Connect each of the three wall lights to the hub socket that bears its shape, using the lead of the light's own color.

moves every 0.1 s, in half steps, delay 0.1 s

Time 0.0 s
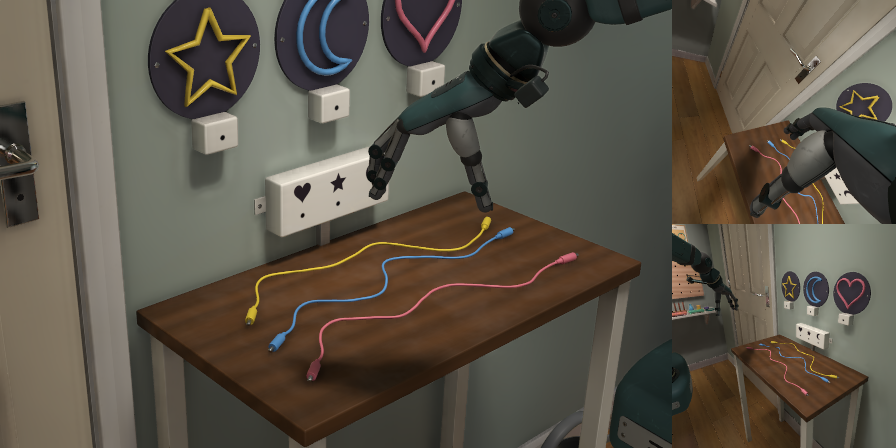C525 R524607504500600499405500531096t515488623i521606624m504606625e634529474

hold
Rm500498500
Ri498500500m500481499
Ri496500500m500456485
Ri495500500m501444462
Ri496500500m502456456
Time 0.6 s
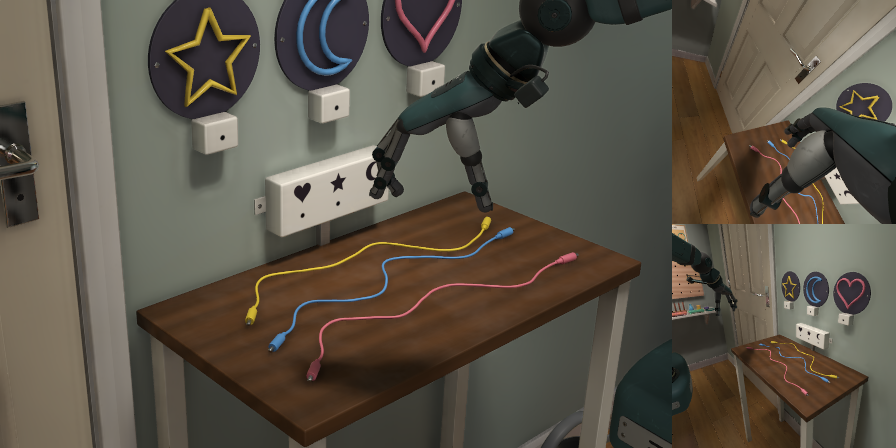C525 R524607504500600499405500531087t515488623i519605624m504575619e634529474

Rm502480467
Rm501495485
Rm501498493
Rt500501501i500498501m500500495
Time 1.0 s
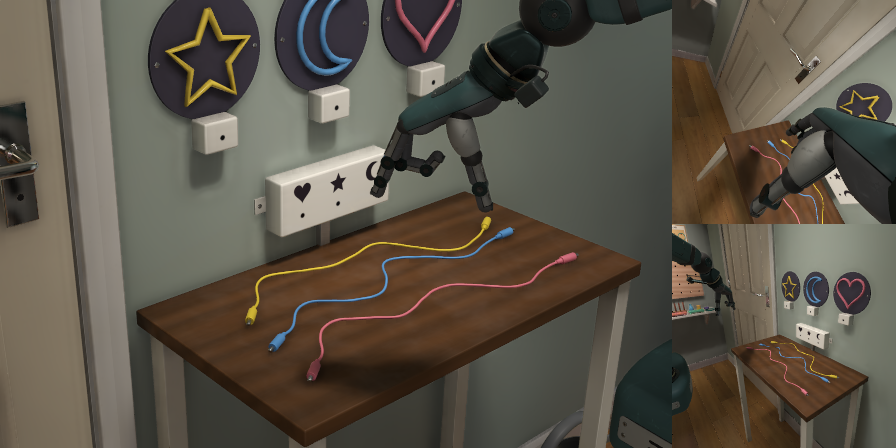C525 R524607504500600499405500531072t515488623i516605624m506544579e634529474

R504502514502502501500t500511502i500484500m500500496
R509506535504504499500t500512502
R519510560508508501500t500514501
R529512582512510502500i500490487
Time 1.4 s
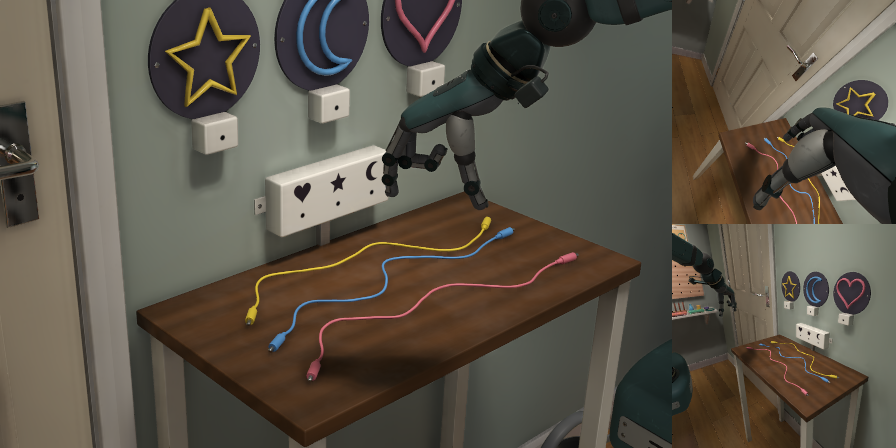C525 R526608511500600502406499534053t515499626i516589624m506544574e633529473

R540514599516512502500i500488484
R545514609517514500500t500501497i501489485
R544518615518514498500t500505494i501491493
R546524618520514497500t500510486i501490498
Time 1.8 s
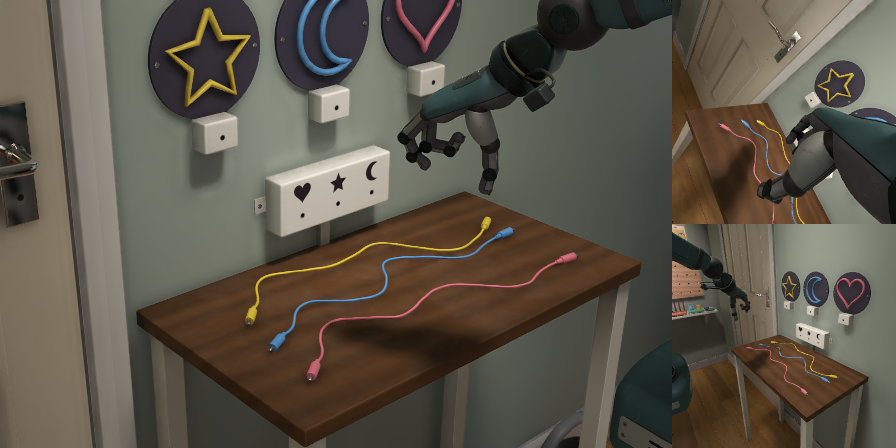C525 R534611531500599513409495542039t516505623i516576608m506544574e630529471

R546530618520512497500t500511484i501489500
R544536617518512496500t501510487i501495500
R543544614519510494500t501509493i501496500
R544552611519508494500t501509498i500498500
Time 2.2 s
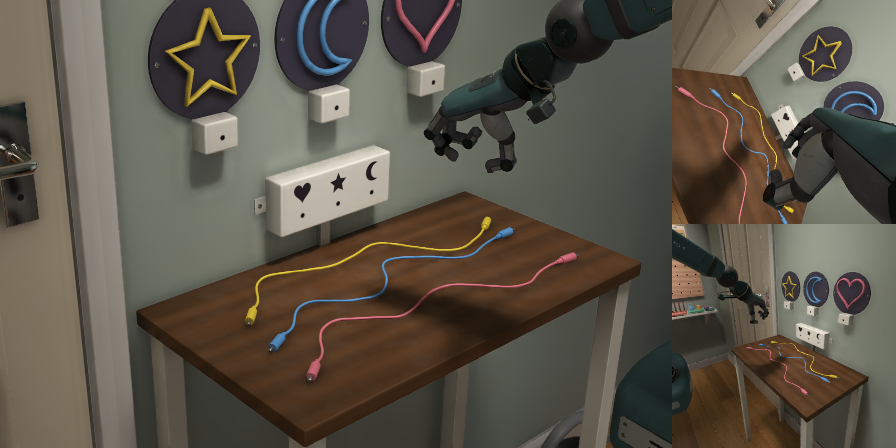C525 R541617552504597524413492548023t516517608i517567608m506544574e624528473

R543558608517508493500t501507499i500499499
R541560606518508491500t500502499i500495498m500500499
R541562606518506491500t500503500i500499500m500500501
R542562604518504491500t500503500m500500501
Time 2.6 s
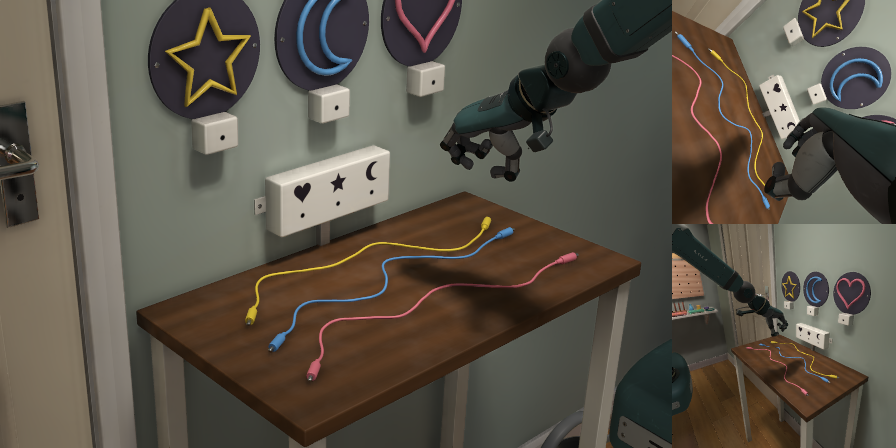C525 R549629574510593535415490551014t517525606i518564607m506544574e613528485

R541562606517504489500t501504500m500500501
R540562605517504489500t500501499i500499499
R540564603517502489500t501505498i501494497m500500497
R538568598517500487500t500501500i500501500m500500499
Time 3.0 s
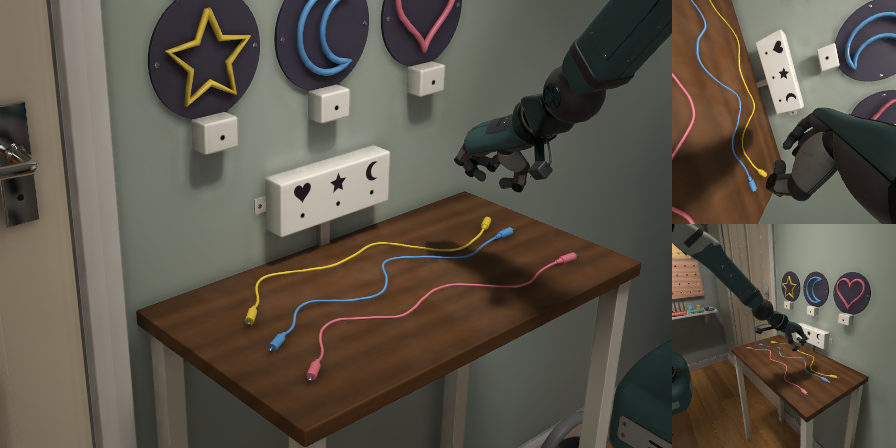C525 R558643598519587545415491553010t517528606i518563607m506544574e602534508

R535574588517498487500
R530576578518496485500i499503502m500500502
R525570562515494486500m500500501
R518558545512494489500
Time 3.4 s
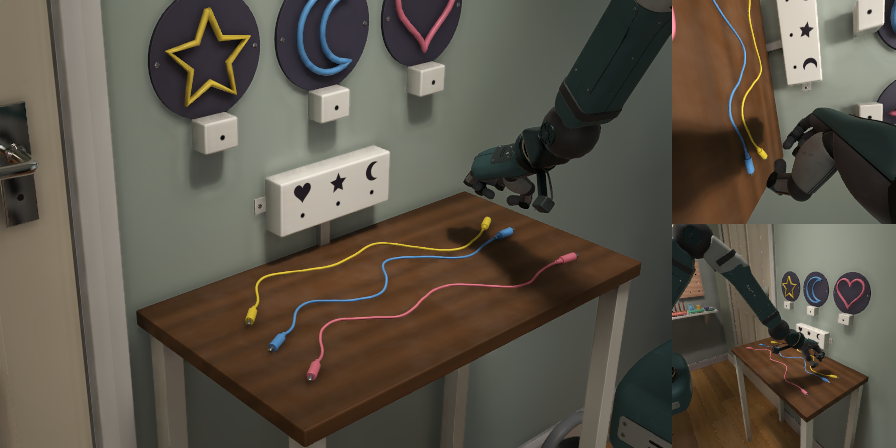C525 R564658614526579555413494549010t517529606i517565608m506543574e598544526

R510538525509496493500
R505516510
R501502503
hold
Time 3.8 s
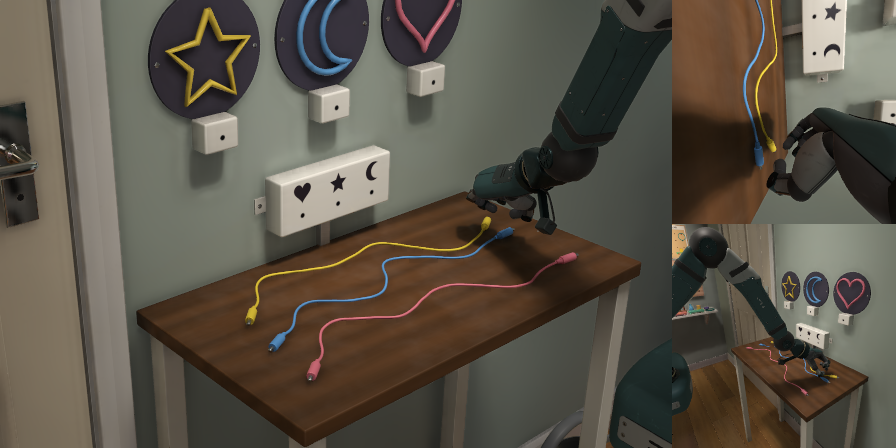C525 R566663618527576559412495548010t517529606i517564608m506543574e597548531

hold
R499510502
R501524504
R500536506
R501538504
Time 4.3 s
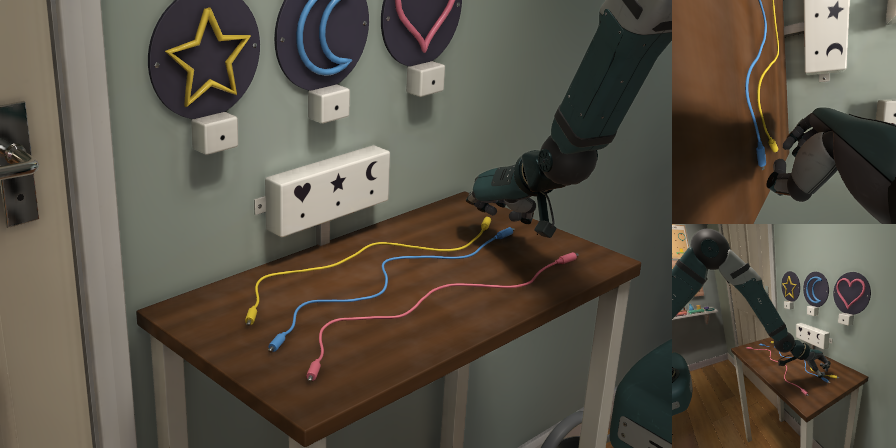C525 R566665618527576559412495548010t517529606i517564608m506543574e596550532

R500532500
R500526500
R500516500
R500508500
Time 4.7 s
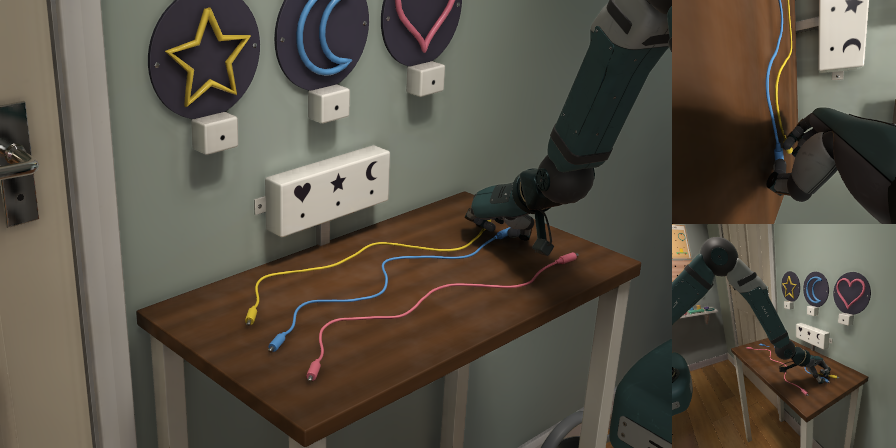C525 R566672619528576559412495548010t517529606i517564608m506543574e594554536

hold
hold
Ri500501500
R502502501497502503500t501501500i500498499
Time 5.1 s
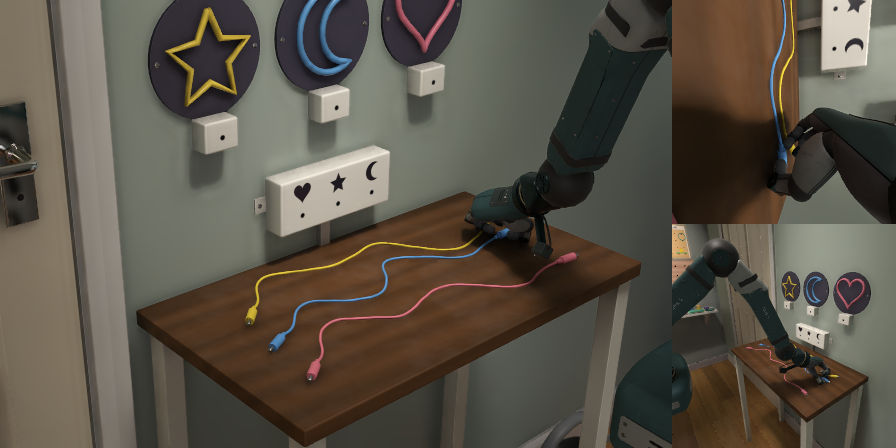C525 R565672619527576559412495548009t516529606i518564608m506543574e594554537

R502502501492506506500t502505499i501494498m500500498
R502502501488510509500t502510497i502490496m500500497
R501502503483514511500t502512496i502489495m500500497
R501502503480518514500m500500497
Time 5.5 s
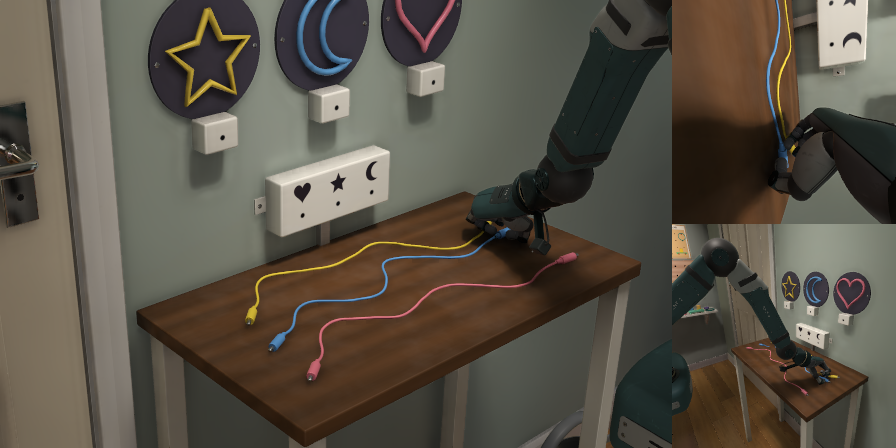C525 R566673618527581553415494553002t517534605i519559606m506543572e595554536

R501502503480520516500t501504499i500497499m500500497
R502502501480520514500t501501499i500499500m500500497
R500502500482518510500t501501500i500499501m500500497
R500502500487512508500m500500497
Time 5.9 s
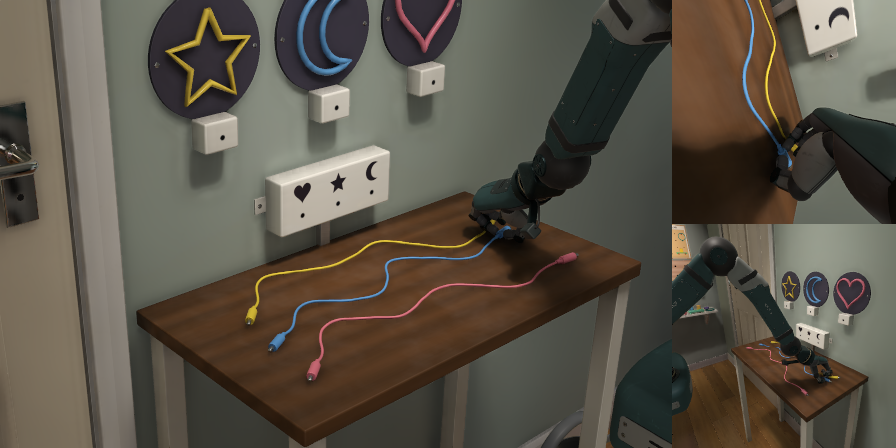C525 R566673618524589539423494563001t517535605i519559606m506543569e595553536

R500502500494506504500t501500501m500501498
Rm500501500
Ri500500501m500500502
Rm500500504
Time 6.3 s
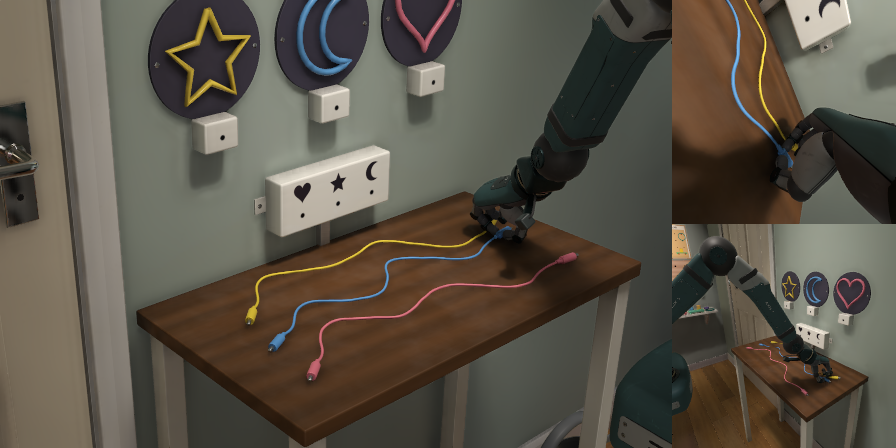C525 R566673618523592532427495568002t517535605i518558607m506544566e596553536

Rt501502500i500498500
Rt501505498i501495498m500500501
Rt501509496i501492496m500500498
Rm500500497
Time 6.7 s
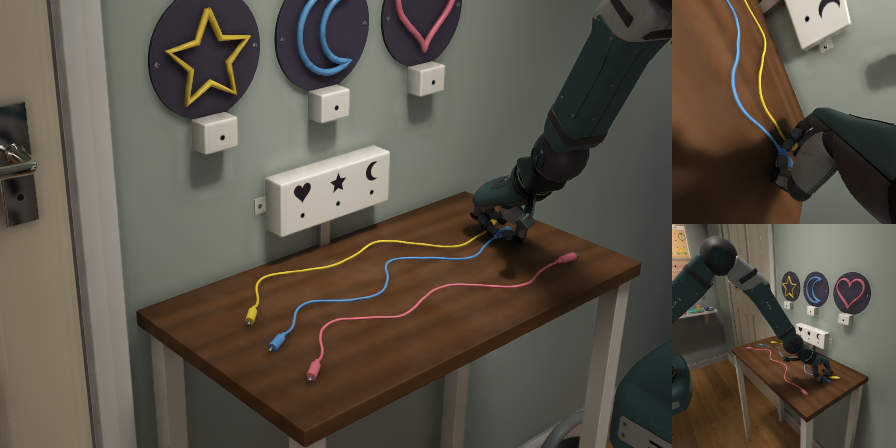C525 R566673618523592532427495568001t517535605i519558607m506544569e596553536

Rm500500497
Rm500500497
Rm500500497
hold
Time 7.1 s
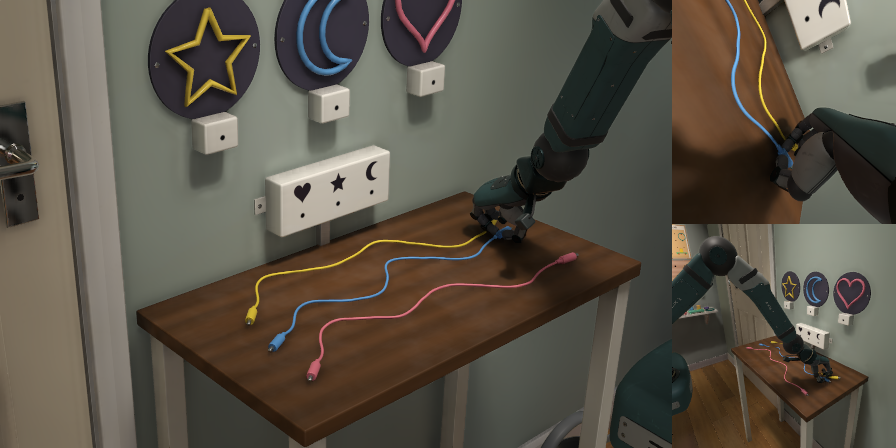C525 R565673618523592532427495568001t517535605i518558607m507544566e596553536

hold
R502484501500494494500m500501498
R500462500498488487500
R496440499496480482500t501507497i501493497
R491428497495474477500t501504498i501495498
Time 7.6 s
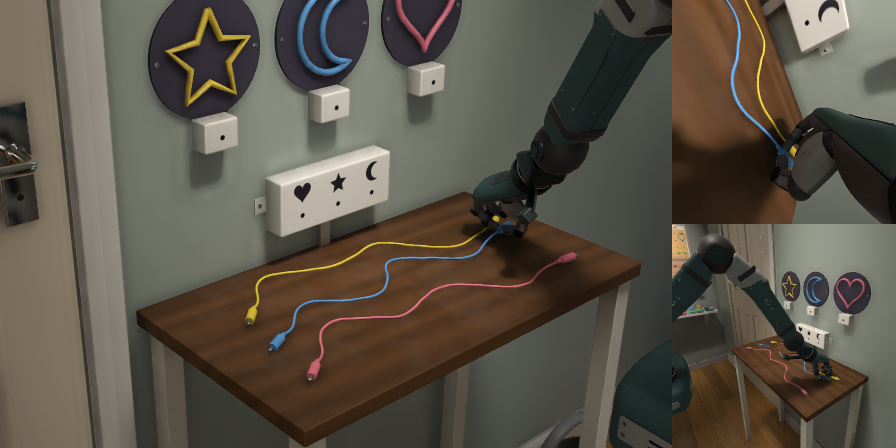C525 R566670618525591532424498565001t517536605i518558607m507545563e596551534

R480426491495466473500t501503499i501496499
R468434482493460470500
R454452473493456470500
R444468468495454473500
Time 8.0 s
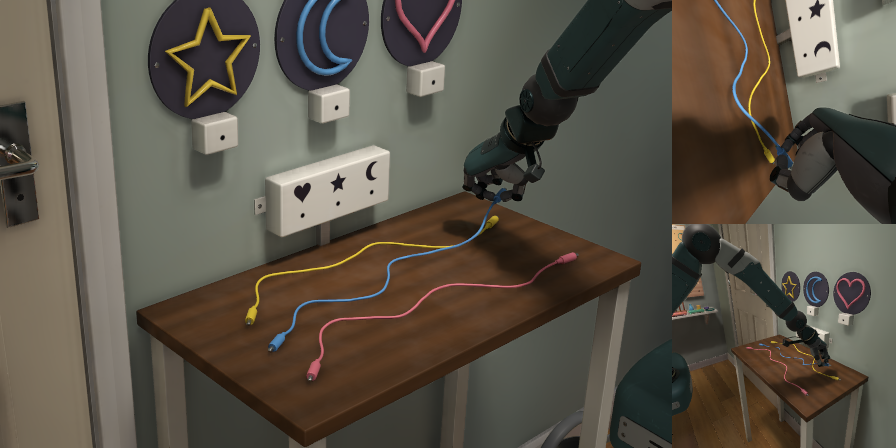C525 R561654615536586537411519542001t518535606i519558608m507545562e596544525

R439480464495454473500
R437488461494452475500i500497498
R437492463496452475500
R435496462496452475500
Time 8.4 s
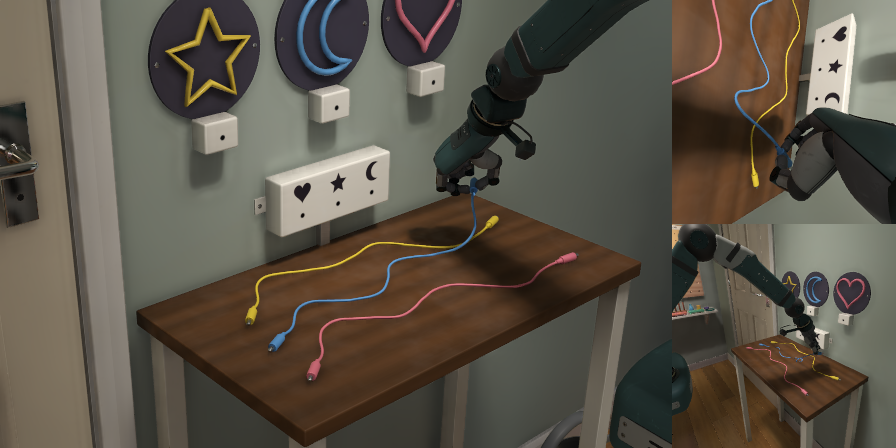C525 R549649608537580547408537510001t518535606i519558608m507545562e591544522

R434500464495452477500
R435502467495452477500t501504498i501496498
R436506476495452477500t501505498
R437512486497452480500t500506497i501495497
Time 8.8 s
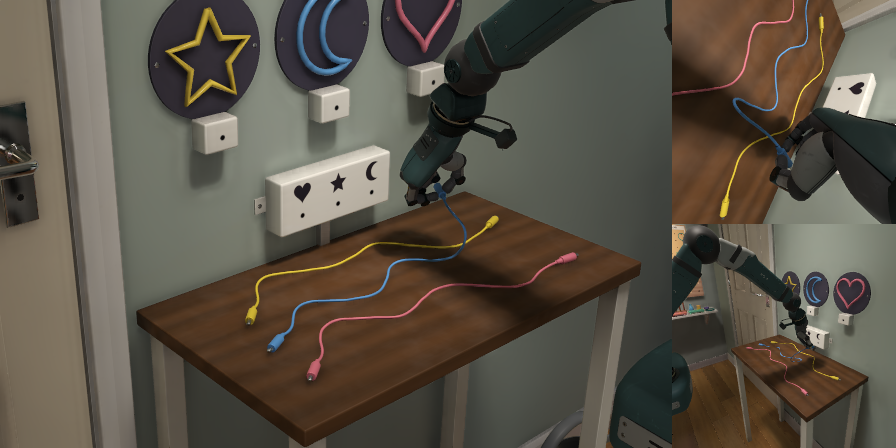C525 R535649602532576557418552477001t518535606i518558608m507545562e585547522

R440518502496458482500t500507497i501494497
R447520518495464483500t501508496i501493496
R459520526496472486500t501509496i501492496
R469518527497478490500
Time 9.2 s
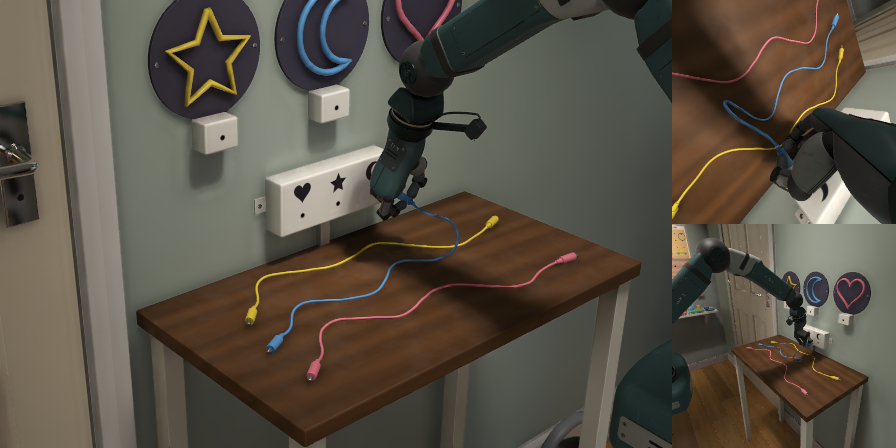C525 R524653603524574563436561454001t517535606i518558608m507545562e577555527

R483510517499488496500i502491495
hold
Rt501508496i501492496
Rt501505498i501495498
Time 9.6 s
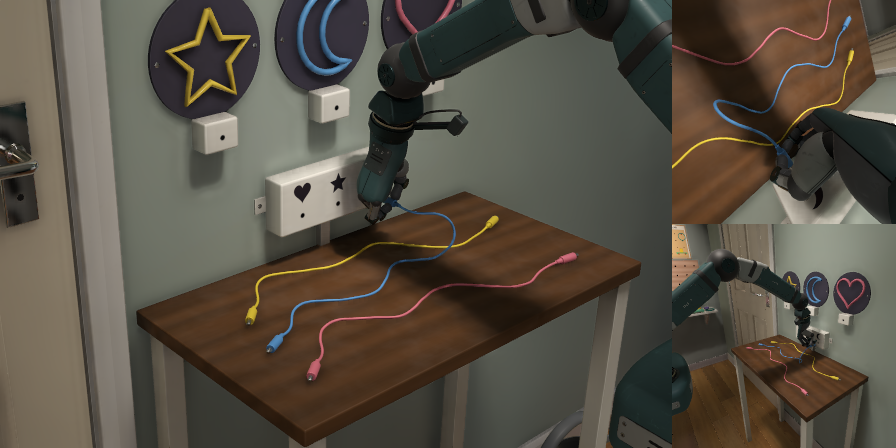C525 R520655607522573564442563449001t517536606i519558608m507545562e575559529

Rt501504498i501496498
Ri501496498
hold
hold
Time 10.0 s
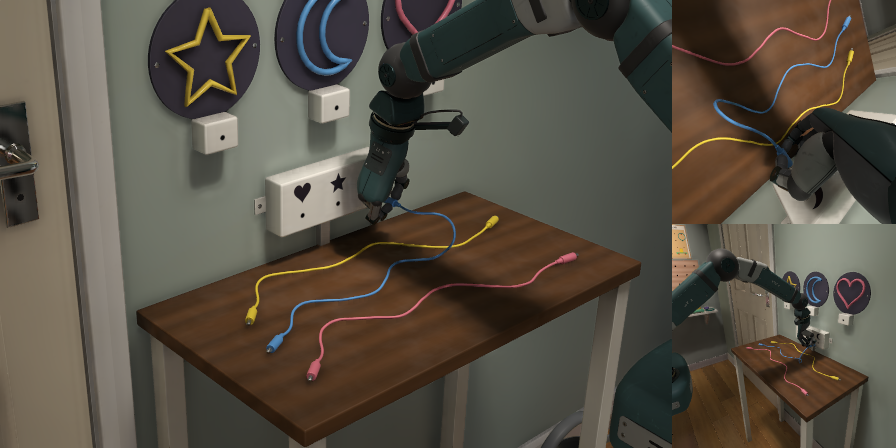C525 R520654606522573564441563449001t518535606i519558608m507545562e575559529

R494500504
R490498509500502500500
R487498512
R489498513500502500500
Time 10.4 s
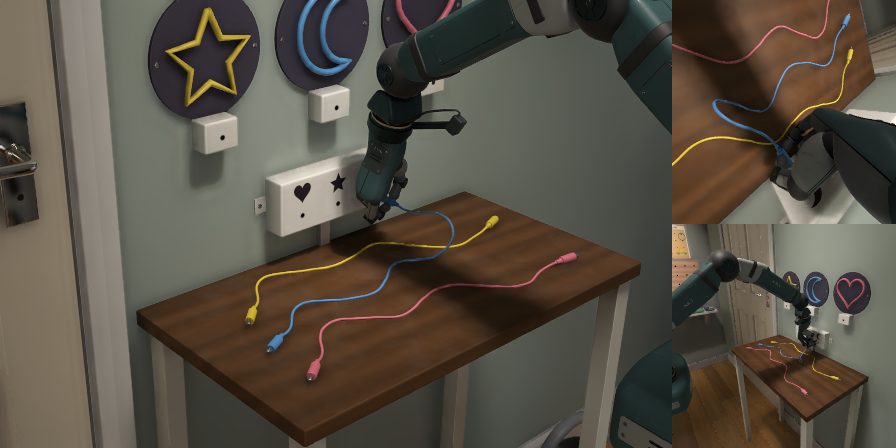C525 R519654608522573564441563449001t518535606i519558608m507545562e574560530

R490500511
R490500511
hold
hold
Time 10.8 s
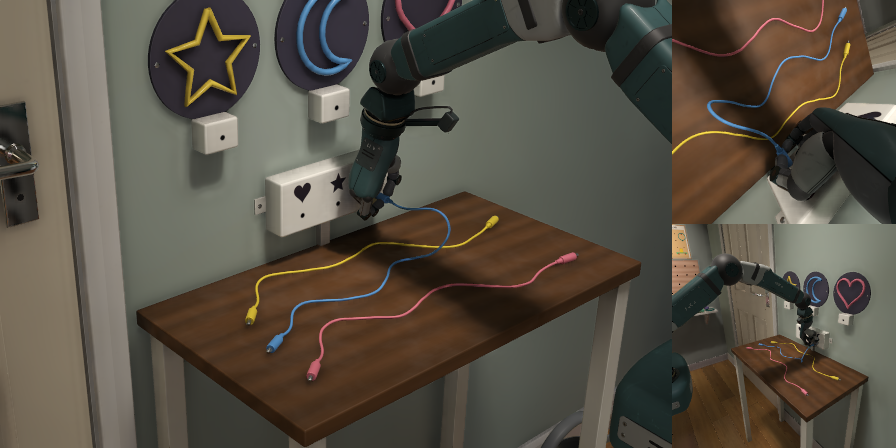C525 R517654610523574564441562449001t518535606i519558608m507545562e573563531

Rt500506497i501495497
Ri501494497
R497500503502498501500t500509496i501492496
R497500503504492501500t500513493i502488493m500500501
R496498505506484500500t500515492i502487492
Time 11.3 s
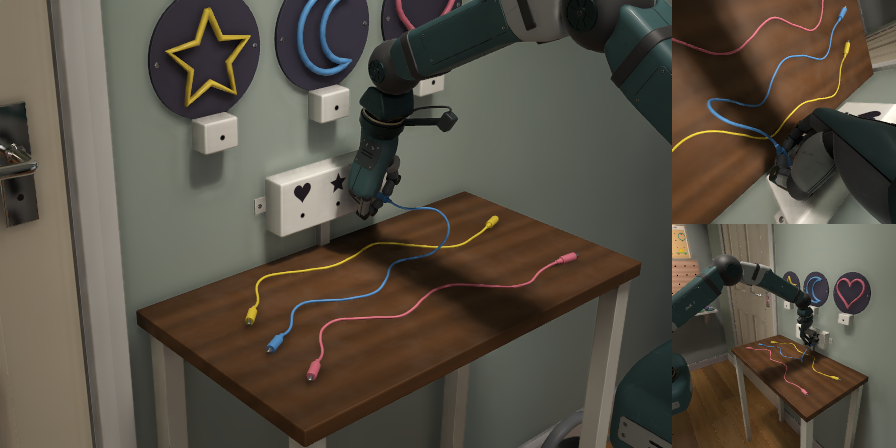C525 R517654610522573564441563449001t519535606i519558608m507545562e573562531

R494498506509478499500i503486492
R494498506511476500500
R491498507509482499500t500515491m500500499
R490496511
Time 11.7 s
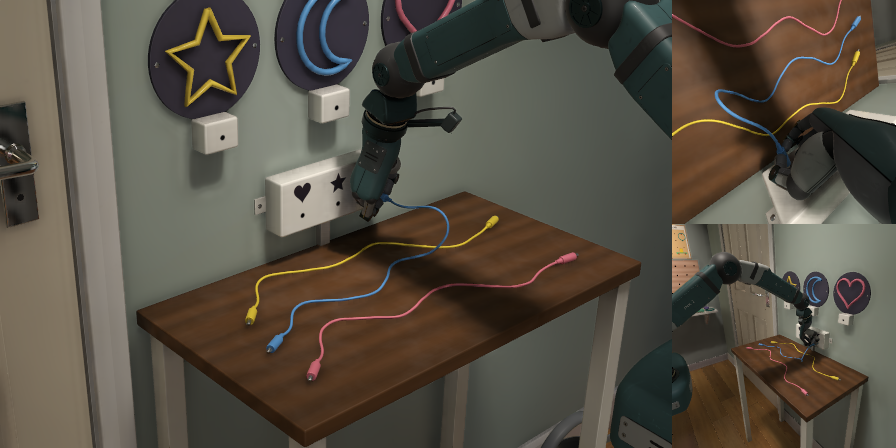C525 R516654610512569571449566445001t519535606i518557608m507545563e574560530

R489498513
R487498514
R486496516
R485496518
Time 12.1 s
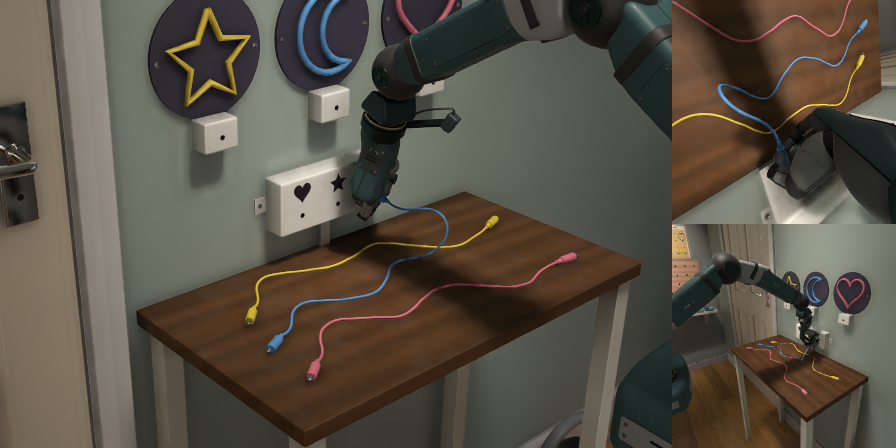C525 R515654611511569572451567444000t522536606i518557607m507545562e573562531

hold
hold
hold
hold
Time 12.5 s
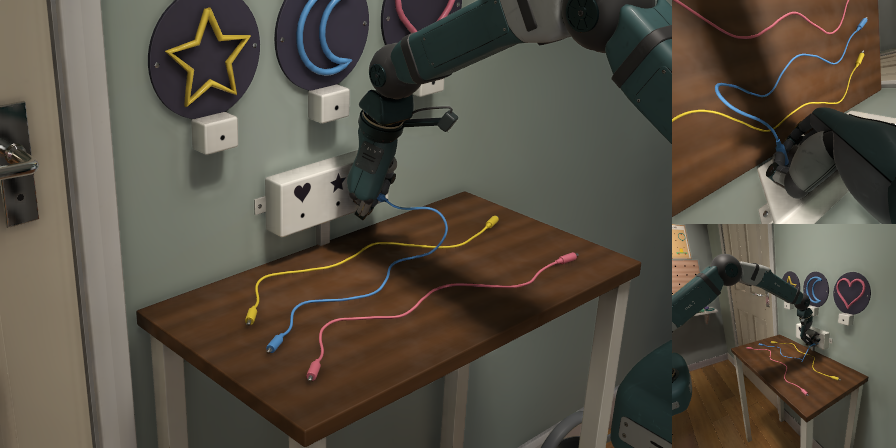C525 R515654612511568572451567444000t523536606i518557607m507545562e573562531

R495496507502504505500
R499498504504508508500
R503498499504510508500
R505500498504510508500
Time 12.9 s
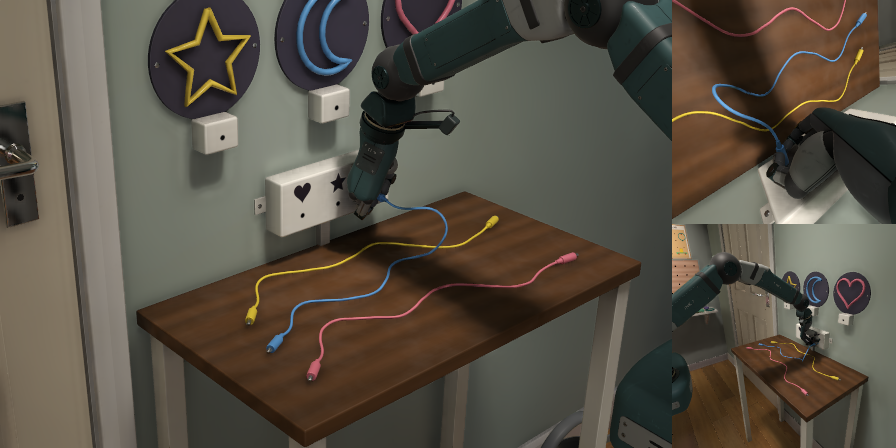C525 R515654612512567573446566448000t522536606i518557608m507545562e573560530

R505500498
Rt499513492i503488492
Rt499511494i502489494
Rt499507496i502493496
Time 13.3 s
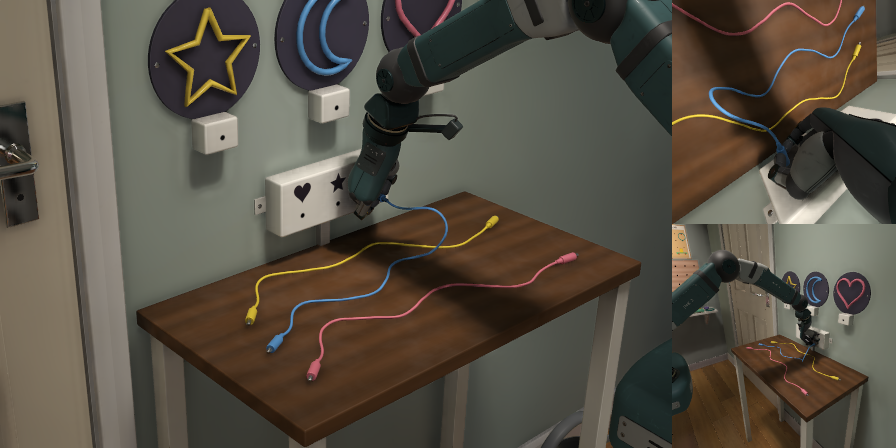C525 R515654612512567573443565450000t520536606i518558608m507545562e574559530

Rt499505497i501494497
Rt500502499i501498499
Rt500499500i499501500
Rt501497501i500503500
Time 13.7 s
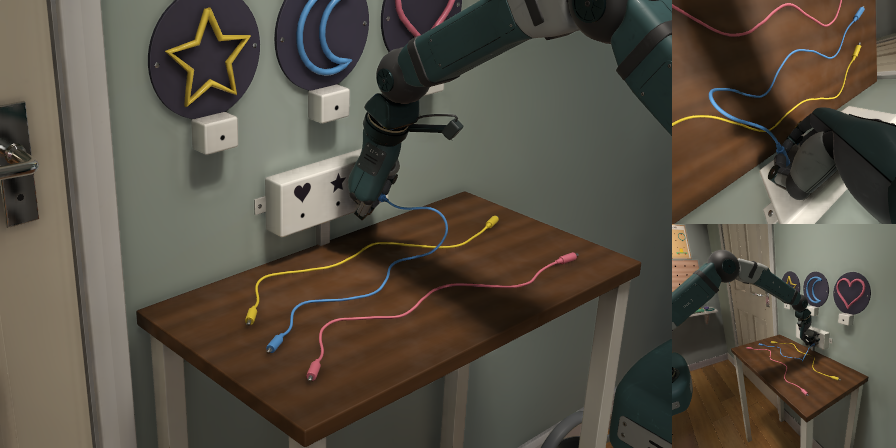C525 R515654611512567573443565450001t520535607i518558608m507545562e574559529

Rt500495501i499505500
R500500500t499494499i499507499m500499505
Rt498496499i499505499m500499506
Rt498498499m500501507
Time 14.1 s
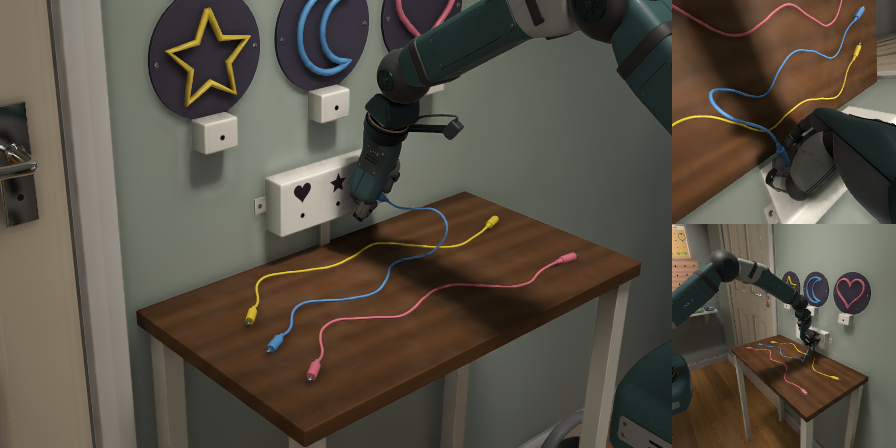C525 R516654611512567573443565450009t520530607i518564608m507544565e574559529

R501498498m500500506
R502488482t499500500i500499500m500500505
R507476467499500502500m500499504
R523468466500512506500
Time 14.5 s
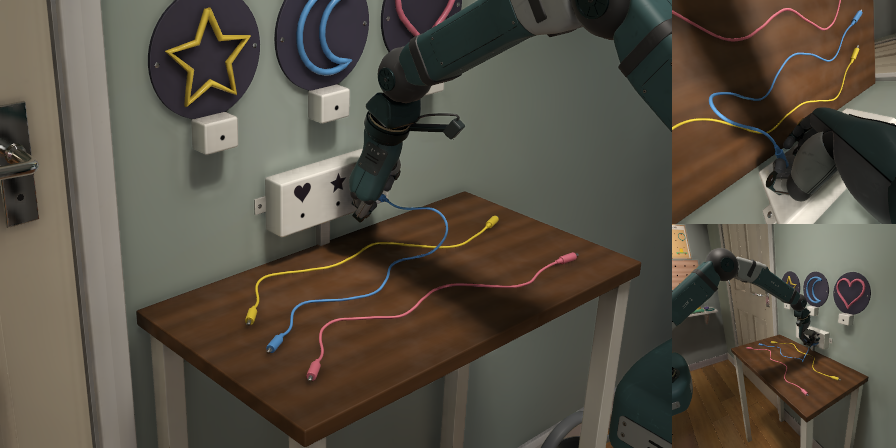C525 R516652608512567573443565450010t518529606i518565607m507544573e575556527

R538468475500526513500
R547478498498540518500m500500501
R550490515497546520500
R551500529497548520500
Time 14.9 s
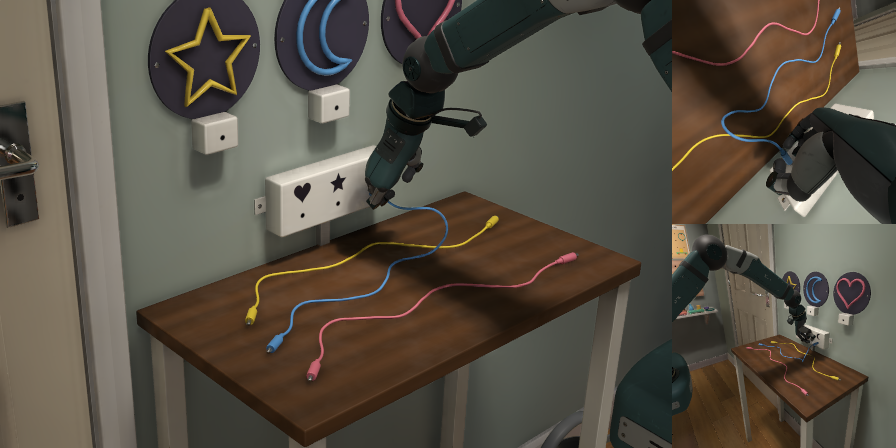C525 R524647606520569570428558463010t518529606i518564607m507544574e580550523

R552500533497548522500
R552500533497548522500
R552502533498548523500
R552502533498548523500
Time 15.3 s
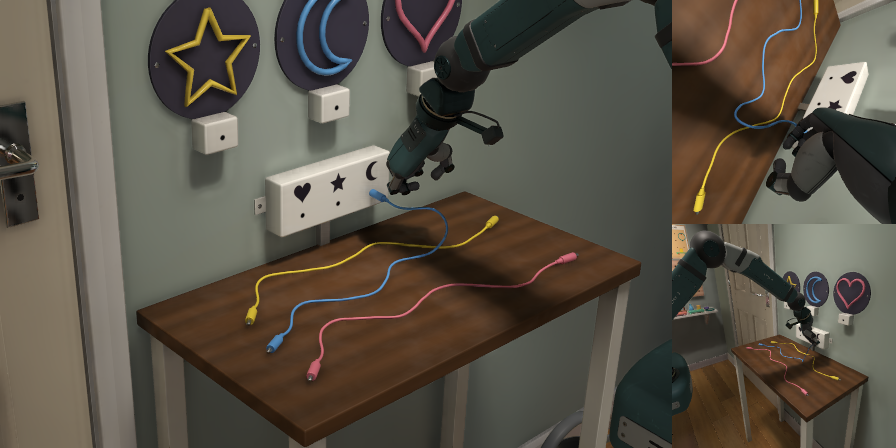C525 R536648613532575557410543494010t518529606i518564607m507544574e587548525

R554500534498548525500
R555502532498546525500
R552502533500546525500
R552506533499546527500
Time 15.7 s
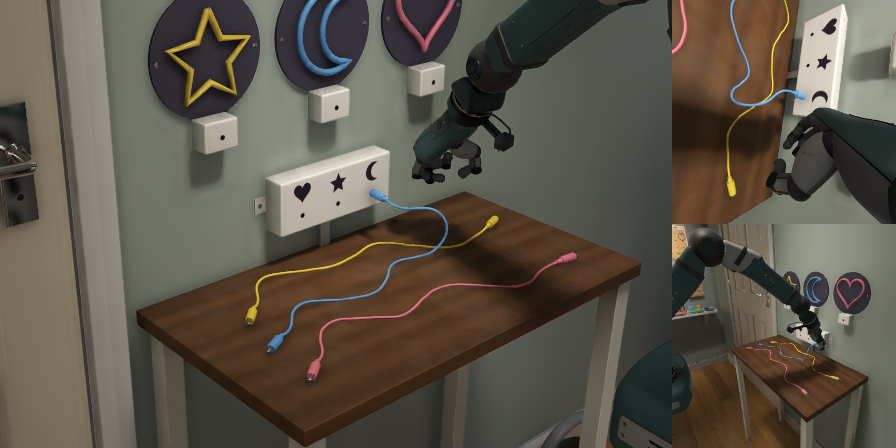C525 R547648619535582544407526525010t518529606i518564607m507544574e591547527

R553510531499546527500
R551518530501544528500
R548528527501542528500
R542538525501540528500
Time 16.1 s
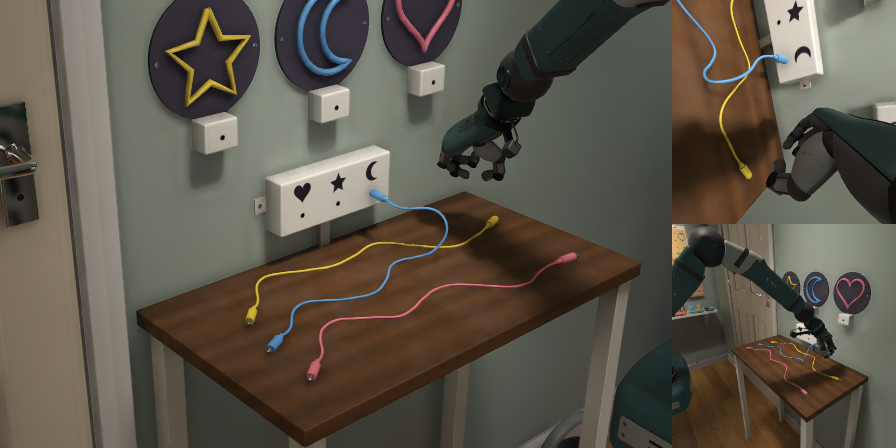C525 R557652624530589533416508554010t518529606i518564607m507544574e595548530

R535546521500536525500
R527548514501528522500
R518542510501520515500
R509526505501510509500
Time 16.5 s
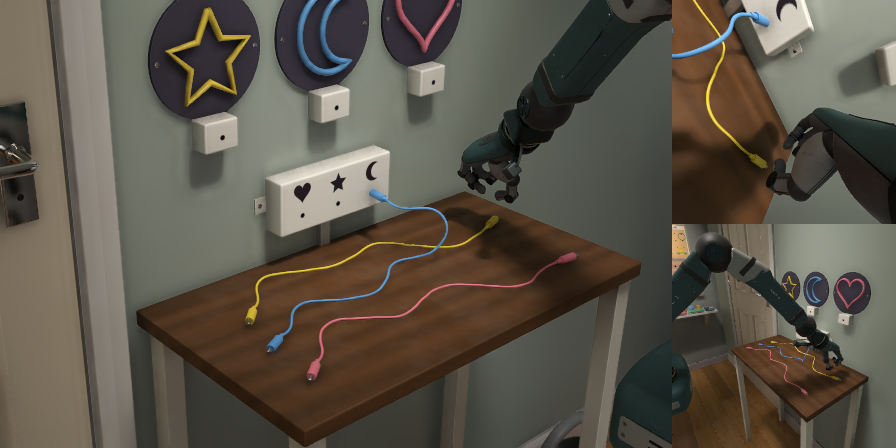C525 R562662627522594527430496571010t518529606i518564607m507544574e596552535

R504510501
hold
R500500500500500500500
R500502500
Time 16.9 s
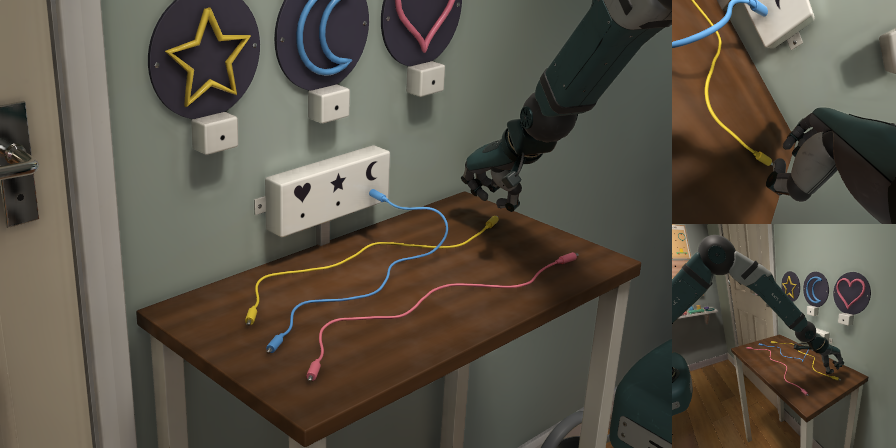C525 R563663628521594527431495572010t518529606i518564607m507544574e596553536

R499516502
R501530503
R499538502
R500538500
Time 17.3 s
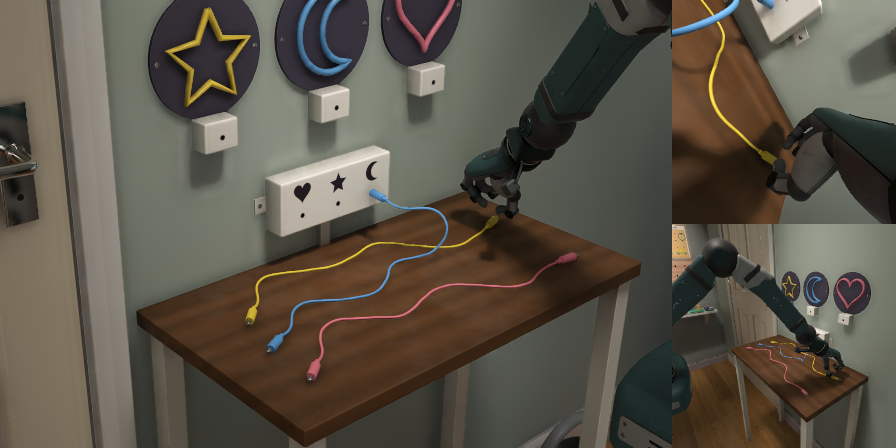C525 R563668628521594527431495572010t518529606i518564607m507544574e595556538

R500530500
R500524500
R500512500
R500504500
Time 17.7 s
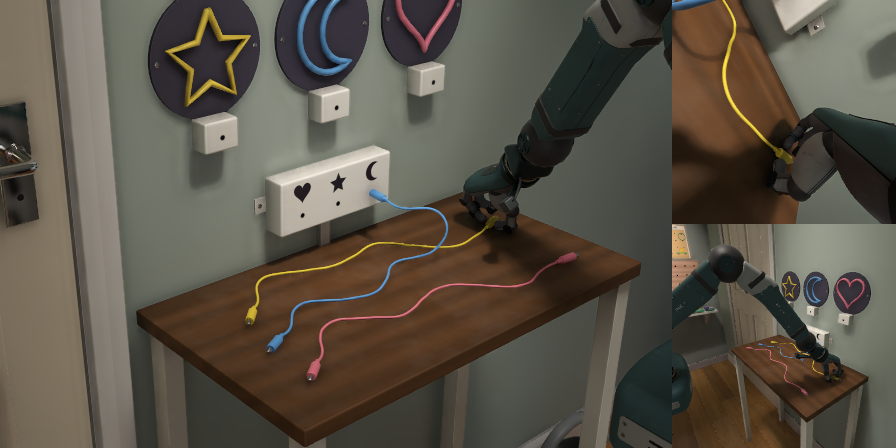C525 R563673628521594527431495572010t518529606i518564607m507544574e595558540

Rt500500501
hold
Rt500504501i500495500
hold
Rt500504500
Rt501503500i501495500
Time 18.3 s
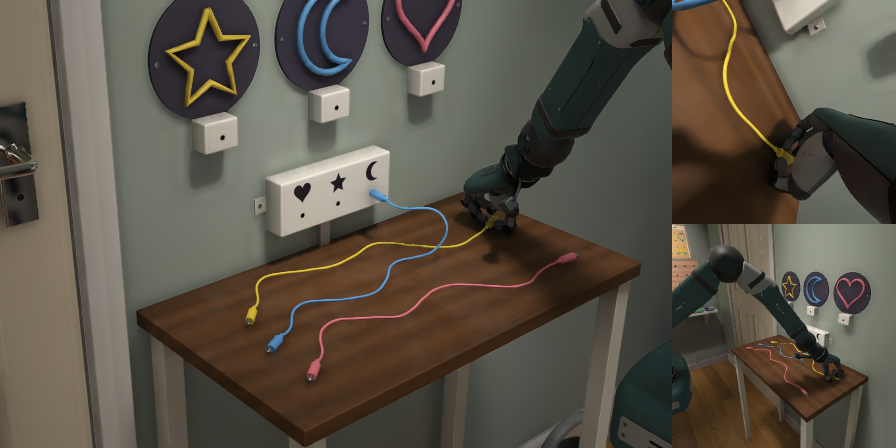C525 R563673628521594527431495572005t517532606i518561608m507544574e595558540

hold
Rt501501500i500498500
Rt500500499i500498499m500500499
Rt501504497i501495497m500500497
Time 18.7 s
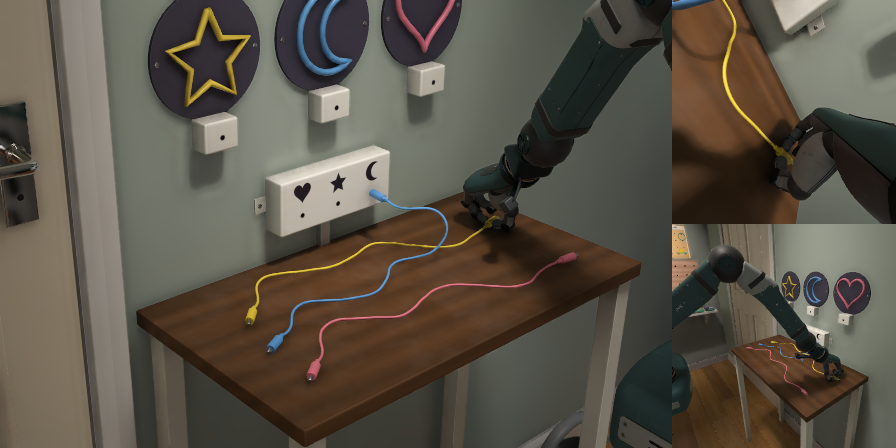C525 R563673628521594527431495572002t517534606i518558608m507544574e595558540

Rt501507496i502492495
Ri501493496m500500497
Rt500507497i501492496m500500497
Rt500507498m500500497
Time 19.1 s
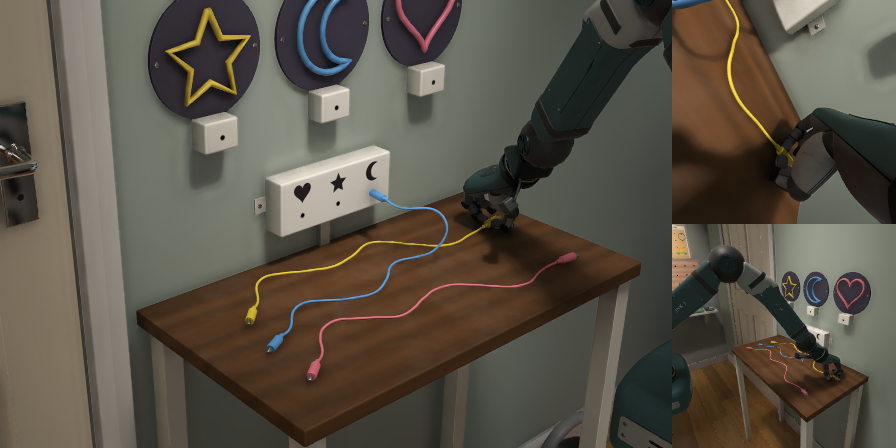C525 R563673628521594527431495572000t518535604i519557607m507544571e595558541

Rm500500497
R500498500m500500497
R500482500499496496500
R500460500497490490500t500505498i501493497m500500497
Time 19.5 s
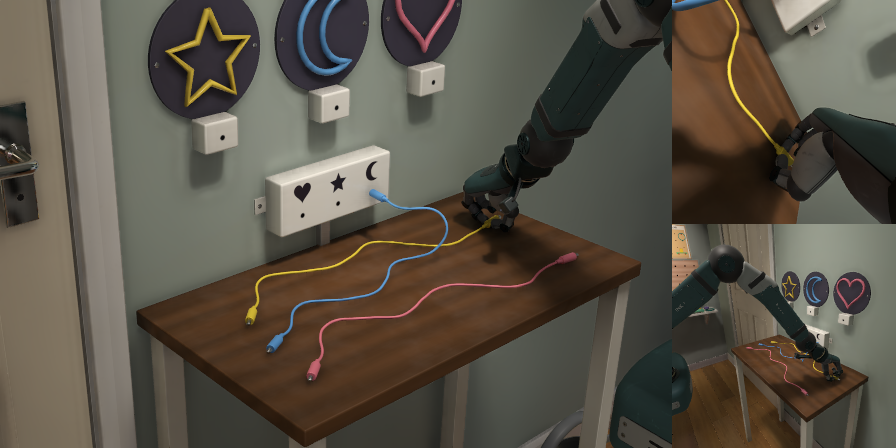C525 R563673628522594527431495572000t518536605i518557607m507544567e595558540

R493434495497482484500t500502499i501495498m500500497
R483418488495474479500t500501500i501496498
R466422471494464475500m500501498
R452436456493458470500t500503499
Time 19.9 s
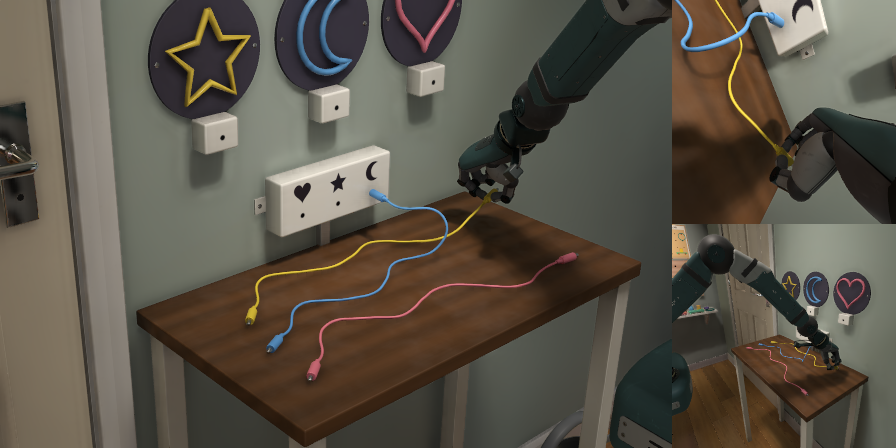C525 R559657625531591529419509558001t518535606i519557608m507544564e595550533

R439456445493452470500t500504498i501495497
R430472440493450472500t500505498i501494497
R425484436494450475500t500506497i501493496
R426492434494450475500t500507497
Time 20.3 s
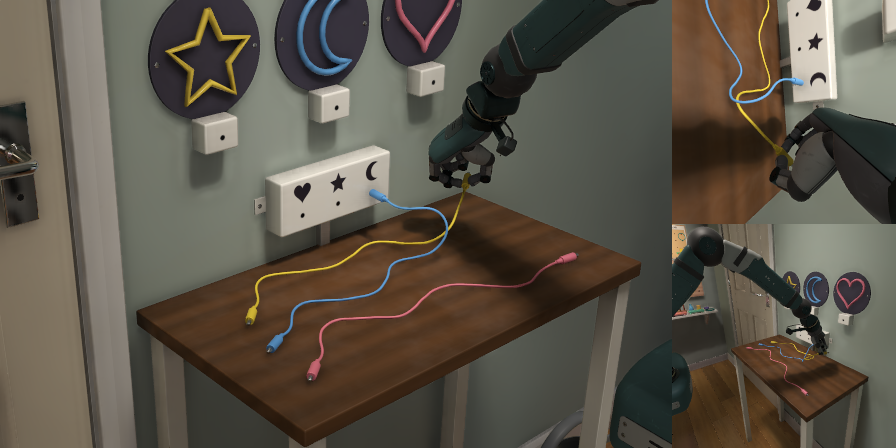C525 R548650615536586537408526530001t518535606i519557608m507545563e592547527

R426496434496448475500i502492495
R426498434495448477500t501507497
R426500434495448477500t501508497i502491495
R428504434497448478500i501492496
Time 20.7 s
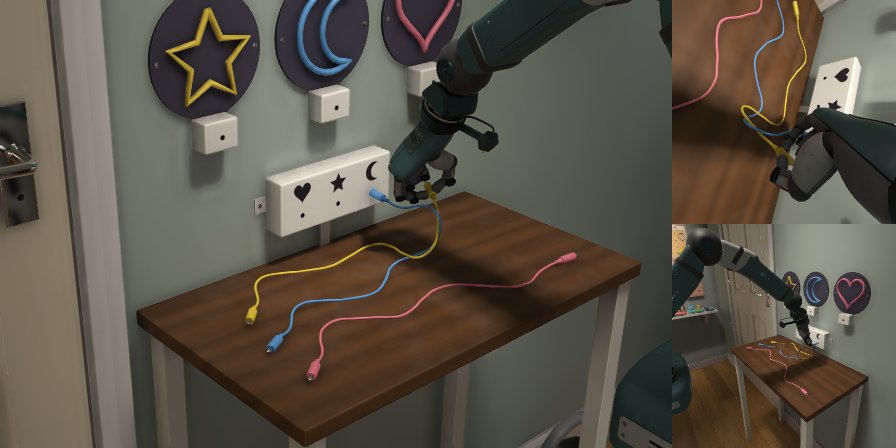C525 R533649602535580548410543494000t517535605i520557607m507545563e586546522

R425508442497448480500t501504499i500494497
R425510455497450480500t501503499i500496498
R427516479497454480500t501504499i500495498
R434522500496460482500t501505498i500494497
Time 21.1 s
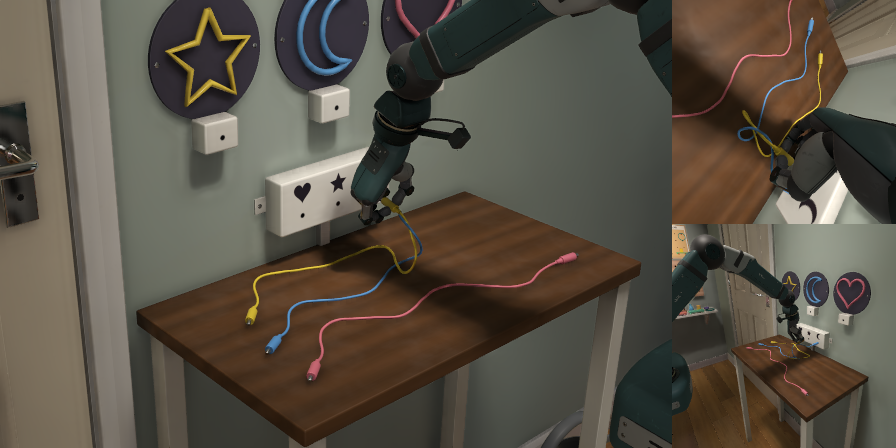C525 R516651592526577559428556459001t518535606i519557608m507545563e576551521

R449524518496472486500t501506497
R464522525499482491500t501507497i501492496
R481512519499490496500t501508496i502492495
R493504508t501509496i502491495
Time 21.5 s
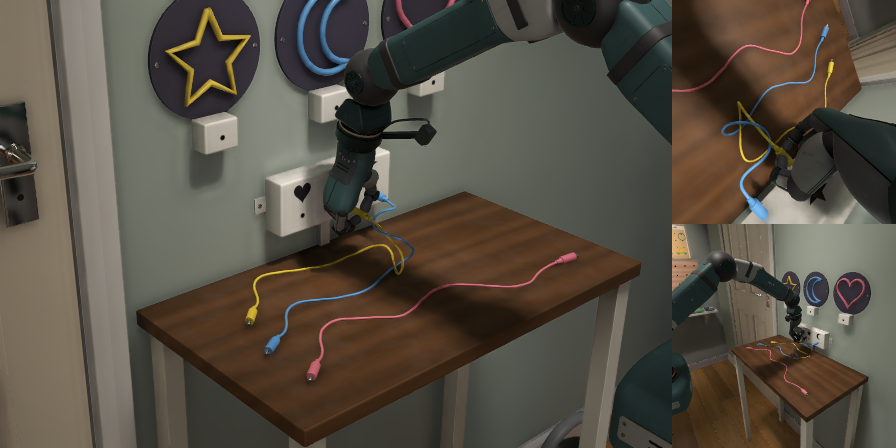C525 R508655596523576561440560448001t518535606i519556608m507545563e569559525

Rt500508497i501492496
Rt500504498i500495497
Rt500503499
hold
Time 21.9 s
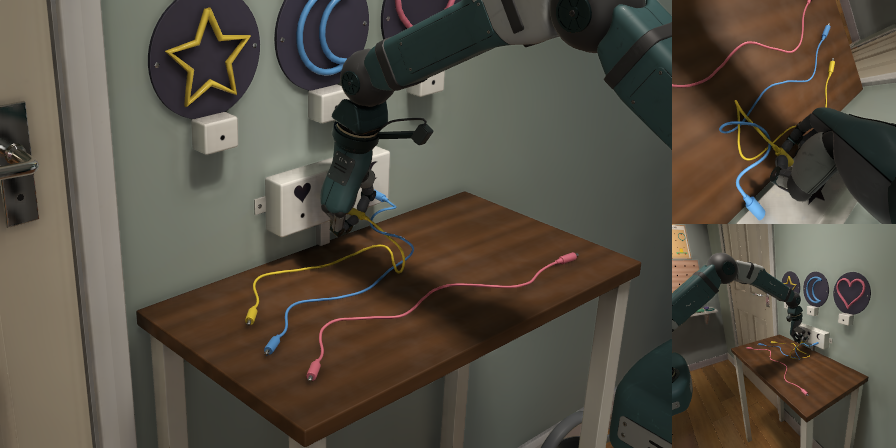C525 R508655596523576561440560447001t517535606i518556608m507545563e569561526

Ri501496497
hold
hold
R496500505501502503500
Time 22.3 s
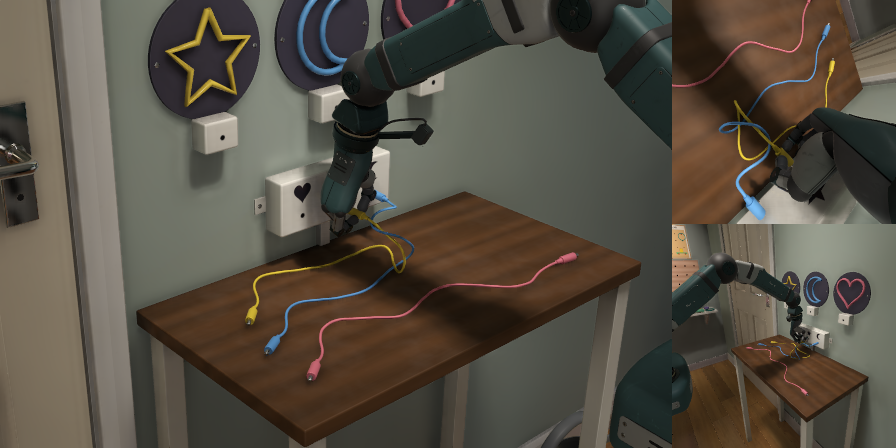C525 R508655596523576561440560447001t517535606i519557608m507545563e569561526

R491500507
R490502509501504503500
R490500509
R490500509
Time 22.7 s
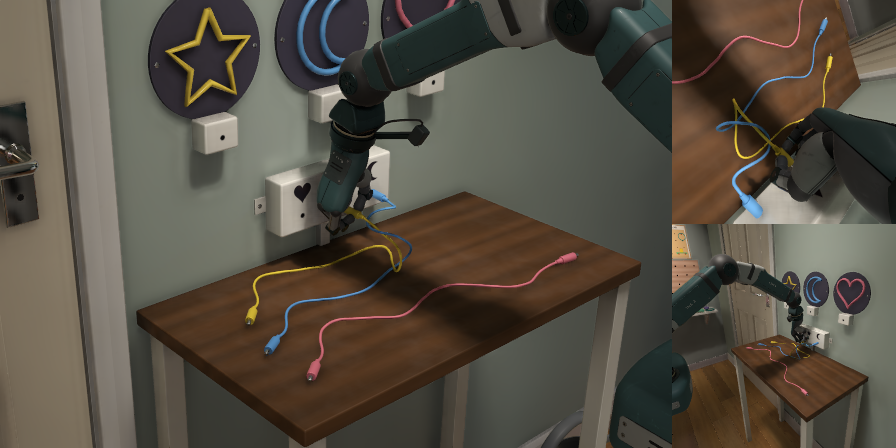C525 R506656598523576561438560449001t517535606i519557608m507545563e568562526

R491500507
R490500509
R493498508
R494498506t500505498i501495498
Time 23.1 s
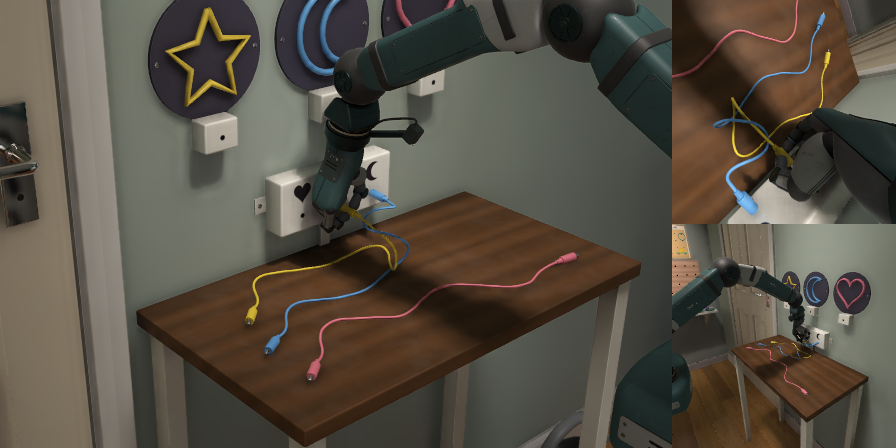C525 R504655599523576561438560449001t518534606i519556608m507545563e567564527

Rt500506498
Rt499507497i501494497
Ri501493496
R499500504502500501500t499510495i501490494
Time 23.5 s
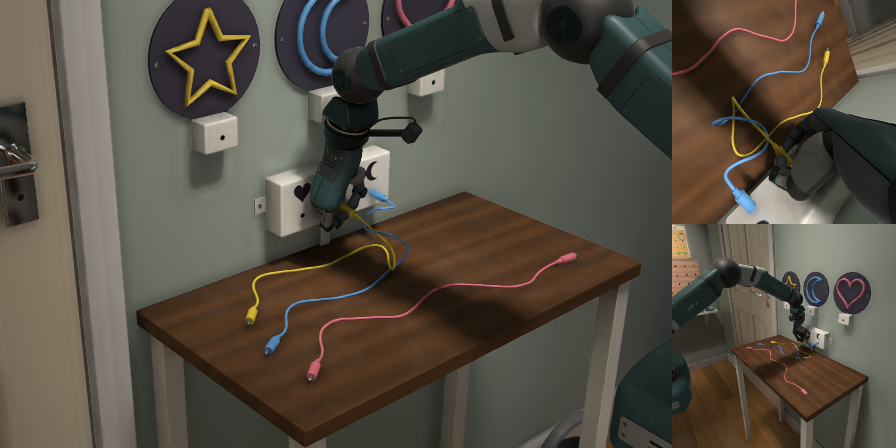C525 R504655599523576561438560449001t519535606i519556608m507545563e567565528

R497498503504492501500t500514493i503486492
R495496502506484500500t500514492i503486491
R494492500510476501500t500515492
R494492500513472500500i503486491
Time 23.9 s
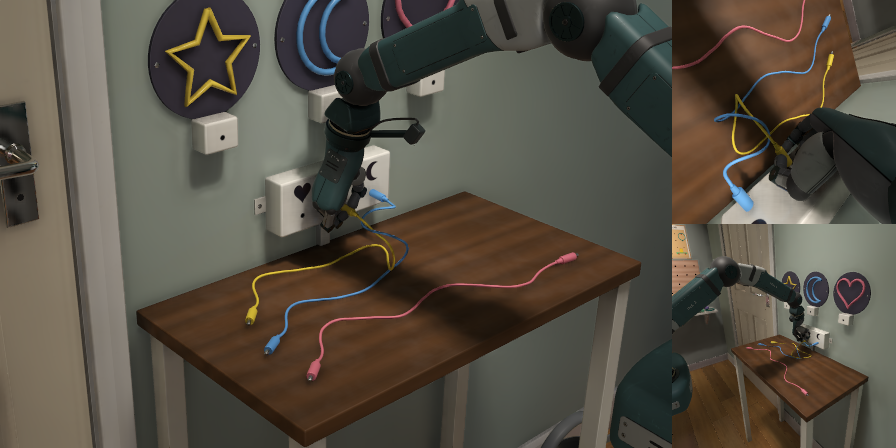C525 R503655600516573566443562446000t519535606i519556608m507545563e567563527

R490492503508480501500
R488494509504490499500
R486494510
R487494512502498501500
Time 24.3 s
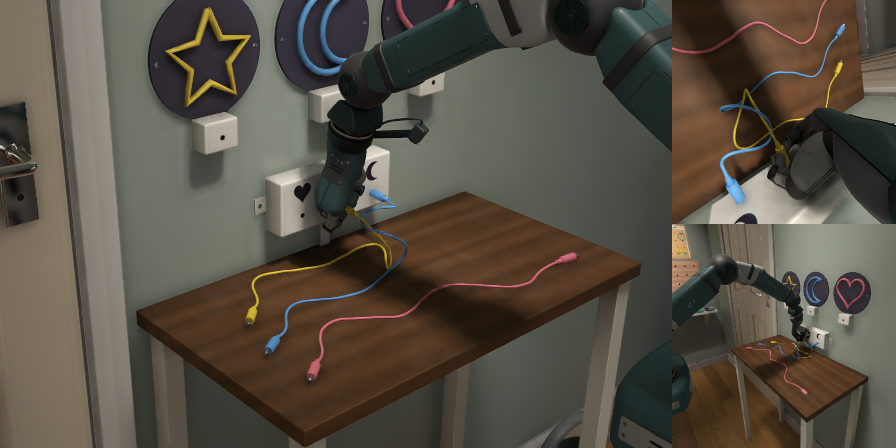C525 R502655600510571570449564443000t521535606i519556608m507545563e568562526

R485494514
R486496516
hold
hold
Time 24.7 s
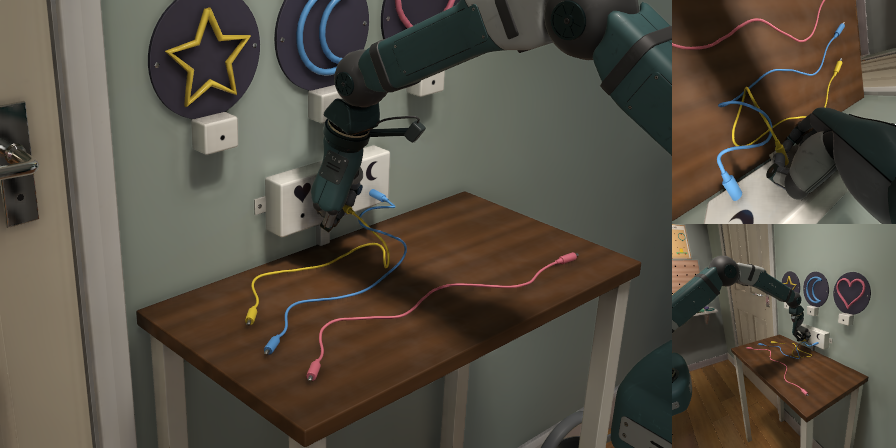C525 R502654601510571570449564443000t522535606i519556608m507545563e567563527

hold
R493496508502504505500
R497496503504508508500
R500498500505510510500
R503498497503508510500
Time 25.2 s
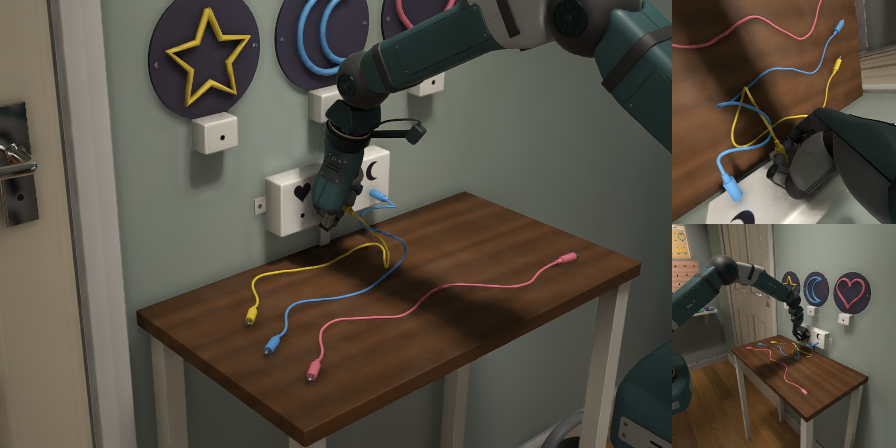C525 R502654601510570571445563445000t522535606i519556608m507545563e568561526

R503498497502506505500t499515491
hold
hold
Rt500512493i502489493
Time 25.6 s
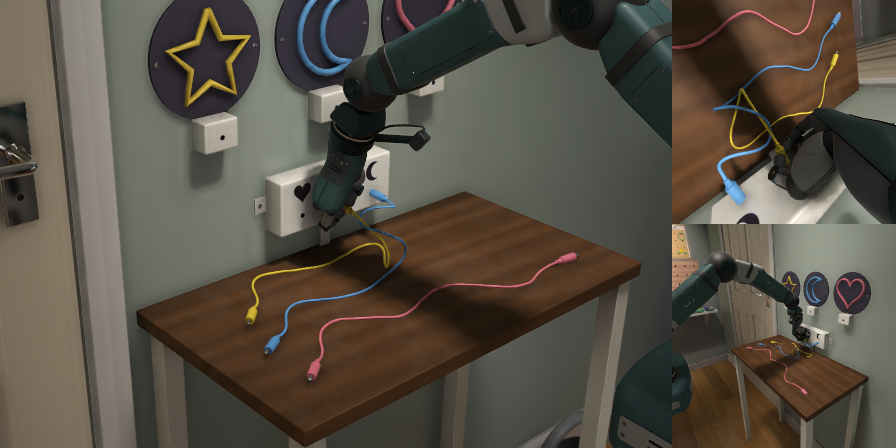C525 R502654600510569571441562448001t520535607i519556608m507545563e569560525

Rt500504498i501496498
Rt500499500i500501500
Rt500497500i500503500
Rt500495500i499505500
Rt499494499i499509499m500499505
Rt498495499i499506499m500498507
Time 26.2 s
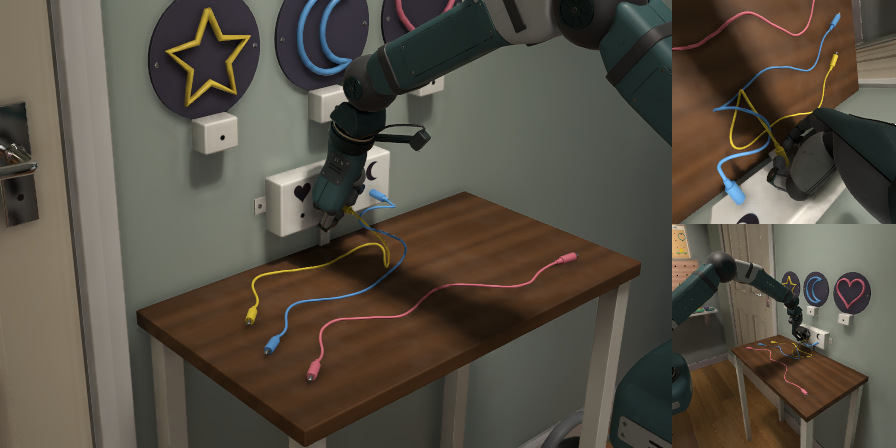C525 R502654600510569571441562448006t520531607i518560608m507545563e569560525

Rt498499500m500499509
R501498498
R504486482500498500500m499501504
R513474464499500502500
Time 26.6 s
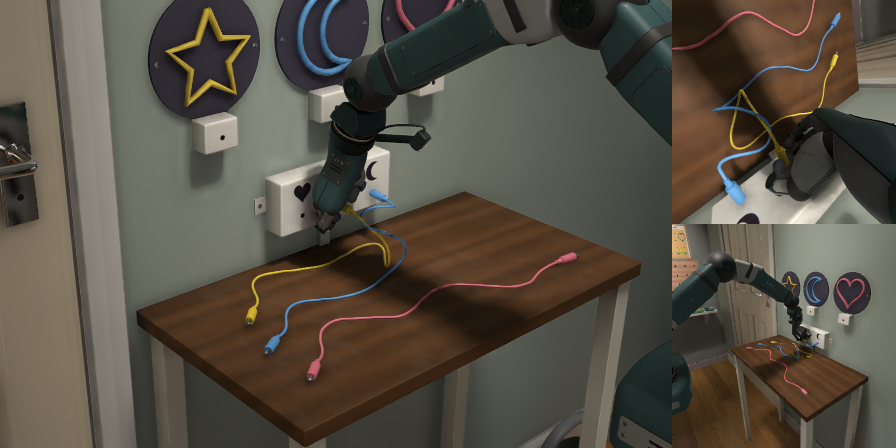C525 R502654600510569571441562448011t518528607i518565607m507543572e569560525

R539466456500512506500m500500502
R564468461498526512500i500499500m500500501
R586478477497538516500
R595490495495546520500
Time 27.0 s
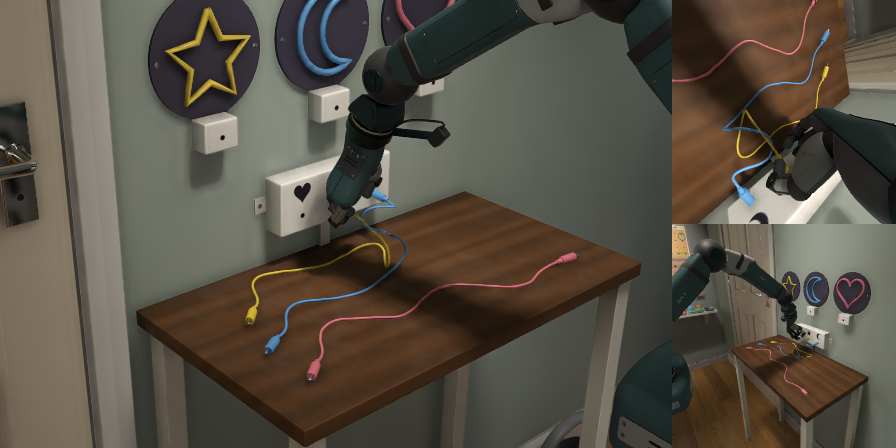C525 R512648592514570570432558455010t518529607i518565608m506544574e579547517

R595498506495550520500
R596500510495552521500
R596502510497552522500
R596502510497550522500
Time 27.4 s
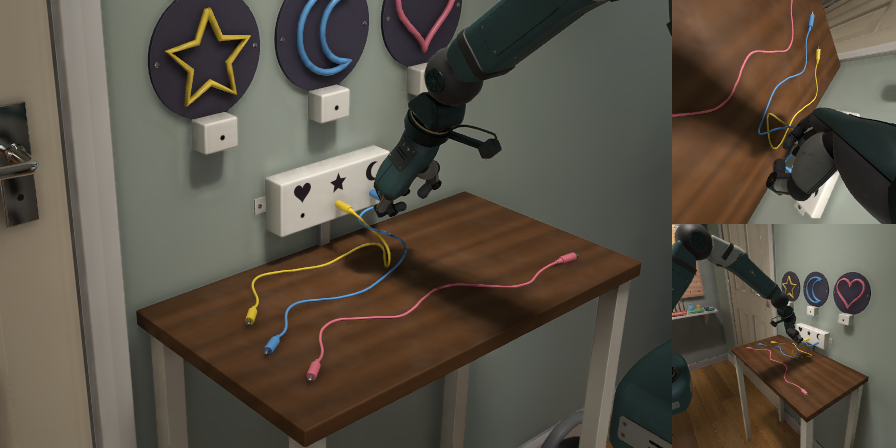C525 R532647592527575560412545483010t518529607i518564608m506544574e589540514

R594502510497550522500
R593502511497550522500
R593502511498550523500
R593502511498550523500
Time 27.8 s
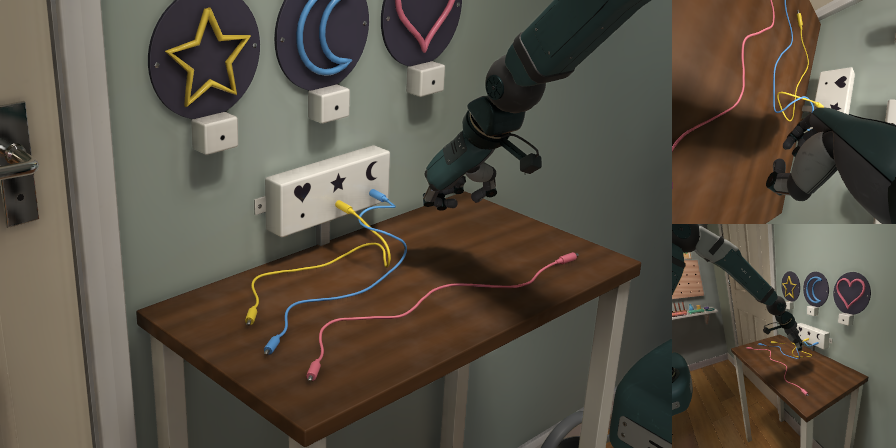C525 R551648593533582547406530515010t518529607i518564608m506544574e598536511

R592506509498550523500
R592510511500548523500
R588516510502548524500
R583524510502548526500
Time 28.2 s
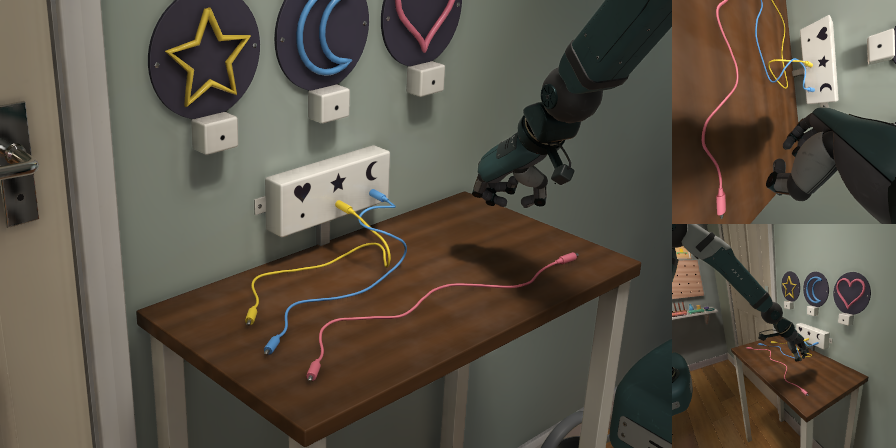C525 R570650595533588535413513548010t518529607i518564608m506544574e604534510

R574538507502546524500
R563550507503540522500
R547550506502532520500
R533544503501524515500
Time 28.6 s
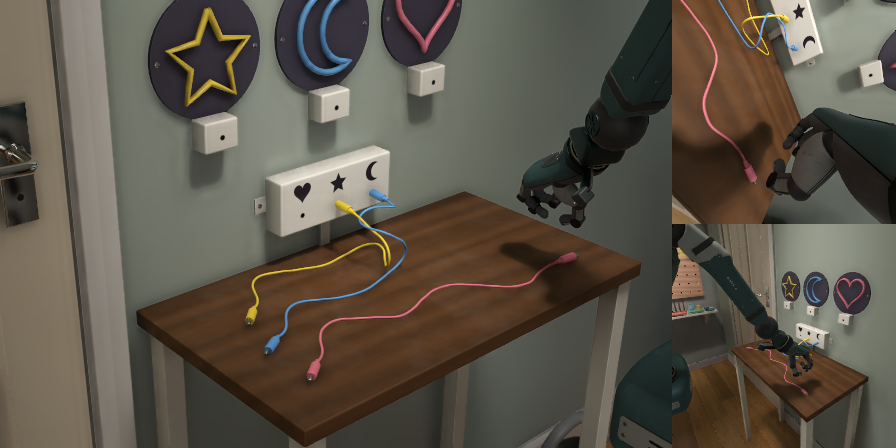C525 R583658595526593527431499573010t518529607i518564608m506544574e606537516

R519528500502512507500
hold
hold
R499500502500500500500
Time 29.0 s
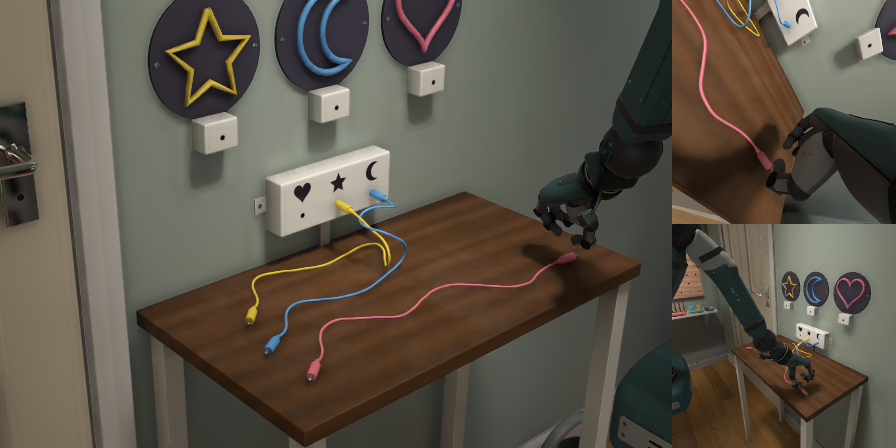C525 R586663596524594525437495578010t518529607i518564608m506544574e607538519

R499500502
R500502500
R499514502
R501530504
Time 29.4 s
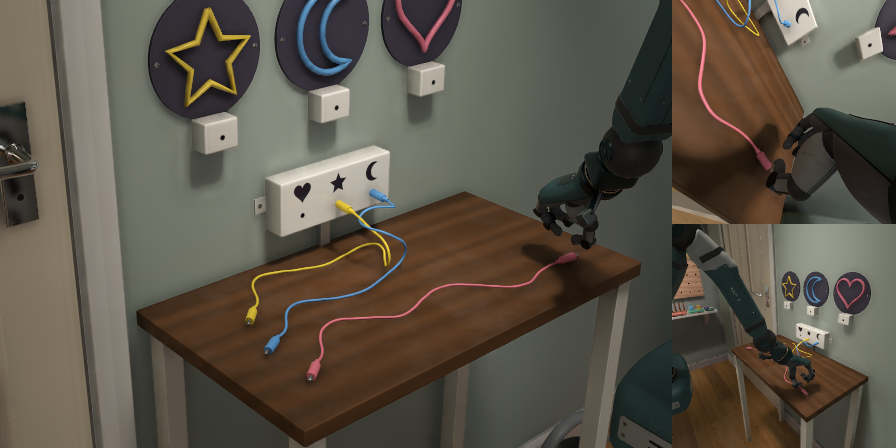C525 R586664596524594525438495578010t518529607i518564608m506544574e606539520

R501538504
R499538502
R500532500
R500524500
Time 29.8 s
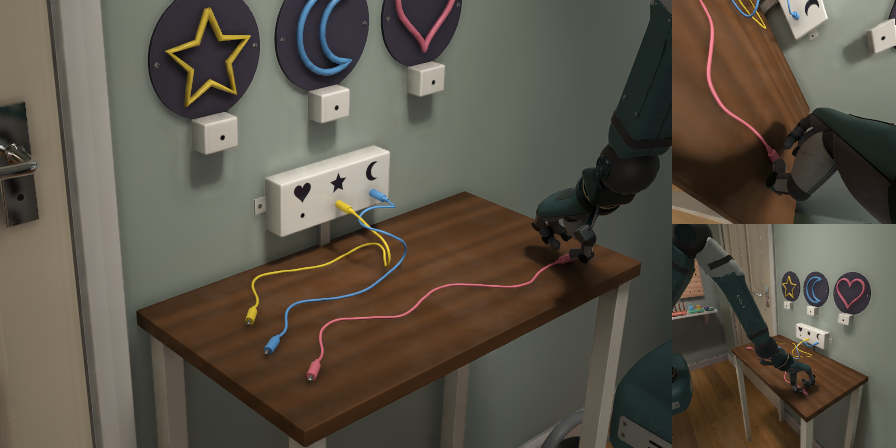C525 R586671596524594525438495578010t518529607i518564608m506544574e604543527

R500512500
hold
hold
Rt501504500i501495500
hold
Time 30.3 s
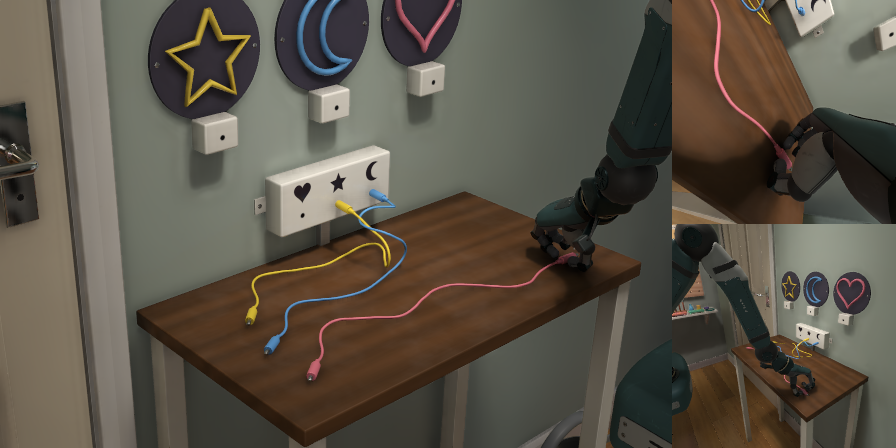C525 R586673596524594525438495578009t517529606i518564608m506544574e604544528

hold
Ri500495500
Rt500502501
Rt500498501i500496501
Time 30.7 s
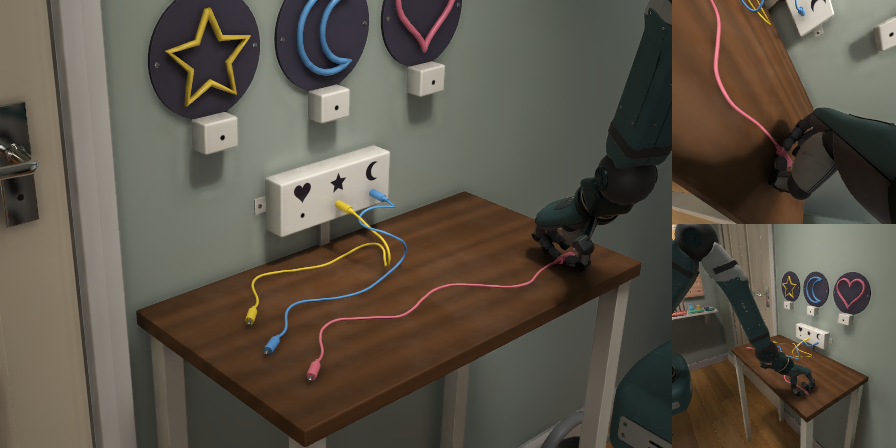C525 R586673596524594525438495578004t517533606i519560607m506544574e604544528

Rt500499500i500499500
Rt501503498i501497498m500500498
Rt501507496i501494496m500500497
Rt501508496i501493496m500500497
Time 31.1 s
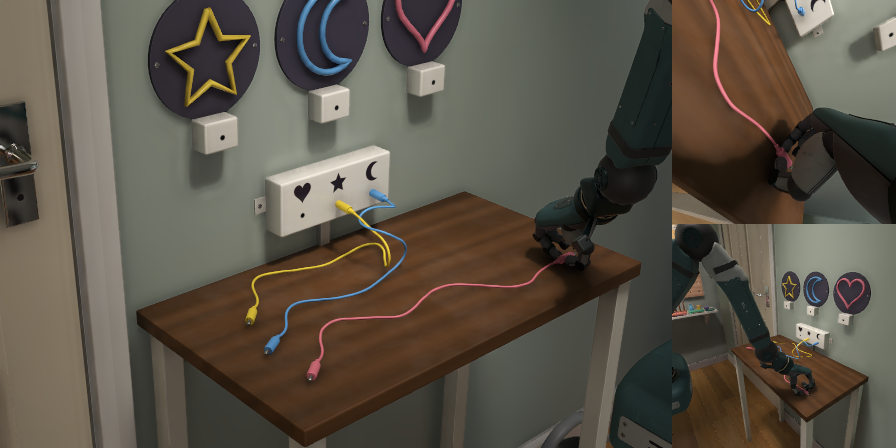C525 R586673597524594525438495578002t517533605i519557607m506544573e604544528

Rt501508497i501492497m500500497
Rm500500497
Rm500500497
Rm500500497
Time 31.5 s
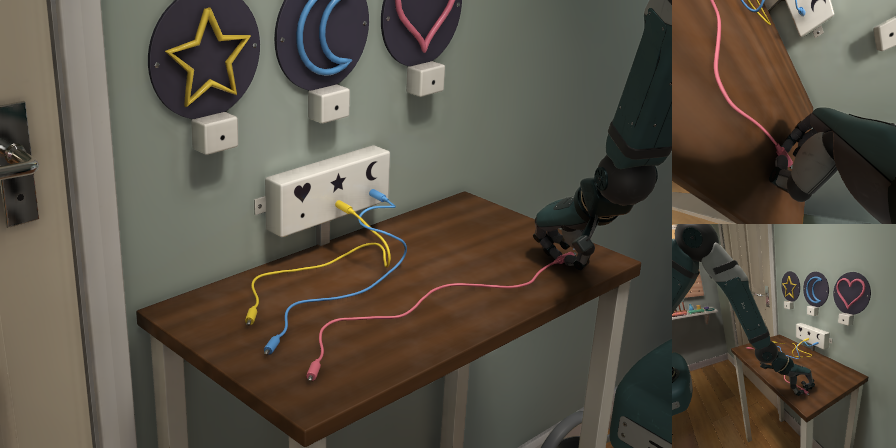C525 R586673596524594525438495578001t518535605i519557607m506544570e604544528

hold
R503492499499498497500m500500497
R503474499498496495500
R496448499497490490500t501506497i502493496m500500497
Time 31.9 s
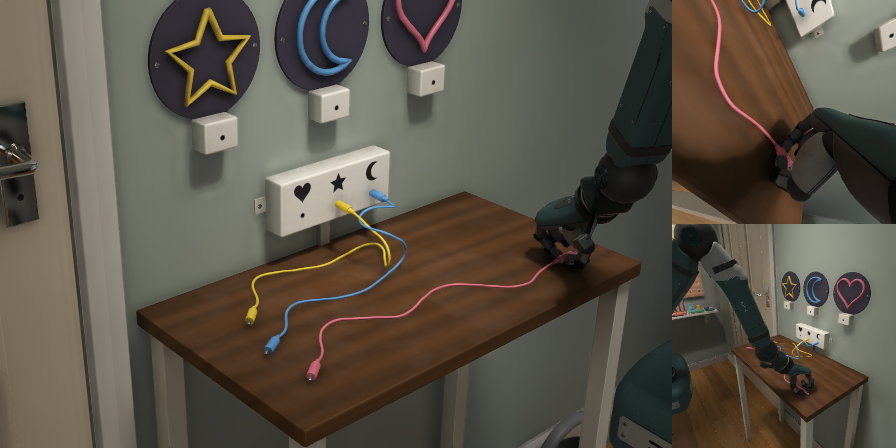C525 R586672596524594525437496577001t518535606i519557608m506544566e604543527

R486426497496484488500t501503498i501496497
R465422492493474483500t500502499i500497498m500501498
R439430485493462478500i500497498
R415446477491452476500
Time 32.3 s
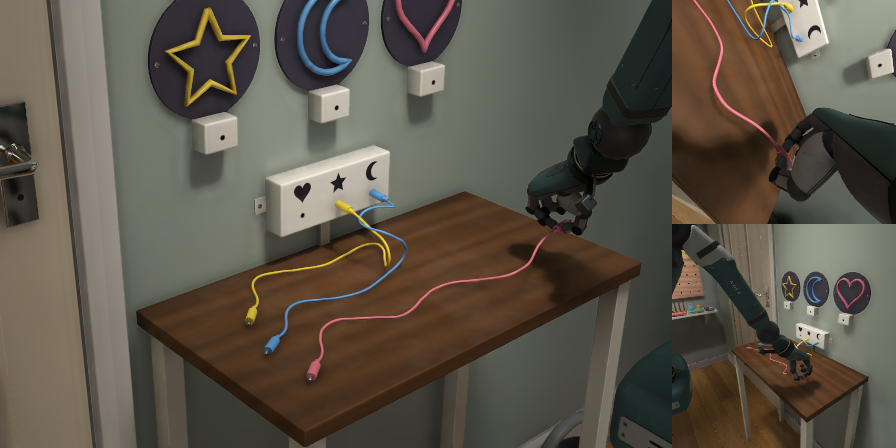C525 R580656595531591527424507564001t518534606i519557607m506545563e606535513

R401464474491450476500t500503498i501496498
R394478471493450478500t500504498i501495498
R390486470495448479500t500505497i501494497
R388490469497448480500t500506497i501493496
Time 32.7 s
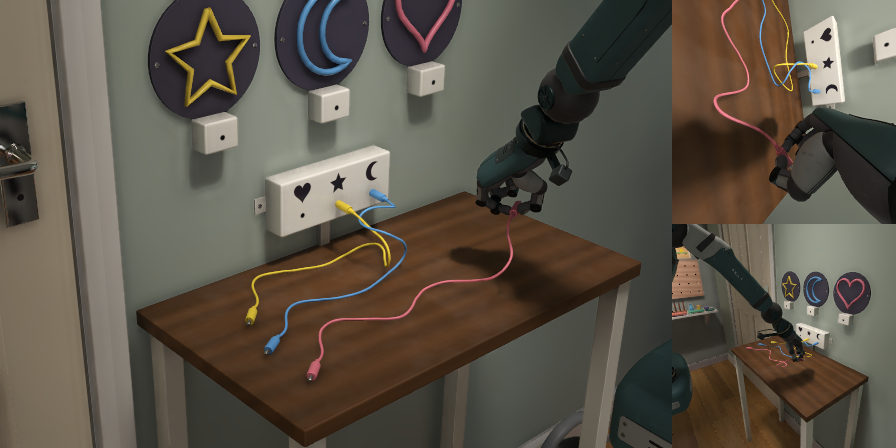C525 R559650590535587535408524532001t518535606i519557608m506545563e600535510

R386494469497448480500t501507497i502492496
R385498466497448480500t501508496i502492495
R385500466497448480500t501509496i502491495
R385502466497448480500
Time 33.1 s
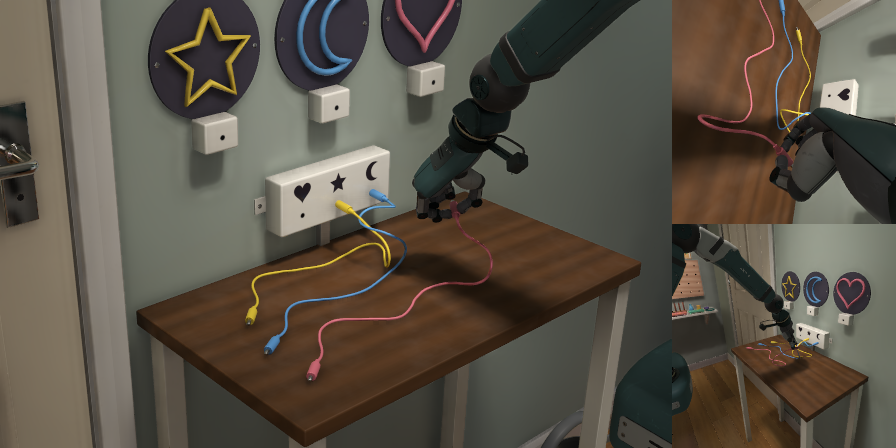C525 R539649585533583545407537500001t518535605i520556607m506545563e593537511

R383502465497448480500
R382504467498450480500
R380506473498450482500
R389512489498454482500
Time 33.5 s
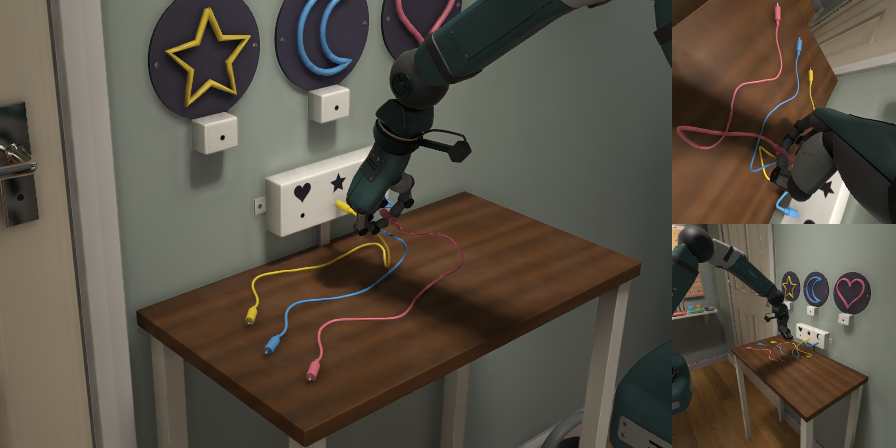C525 R512650578526579555423551463000t517535605i520556608m506545563e576547514

R403520511499462485500
R428524526500472489500
R451524532499482491500
R472516524499492496500
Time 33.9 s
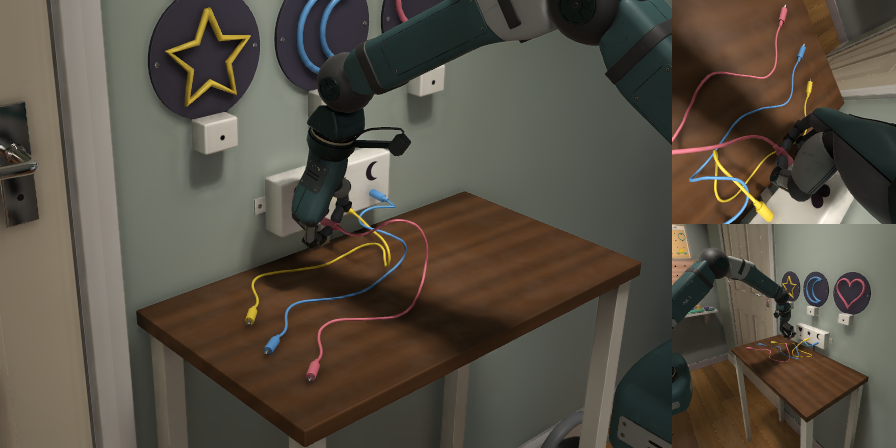C525 R497653582521578559437557448000t517535605i520556608m506545563e566557518

R489506513
Rt502507497i500492496
Rt502504499i500494498
R500500500t502503499i500495498
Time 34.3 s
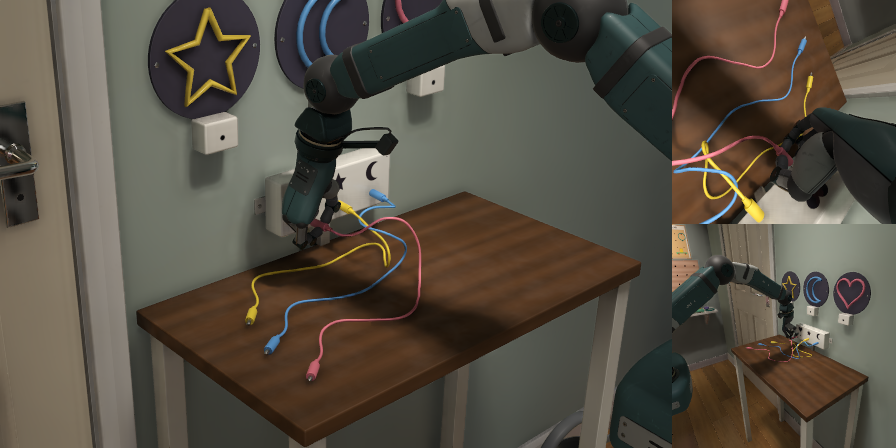C525 R494655584521577560439558446001t517535606i519556608m506545563e563562521

hold
hold
Rt500504498
R499500502500498500500
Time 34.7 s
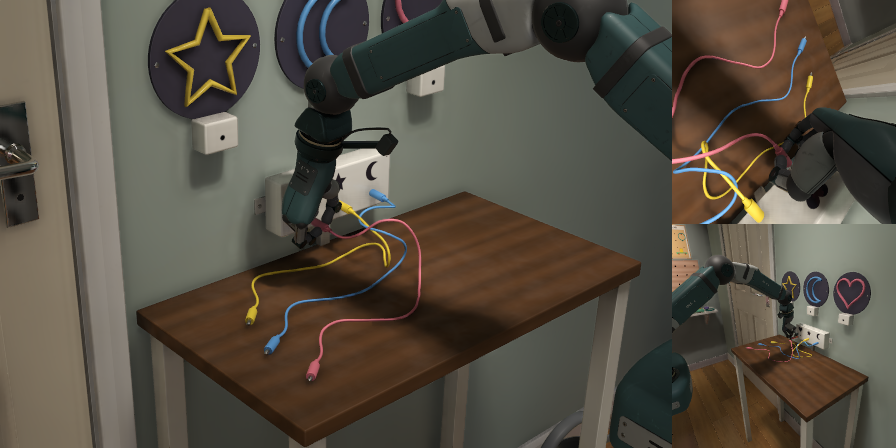C525 R494655584521577560439558446001t518534606i519556608m506545563e563562521

R495500507499496497500
R492502510499496497500
R492502512499496497500
R492500510499496497500
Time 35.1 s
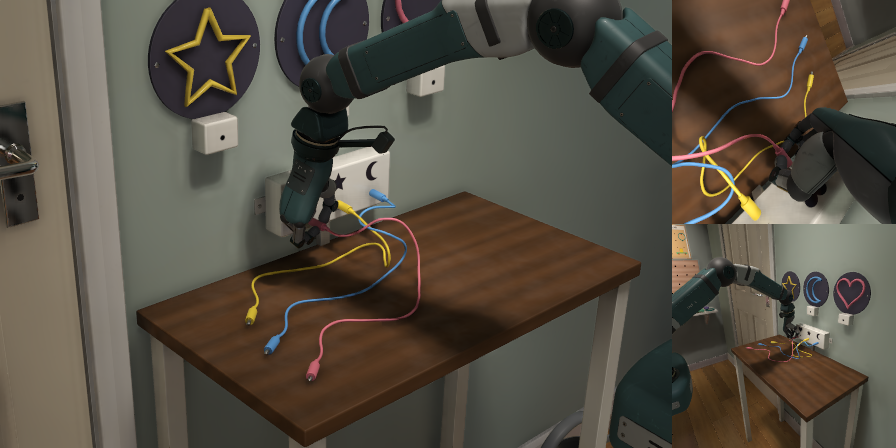C525 R493655586521577560441559445001t518534606i519556608m506545563e562565522

R492500510
R492500510
R492498510500500500500
R493500508
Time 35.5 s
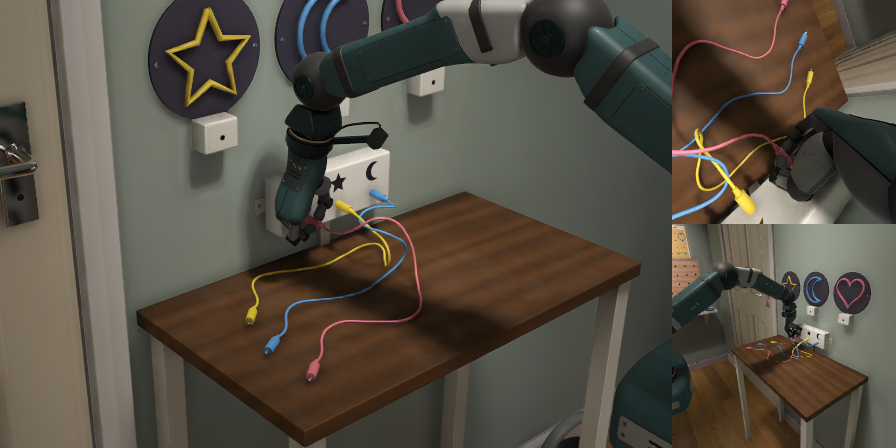C525 R492655587521577560442559444001t518534606i519556608m506545563e561567523

hold
Rt500505498i501494497
Rt500506497i501494496
Rt500507497i501493496
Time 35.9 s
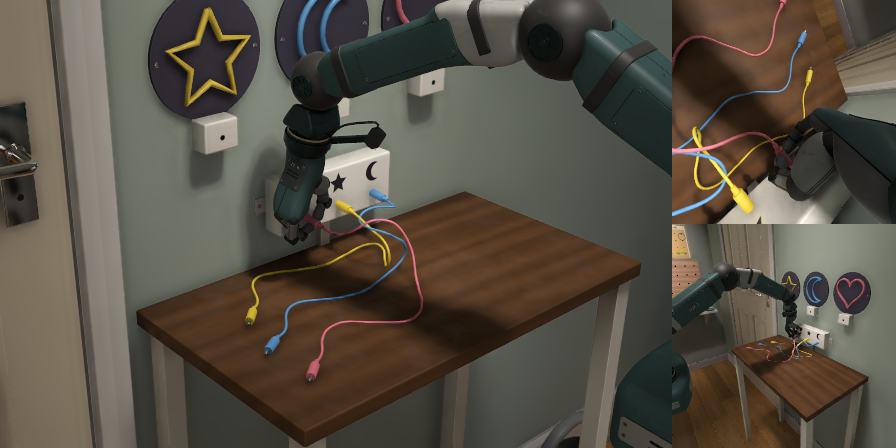C525 R491655588521577560442559444001t519534606i519556608m506545563e560568524

R497498503502496501500t500512495i502489494
R497496503507490505500t500515493i502487492
R495494502512484508500i502486491
R493494502514480509500t500515492
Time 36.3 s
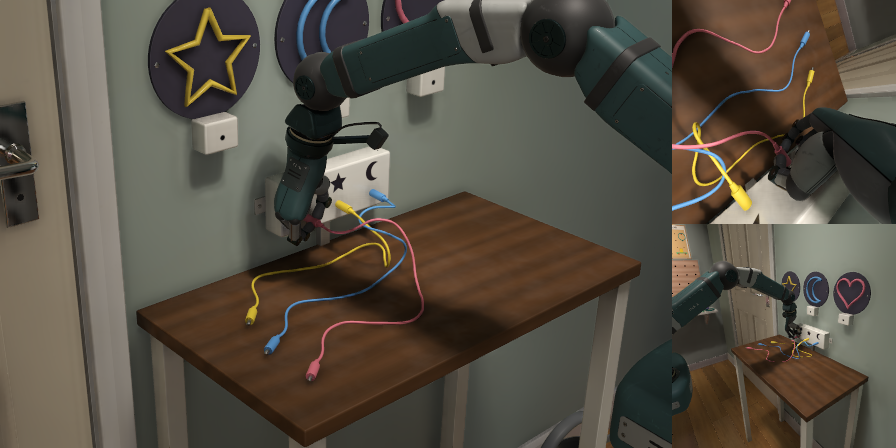C525 R491655588515575564444560443000t519535606i520556608m506545563e561566523

R490494505513484507500
R489494507507492505500
R488494511
R487494512
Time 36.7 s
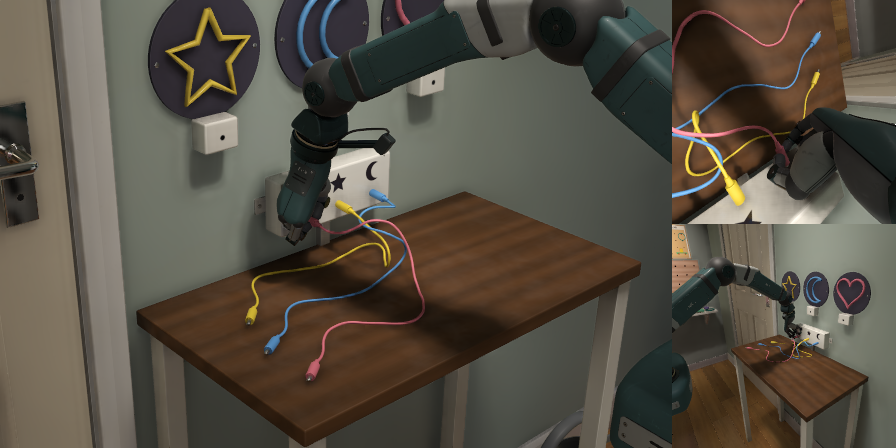C525 R489654589508572569447561442000t521535606i519556608m506545563e562564522

R487494514
R487494514
R487494514
hold
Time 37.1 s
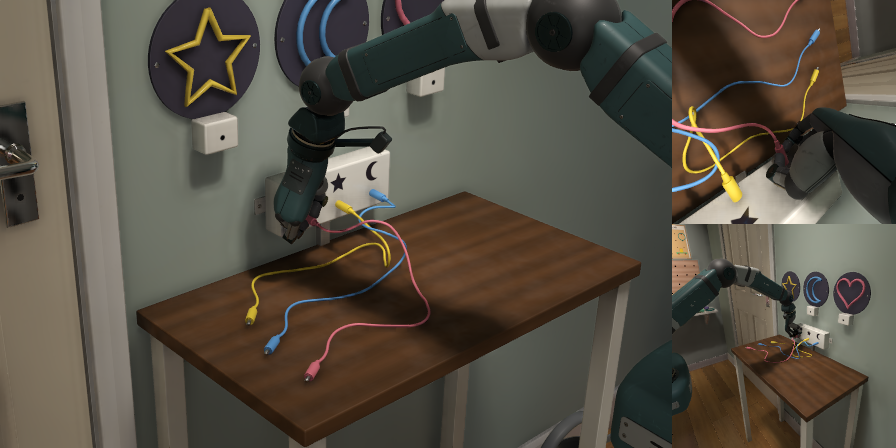C525 R489654590508572569447561441000t523535606i519556608m506545563e561565522

hold
hold
hold
hold
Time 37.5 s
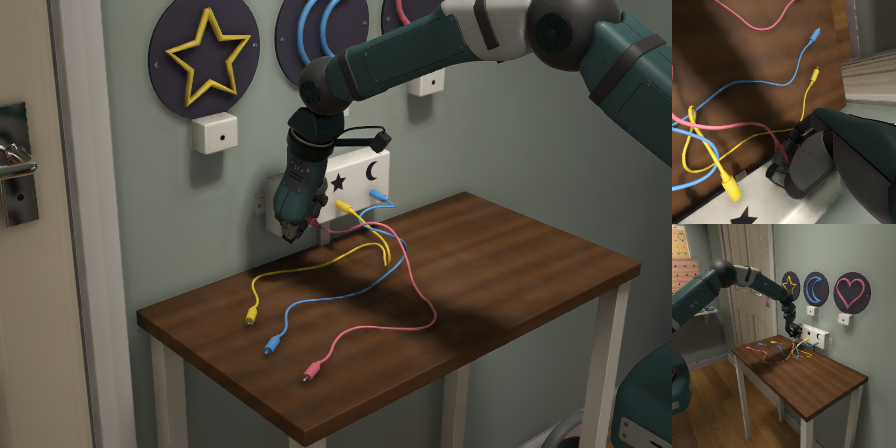C525 R489654590508572569447561441000t523535606i519556608m506545563e561565522

hold
hold
hold
hold
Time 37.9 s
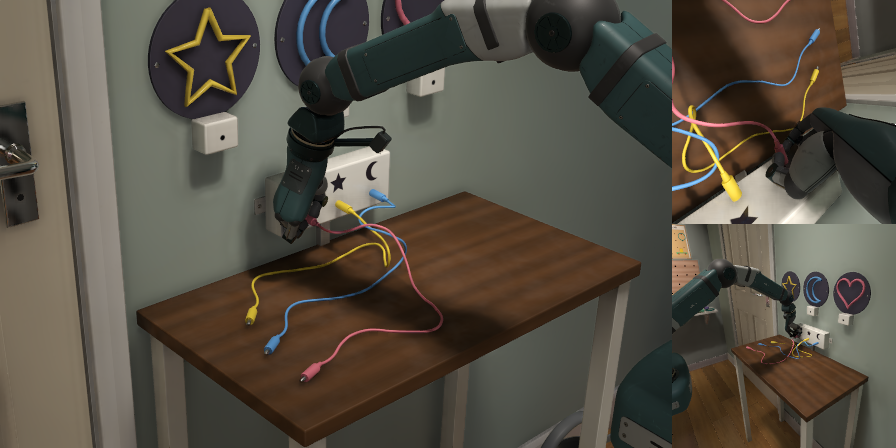C525 R489654590508572569447561441000t523535606i519556608m506545563e561565522

hold
R493496508502504505500
R497498503504508508500
R500498500503510510500
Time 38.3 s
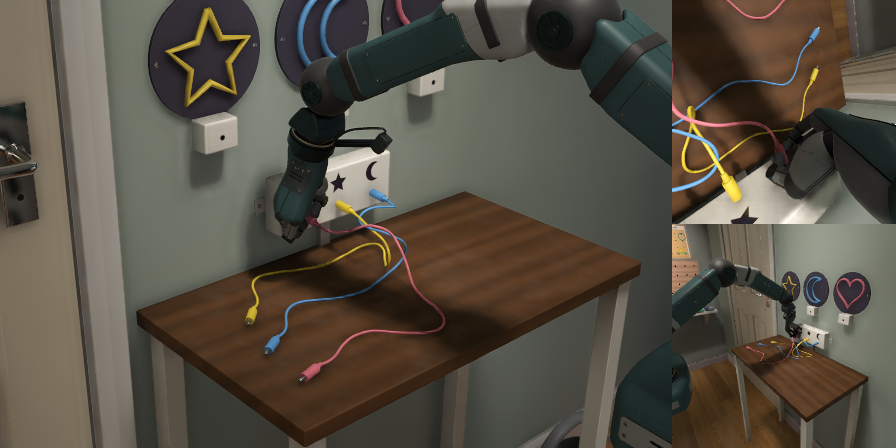C525 R489654590508572569444561443000t523535606i519556608m506545563e562564522

R503500497501510509500
R503500497
R503500497501502503500
Rt499511494i502489493
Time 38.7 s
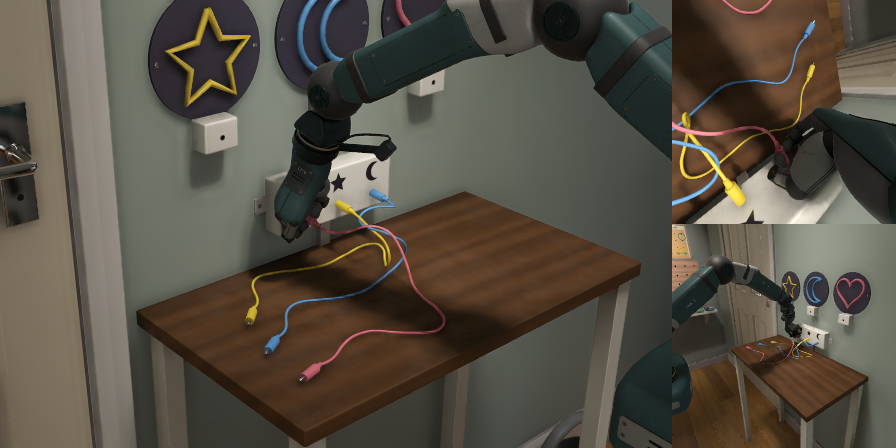C525 R489654589508571570439559446001t520535607i519556608m506545563e563562521

Rt499509495i501491494m500501499
Rt499508496i501492496m500500499
Rt500503499i500497499m500499500
Rt501499500i501501500m500499501
Rt501497500i500503500m500500501
Rt501495500i500505500
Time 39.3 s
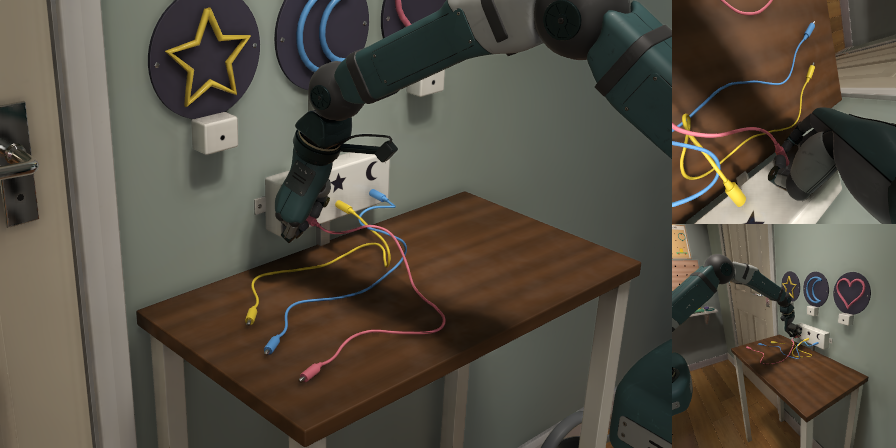C525 R489654589508571570439559446001t520534607i518557609m506544563e563562521

Rt499494501i499509499m500499505
Rt498495500i499506499m500498507
Rt497499499m500498508
R501498498t498502499m500500506
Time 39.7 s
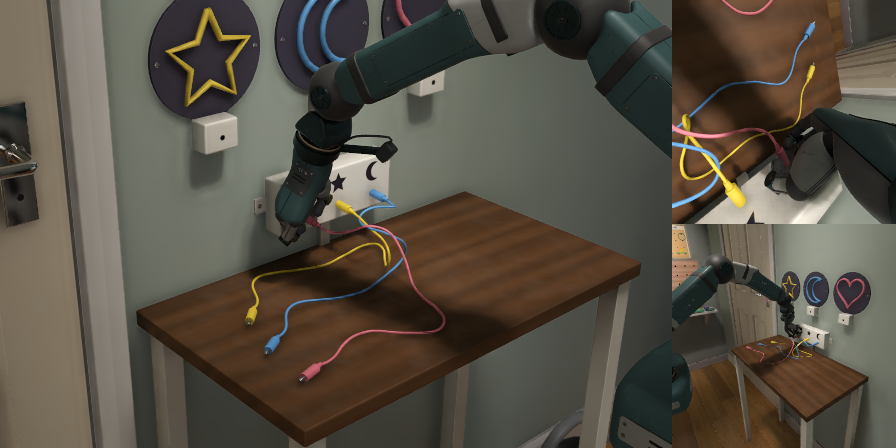C525 R489654589508571570439559446011t519528607i518564608m506543567e564562521

R503486484m500501504
R506474464499500502500
R508466441495510507500
R509468427492522512500m500500501
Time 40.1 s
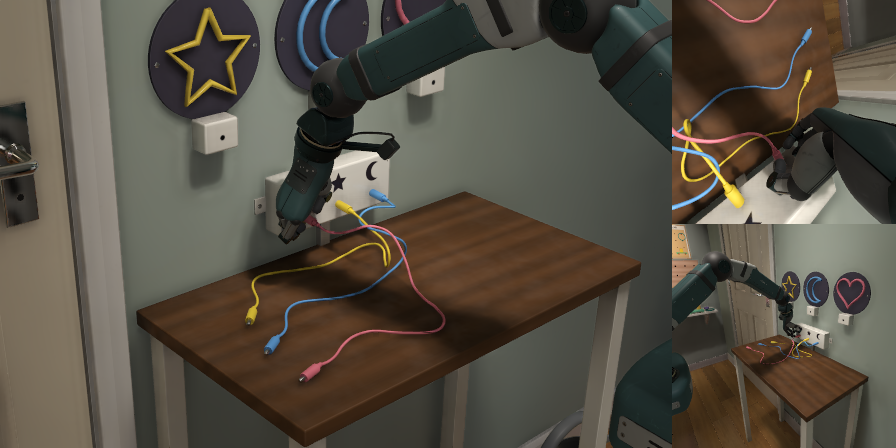C525 R490652586507572570439558446010t517529606i518565608m506543573e565558518

R507478426490534518500
R507488432486542521500
R506496441484546522500
R505498444481546523500
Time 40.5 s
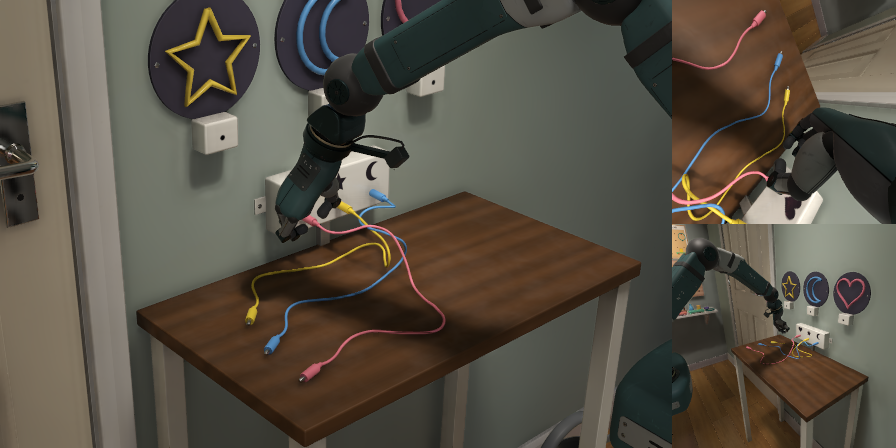C525 R492647569514579560419544461009t517530606i518565608m506543574e571548509

R504500446481546523500
R504500446481544523500
R506502447481544523500
R506502447479544524500
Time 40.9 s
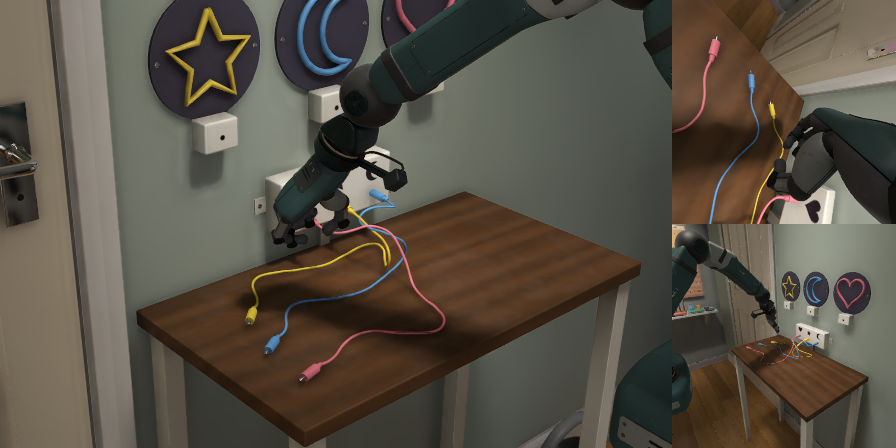C525 R493647559517587546406528482009t517530606i518565608m506543574e574544505

R505502449477544524500
R503502448477542524500
R504502446476540526500
R506504447474540525500
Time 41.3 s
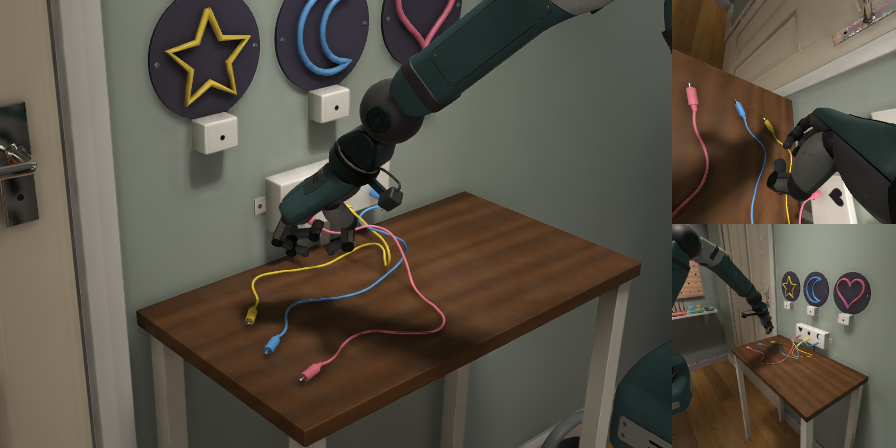C525 R494648548512596527401510510009t517530606i518565608m506543574e578540501

R506506447474540525500
R505508449472540524500
R505512451472538524500
R506518451470538525500
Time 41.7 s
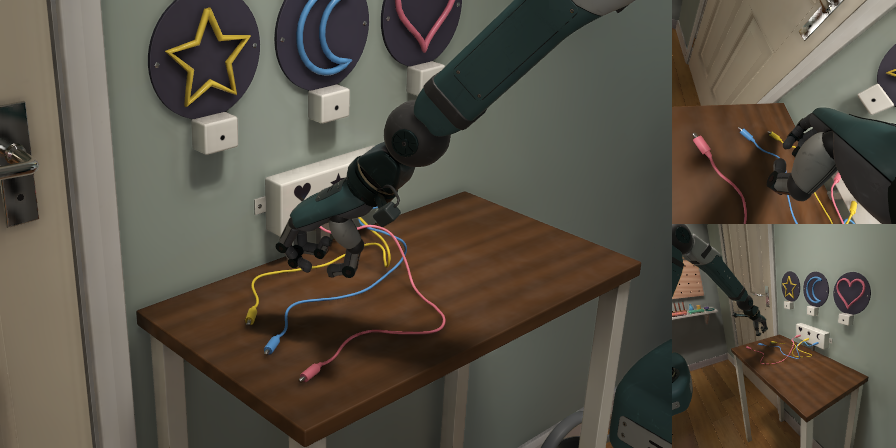C525 R495650535497600504409496540009t517530606i518565608m506543574e582537496

R506524453470538525500
R504530457470536525500
R504540465471532524500
R504546472474530520500
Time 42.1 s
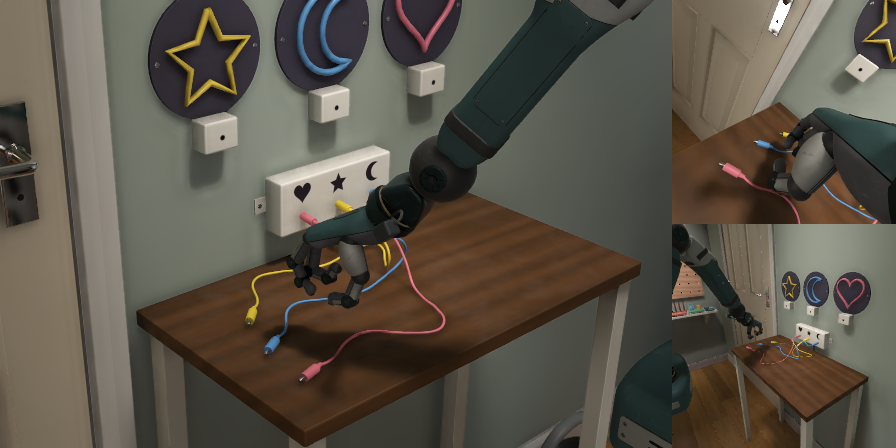C525 R495655525478597486424492564009t517530606i518565608m506543574e580538495

R503544480478524515500
R503536486483518513500
R501520492491510507500
hold
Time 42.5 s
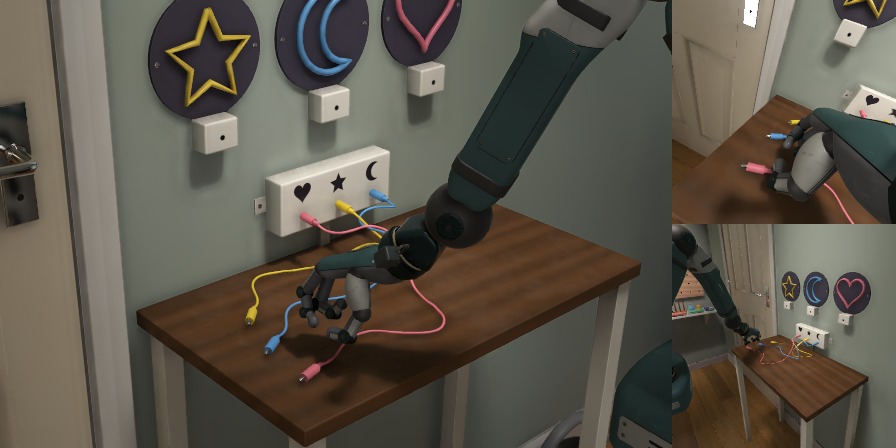C525 R495662521466591478435494576009t517530606i518565608m506543574e575541497

hold
hold
R491512488500496500500
R483526477500494500500
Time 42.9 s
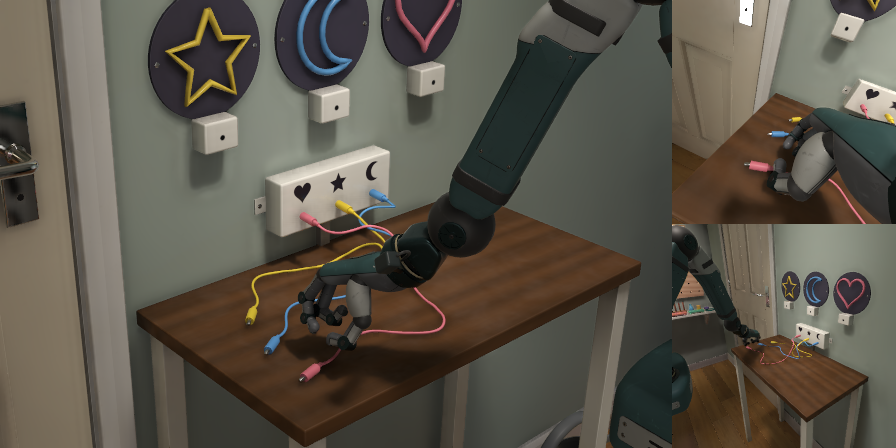C525 R495664520464590477435494576009t517530606i518565608m506543574e573542497

R483538477500494500500
R489538483500496500500
R494534492
R497526497
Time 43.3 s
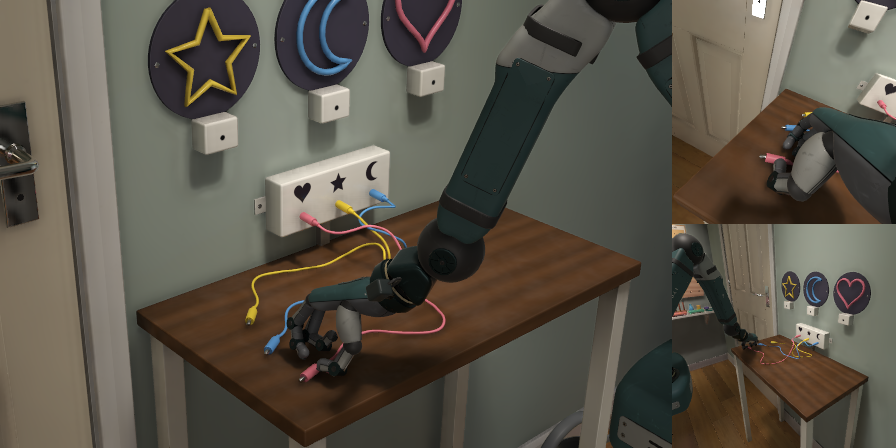C525 R492672516465591475433495574009t517530606i518565608m506543574e566547498

R501516498
hold
Rt500499501
Rt500498501
Rt500503501i501495500
hold
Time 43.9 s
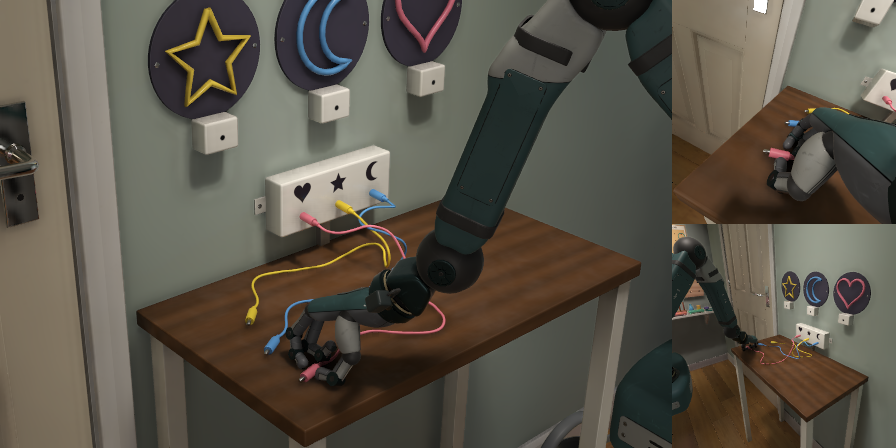C525 R492673516465590475433495574008t518531605i518565608m506543574e565548498

hold
Rt499502501i500495500
Rt499502501i500495500
Ri500495500
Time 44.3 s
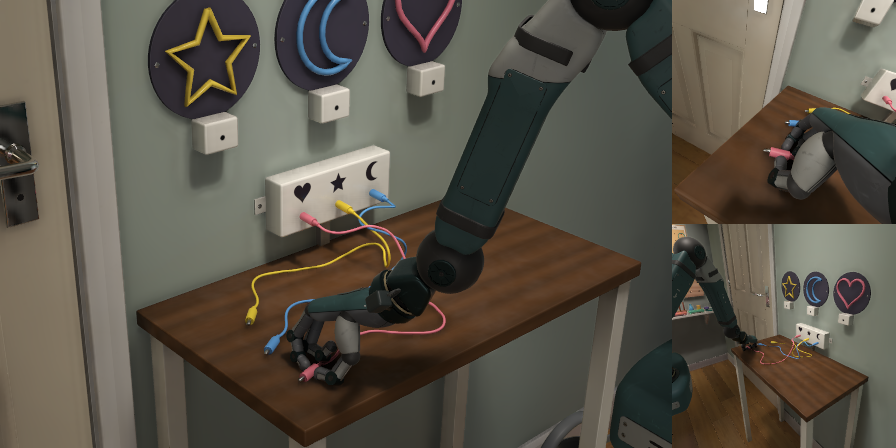C525 R492673516465590475433495574002t518534606i518559608m506543574e565548498

Rt499499500i500499499
Rt500503498i501496497m500500498
Rt500507496i501493495m500500497
Rt500508496m500500497
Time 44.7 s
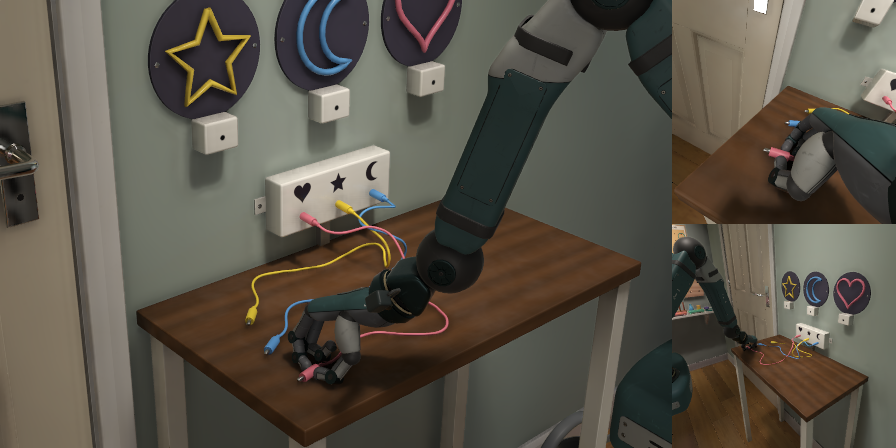C525 R492673516465590475433495574001t518534606i519557607m506543573e565548498

Rt500509496i501492496m500500497
Ri501492497m500500497
Rm500500497
Rm500500497
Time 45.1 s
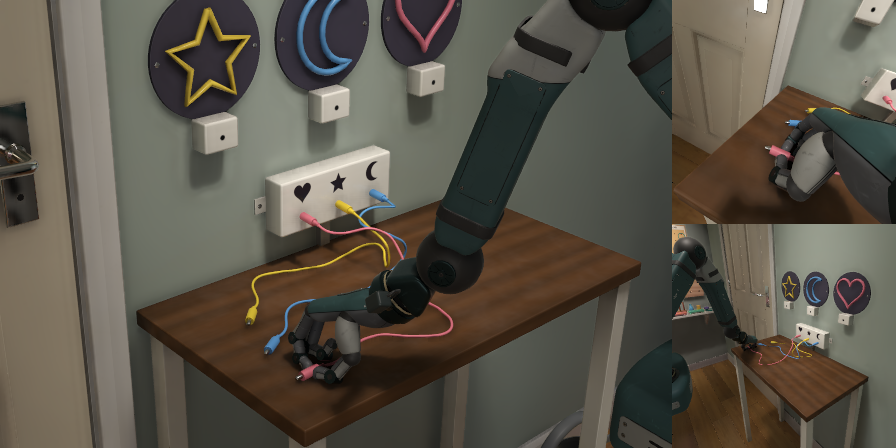C525 R492674516465590475433495574000t519535605i519556607m506543569e565548498

Rm500500497
R499500502
R499482502498502499500m500500497
R501460503496504499500
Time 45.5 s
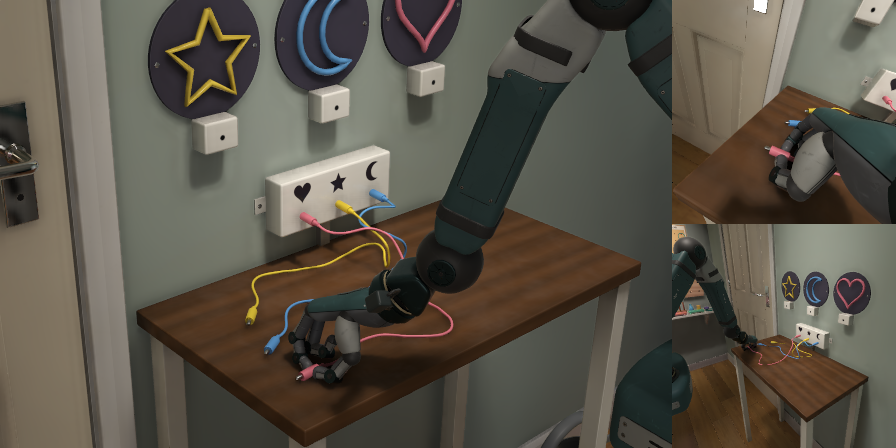C525 R492672516466590475433495574000t518535606i519556607m507543566e566547498

R506434508492508497500t500506497i501495497m500501498
R512420519489514496500t500503499i501497499m500501498
R527416545484524497500
R543424570482534496500m500501499
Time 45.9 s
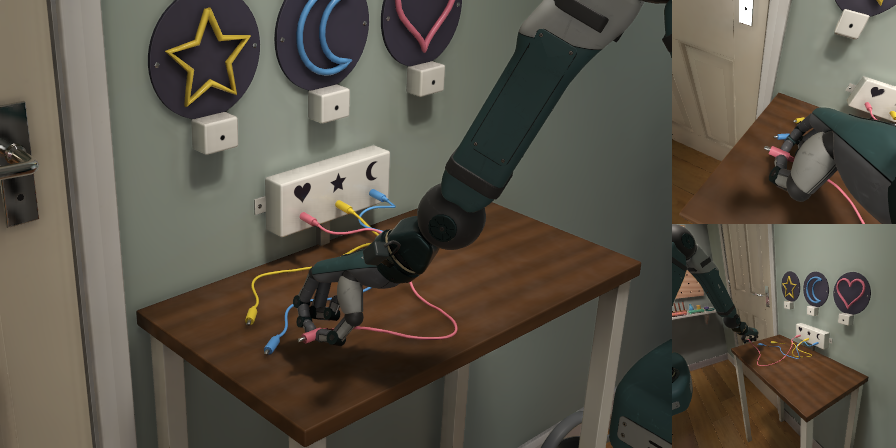C525 R495657521464589472442502581001t518534606i519556608m507544563e579538495

R555440591482540496500t499504498
R560454601482544496500t500505497i501495497
R562462607482544496500t500506497
R565464610482546496500t501507496i501494496
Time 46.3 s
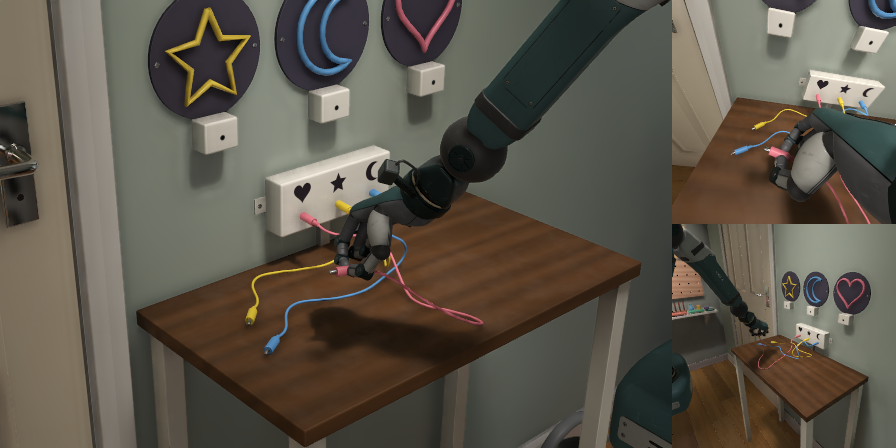C525 R505647537459586471465514593001t518534606i519556608m507545563e589534496

R567466612484546498500t501508496i501493496
R567466612484546498500t501509495i501492496
R567466610484546498500
R567464610484544498500t501510495
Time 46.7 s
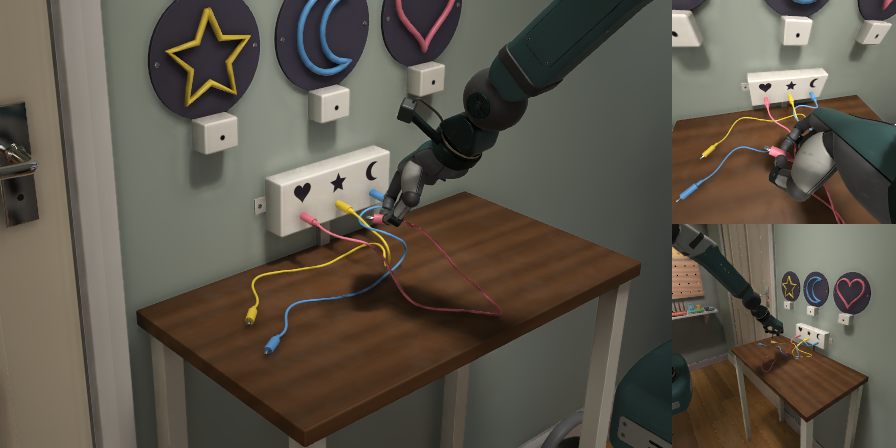C525 R519639561450583476500528596001t519535606i519556608m507545563e597532499

R567464612485544501500
R567466612485544501500
R567466610485544501500
R567466610485542501500
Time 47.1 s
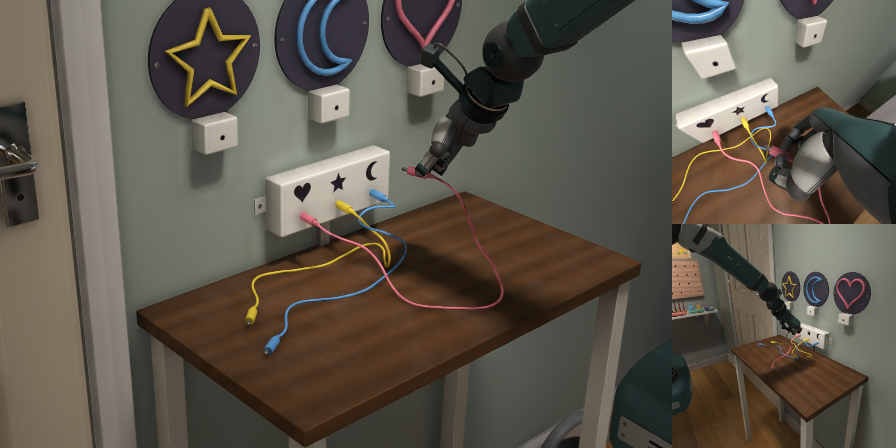C525 R531631584443580483529539587001t519535606i519556608m507545563e599533504

R566466608487542502500
R565466610487540502500
R561466610487540502500
R553466610486538504500
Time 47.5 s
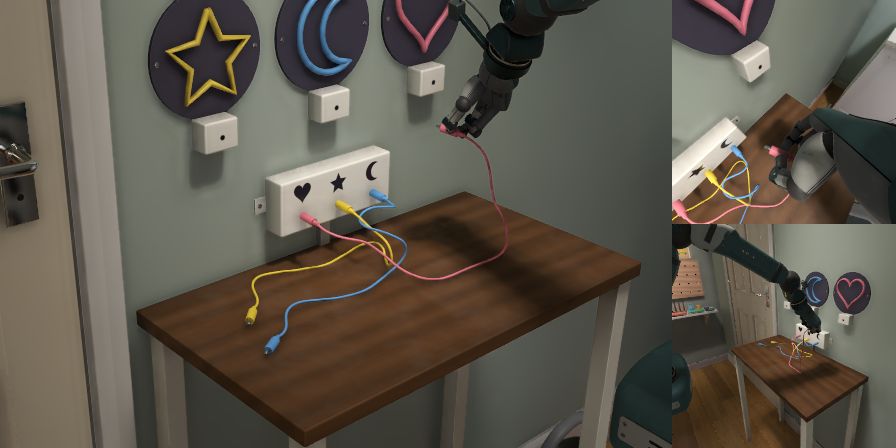C525 R543624606438578492552548571001t519535606i519556608m507545563e600537514

R528470601489532502500
R504478591489522502500
R483488568493514502500
R477494547496508501500
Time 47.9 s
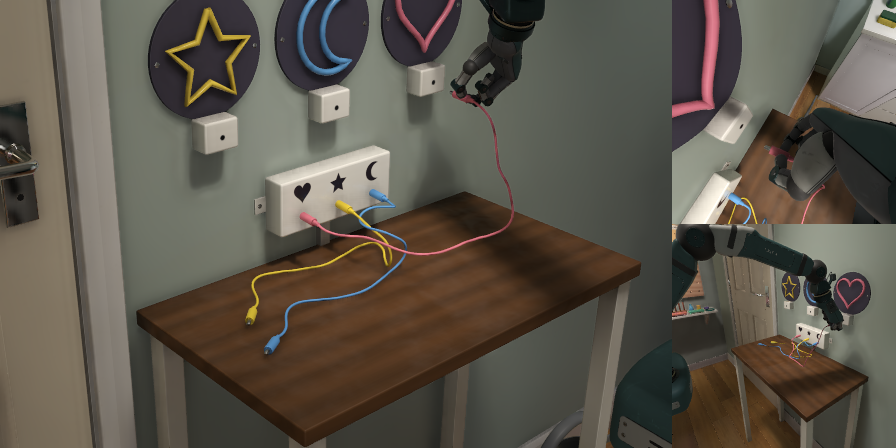C525 R546619623436577497562554557001t519535606i519556608m507545563e598543524

R483494524
hold
Rt500508496i500493496
Rt500505498i500495498
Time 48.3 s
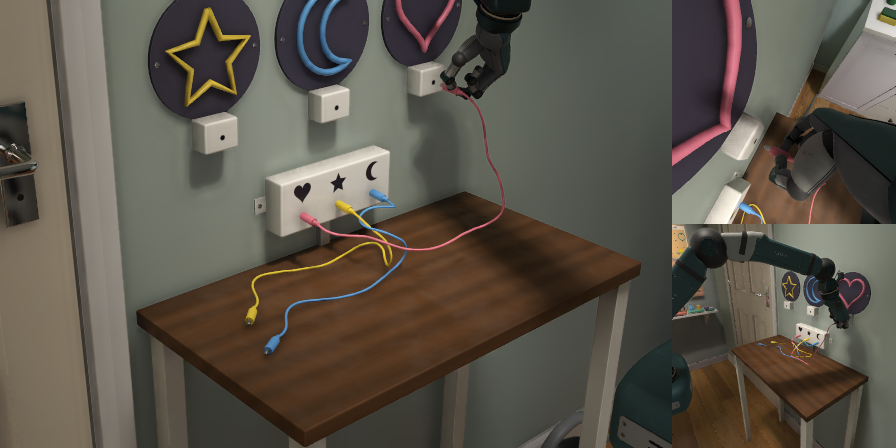C525 R543618628436577497563555555001t519535606i519556608m507545563e595548530

Rt500504498i500496499
hold
Ri501496498
hold
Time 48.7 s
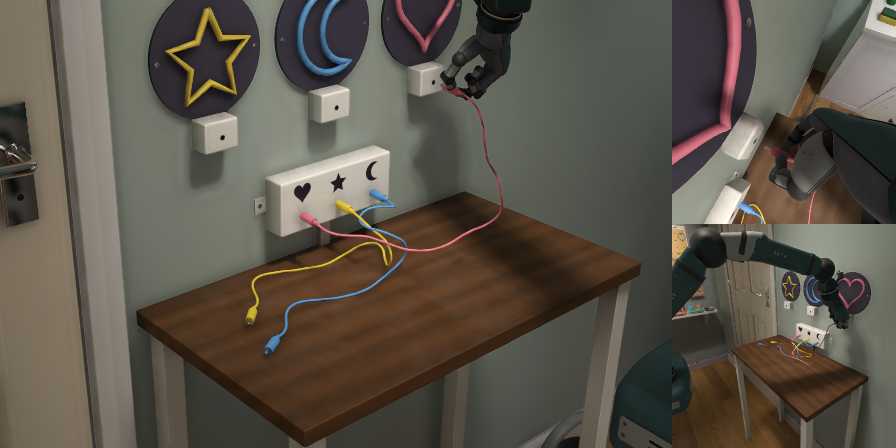C525 R543618628436577497563555555001t519535606i518557609m507545563e595548530

R498500499
R494500504499504502500
R491500507499508504500
R490500511499510504500
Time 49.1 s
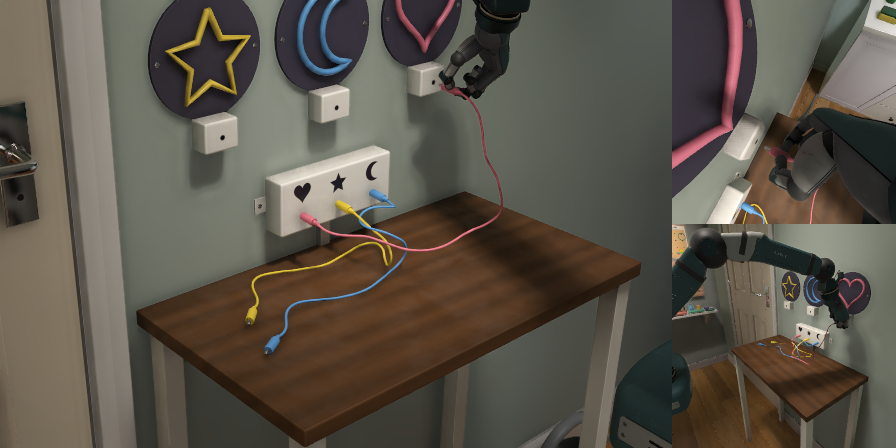C525 R542618628435576499564556553001t519535606i519557609m507545563e595549531

R488500511499508504500
R490500511
R490498511
hold
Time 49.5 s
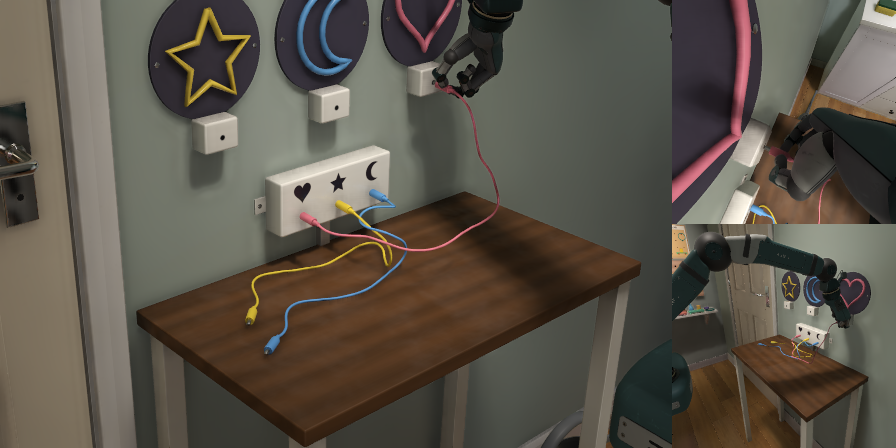C525 R540618631434575500565557551001t518535606i519557609m507545563e593551533

R497500503t500505498i501495497
Ri501494497
Rt501507497i501493496
R497500501500502500500t501509495i501491495
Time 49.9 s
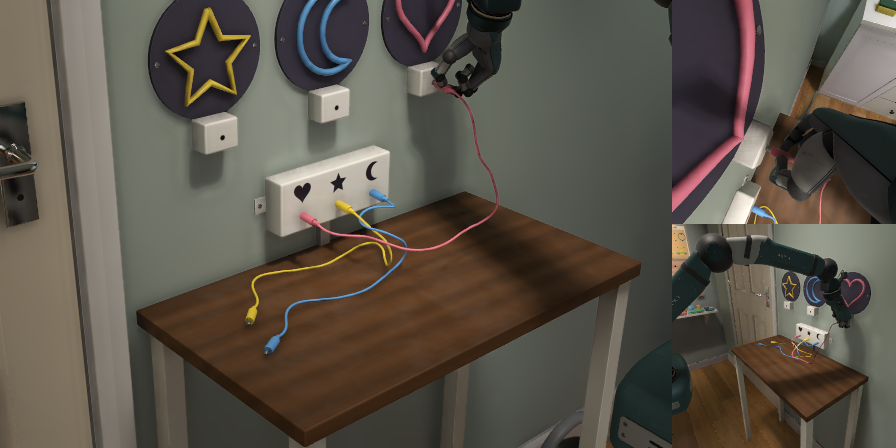C525 R540618631434575501565557551001t518535606i519557608m507545563e593551533

R499496504502508505500t502513493i503487493
R498494506506514508500t502515492i503486492
R495494507506512508500
R492498510502508505500i503486491
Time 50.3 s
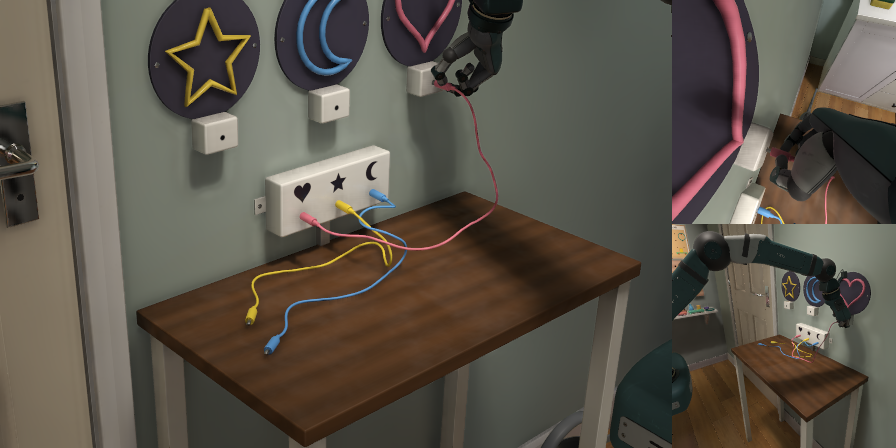C525 R539617632431572507566559547000t517535606i518556608m507545563e594550531

R491498514i503485491
R489500513
R487500514
R485502514
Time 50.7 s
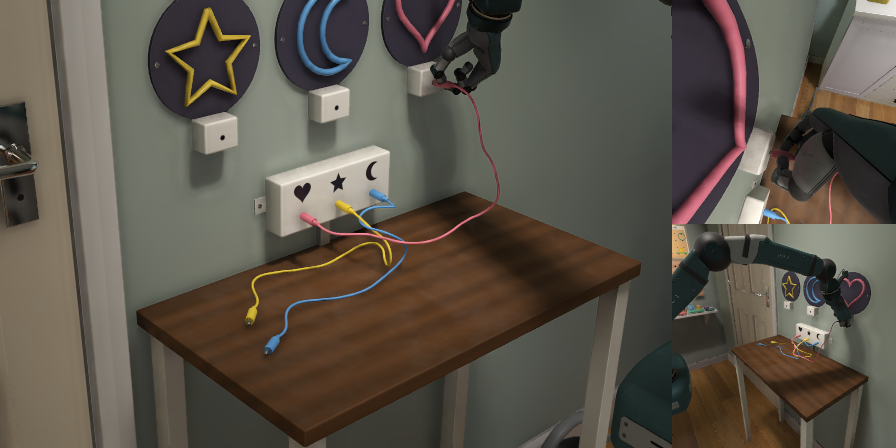C525 R539617633430571509566559546000t515536606i519557609m507545563e593551532

hold
R488500511
hold
R494500506
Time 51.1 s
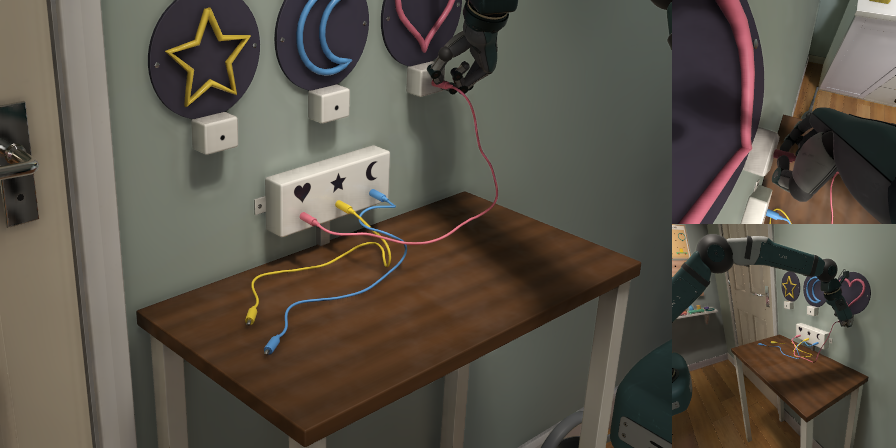C525 R538617634430571509566559546000t515536606i519557609m507545563e593552533

hold
R497500503504496499500
R498500499508492501500
R501500498511490500500
R501502496509490499500
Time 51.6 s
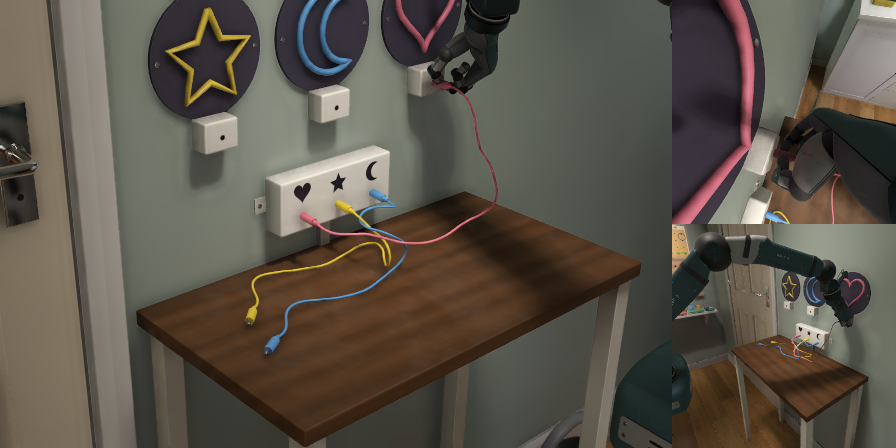C525 R538617634430571509564557552000t517536606i519557609m507545563e594550531

R501500496507492498500
hold
R501500498500500500500
hold
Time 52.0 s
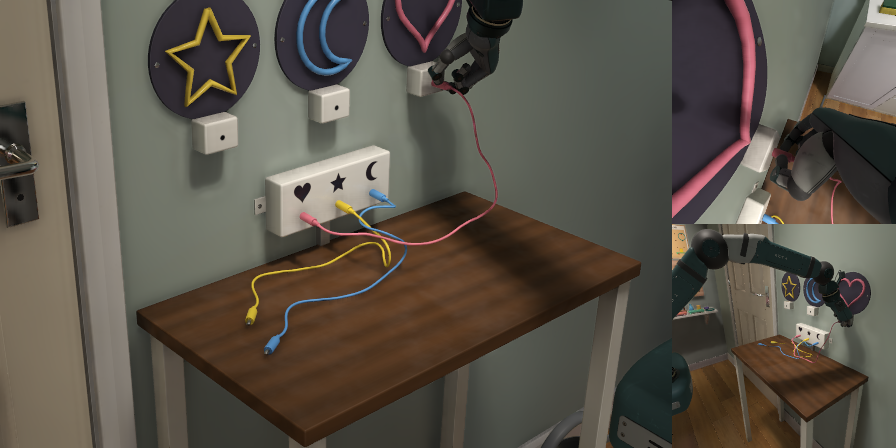C525 R538617633430571509563555555000t518536606i519557609m507545563e594549531

Rt501513493i502486491
Rt500508496i501491495
Rt500503498i500497498
Rt500499500i499501500
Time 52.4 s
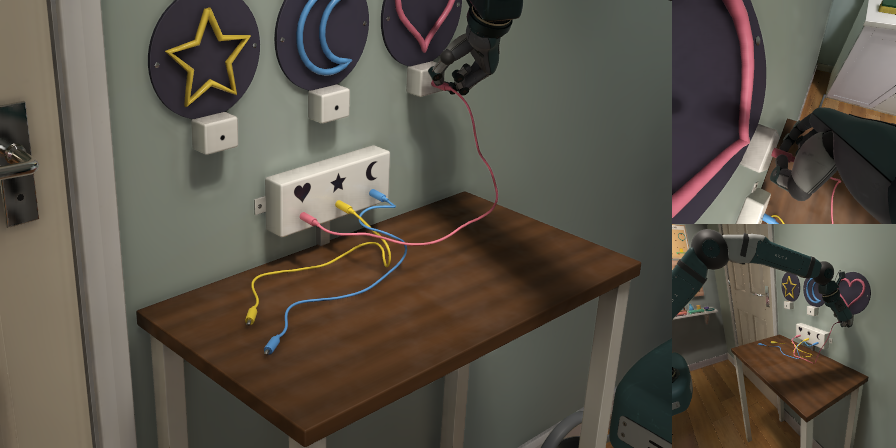C525 R538618633430571509563555555000t517536606i519557609m507545563e594549531

Rt501497500i500503500
Rt501495500i500505500
Rt500491501i499511499m500499505
Rt500493501i499509499m500498507
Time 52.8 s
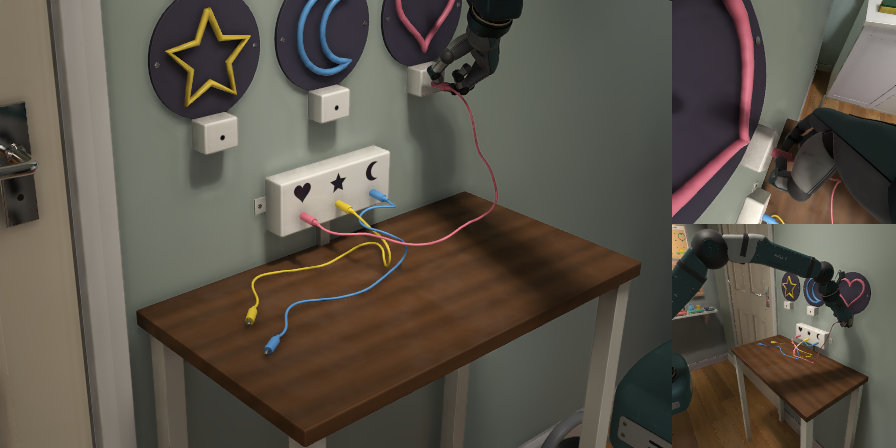C525 R538618633430571509563555555008t518531606i518562609m507545563e594549530

Rt500497500i499505499m500499508
R503496499i500500499m500500506
R517486493m500500505
R530476481i500499500
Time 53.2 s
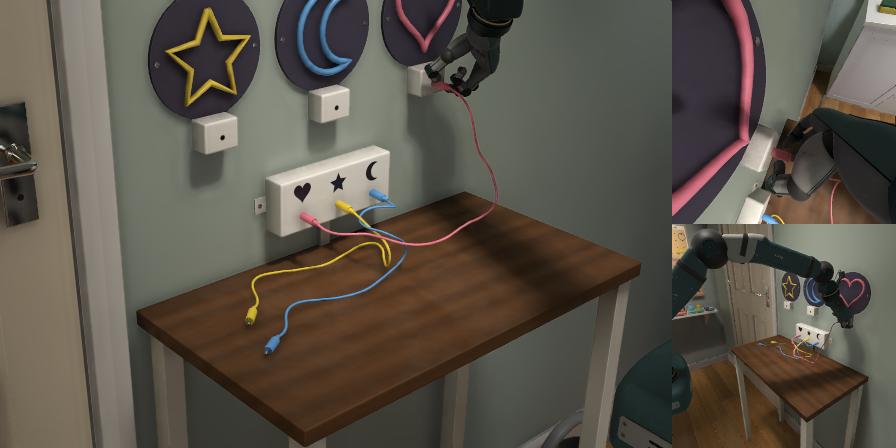C525 R539617633430571509563555555013t518528606i518567608m507544572e595548530

R521470452505492498500
R501476424508478494500
R469490407512466491500
R445506402513458492500
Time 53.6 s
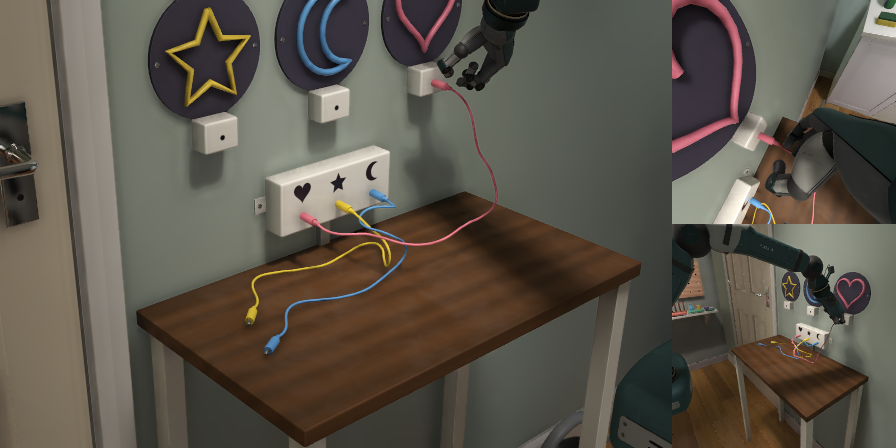C525 R540612619431573504556550566012t518528606i518567608m507543574e599539518

R430516403514454490500
R426520402514454490500
R426526404514454490500
R426532404515454493500
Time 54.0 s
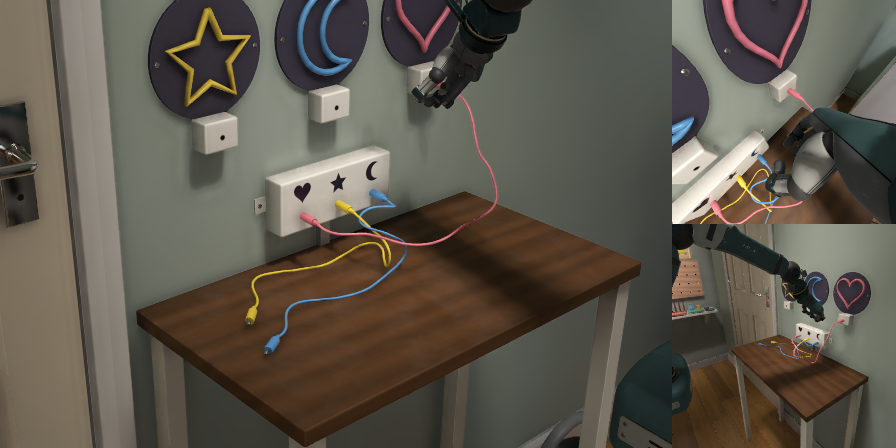C525 R526617598438577490534538586012t518528606i518567608m507543574e598535509

R427540407515454493500
R429548407515456493500
R430554410517456493500
R430558410517456495500
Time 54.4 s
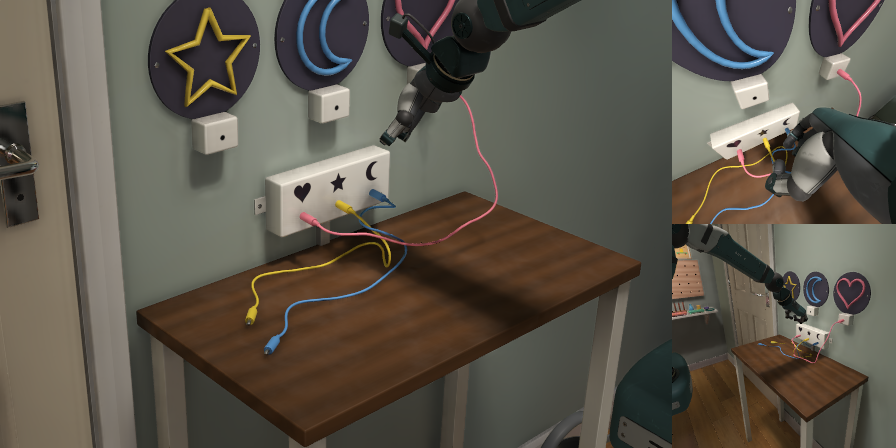C525 R512626579447582480505526596012t518528606i518567608m507543574e594535504

R430558410517456495500
R432558410517456495500
R432558410517456495500
R432558410518458496500
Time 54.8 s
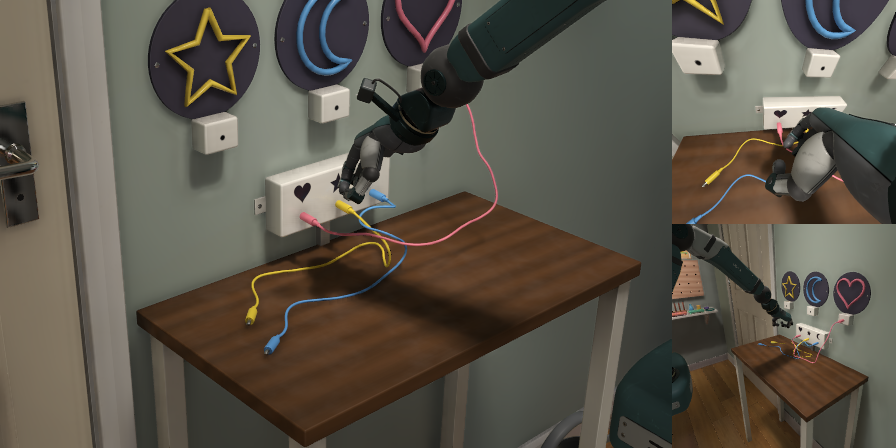C525 R499639561457587476475514596012t518528606i518567608m507543574e587537503

R432564410518458498500
R434568416520458498500
R442572425520460497500
R452572437520464498500
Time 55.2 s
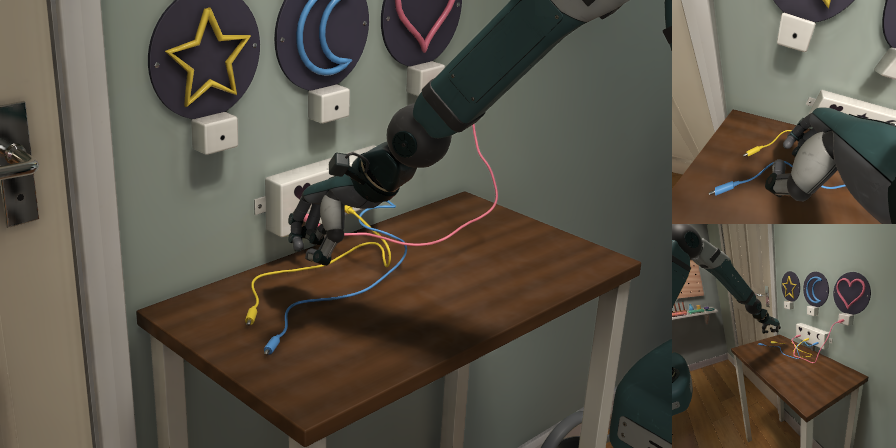C525 R486653545467592477448502585012t518528606i518567608m507543574e575543503

R464564451517472500500
R476550466513478500500
R488528481508488501500
hold
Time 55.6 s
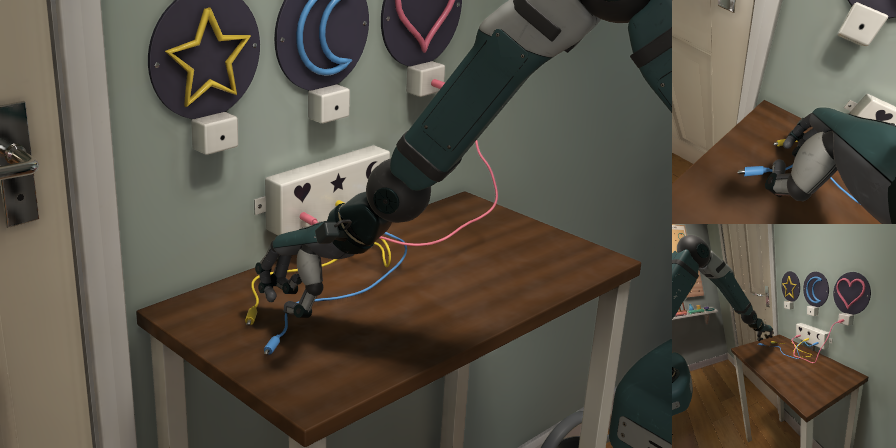C525 R481663538471594481435495576012t518528606i518567608m507543574e568547503

R499500497
hold
hold
hold
R496512488500498500500
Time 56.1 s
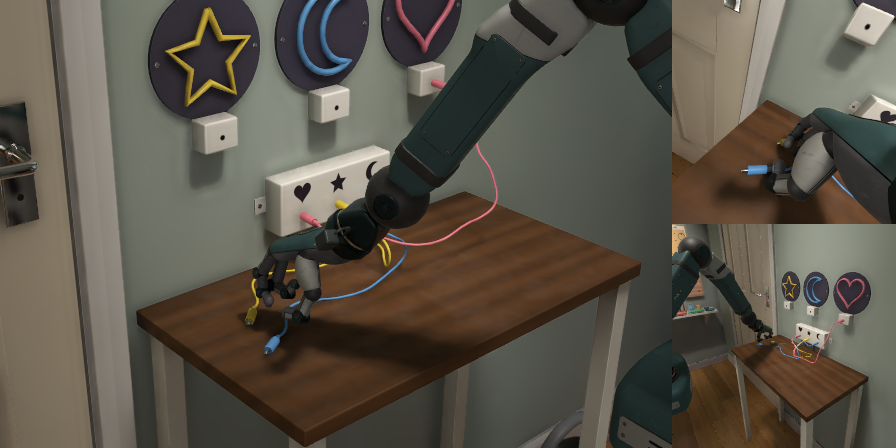C525 R481664537471594482434494575012t518528606i518567608m507543574e567548503

R492526474500496500500
R490538473500494500500
R494538481
R497534490
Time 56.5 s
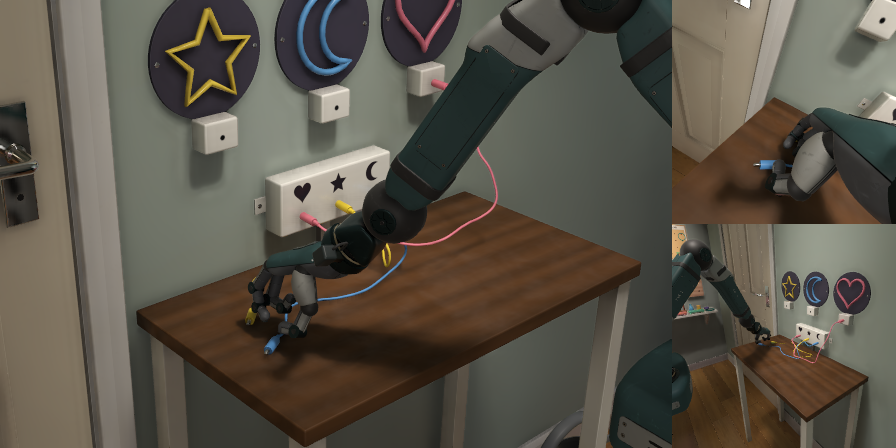C525 R480669533471594481432494573012t518528606i518567608m507543574e563552503

R499528496
R501516498
hold
hold
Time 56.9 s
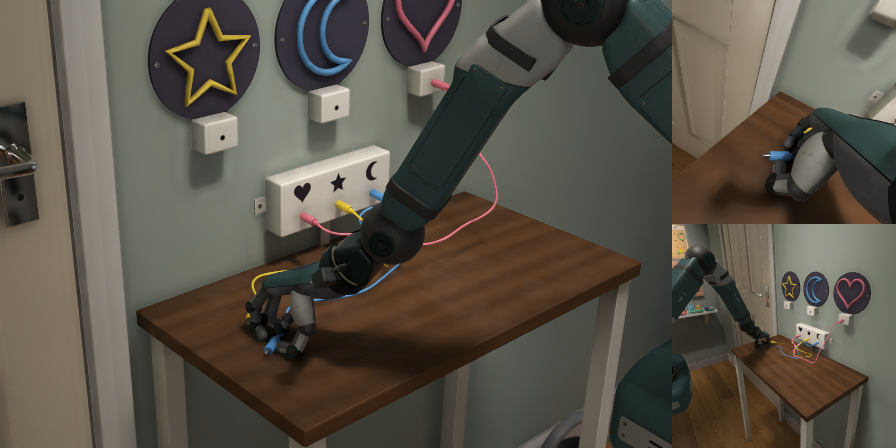C525 R479673532471594480432494573012t518528605i518567608m507543574e561554504

R500504500t499504501i500495500
hold
Rt500503501i501495500
Rt500502501i501495500
Rt500502501i501495500
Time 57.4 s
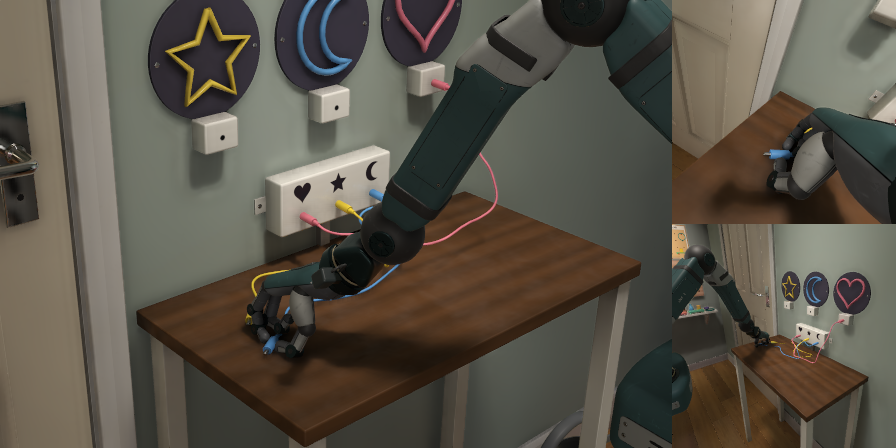C525 R479673532471594480432494573006t518531606i518562608m507543574e561554504

Ri500495500
Rt499503501i500495500
Rt499500500i500498499
Rt500504498i501496497m500500498
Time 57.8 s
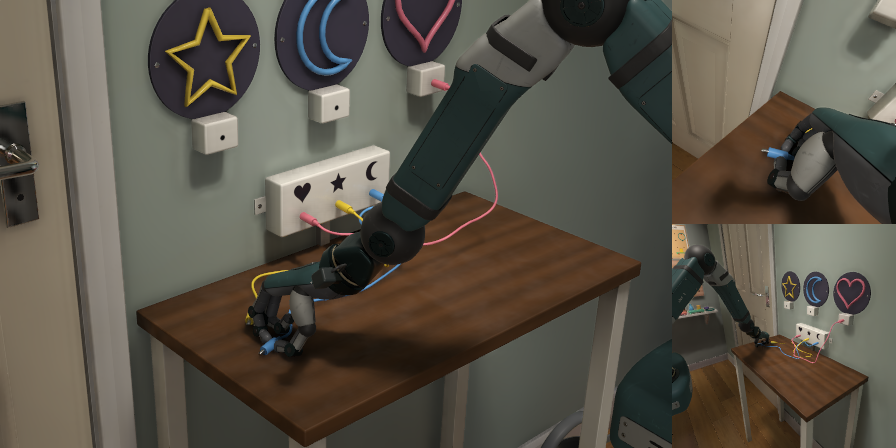C525 R479673532471594480432494573003t518532607i518557609m507543574e561554504

Rt500507496i501493495m500500497
Rt500508496m500500497
Rt500509496i501492496m500500497
Rm500500497
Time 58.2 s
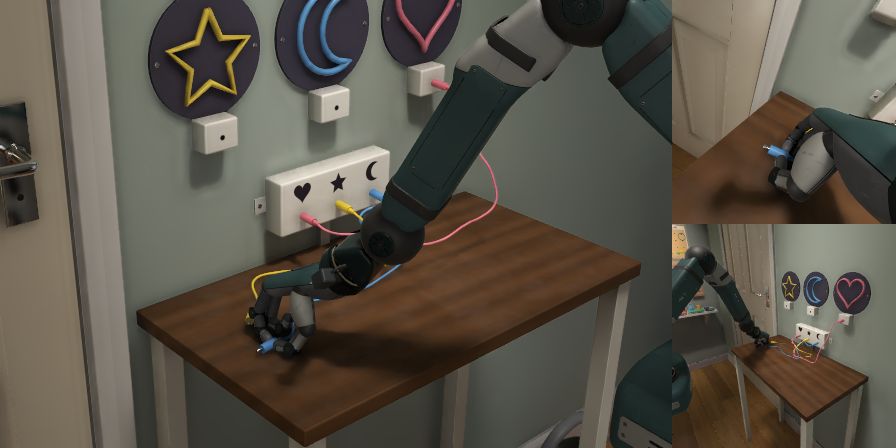C525 R479674532471594480432494573001t519534605i519556607m507543571e561554504

Rm500500497
Rm500500497
R500500500m500500497
R500484500496504499500
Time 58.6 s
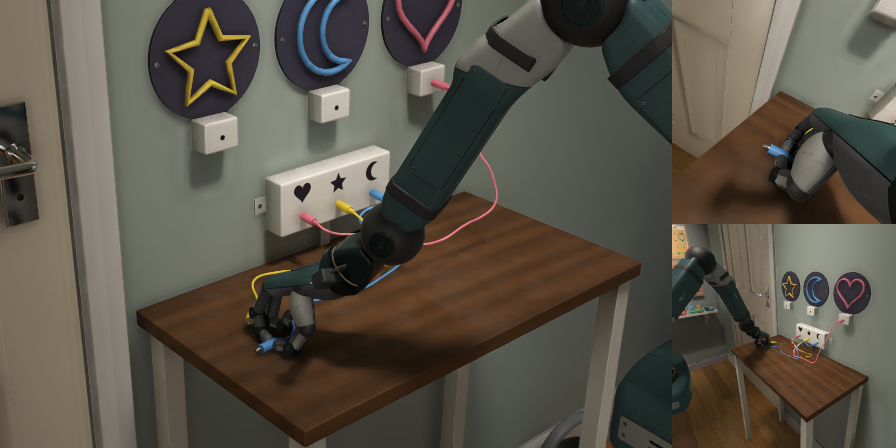C525 R479674532471594480432494573000t519535606i519556607m507544567e561554504

R501462503492508499500t500506497i502493497m500500497
R504436506485516499500t500504498i501495498m500500497
R510422514479524499500t500503499i501496499m500501498
R519416530475532500500m500501498
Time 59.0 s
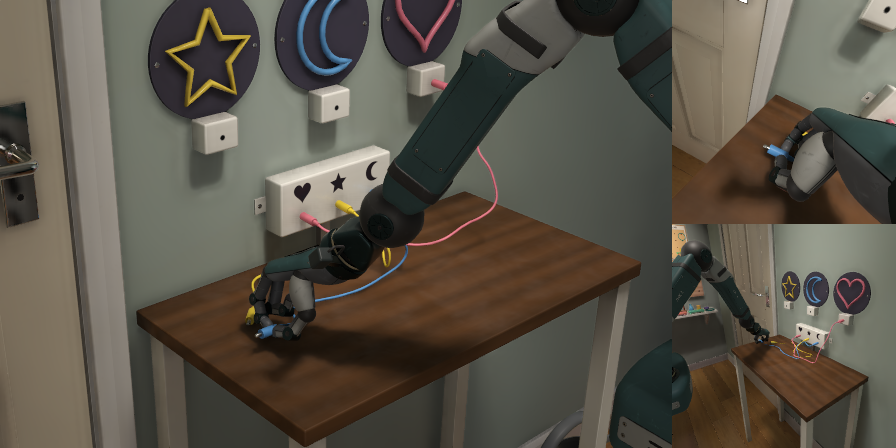C525 R480667532470593477436499577000t518535606i519556607m507544564e565550502

R531418545473540499500
R541430559471544498500
R545444565473548499500t500504497
R548452570473548499500t500505497i501494497
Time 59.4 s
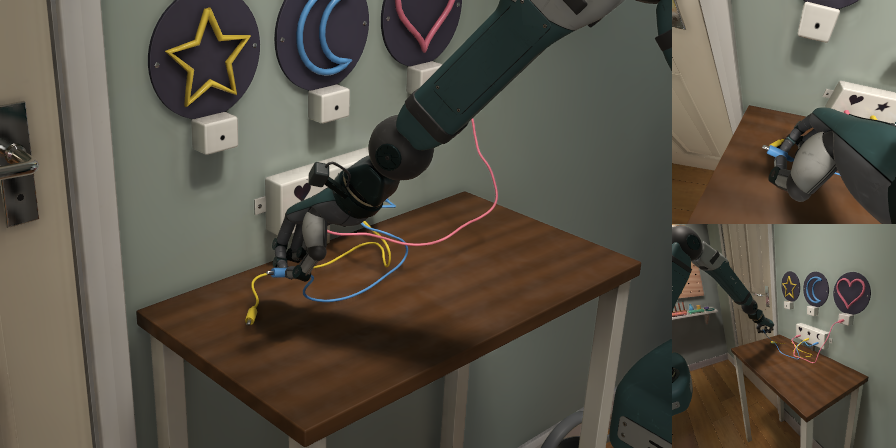C525 R486648542462587468463518591001t518534606i519556608m507545563e578540501

R549454572475548500500t500506496
R549454572477548500500t500507496i501493496
R549456572477548500500t500508496i501492496
R550454575477550500500i501491495
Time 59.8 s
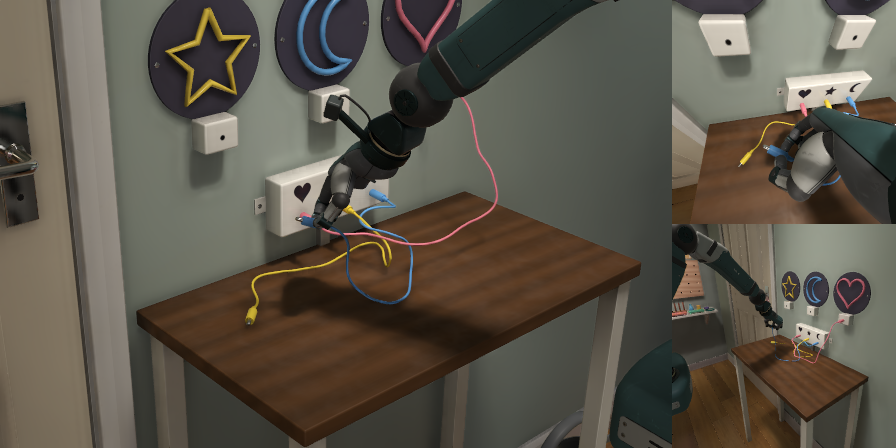C525 R494640554451581467492533594001t518534606i519556608m507545563e584538503

R550454575477550500500t500510495
R549454572478550501500
R549456572478550501500
R542456574480550502500
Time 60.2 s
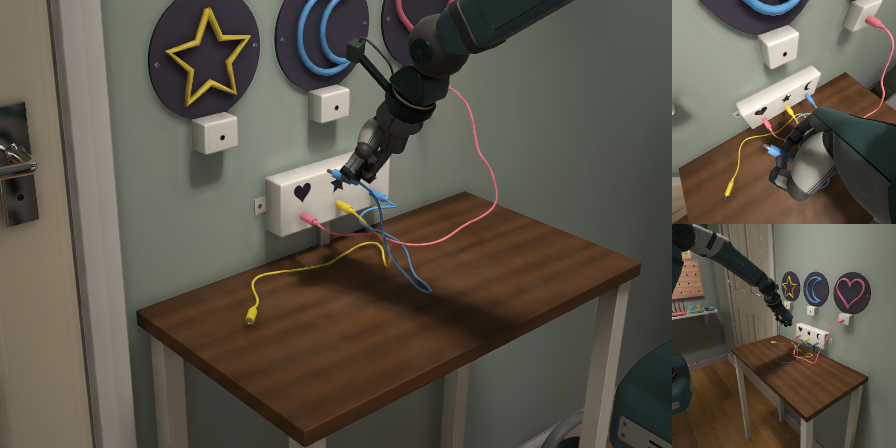C525 R503630569440576474524548584001t518535606i519556608m507545562e589536505

R532458577480548502500
R512466574481542500500
R493474569483536500500
R480486557489528500500
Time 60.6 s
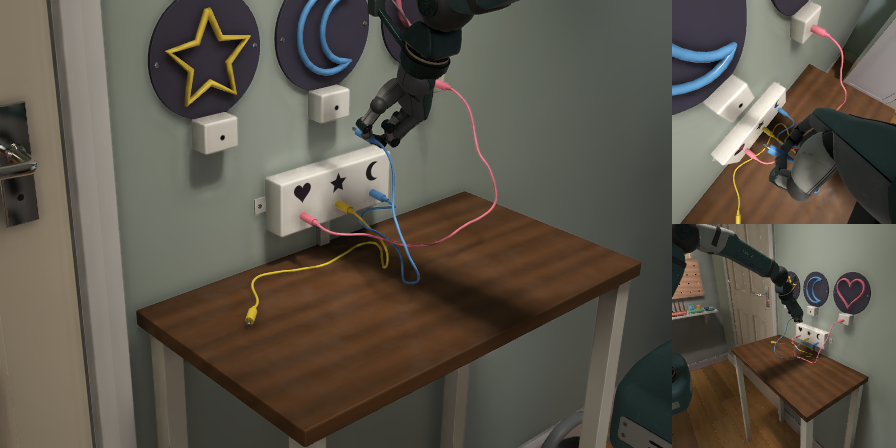C525 R509620586432572486552561560000t518535606i519556608m507545562e588540512

R477492541493518502500
R484496522496508501500
hold
R499500502500500500500t500507497i501493497m500501500
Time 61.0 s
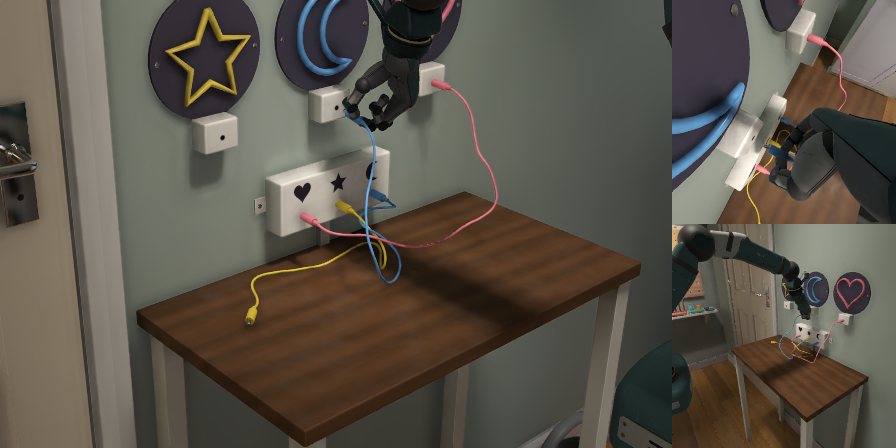C525 R505619594430571491558564551000t518535606i519556608m507545562e584544516

Rt500504498i501496499
hold
Ri501495498
hold
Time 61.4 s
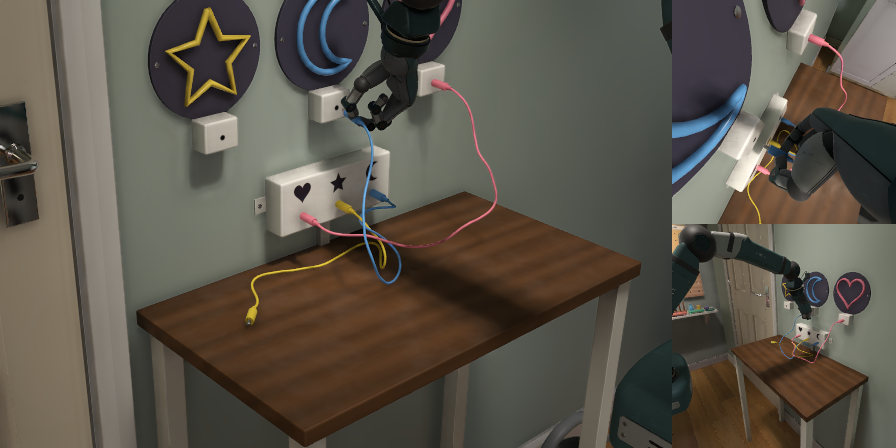C525 R505619594430571491558564551001t518534606i519556609m507545562e584544517

hold
R495502502499506502500
R492502506497512503500
R488502509497512503500
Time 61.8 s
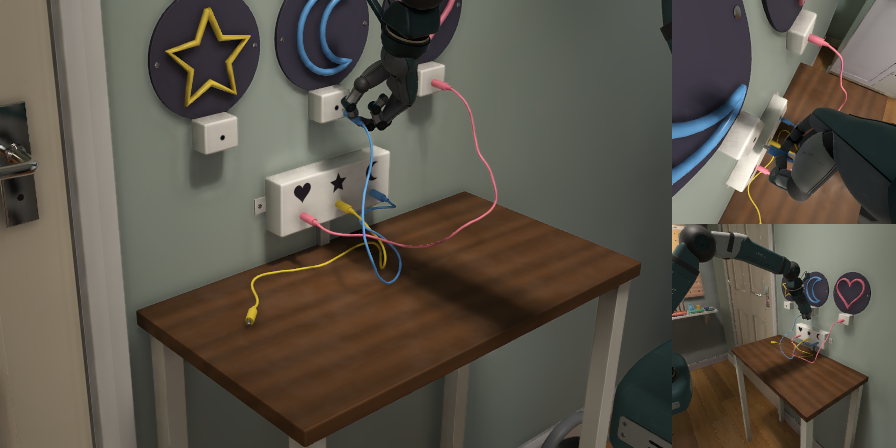C525 R504619594429570492559564549001t518534606i519556609m507545562e583544517

R490502509497510501500
R490500511
R492498512
R493498508
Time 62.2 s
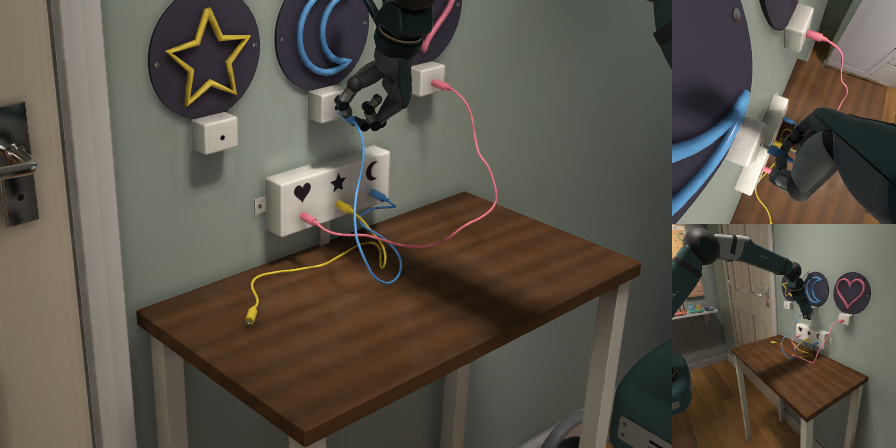C525 R503619596428570495561566544001t518534606i519556609m507545562e582546518

hold
Rt500505498i501494497
Rt500506497i501493496
Rt501507496i502492495
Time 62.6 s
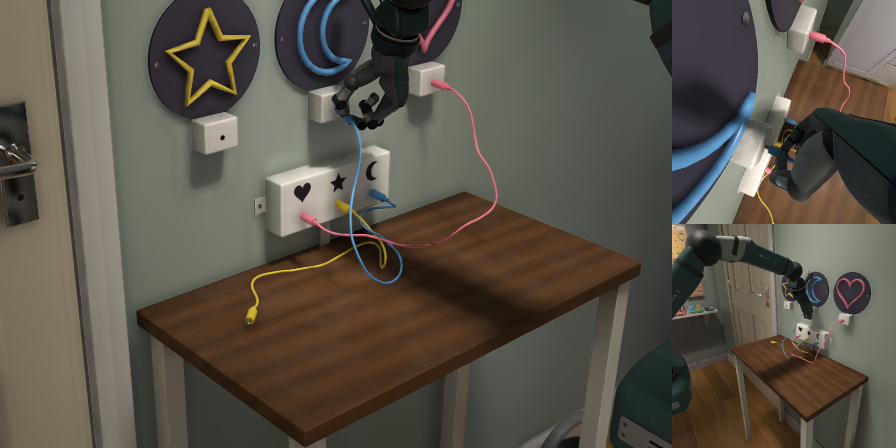C525 R502619597428570495561566545001t518535606i518556609m507545562e581547519

R501496503501502503500t501511494i502489493m500499501
R501494504502506505500t502515492i503485491
R502490505502508505500
R502490505502510507500
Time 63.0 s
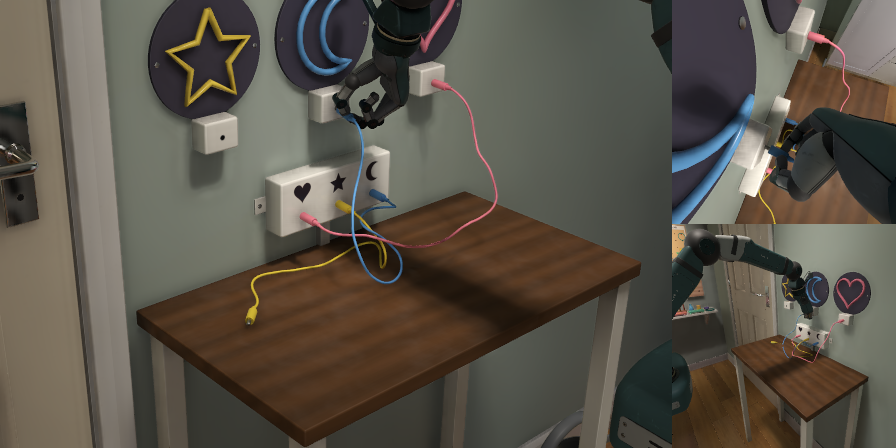C525 R502619597427568498561567544000t517535606i519555608m507545563e582546518

R501490509502508505500m500501499
R498492512502504505500
R493496514
R489498513
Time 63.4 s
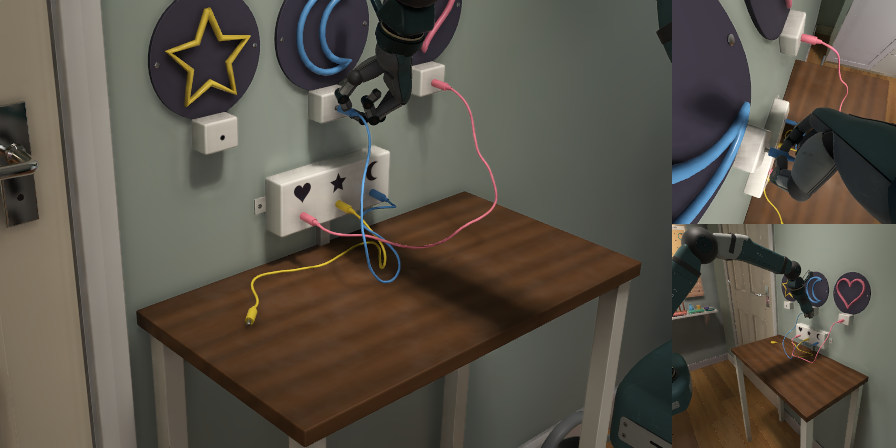C525 R502617598425566502560568542001t517535606i519556609m507545563e583545518

R489500513
R487500514
R487500514
hold
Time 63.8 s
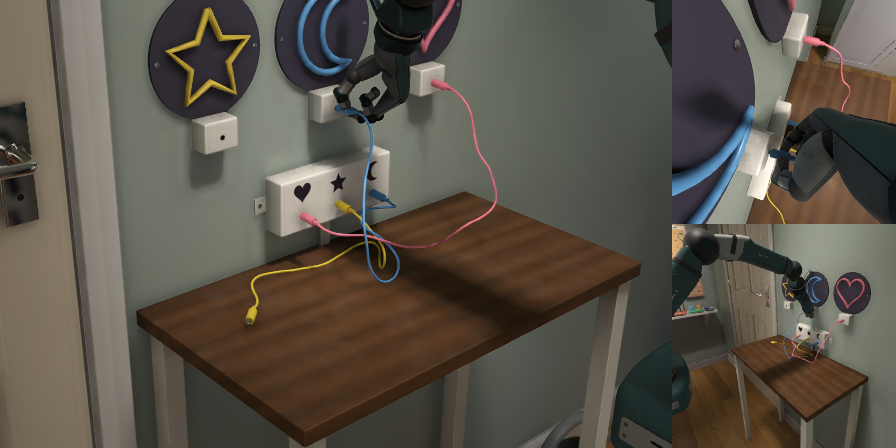C525 R502617599425566502560568542001t516535606i519556609m507545562e582546519

hold
R493498508
hold
R494498506502498501500
R497500503506494502500
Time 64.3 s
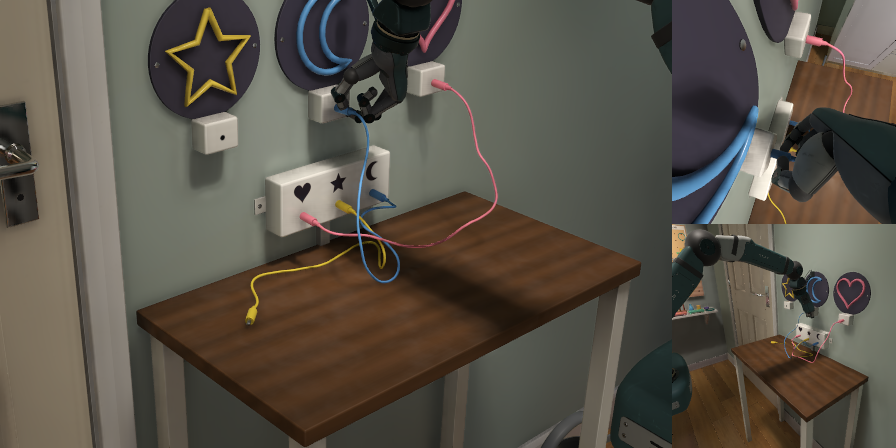C525 R501617600425566502560568542001t515535606i519556609m507545562e582546519

R500500500508492503500
R501500496509492503500
R504500495508492503500
hold
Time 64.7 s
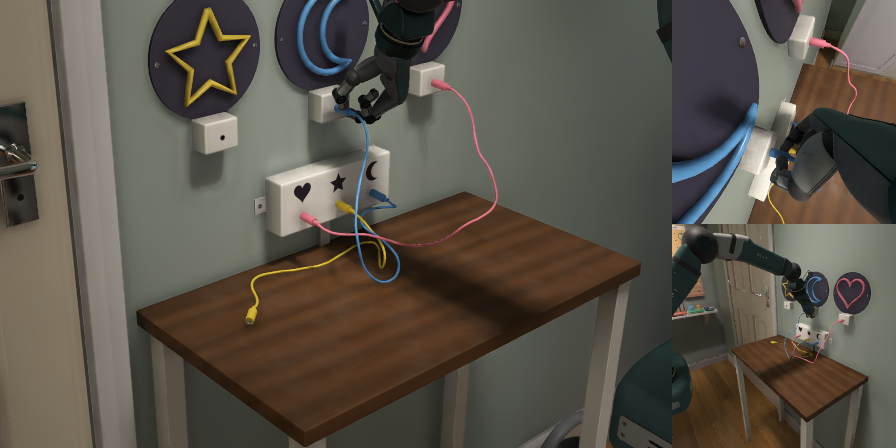C525 R501617599423564501556566549001t518535606i519556609m507545562e584544517

hold
Rt502512494i502488492
Rt501504498i501496498
Rt500499500i500501500
R500498500t499496501i499503500
Rt499494501i499505499
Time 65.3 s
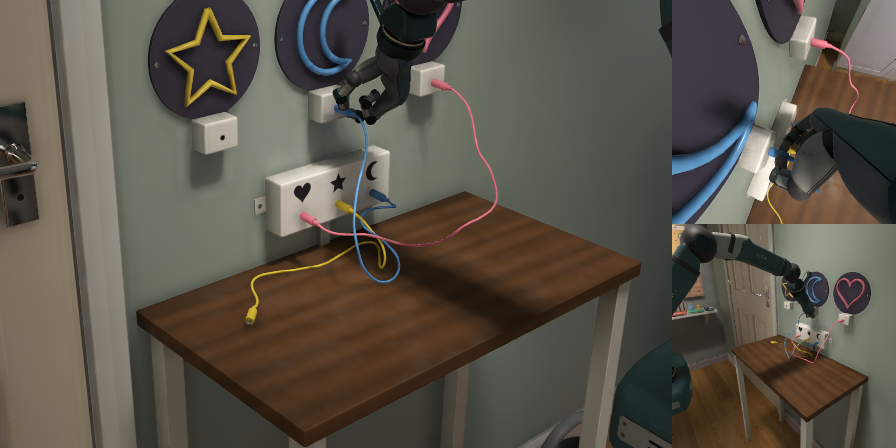C525 R501617599423564501556566550001t518535606i520556609m507545562e584544517

Rt499493500i498509498m500499505
Rt500497499m500499506
Rt500500499i499504499
R503498499m499500506
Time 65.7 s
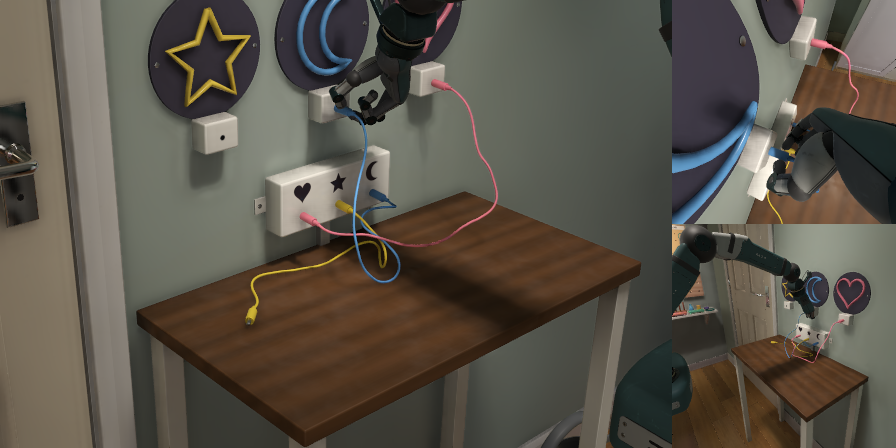C525 R501617599423564501556566550012t517528607i518565608m507544566e584544517

R519488494500502500500i500499500m499500505
R534478487501500498500m500499505
R533476473506486496500
R518482462513468492500
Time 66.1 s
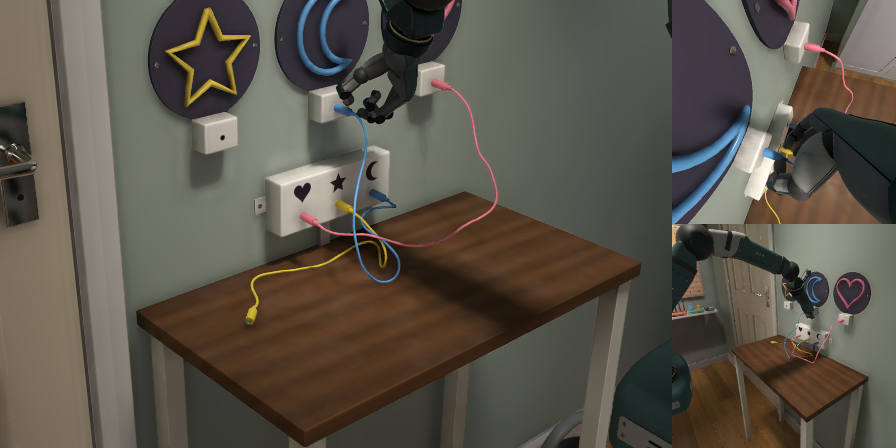C525 R505615598423564502556566550010t517529606i517565608m506544572e586542515

R496492456516456491500m500500501
R481502457518452490500
R470510460518450490500
R465514460519450488500
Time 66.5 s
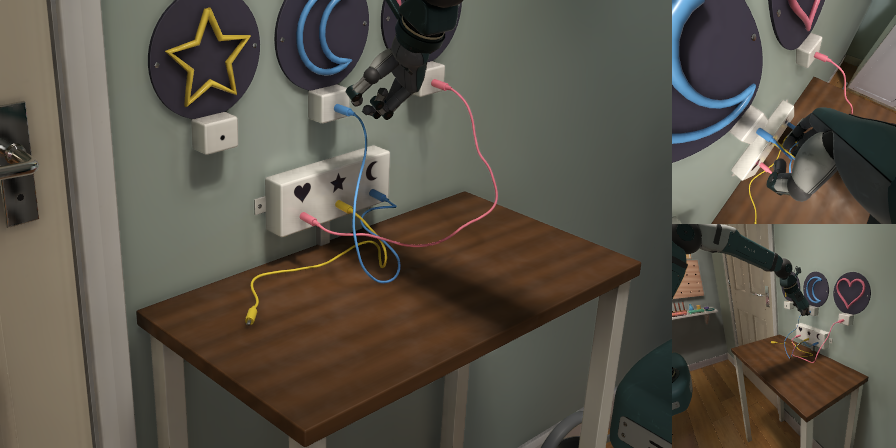C525 R506613589429570489543556571010t517530606i517565608m506543574e590538509

R465520460519450488500
R463524462518452490500i500499500
R459528460520452490500
R457532460520450490500
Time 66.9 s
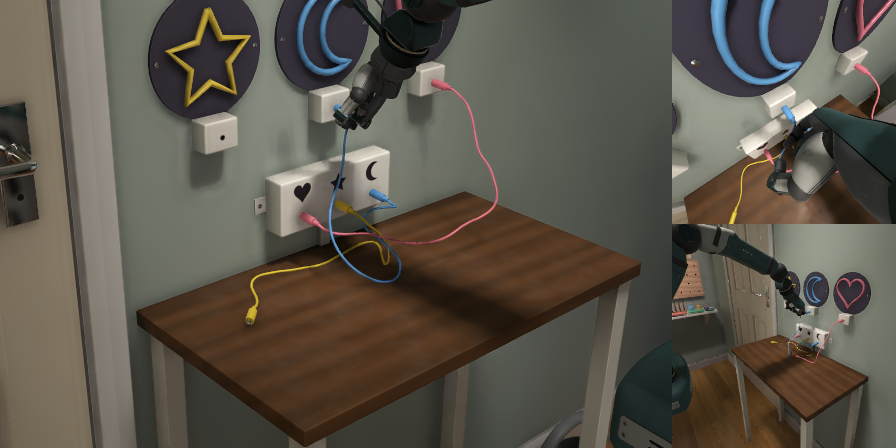C525 R500617581442578476519542589010t517530606i517566608m506543574e588538508

R456540457521450488500i500498500
R458542458521450488500i500499500
R462542457522452491500
R461546459522452491500
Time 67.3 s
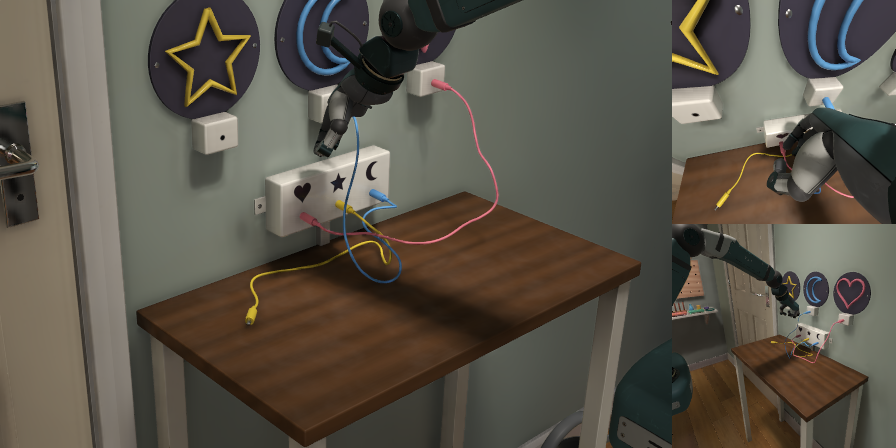C525 R491626572461587470484525595009t517530606i518564608m506543574e582541508

R463550460523452489500
R463550460525452490500
R463550460524452491500
R463550462524452491500
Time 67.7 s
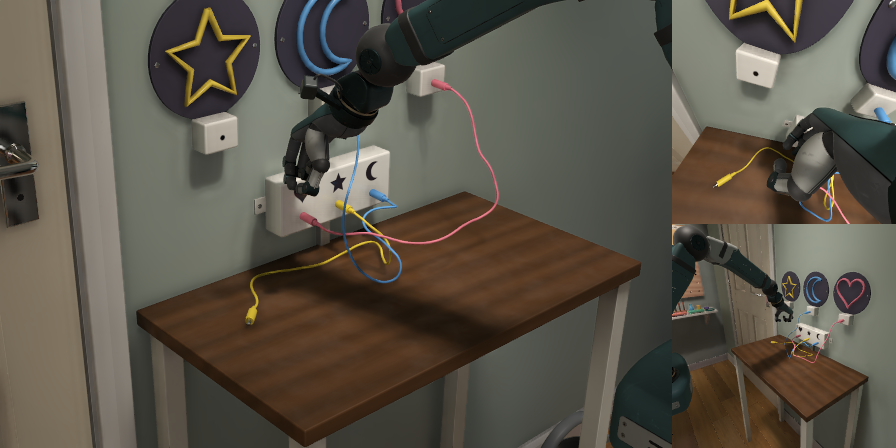C525 R485636565476593474457513589009t517530606i518564608m506543574e577543508

R463552462526454492500
R464554462526454492500
R468554463527454490500
R469556468527454490500
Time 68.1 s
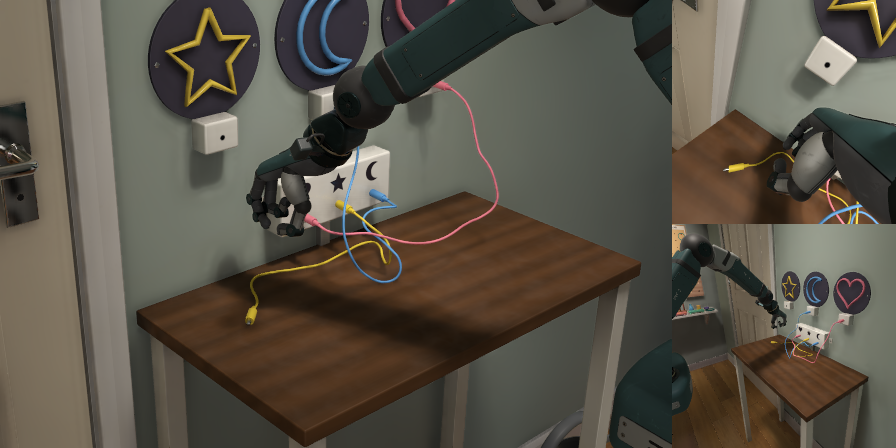C525 R478647558489598486430502571009t517530606i518564608m506543574e571548508

R474558472526458492500
R479556476525462494500
R485548482521470495500
R489536488516478497500
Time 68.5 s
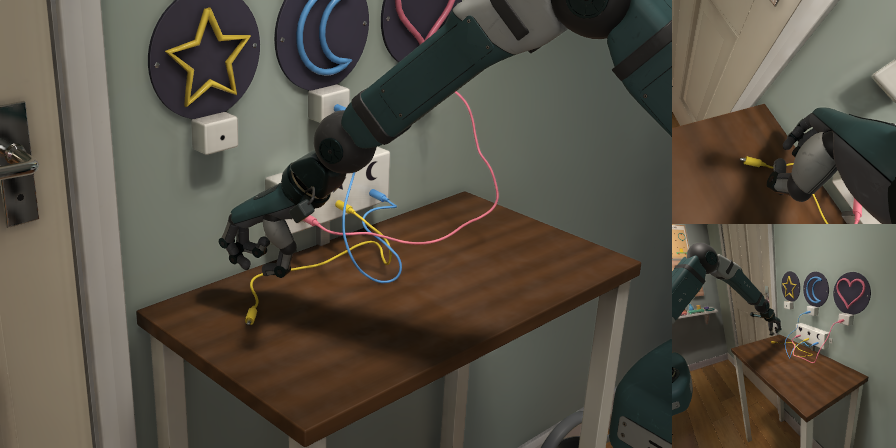C525 R473659553497600503411496546009t517530606i518564608m506543574e564553508

R494520492509488499500
hold
hold
hold
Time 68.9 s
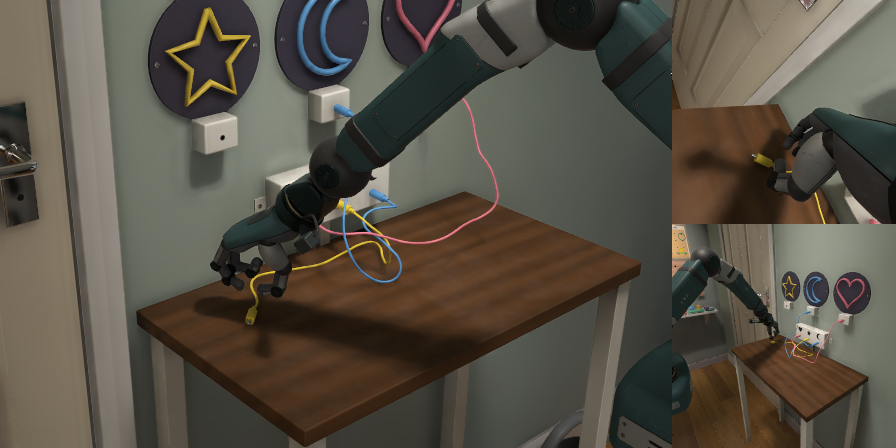C525 R472664551498599510407494536009t517530606i518564608m506543574e561556508

R499516502
R497532501
R497540501
R500536500
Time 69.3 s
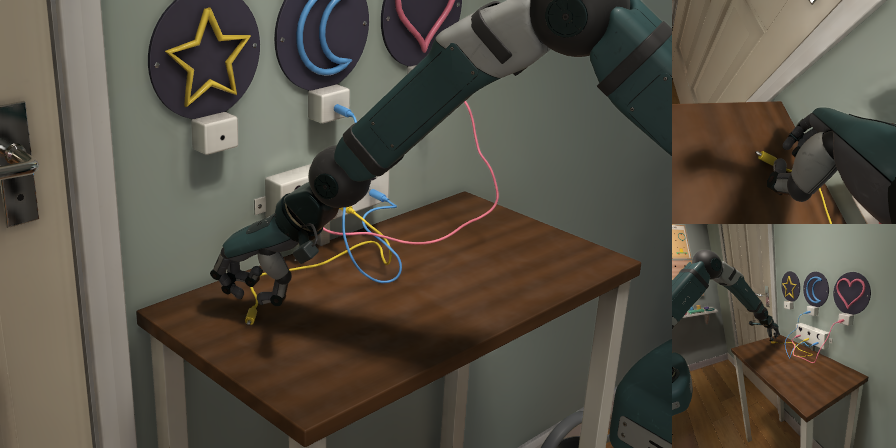C525 R471669551498599510407494536009t517530606i518564608m506543574e559559509

R502530501
R500522500
R500514500
hold
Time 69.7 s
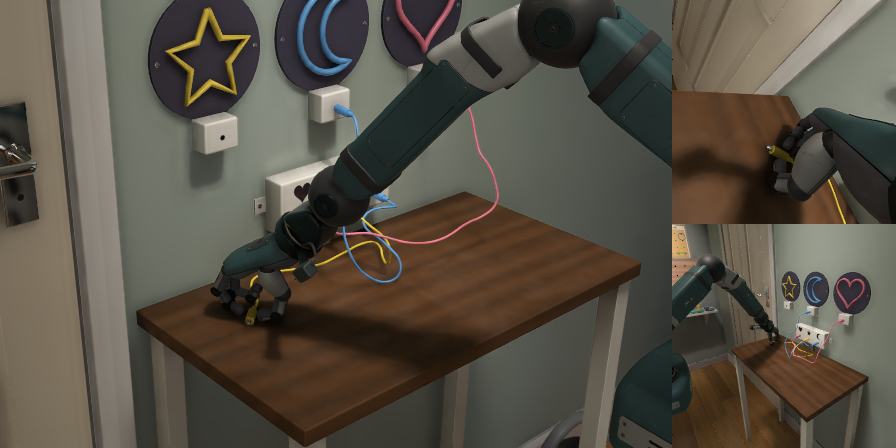C525 R471673551498599510407494536009t517530606i518564608m506543574e557561510

Ri500501500
hold
Rt501502501i500499500
R500502500497506503500t501504499i501495498m500500499
R500502500492512506500t501509497i501491496m500500497
R502502501488518509500t501511495i502489494
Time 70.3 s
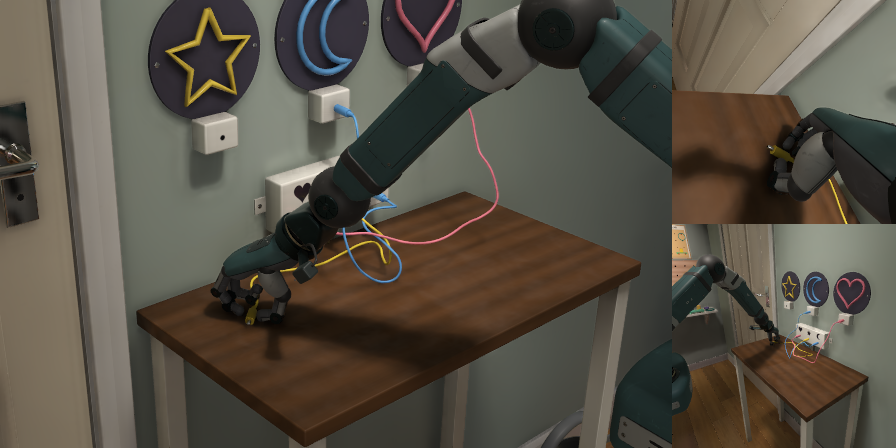C525 R471673551497600509407494537007t517531606i518563607m506543574e557561510

R502500501485522512500t501509497i501492497m500500497
R502500501482528515500t500503500i500497500m500500497
R501500503480530516500t500500501i500498500m500500497
R502500501480530516500t500499501i500499500m500500497
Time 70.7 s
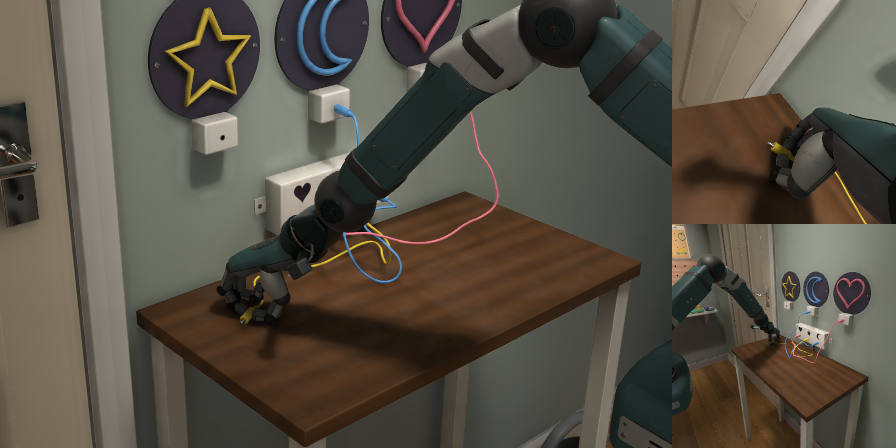C525 R471674551490599500415492552000t518537604i518559606m507543570e558561511

R502502501480530516500t500498501i500500499m500500497
R502502501478530515500t500498500i500501500m500500497
R502502501480528516500i500499500m500501499
R502502501482524515500t500500501i500499501m500500501
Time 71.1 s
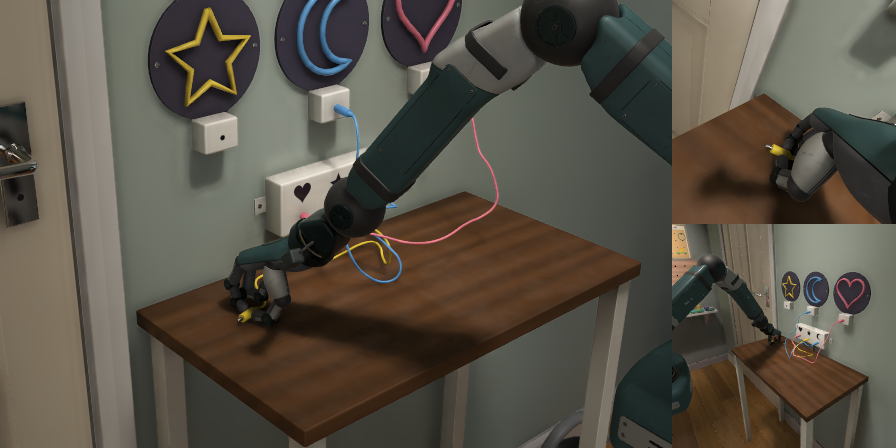C525 R471674550476596487431493572002t518535605i518560606m507543566e558561511

R502502501485520512500m500500503
R502502501491512507500t500500501m500500504
hold
Rt500499501m500500503
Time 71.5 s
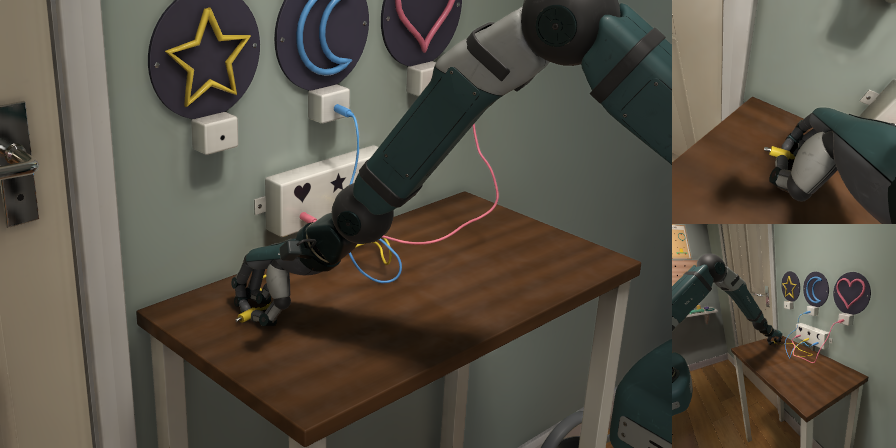C525 R471673550467593482441495580002t517535605i518560607m507544568e558561511

hold
Rt500500501m500500502
Rt501503499i501496498m500500501
Rt501506498i501493497m500500498
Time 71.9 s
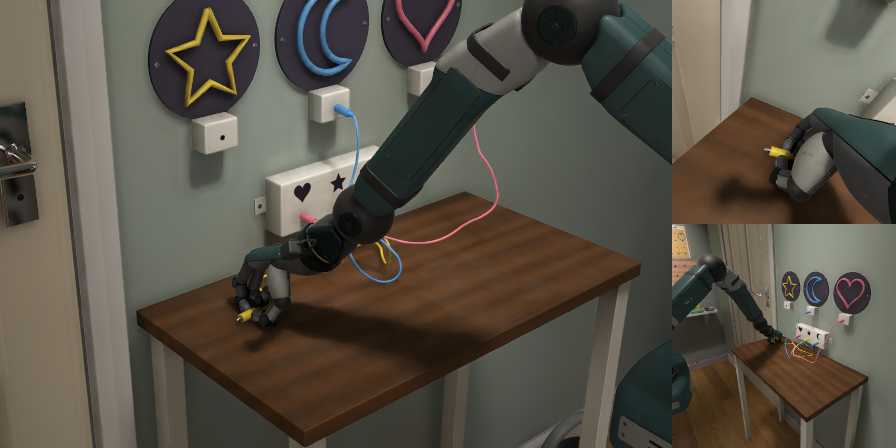C525 R471673550466592482441494581002t517535606i518560607m507543572e558561511

Rt501508496i501491495m500500497
Ri501493496m500500497
Rt501509497i502493497m500500497
Ri501493497m500500497
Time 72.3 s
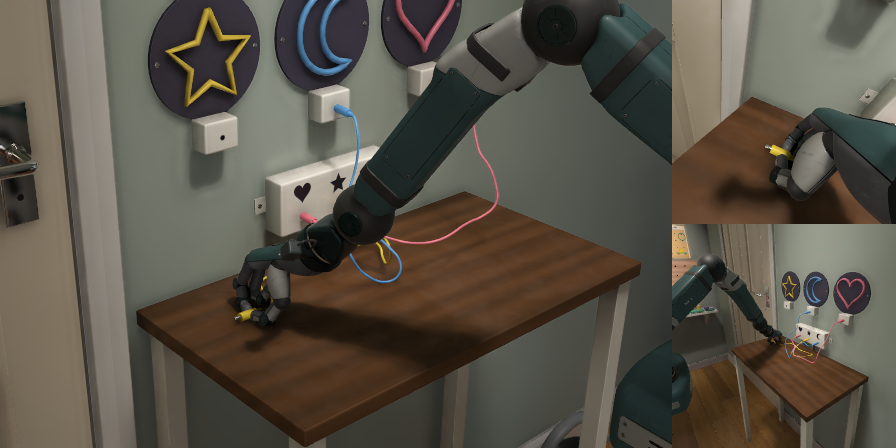C525 R471674550466592482441494581000t518536605i519557606m507544569e558561511

Rm500500497
Rm500500497
R499500502498500499500
R499488502494506500500
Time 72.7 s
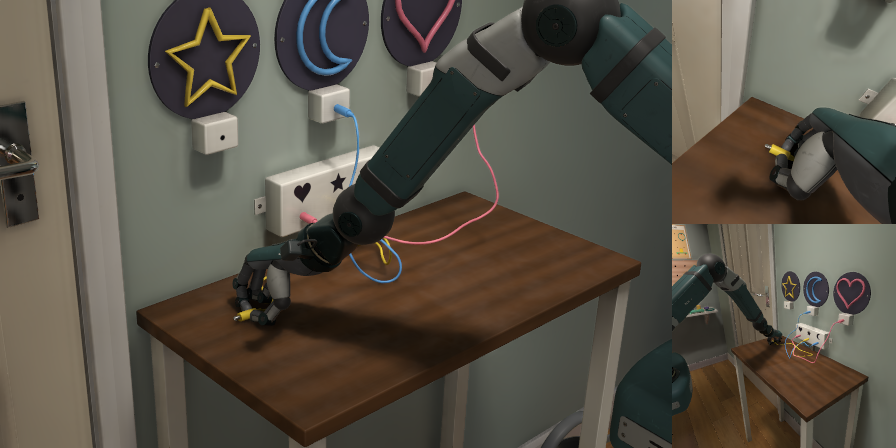C525 R471673550467592482441494581000t518536606i519558607m507544566e558561511

R500470500487512502500t500506497i501494497m500501498
R500450500480520503500t500503498i501496498
R502434501473528503500t500502499i501497499
R504424501469534504500
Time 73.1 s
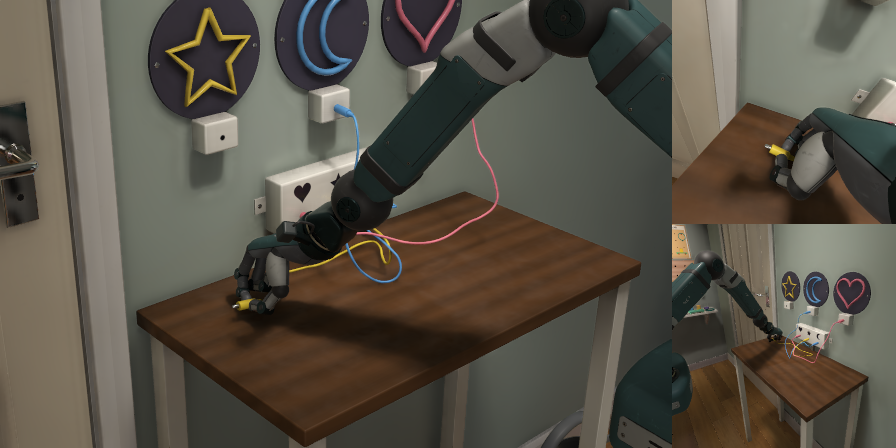C525 R471668550464590477448501585000t518536606i518558607m507544563e561557510

R506420500465540505500t500503498
R508422501463542504500t500504498i500496498
R508426503465544503500
R509430503465544503500
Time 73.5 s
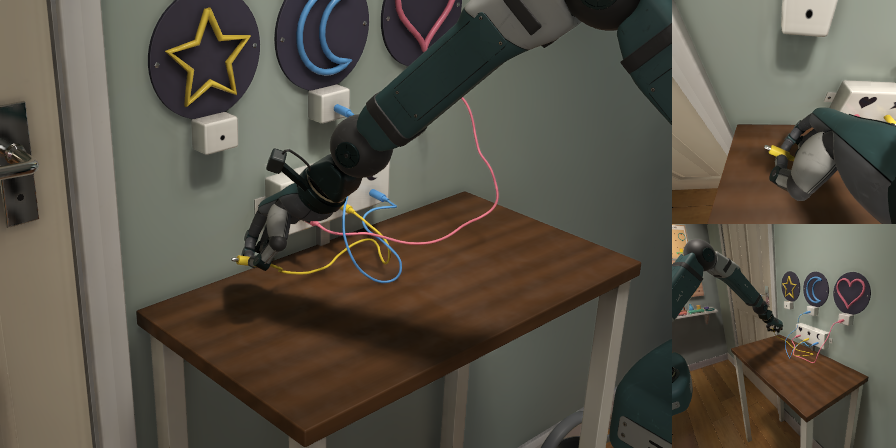C525 R472650550452581466476525594001t518535606i519558607m507545563e569548506

R510432501466544501500
R512434502468546501500
R509434503468546501500t500505498
R509436505468546500500t500504498
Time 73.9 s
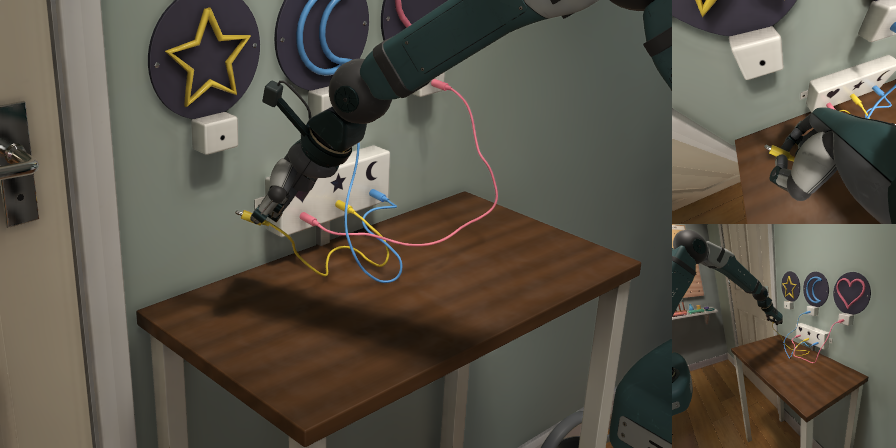C525 R474635550439571466506547588001t518535606i518558607m507545563e575543503

R504438506470548500500
R497444514471548498500t501505498i501495498
R488454521473548499500t501506497i501494497
R479470531477544498500t501507497i502493497
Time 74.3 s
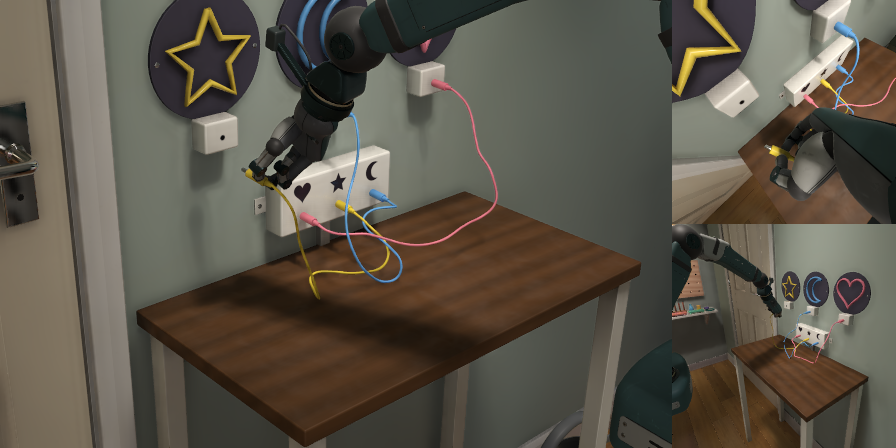C525 R473622553429565474534564569000t518536606i518558607m507545563e576542503

R474480533482538498500t501508496i502492496
R472488531485530499500t501509496
R477494524490524499500i501492495
R487498514
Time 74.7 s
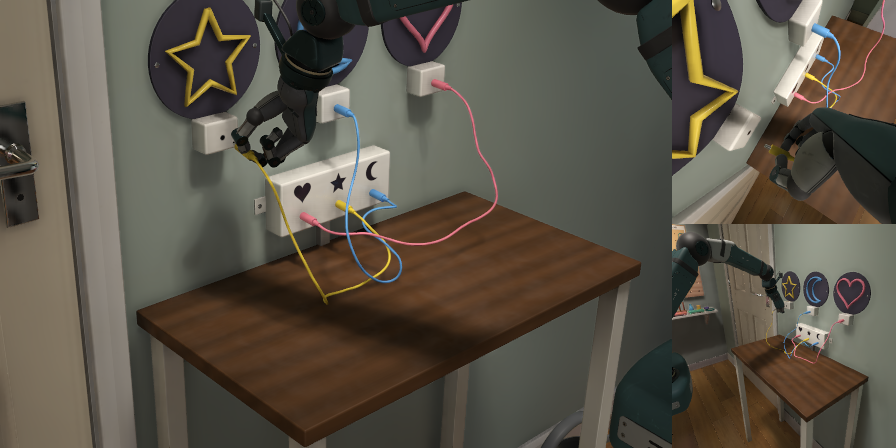C525 R468618559424563485550571549000t518536606i520557607m507545563e569548507

R495500507498504499500t500508496i500493496
Rt500505498i500495498
Rt500504498i500496498
hold
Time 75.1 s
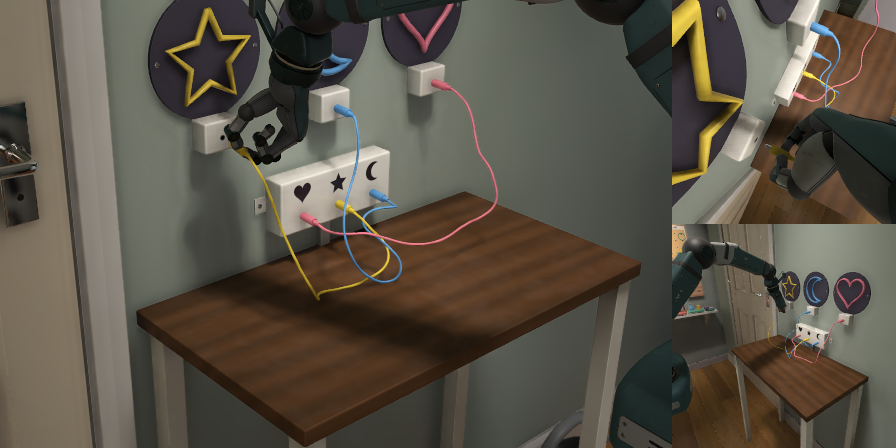C525 R467618561424563487552572546000t518536606i518557608m507545563e569549507

hold
hold
R497498503499506502500
R492498506497510503500
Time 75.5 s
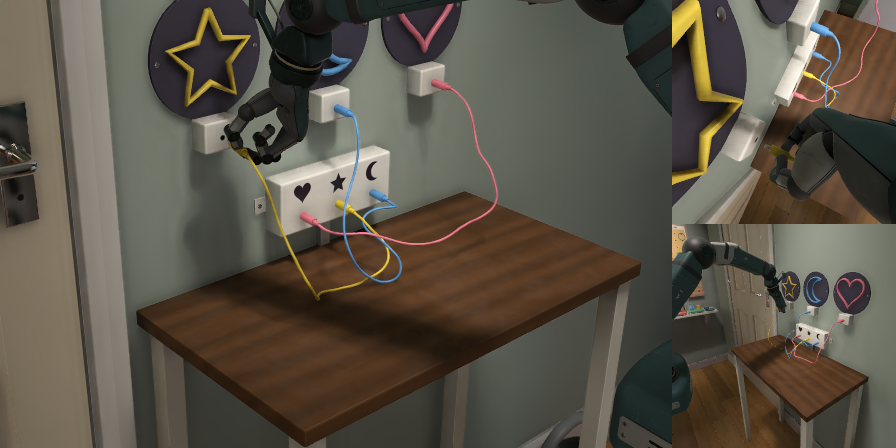C525 R467618561424563487552572546000t518536606i518557608m507545563e569549507

R488500509497512503500
R488500511497510501500
R490498511
R492498512
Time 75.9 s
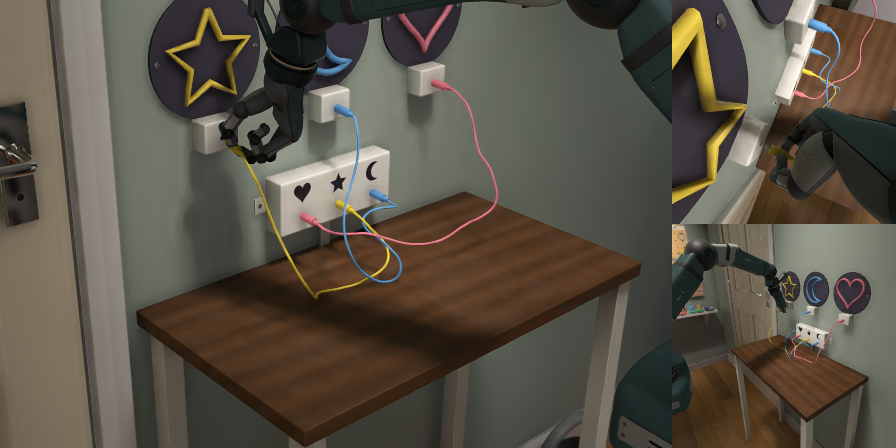C525 R464618563422562491554574540000t518536606i518557608m507545563e566551509

hold
hold
Rt501505498i501495497
Rt501506498i501494497
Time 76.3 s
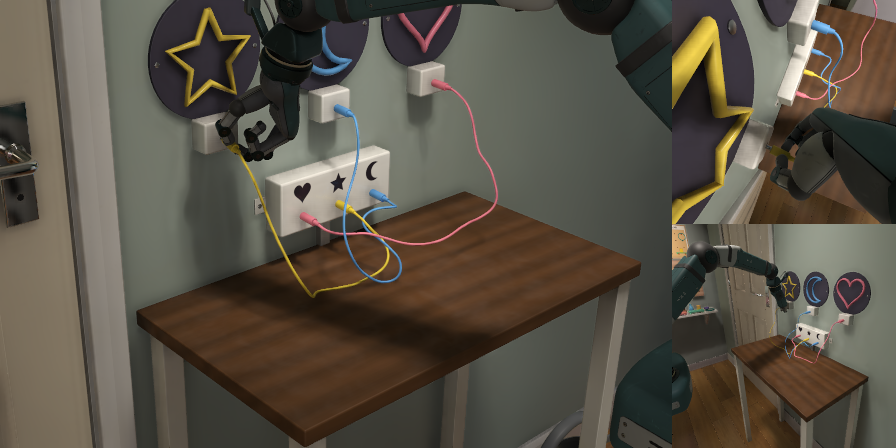C525 R464618564422562492554574540000t517536606i518558608m507545563e566552509

R499498502500502500500t501508496i501492495
R499496504499504502500t502512494i503488493
R499496508501508504500t502514492i503486491
R499494510500508506500
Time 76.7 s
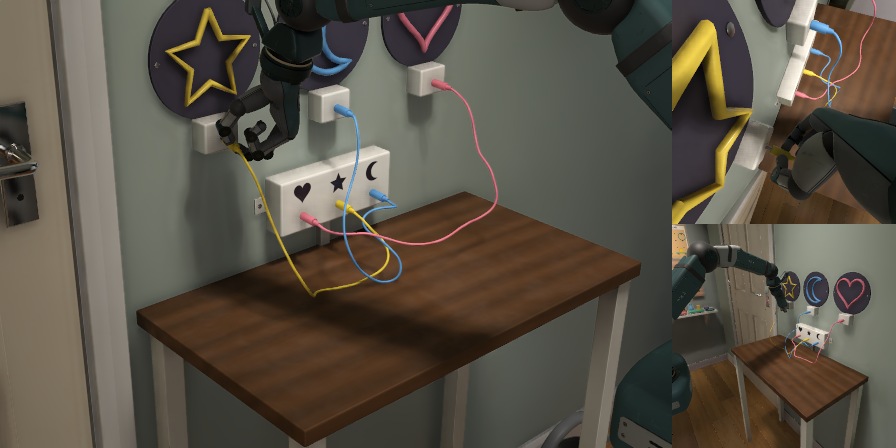C525 R464618564422562492555574539000t517536606i519558607m507545563e566552509

R499490510500508506500
R496492511501506504500t505514492
R493496513
R491496514
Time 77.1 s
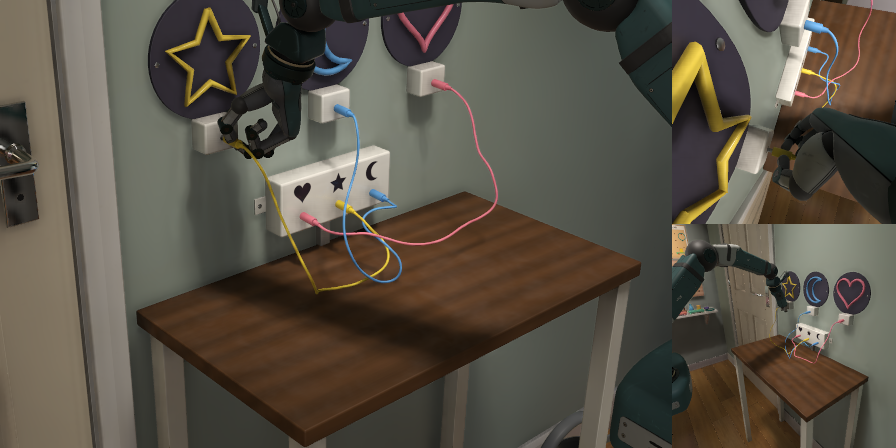C525 R464617565419559497554576536000t515537606i519558607m507545563e567551509

R488498515
R487498514
R487498514
hold
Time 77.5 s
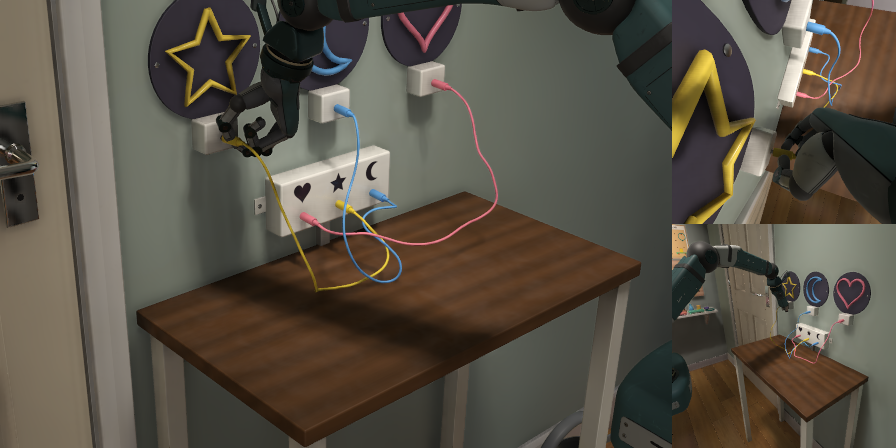C525 R463617566419559497554576536000t515537605i519558607m507545563e566552510

R490498511
hold
hold
hold
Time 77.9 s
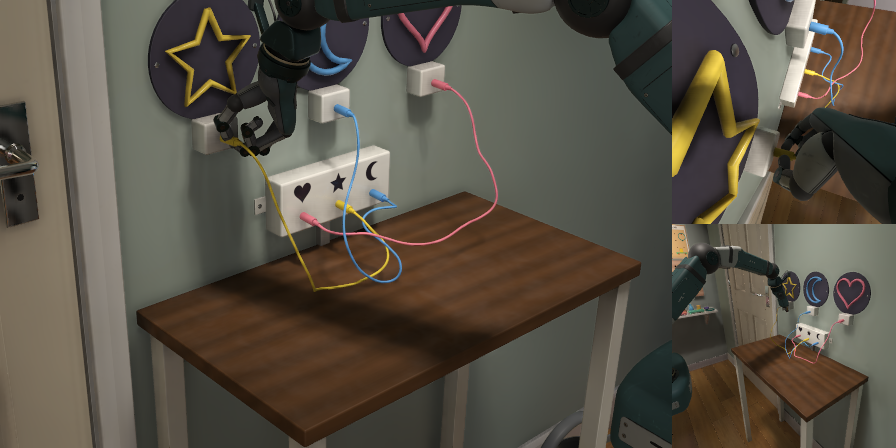C525 R462617567419559497554576536000t514537605i519558608m507545563e565553510

hold
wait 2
R496498505503496503500
R499500502507492505500
R501500498508492507500
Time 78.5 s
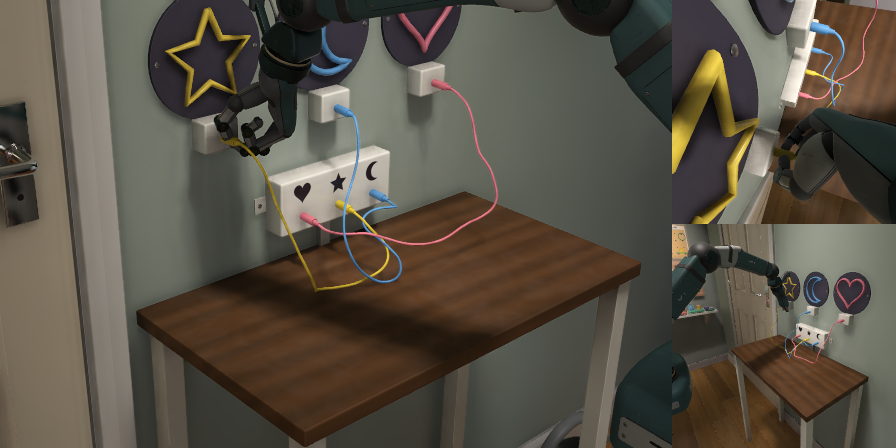C525 R462617567418557497552576538000t515537606i519558608m507545563e566552510

R502500494506492506500
hold
R501498498502498501500
hold
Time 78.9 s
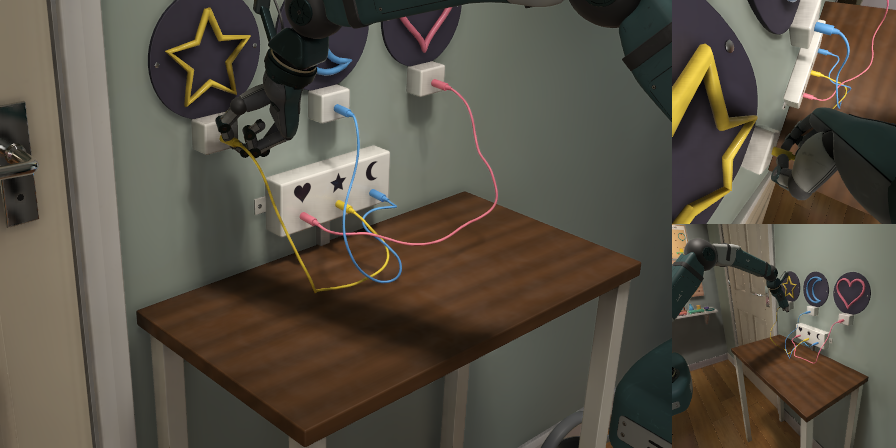C525 R463617566417555496549576542000t517537606i519558608m507545563e568550509

hold
hold
Rt502514492i503486492
hold
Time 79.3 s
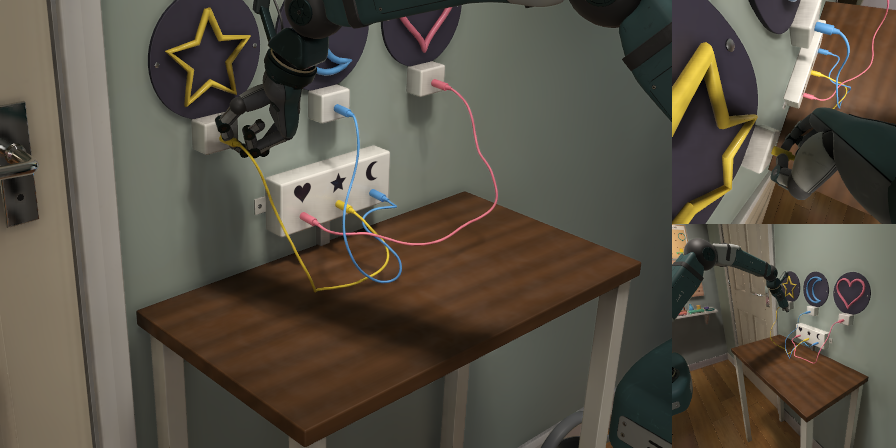C525 R463617566417555496549576543000t517537606i518558608m507545563e568550508

hold
Rt501507496i502492496
Rt501500500i500499500
Rt500498500i500502500
Rt500495500i499504499
Rt499490500i499510499m500499503
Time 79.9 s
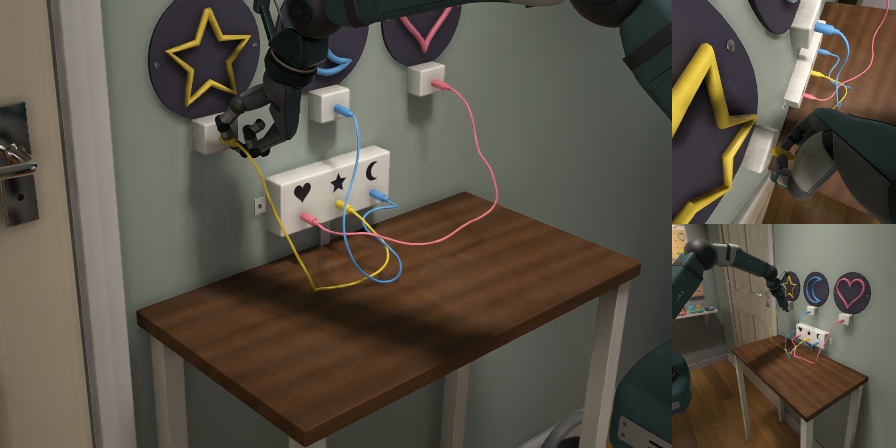C525 R463617566417555496548576543002t517536606i518560608m507545563e568550508

Ri499511499m500499506
Rt500492502i499507500
Rt500497500m500500506
R511496498i500499500m500500506
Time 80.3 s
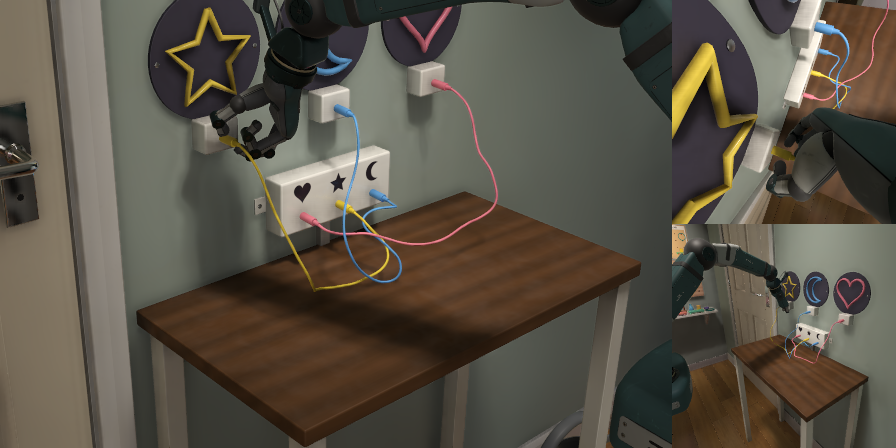C525 R463617566417555496548576543016t517526607i517570607m507543568e568550508

R527486495
R548474485500502500500
R562466473
R572460457
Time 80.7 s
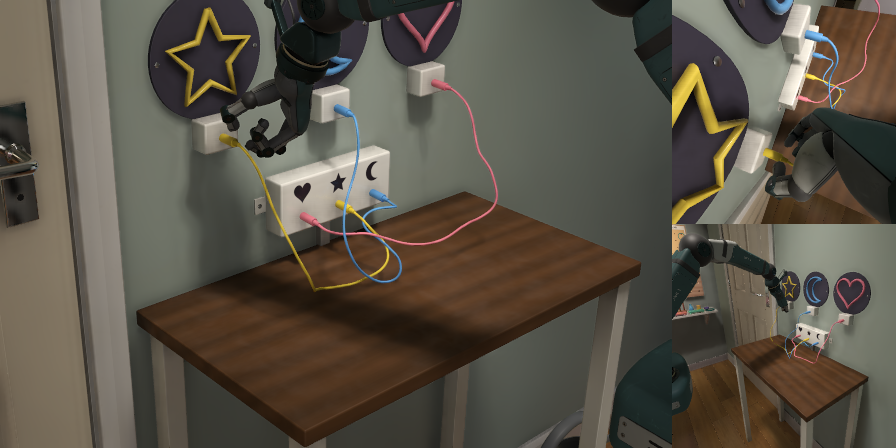C525 R470613564417555496549576542016t517526606i517569607m507543574e576543504

R575456442500498500500
R571456431500496500500
R562460431499494497500
R553468440499494497500
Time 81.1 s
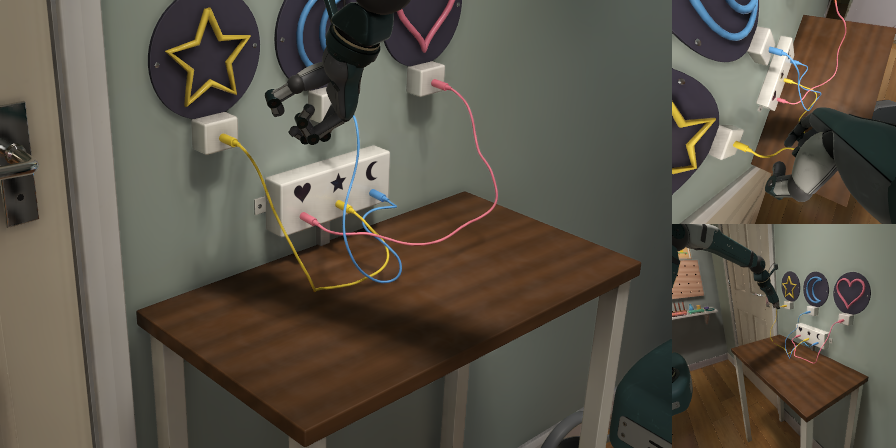C525 R485604552416554495547577543016t517526606i517569607m507543574e592533494

R540476453
R526484469500496500500
R510492484
hold
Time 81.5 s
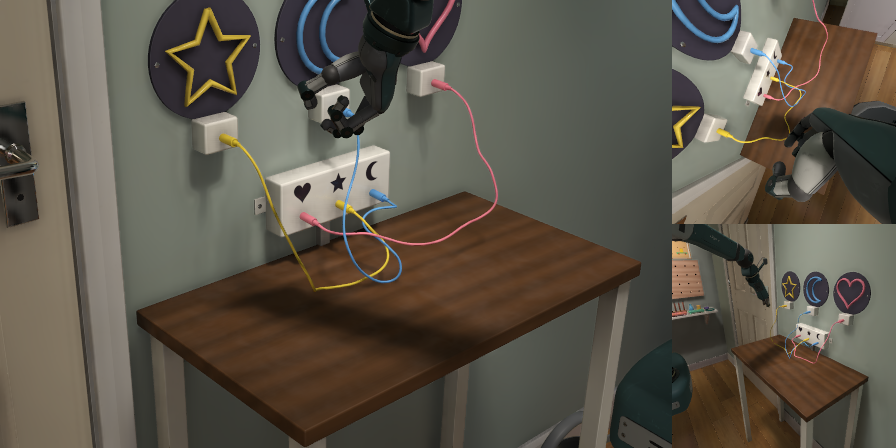C525 R492600543417555493546576545016t517526606i517569607m507543574e599530489

hold
hold
hold
hold
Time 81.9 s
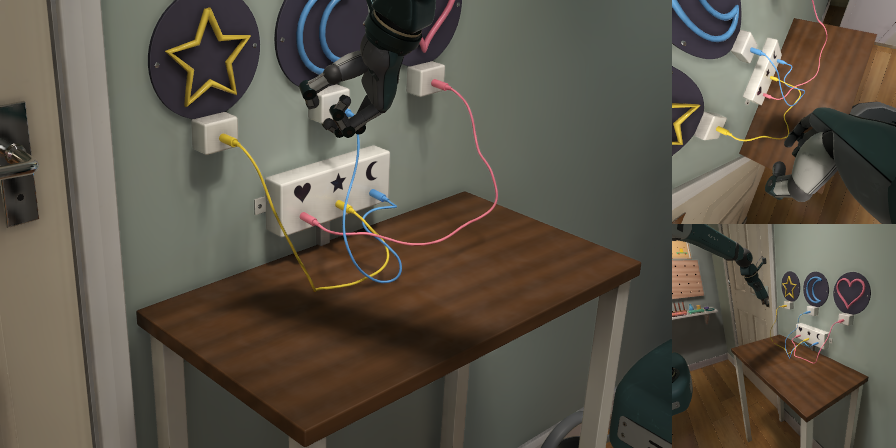C525 R492600543417555493547576545016t517526606i517569607m507543574e599530489

hold
hold
hold
hold
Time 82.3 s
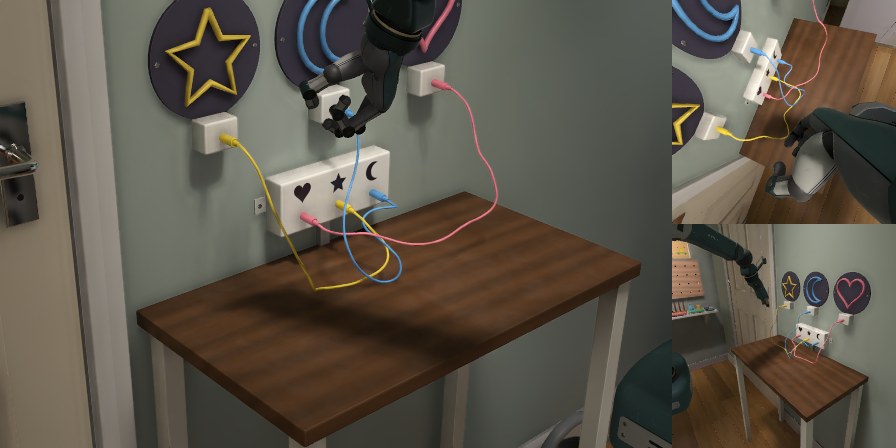C525 R492600543417555493547576545016t517526606i517569607m507543574e599530489

hold
hold
hold
hold
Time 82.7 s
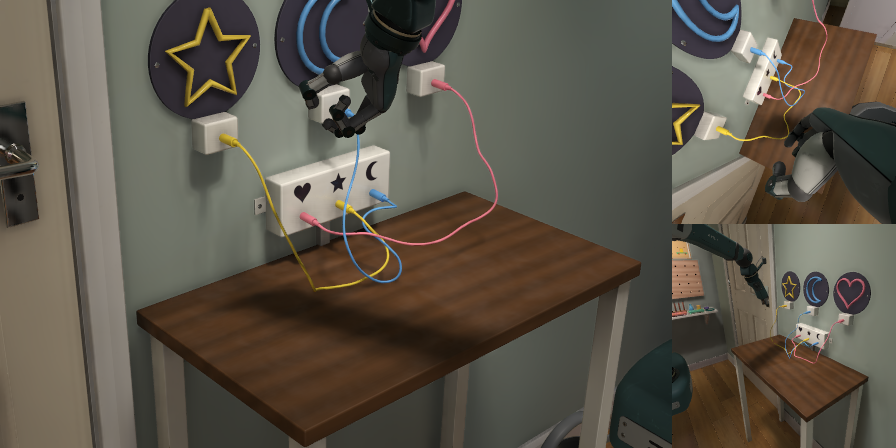C525 R492600543417555493547576545016t517526606i517569607m507543574e599530489

done
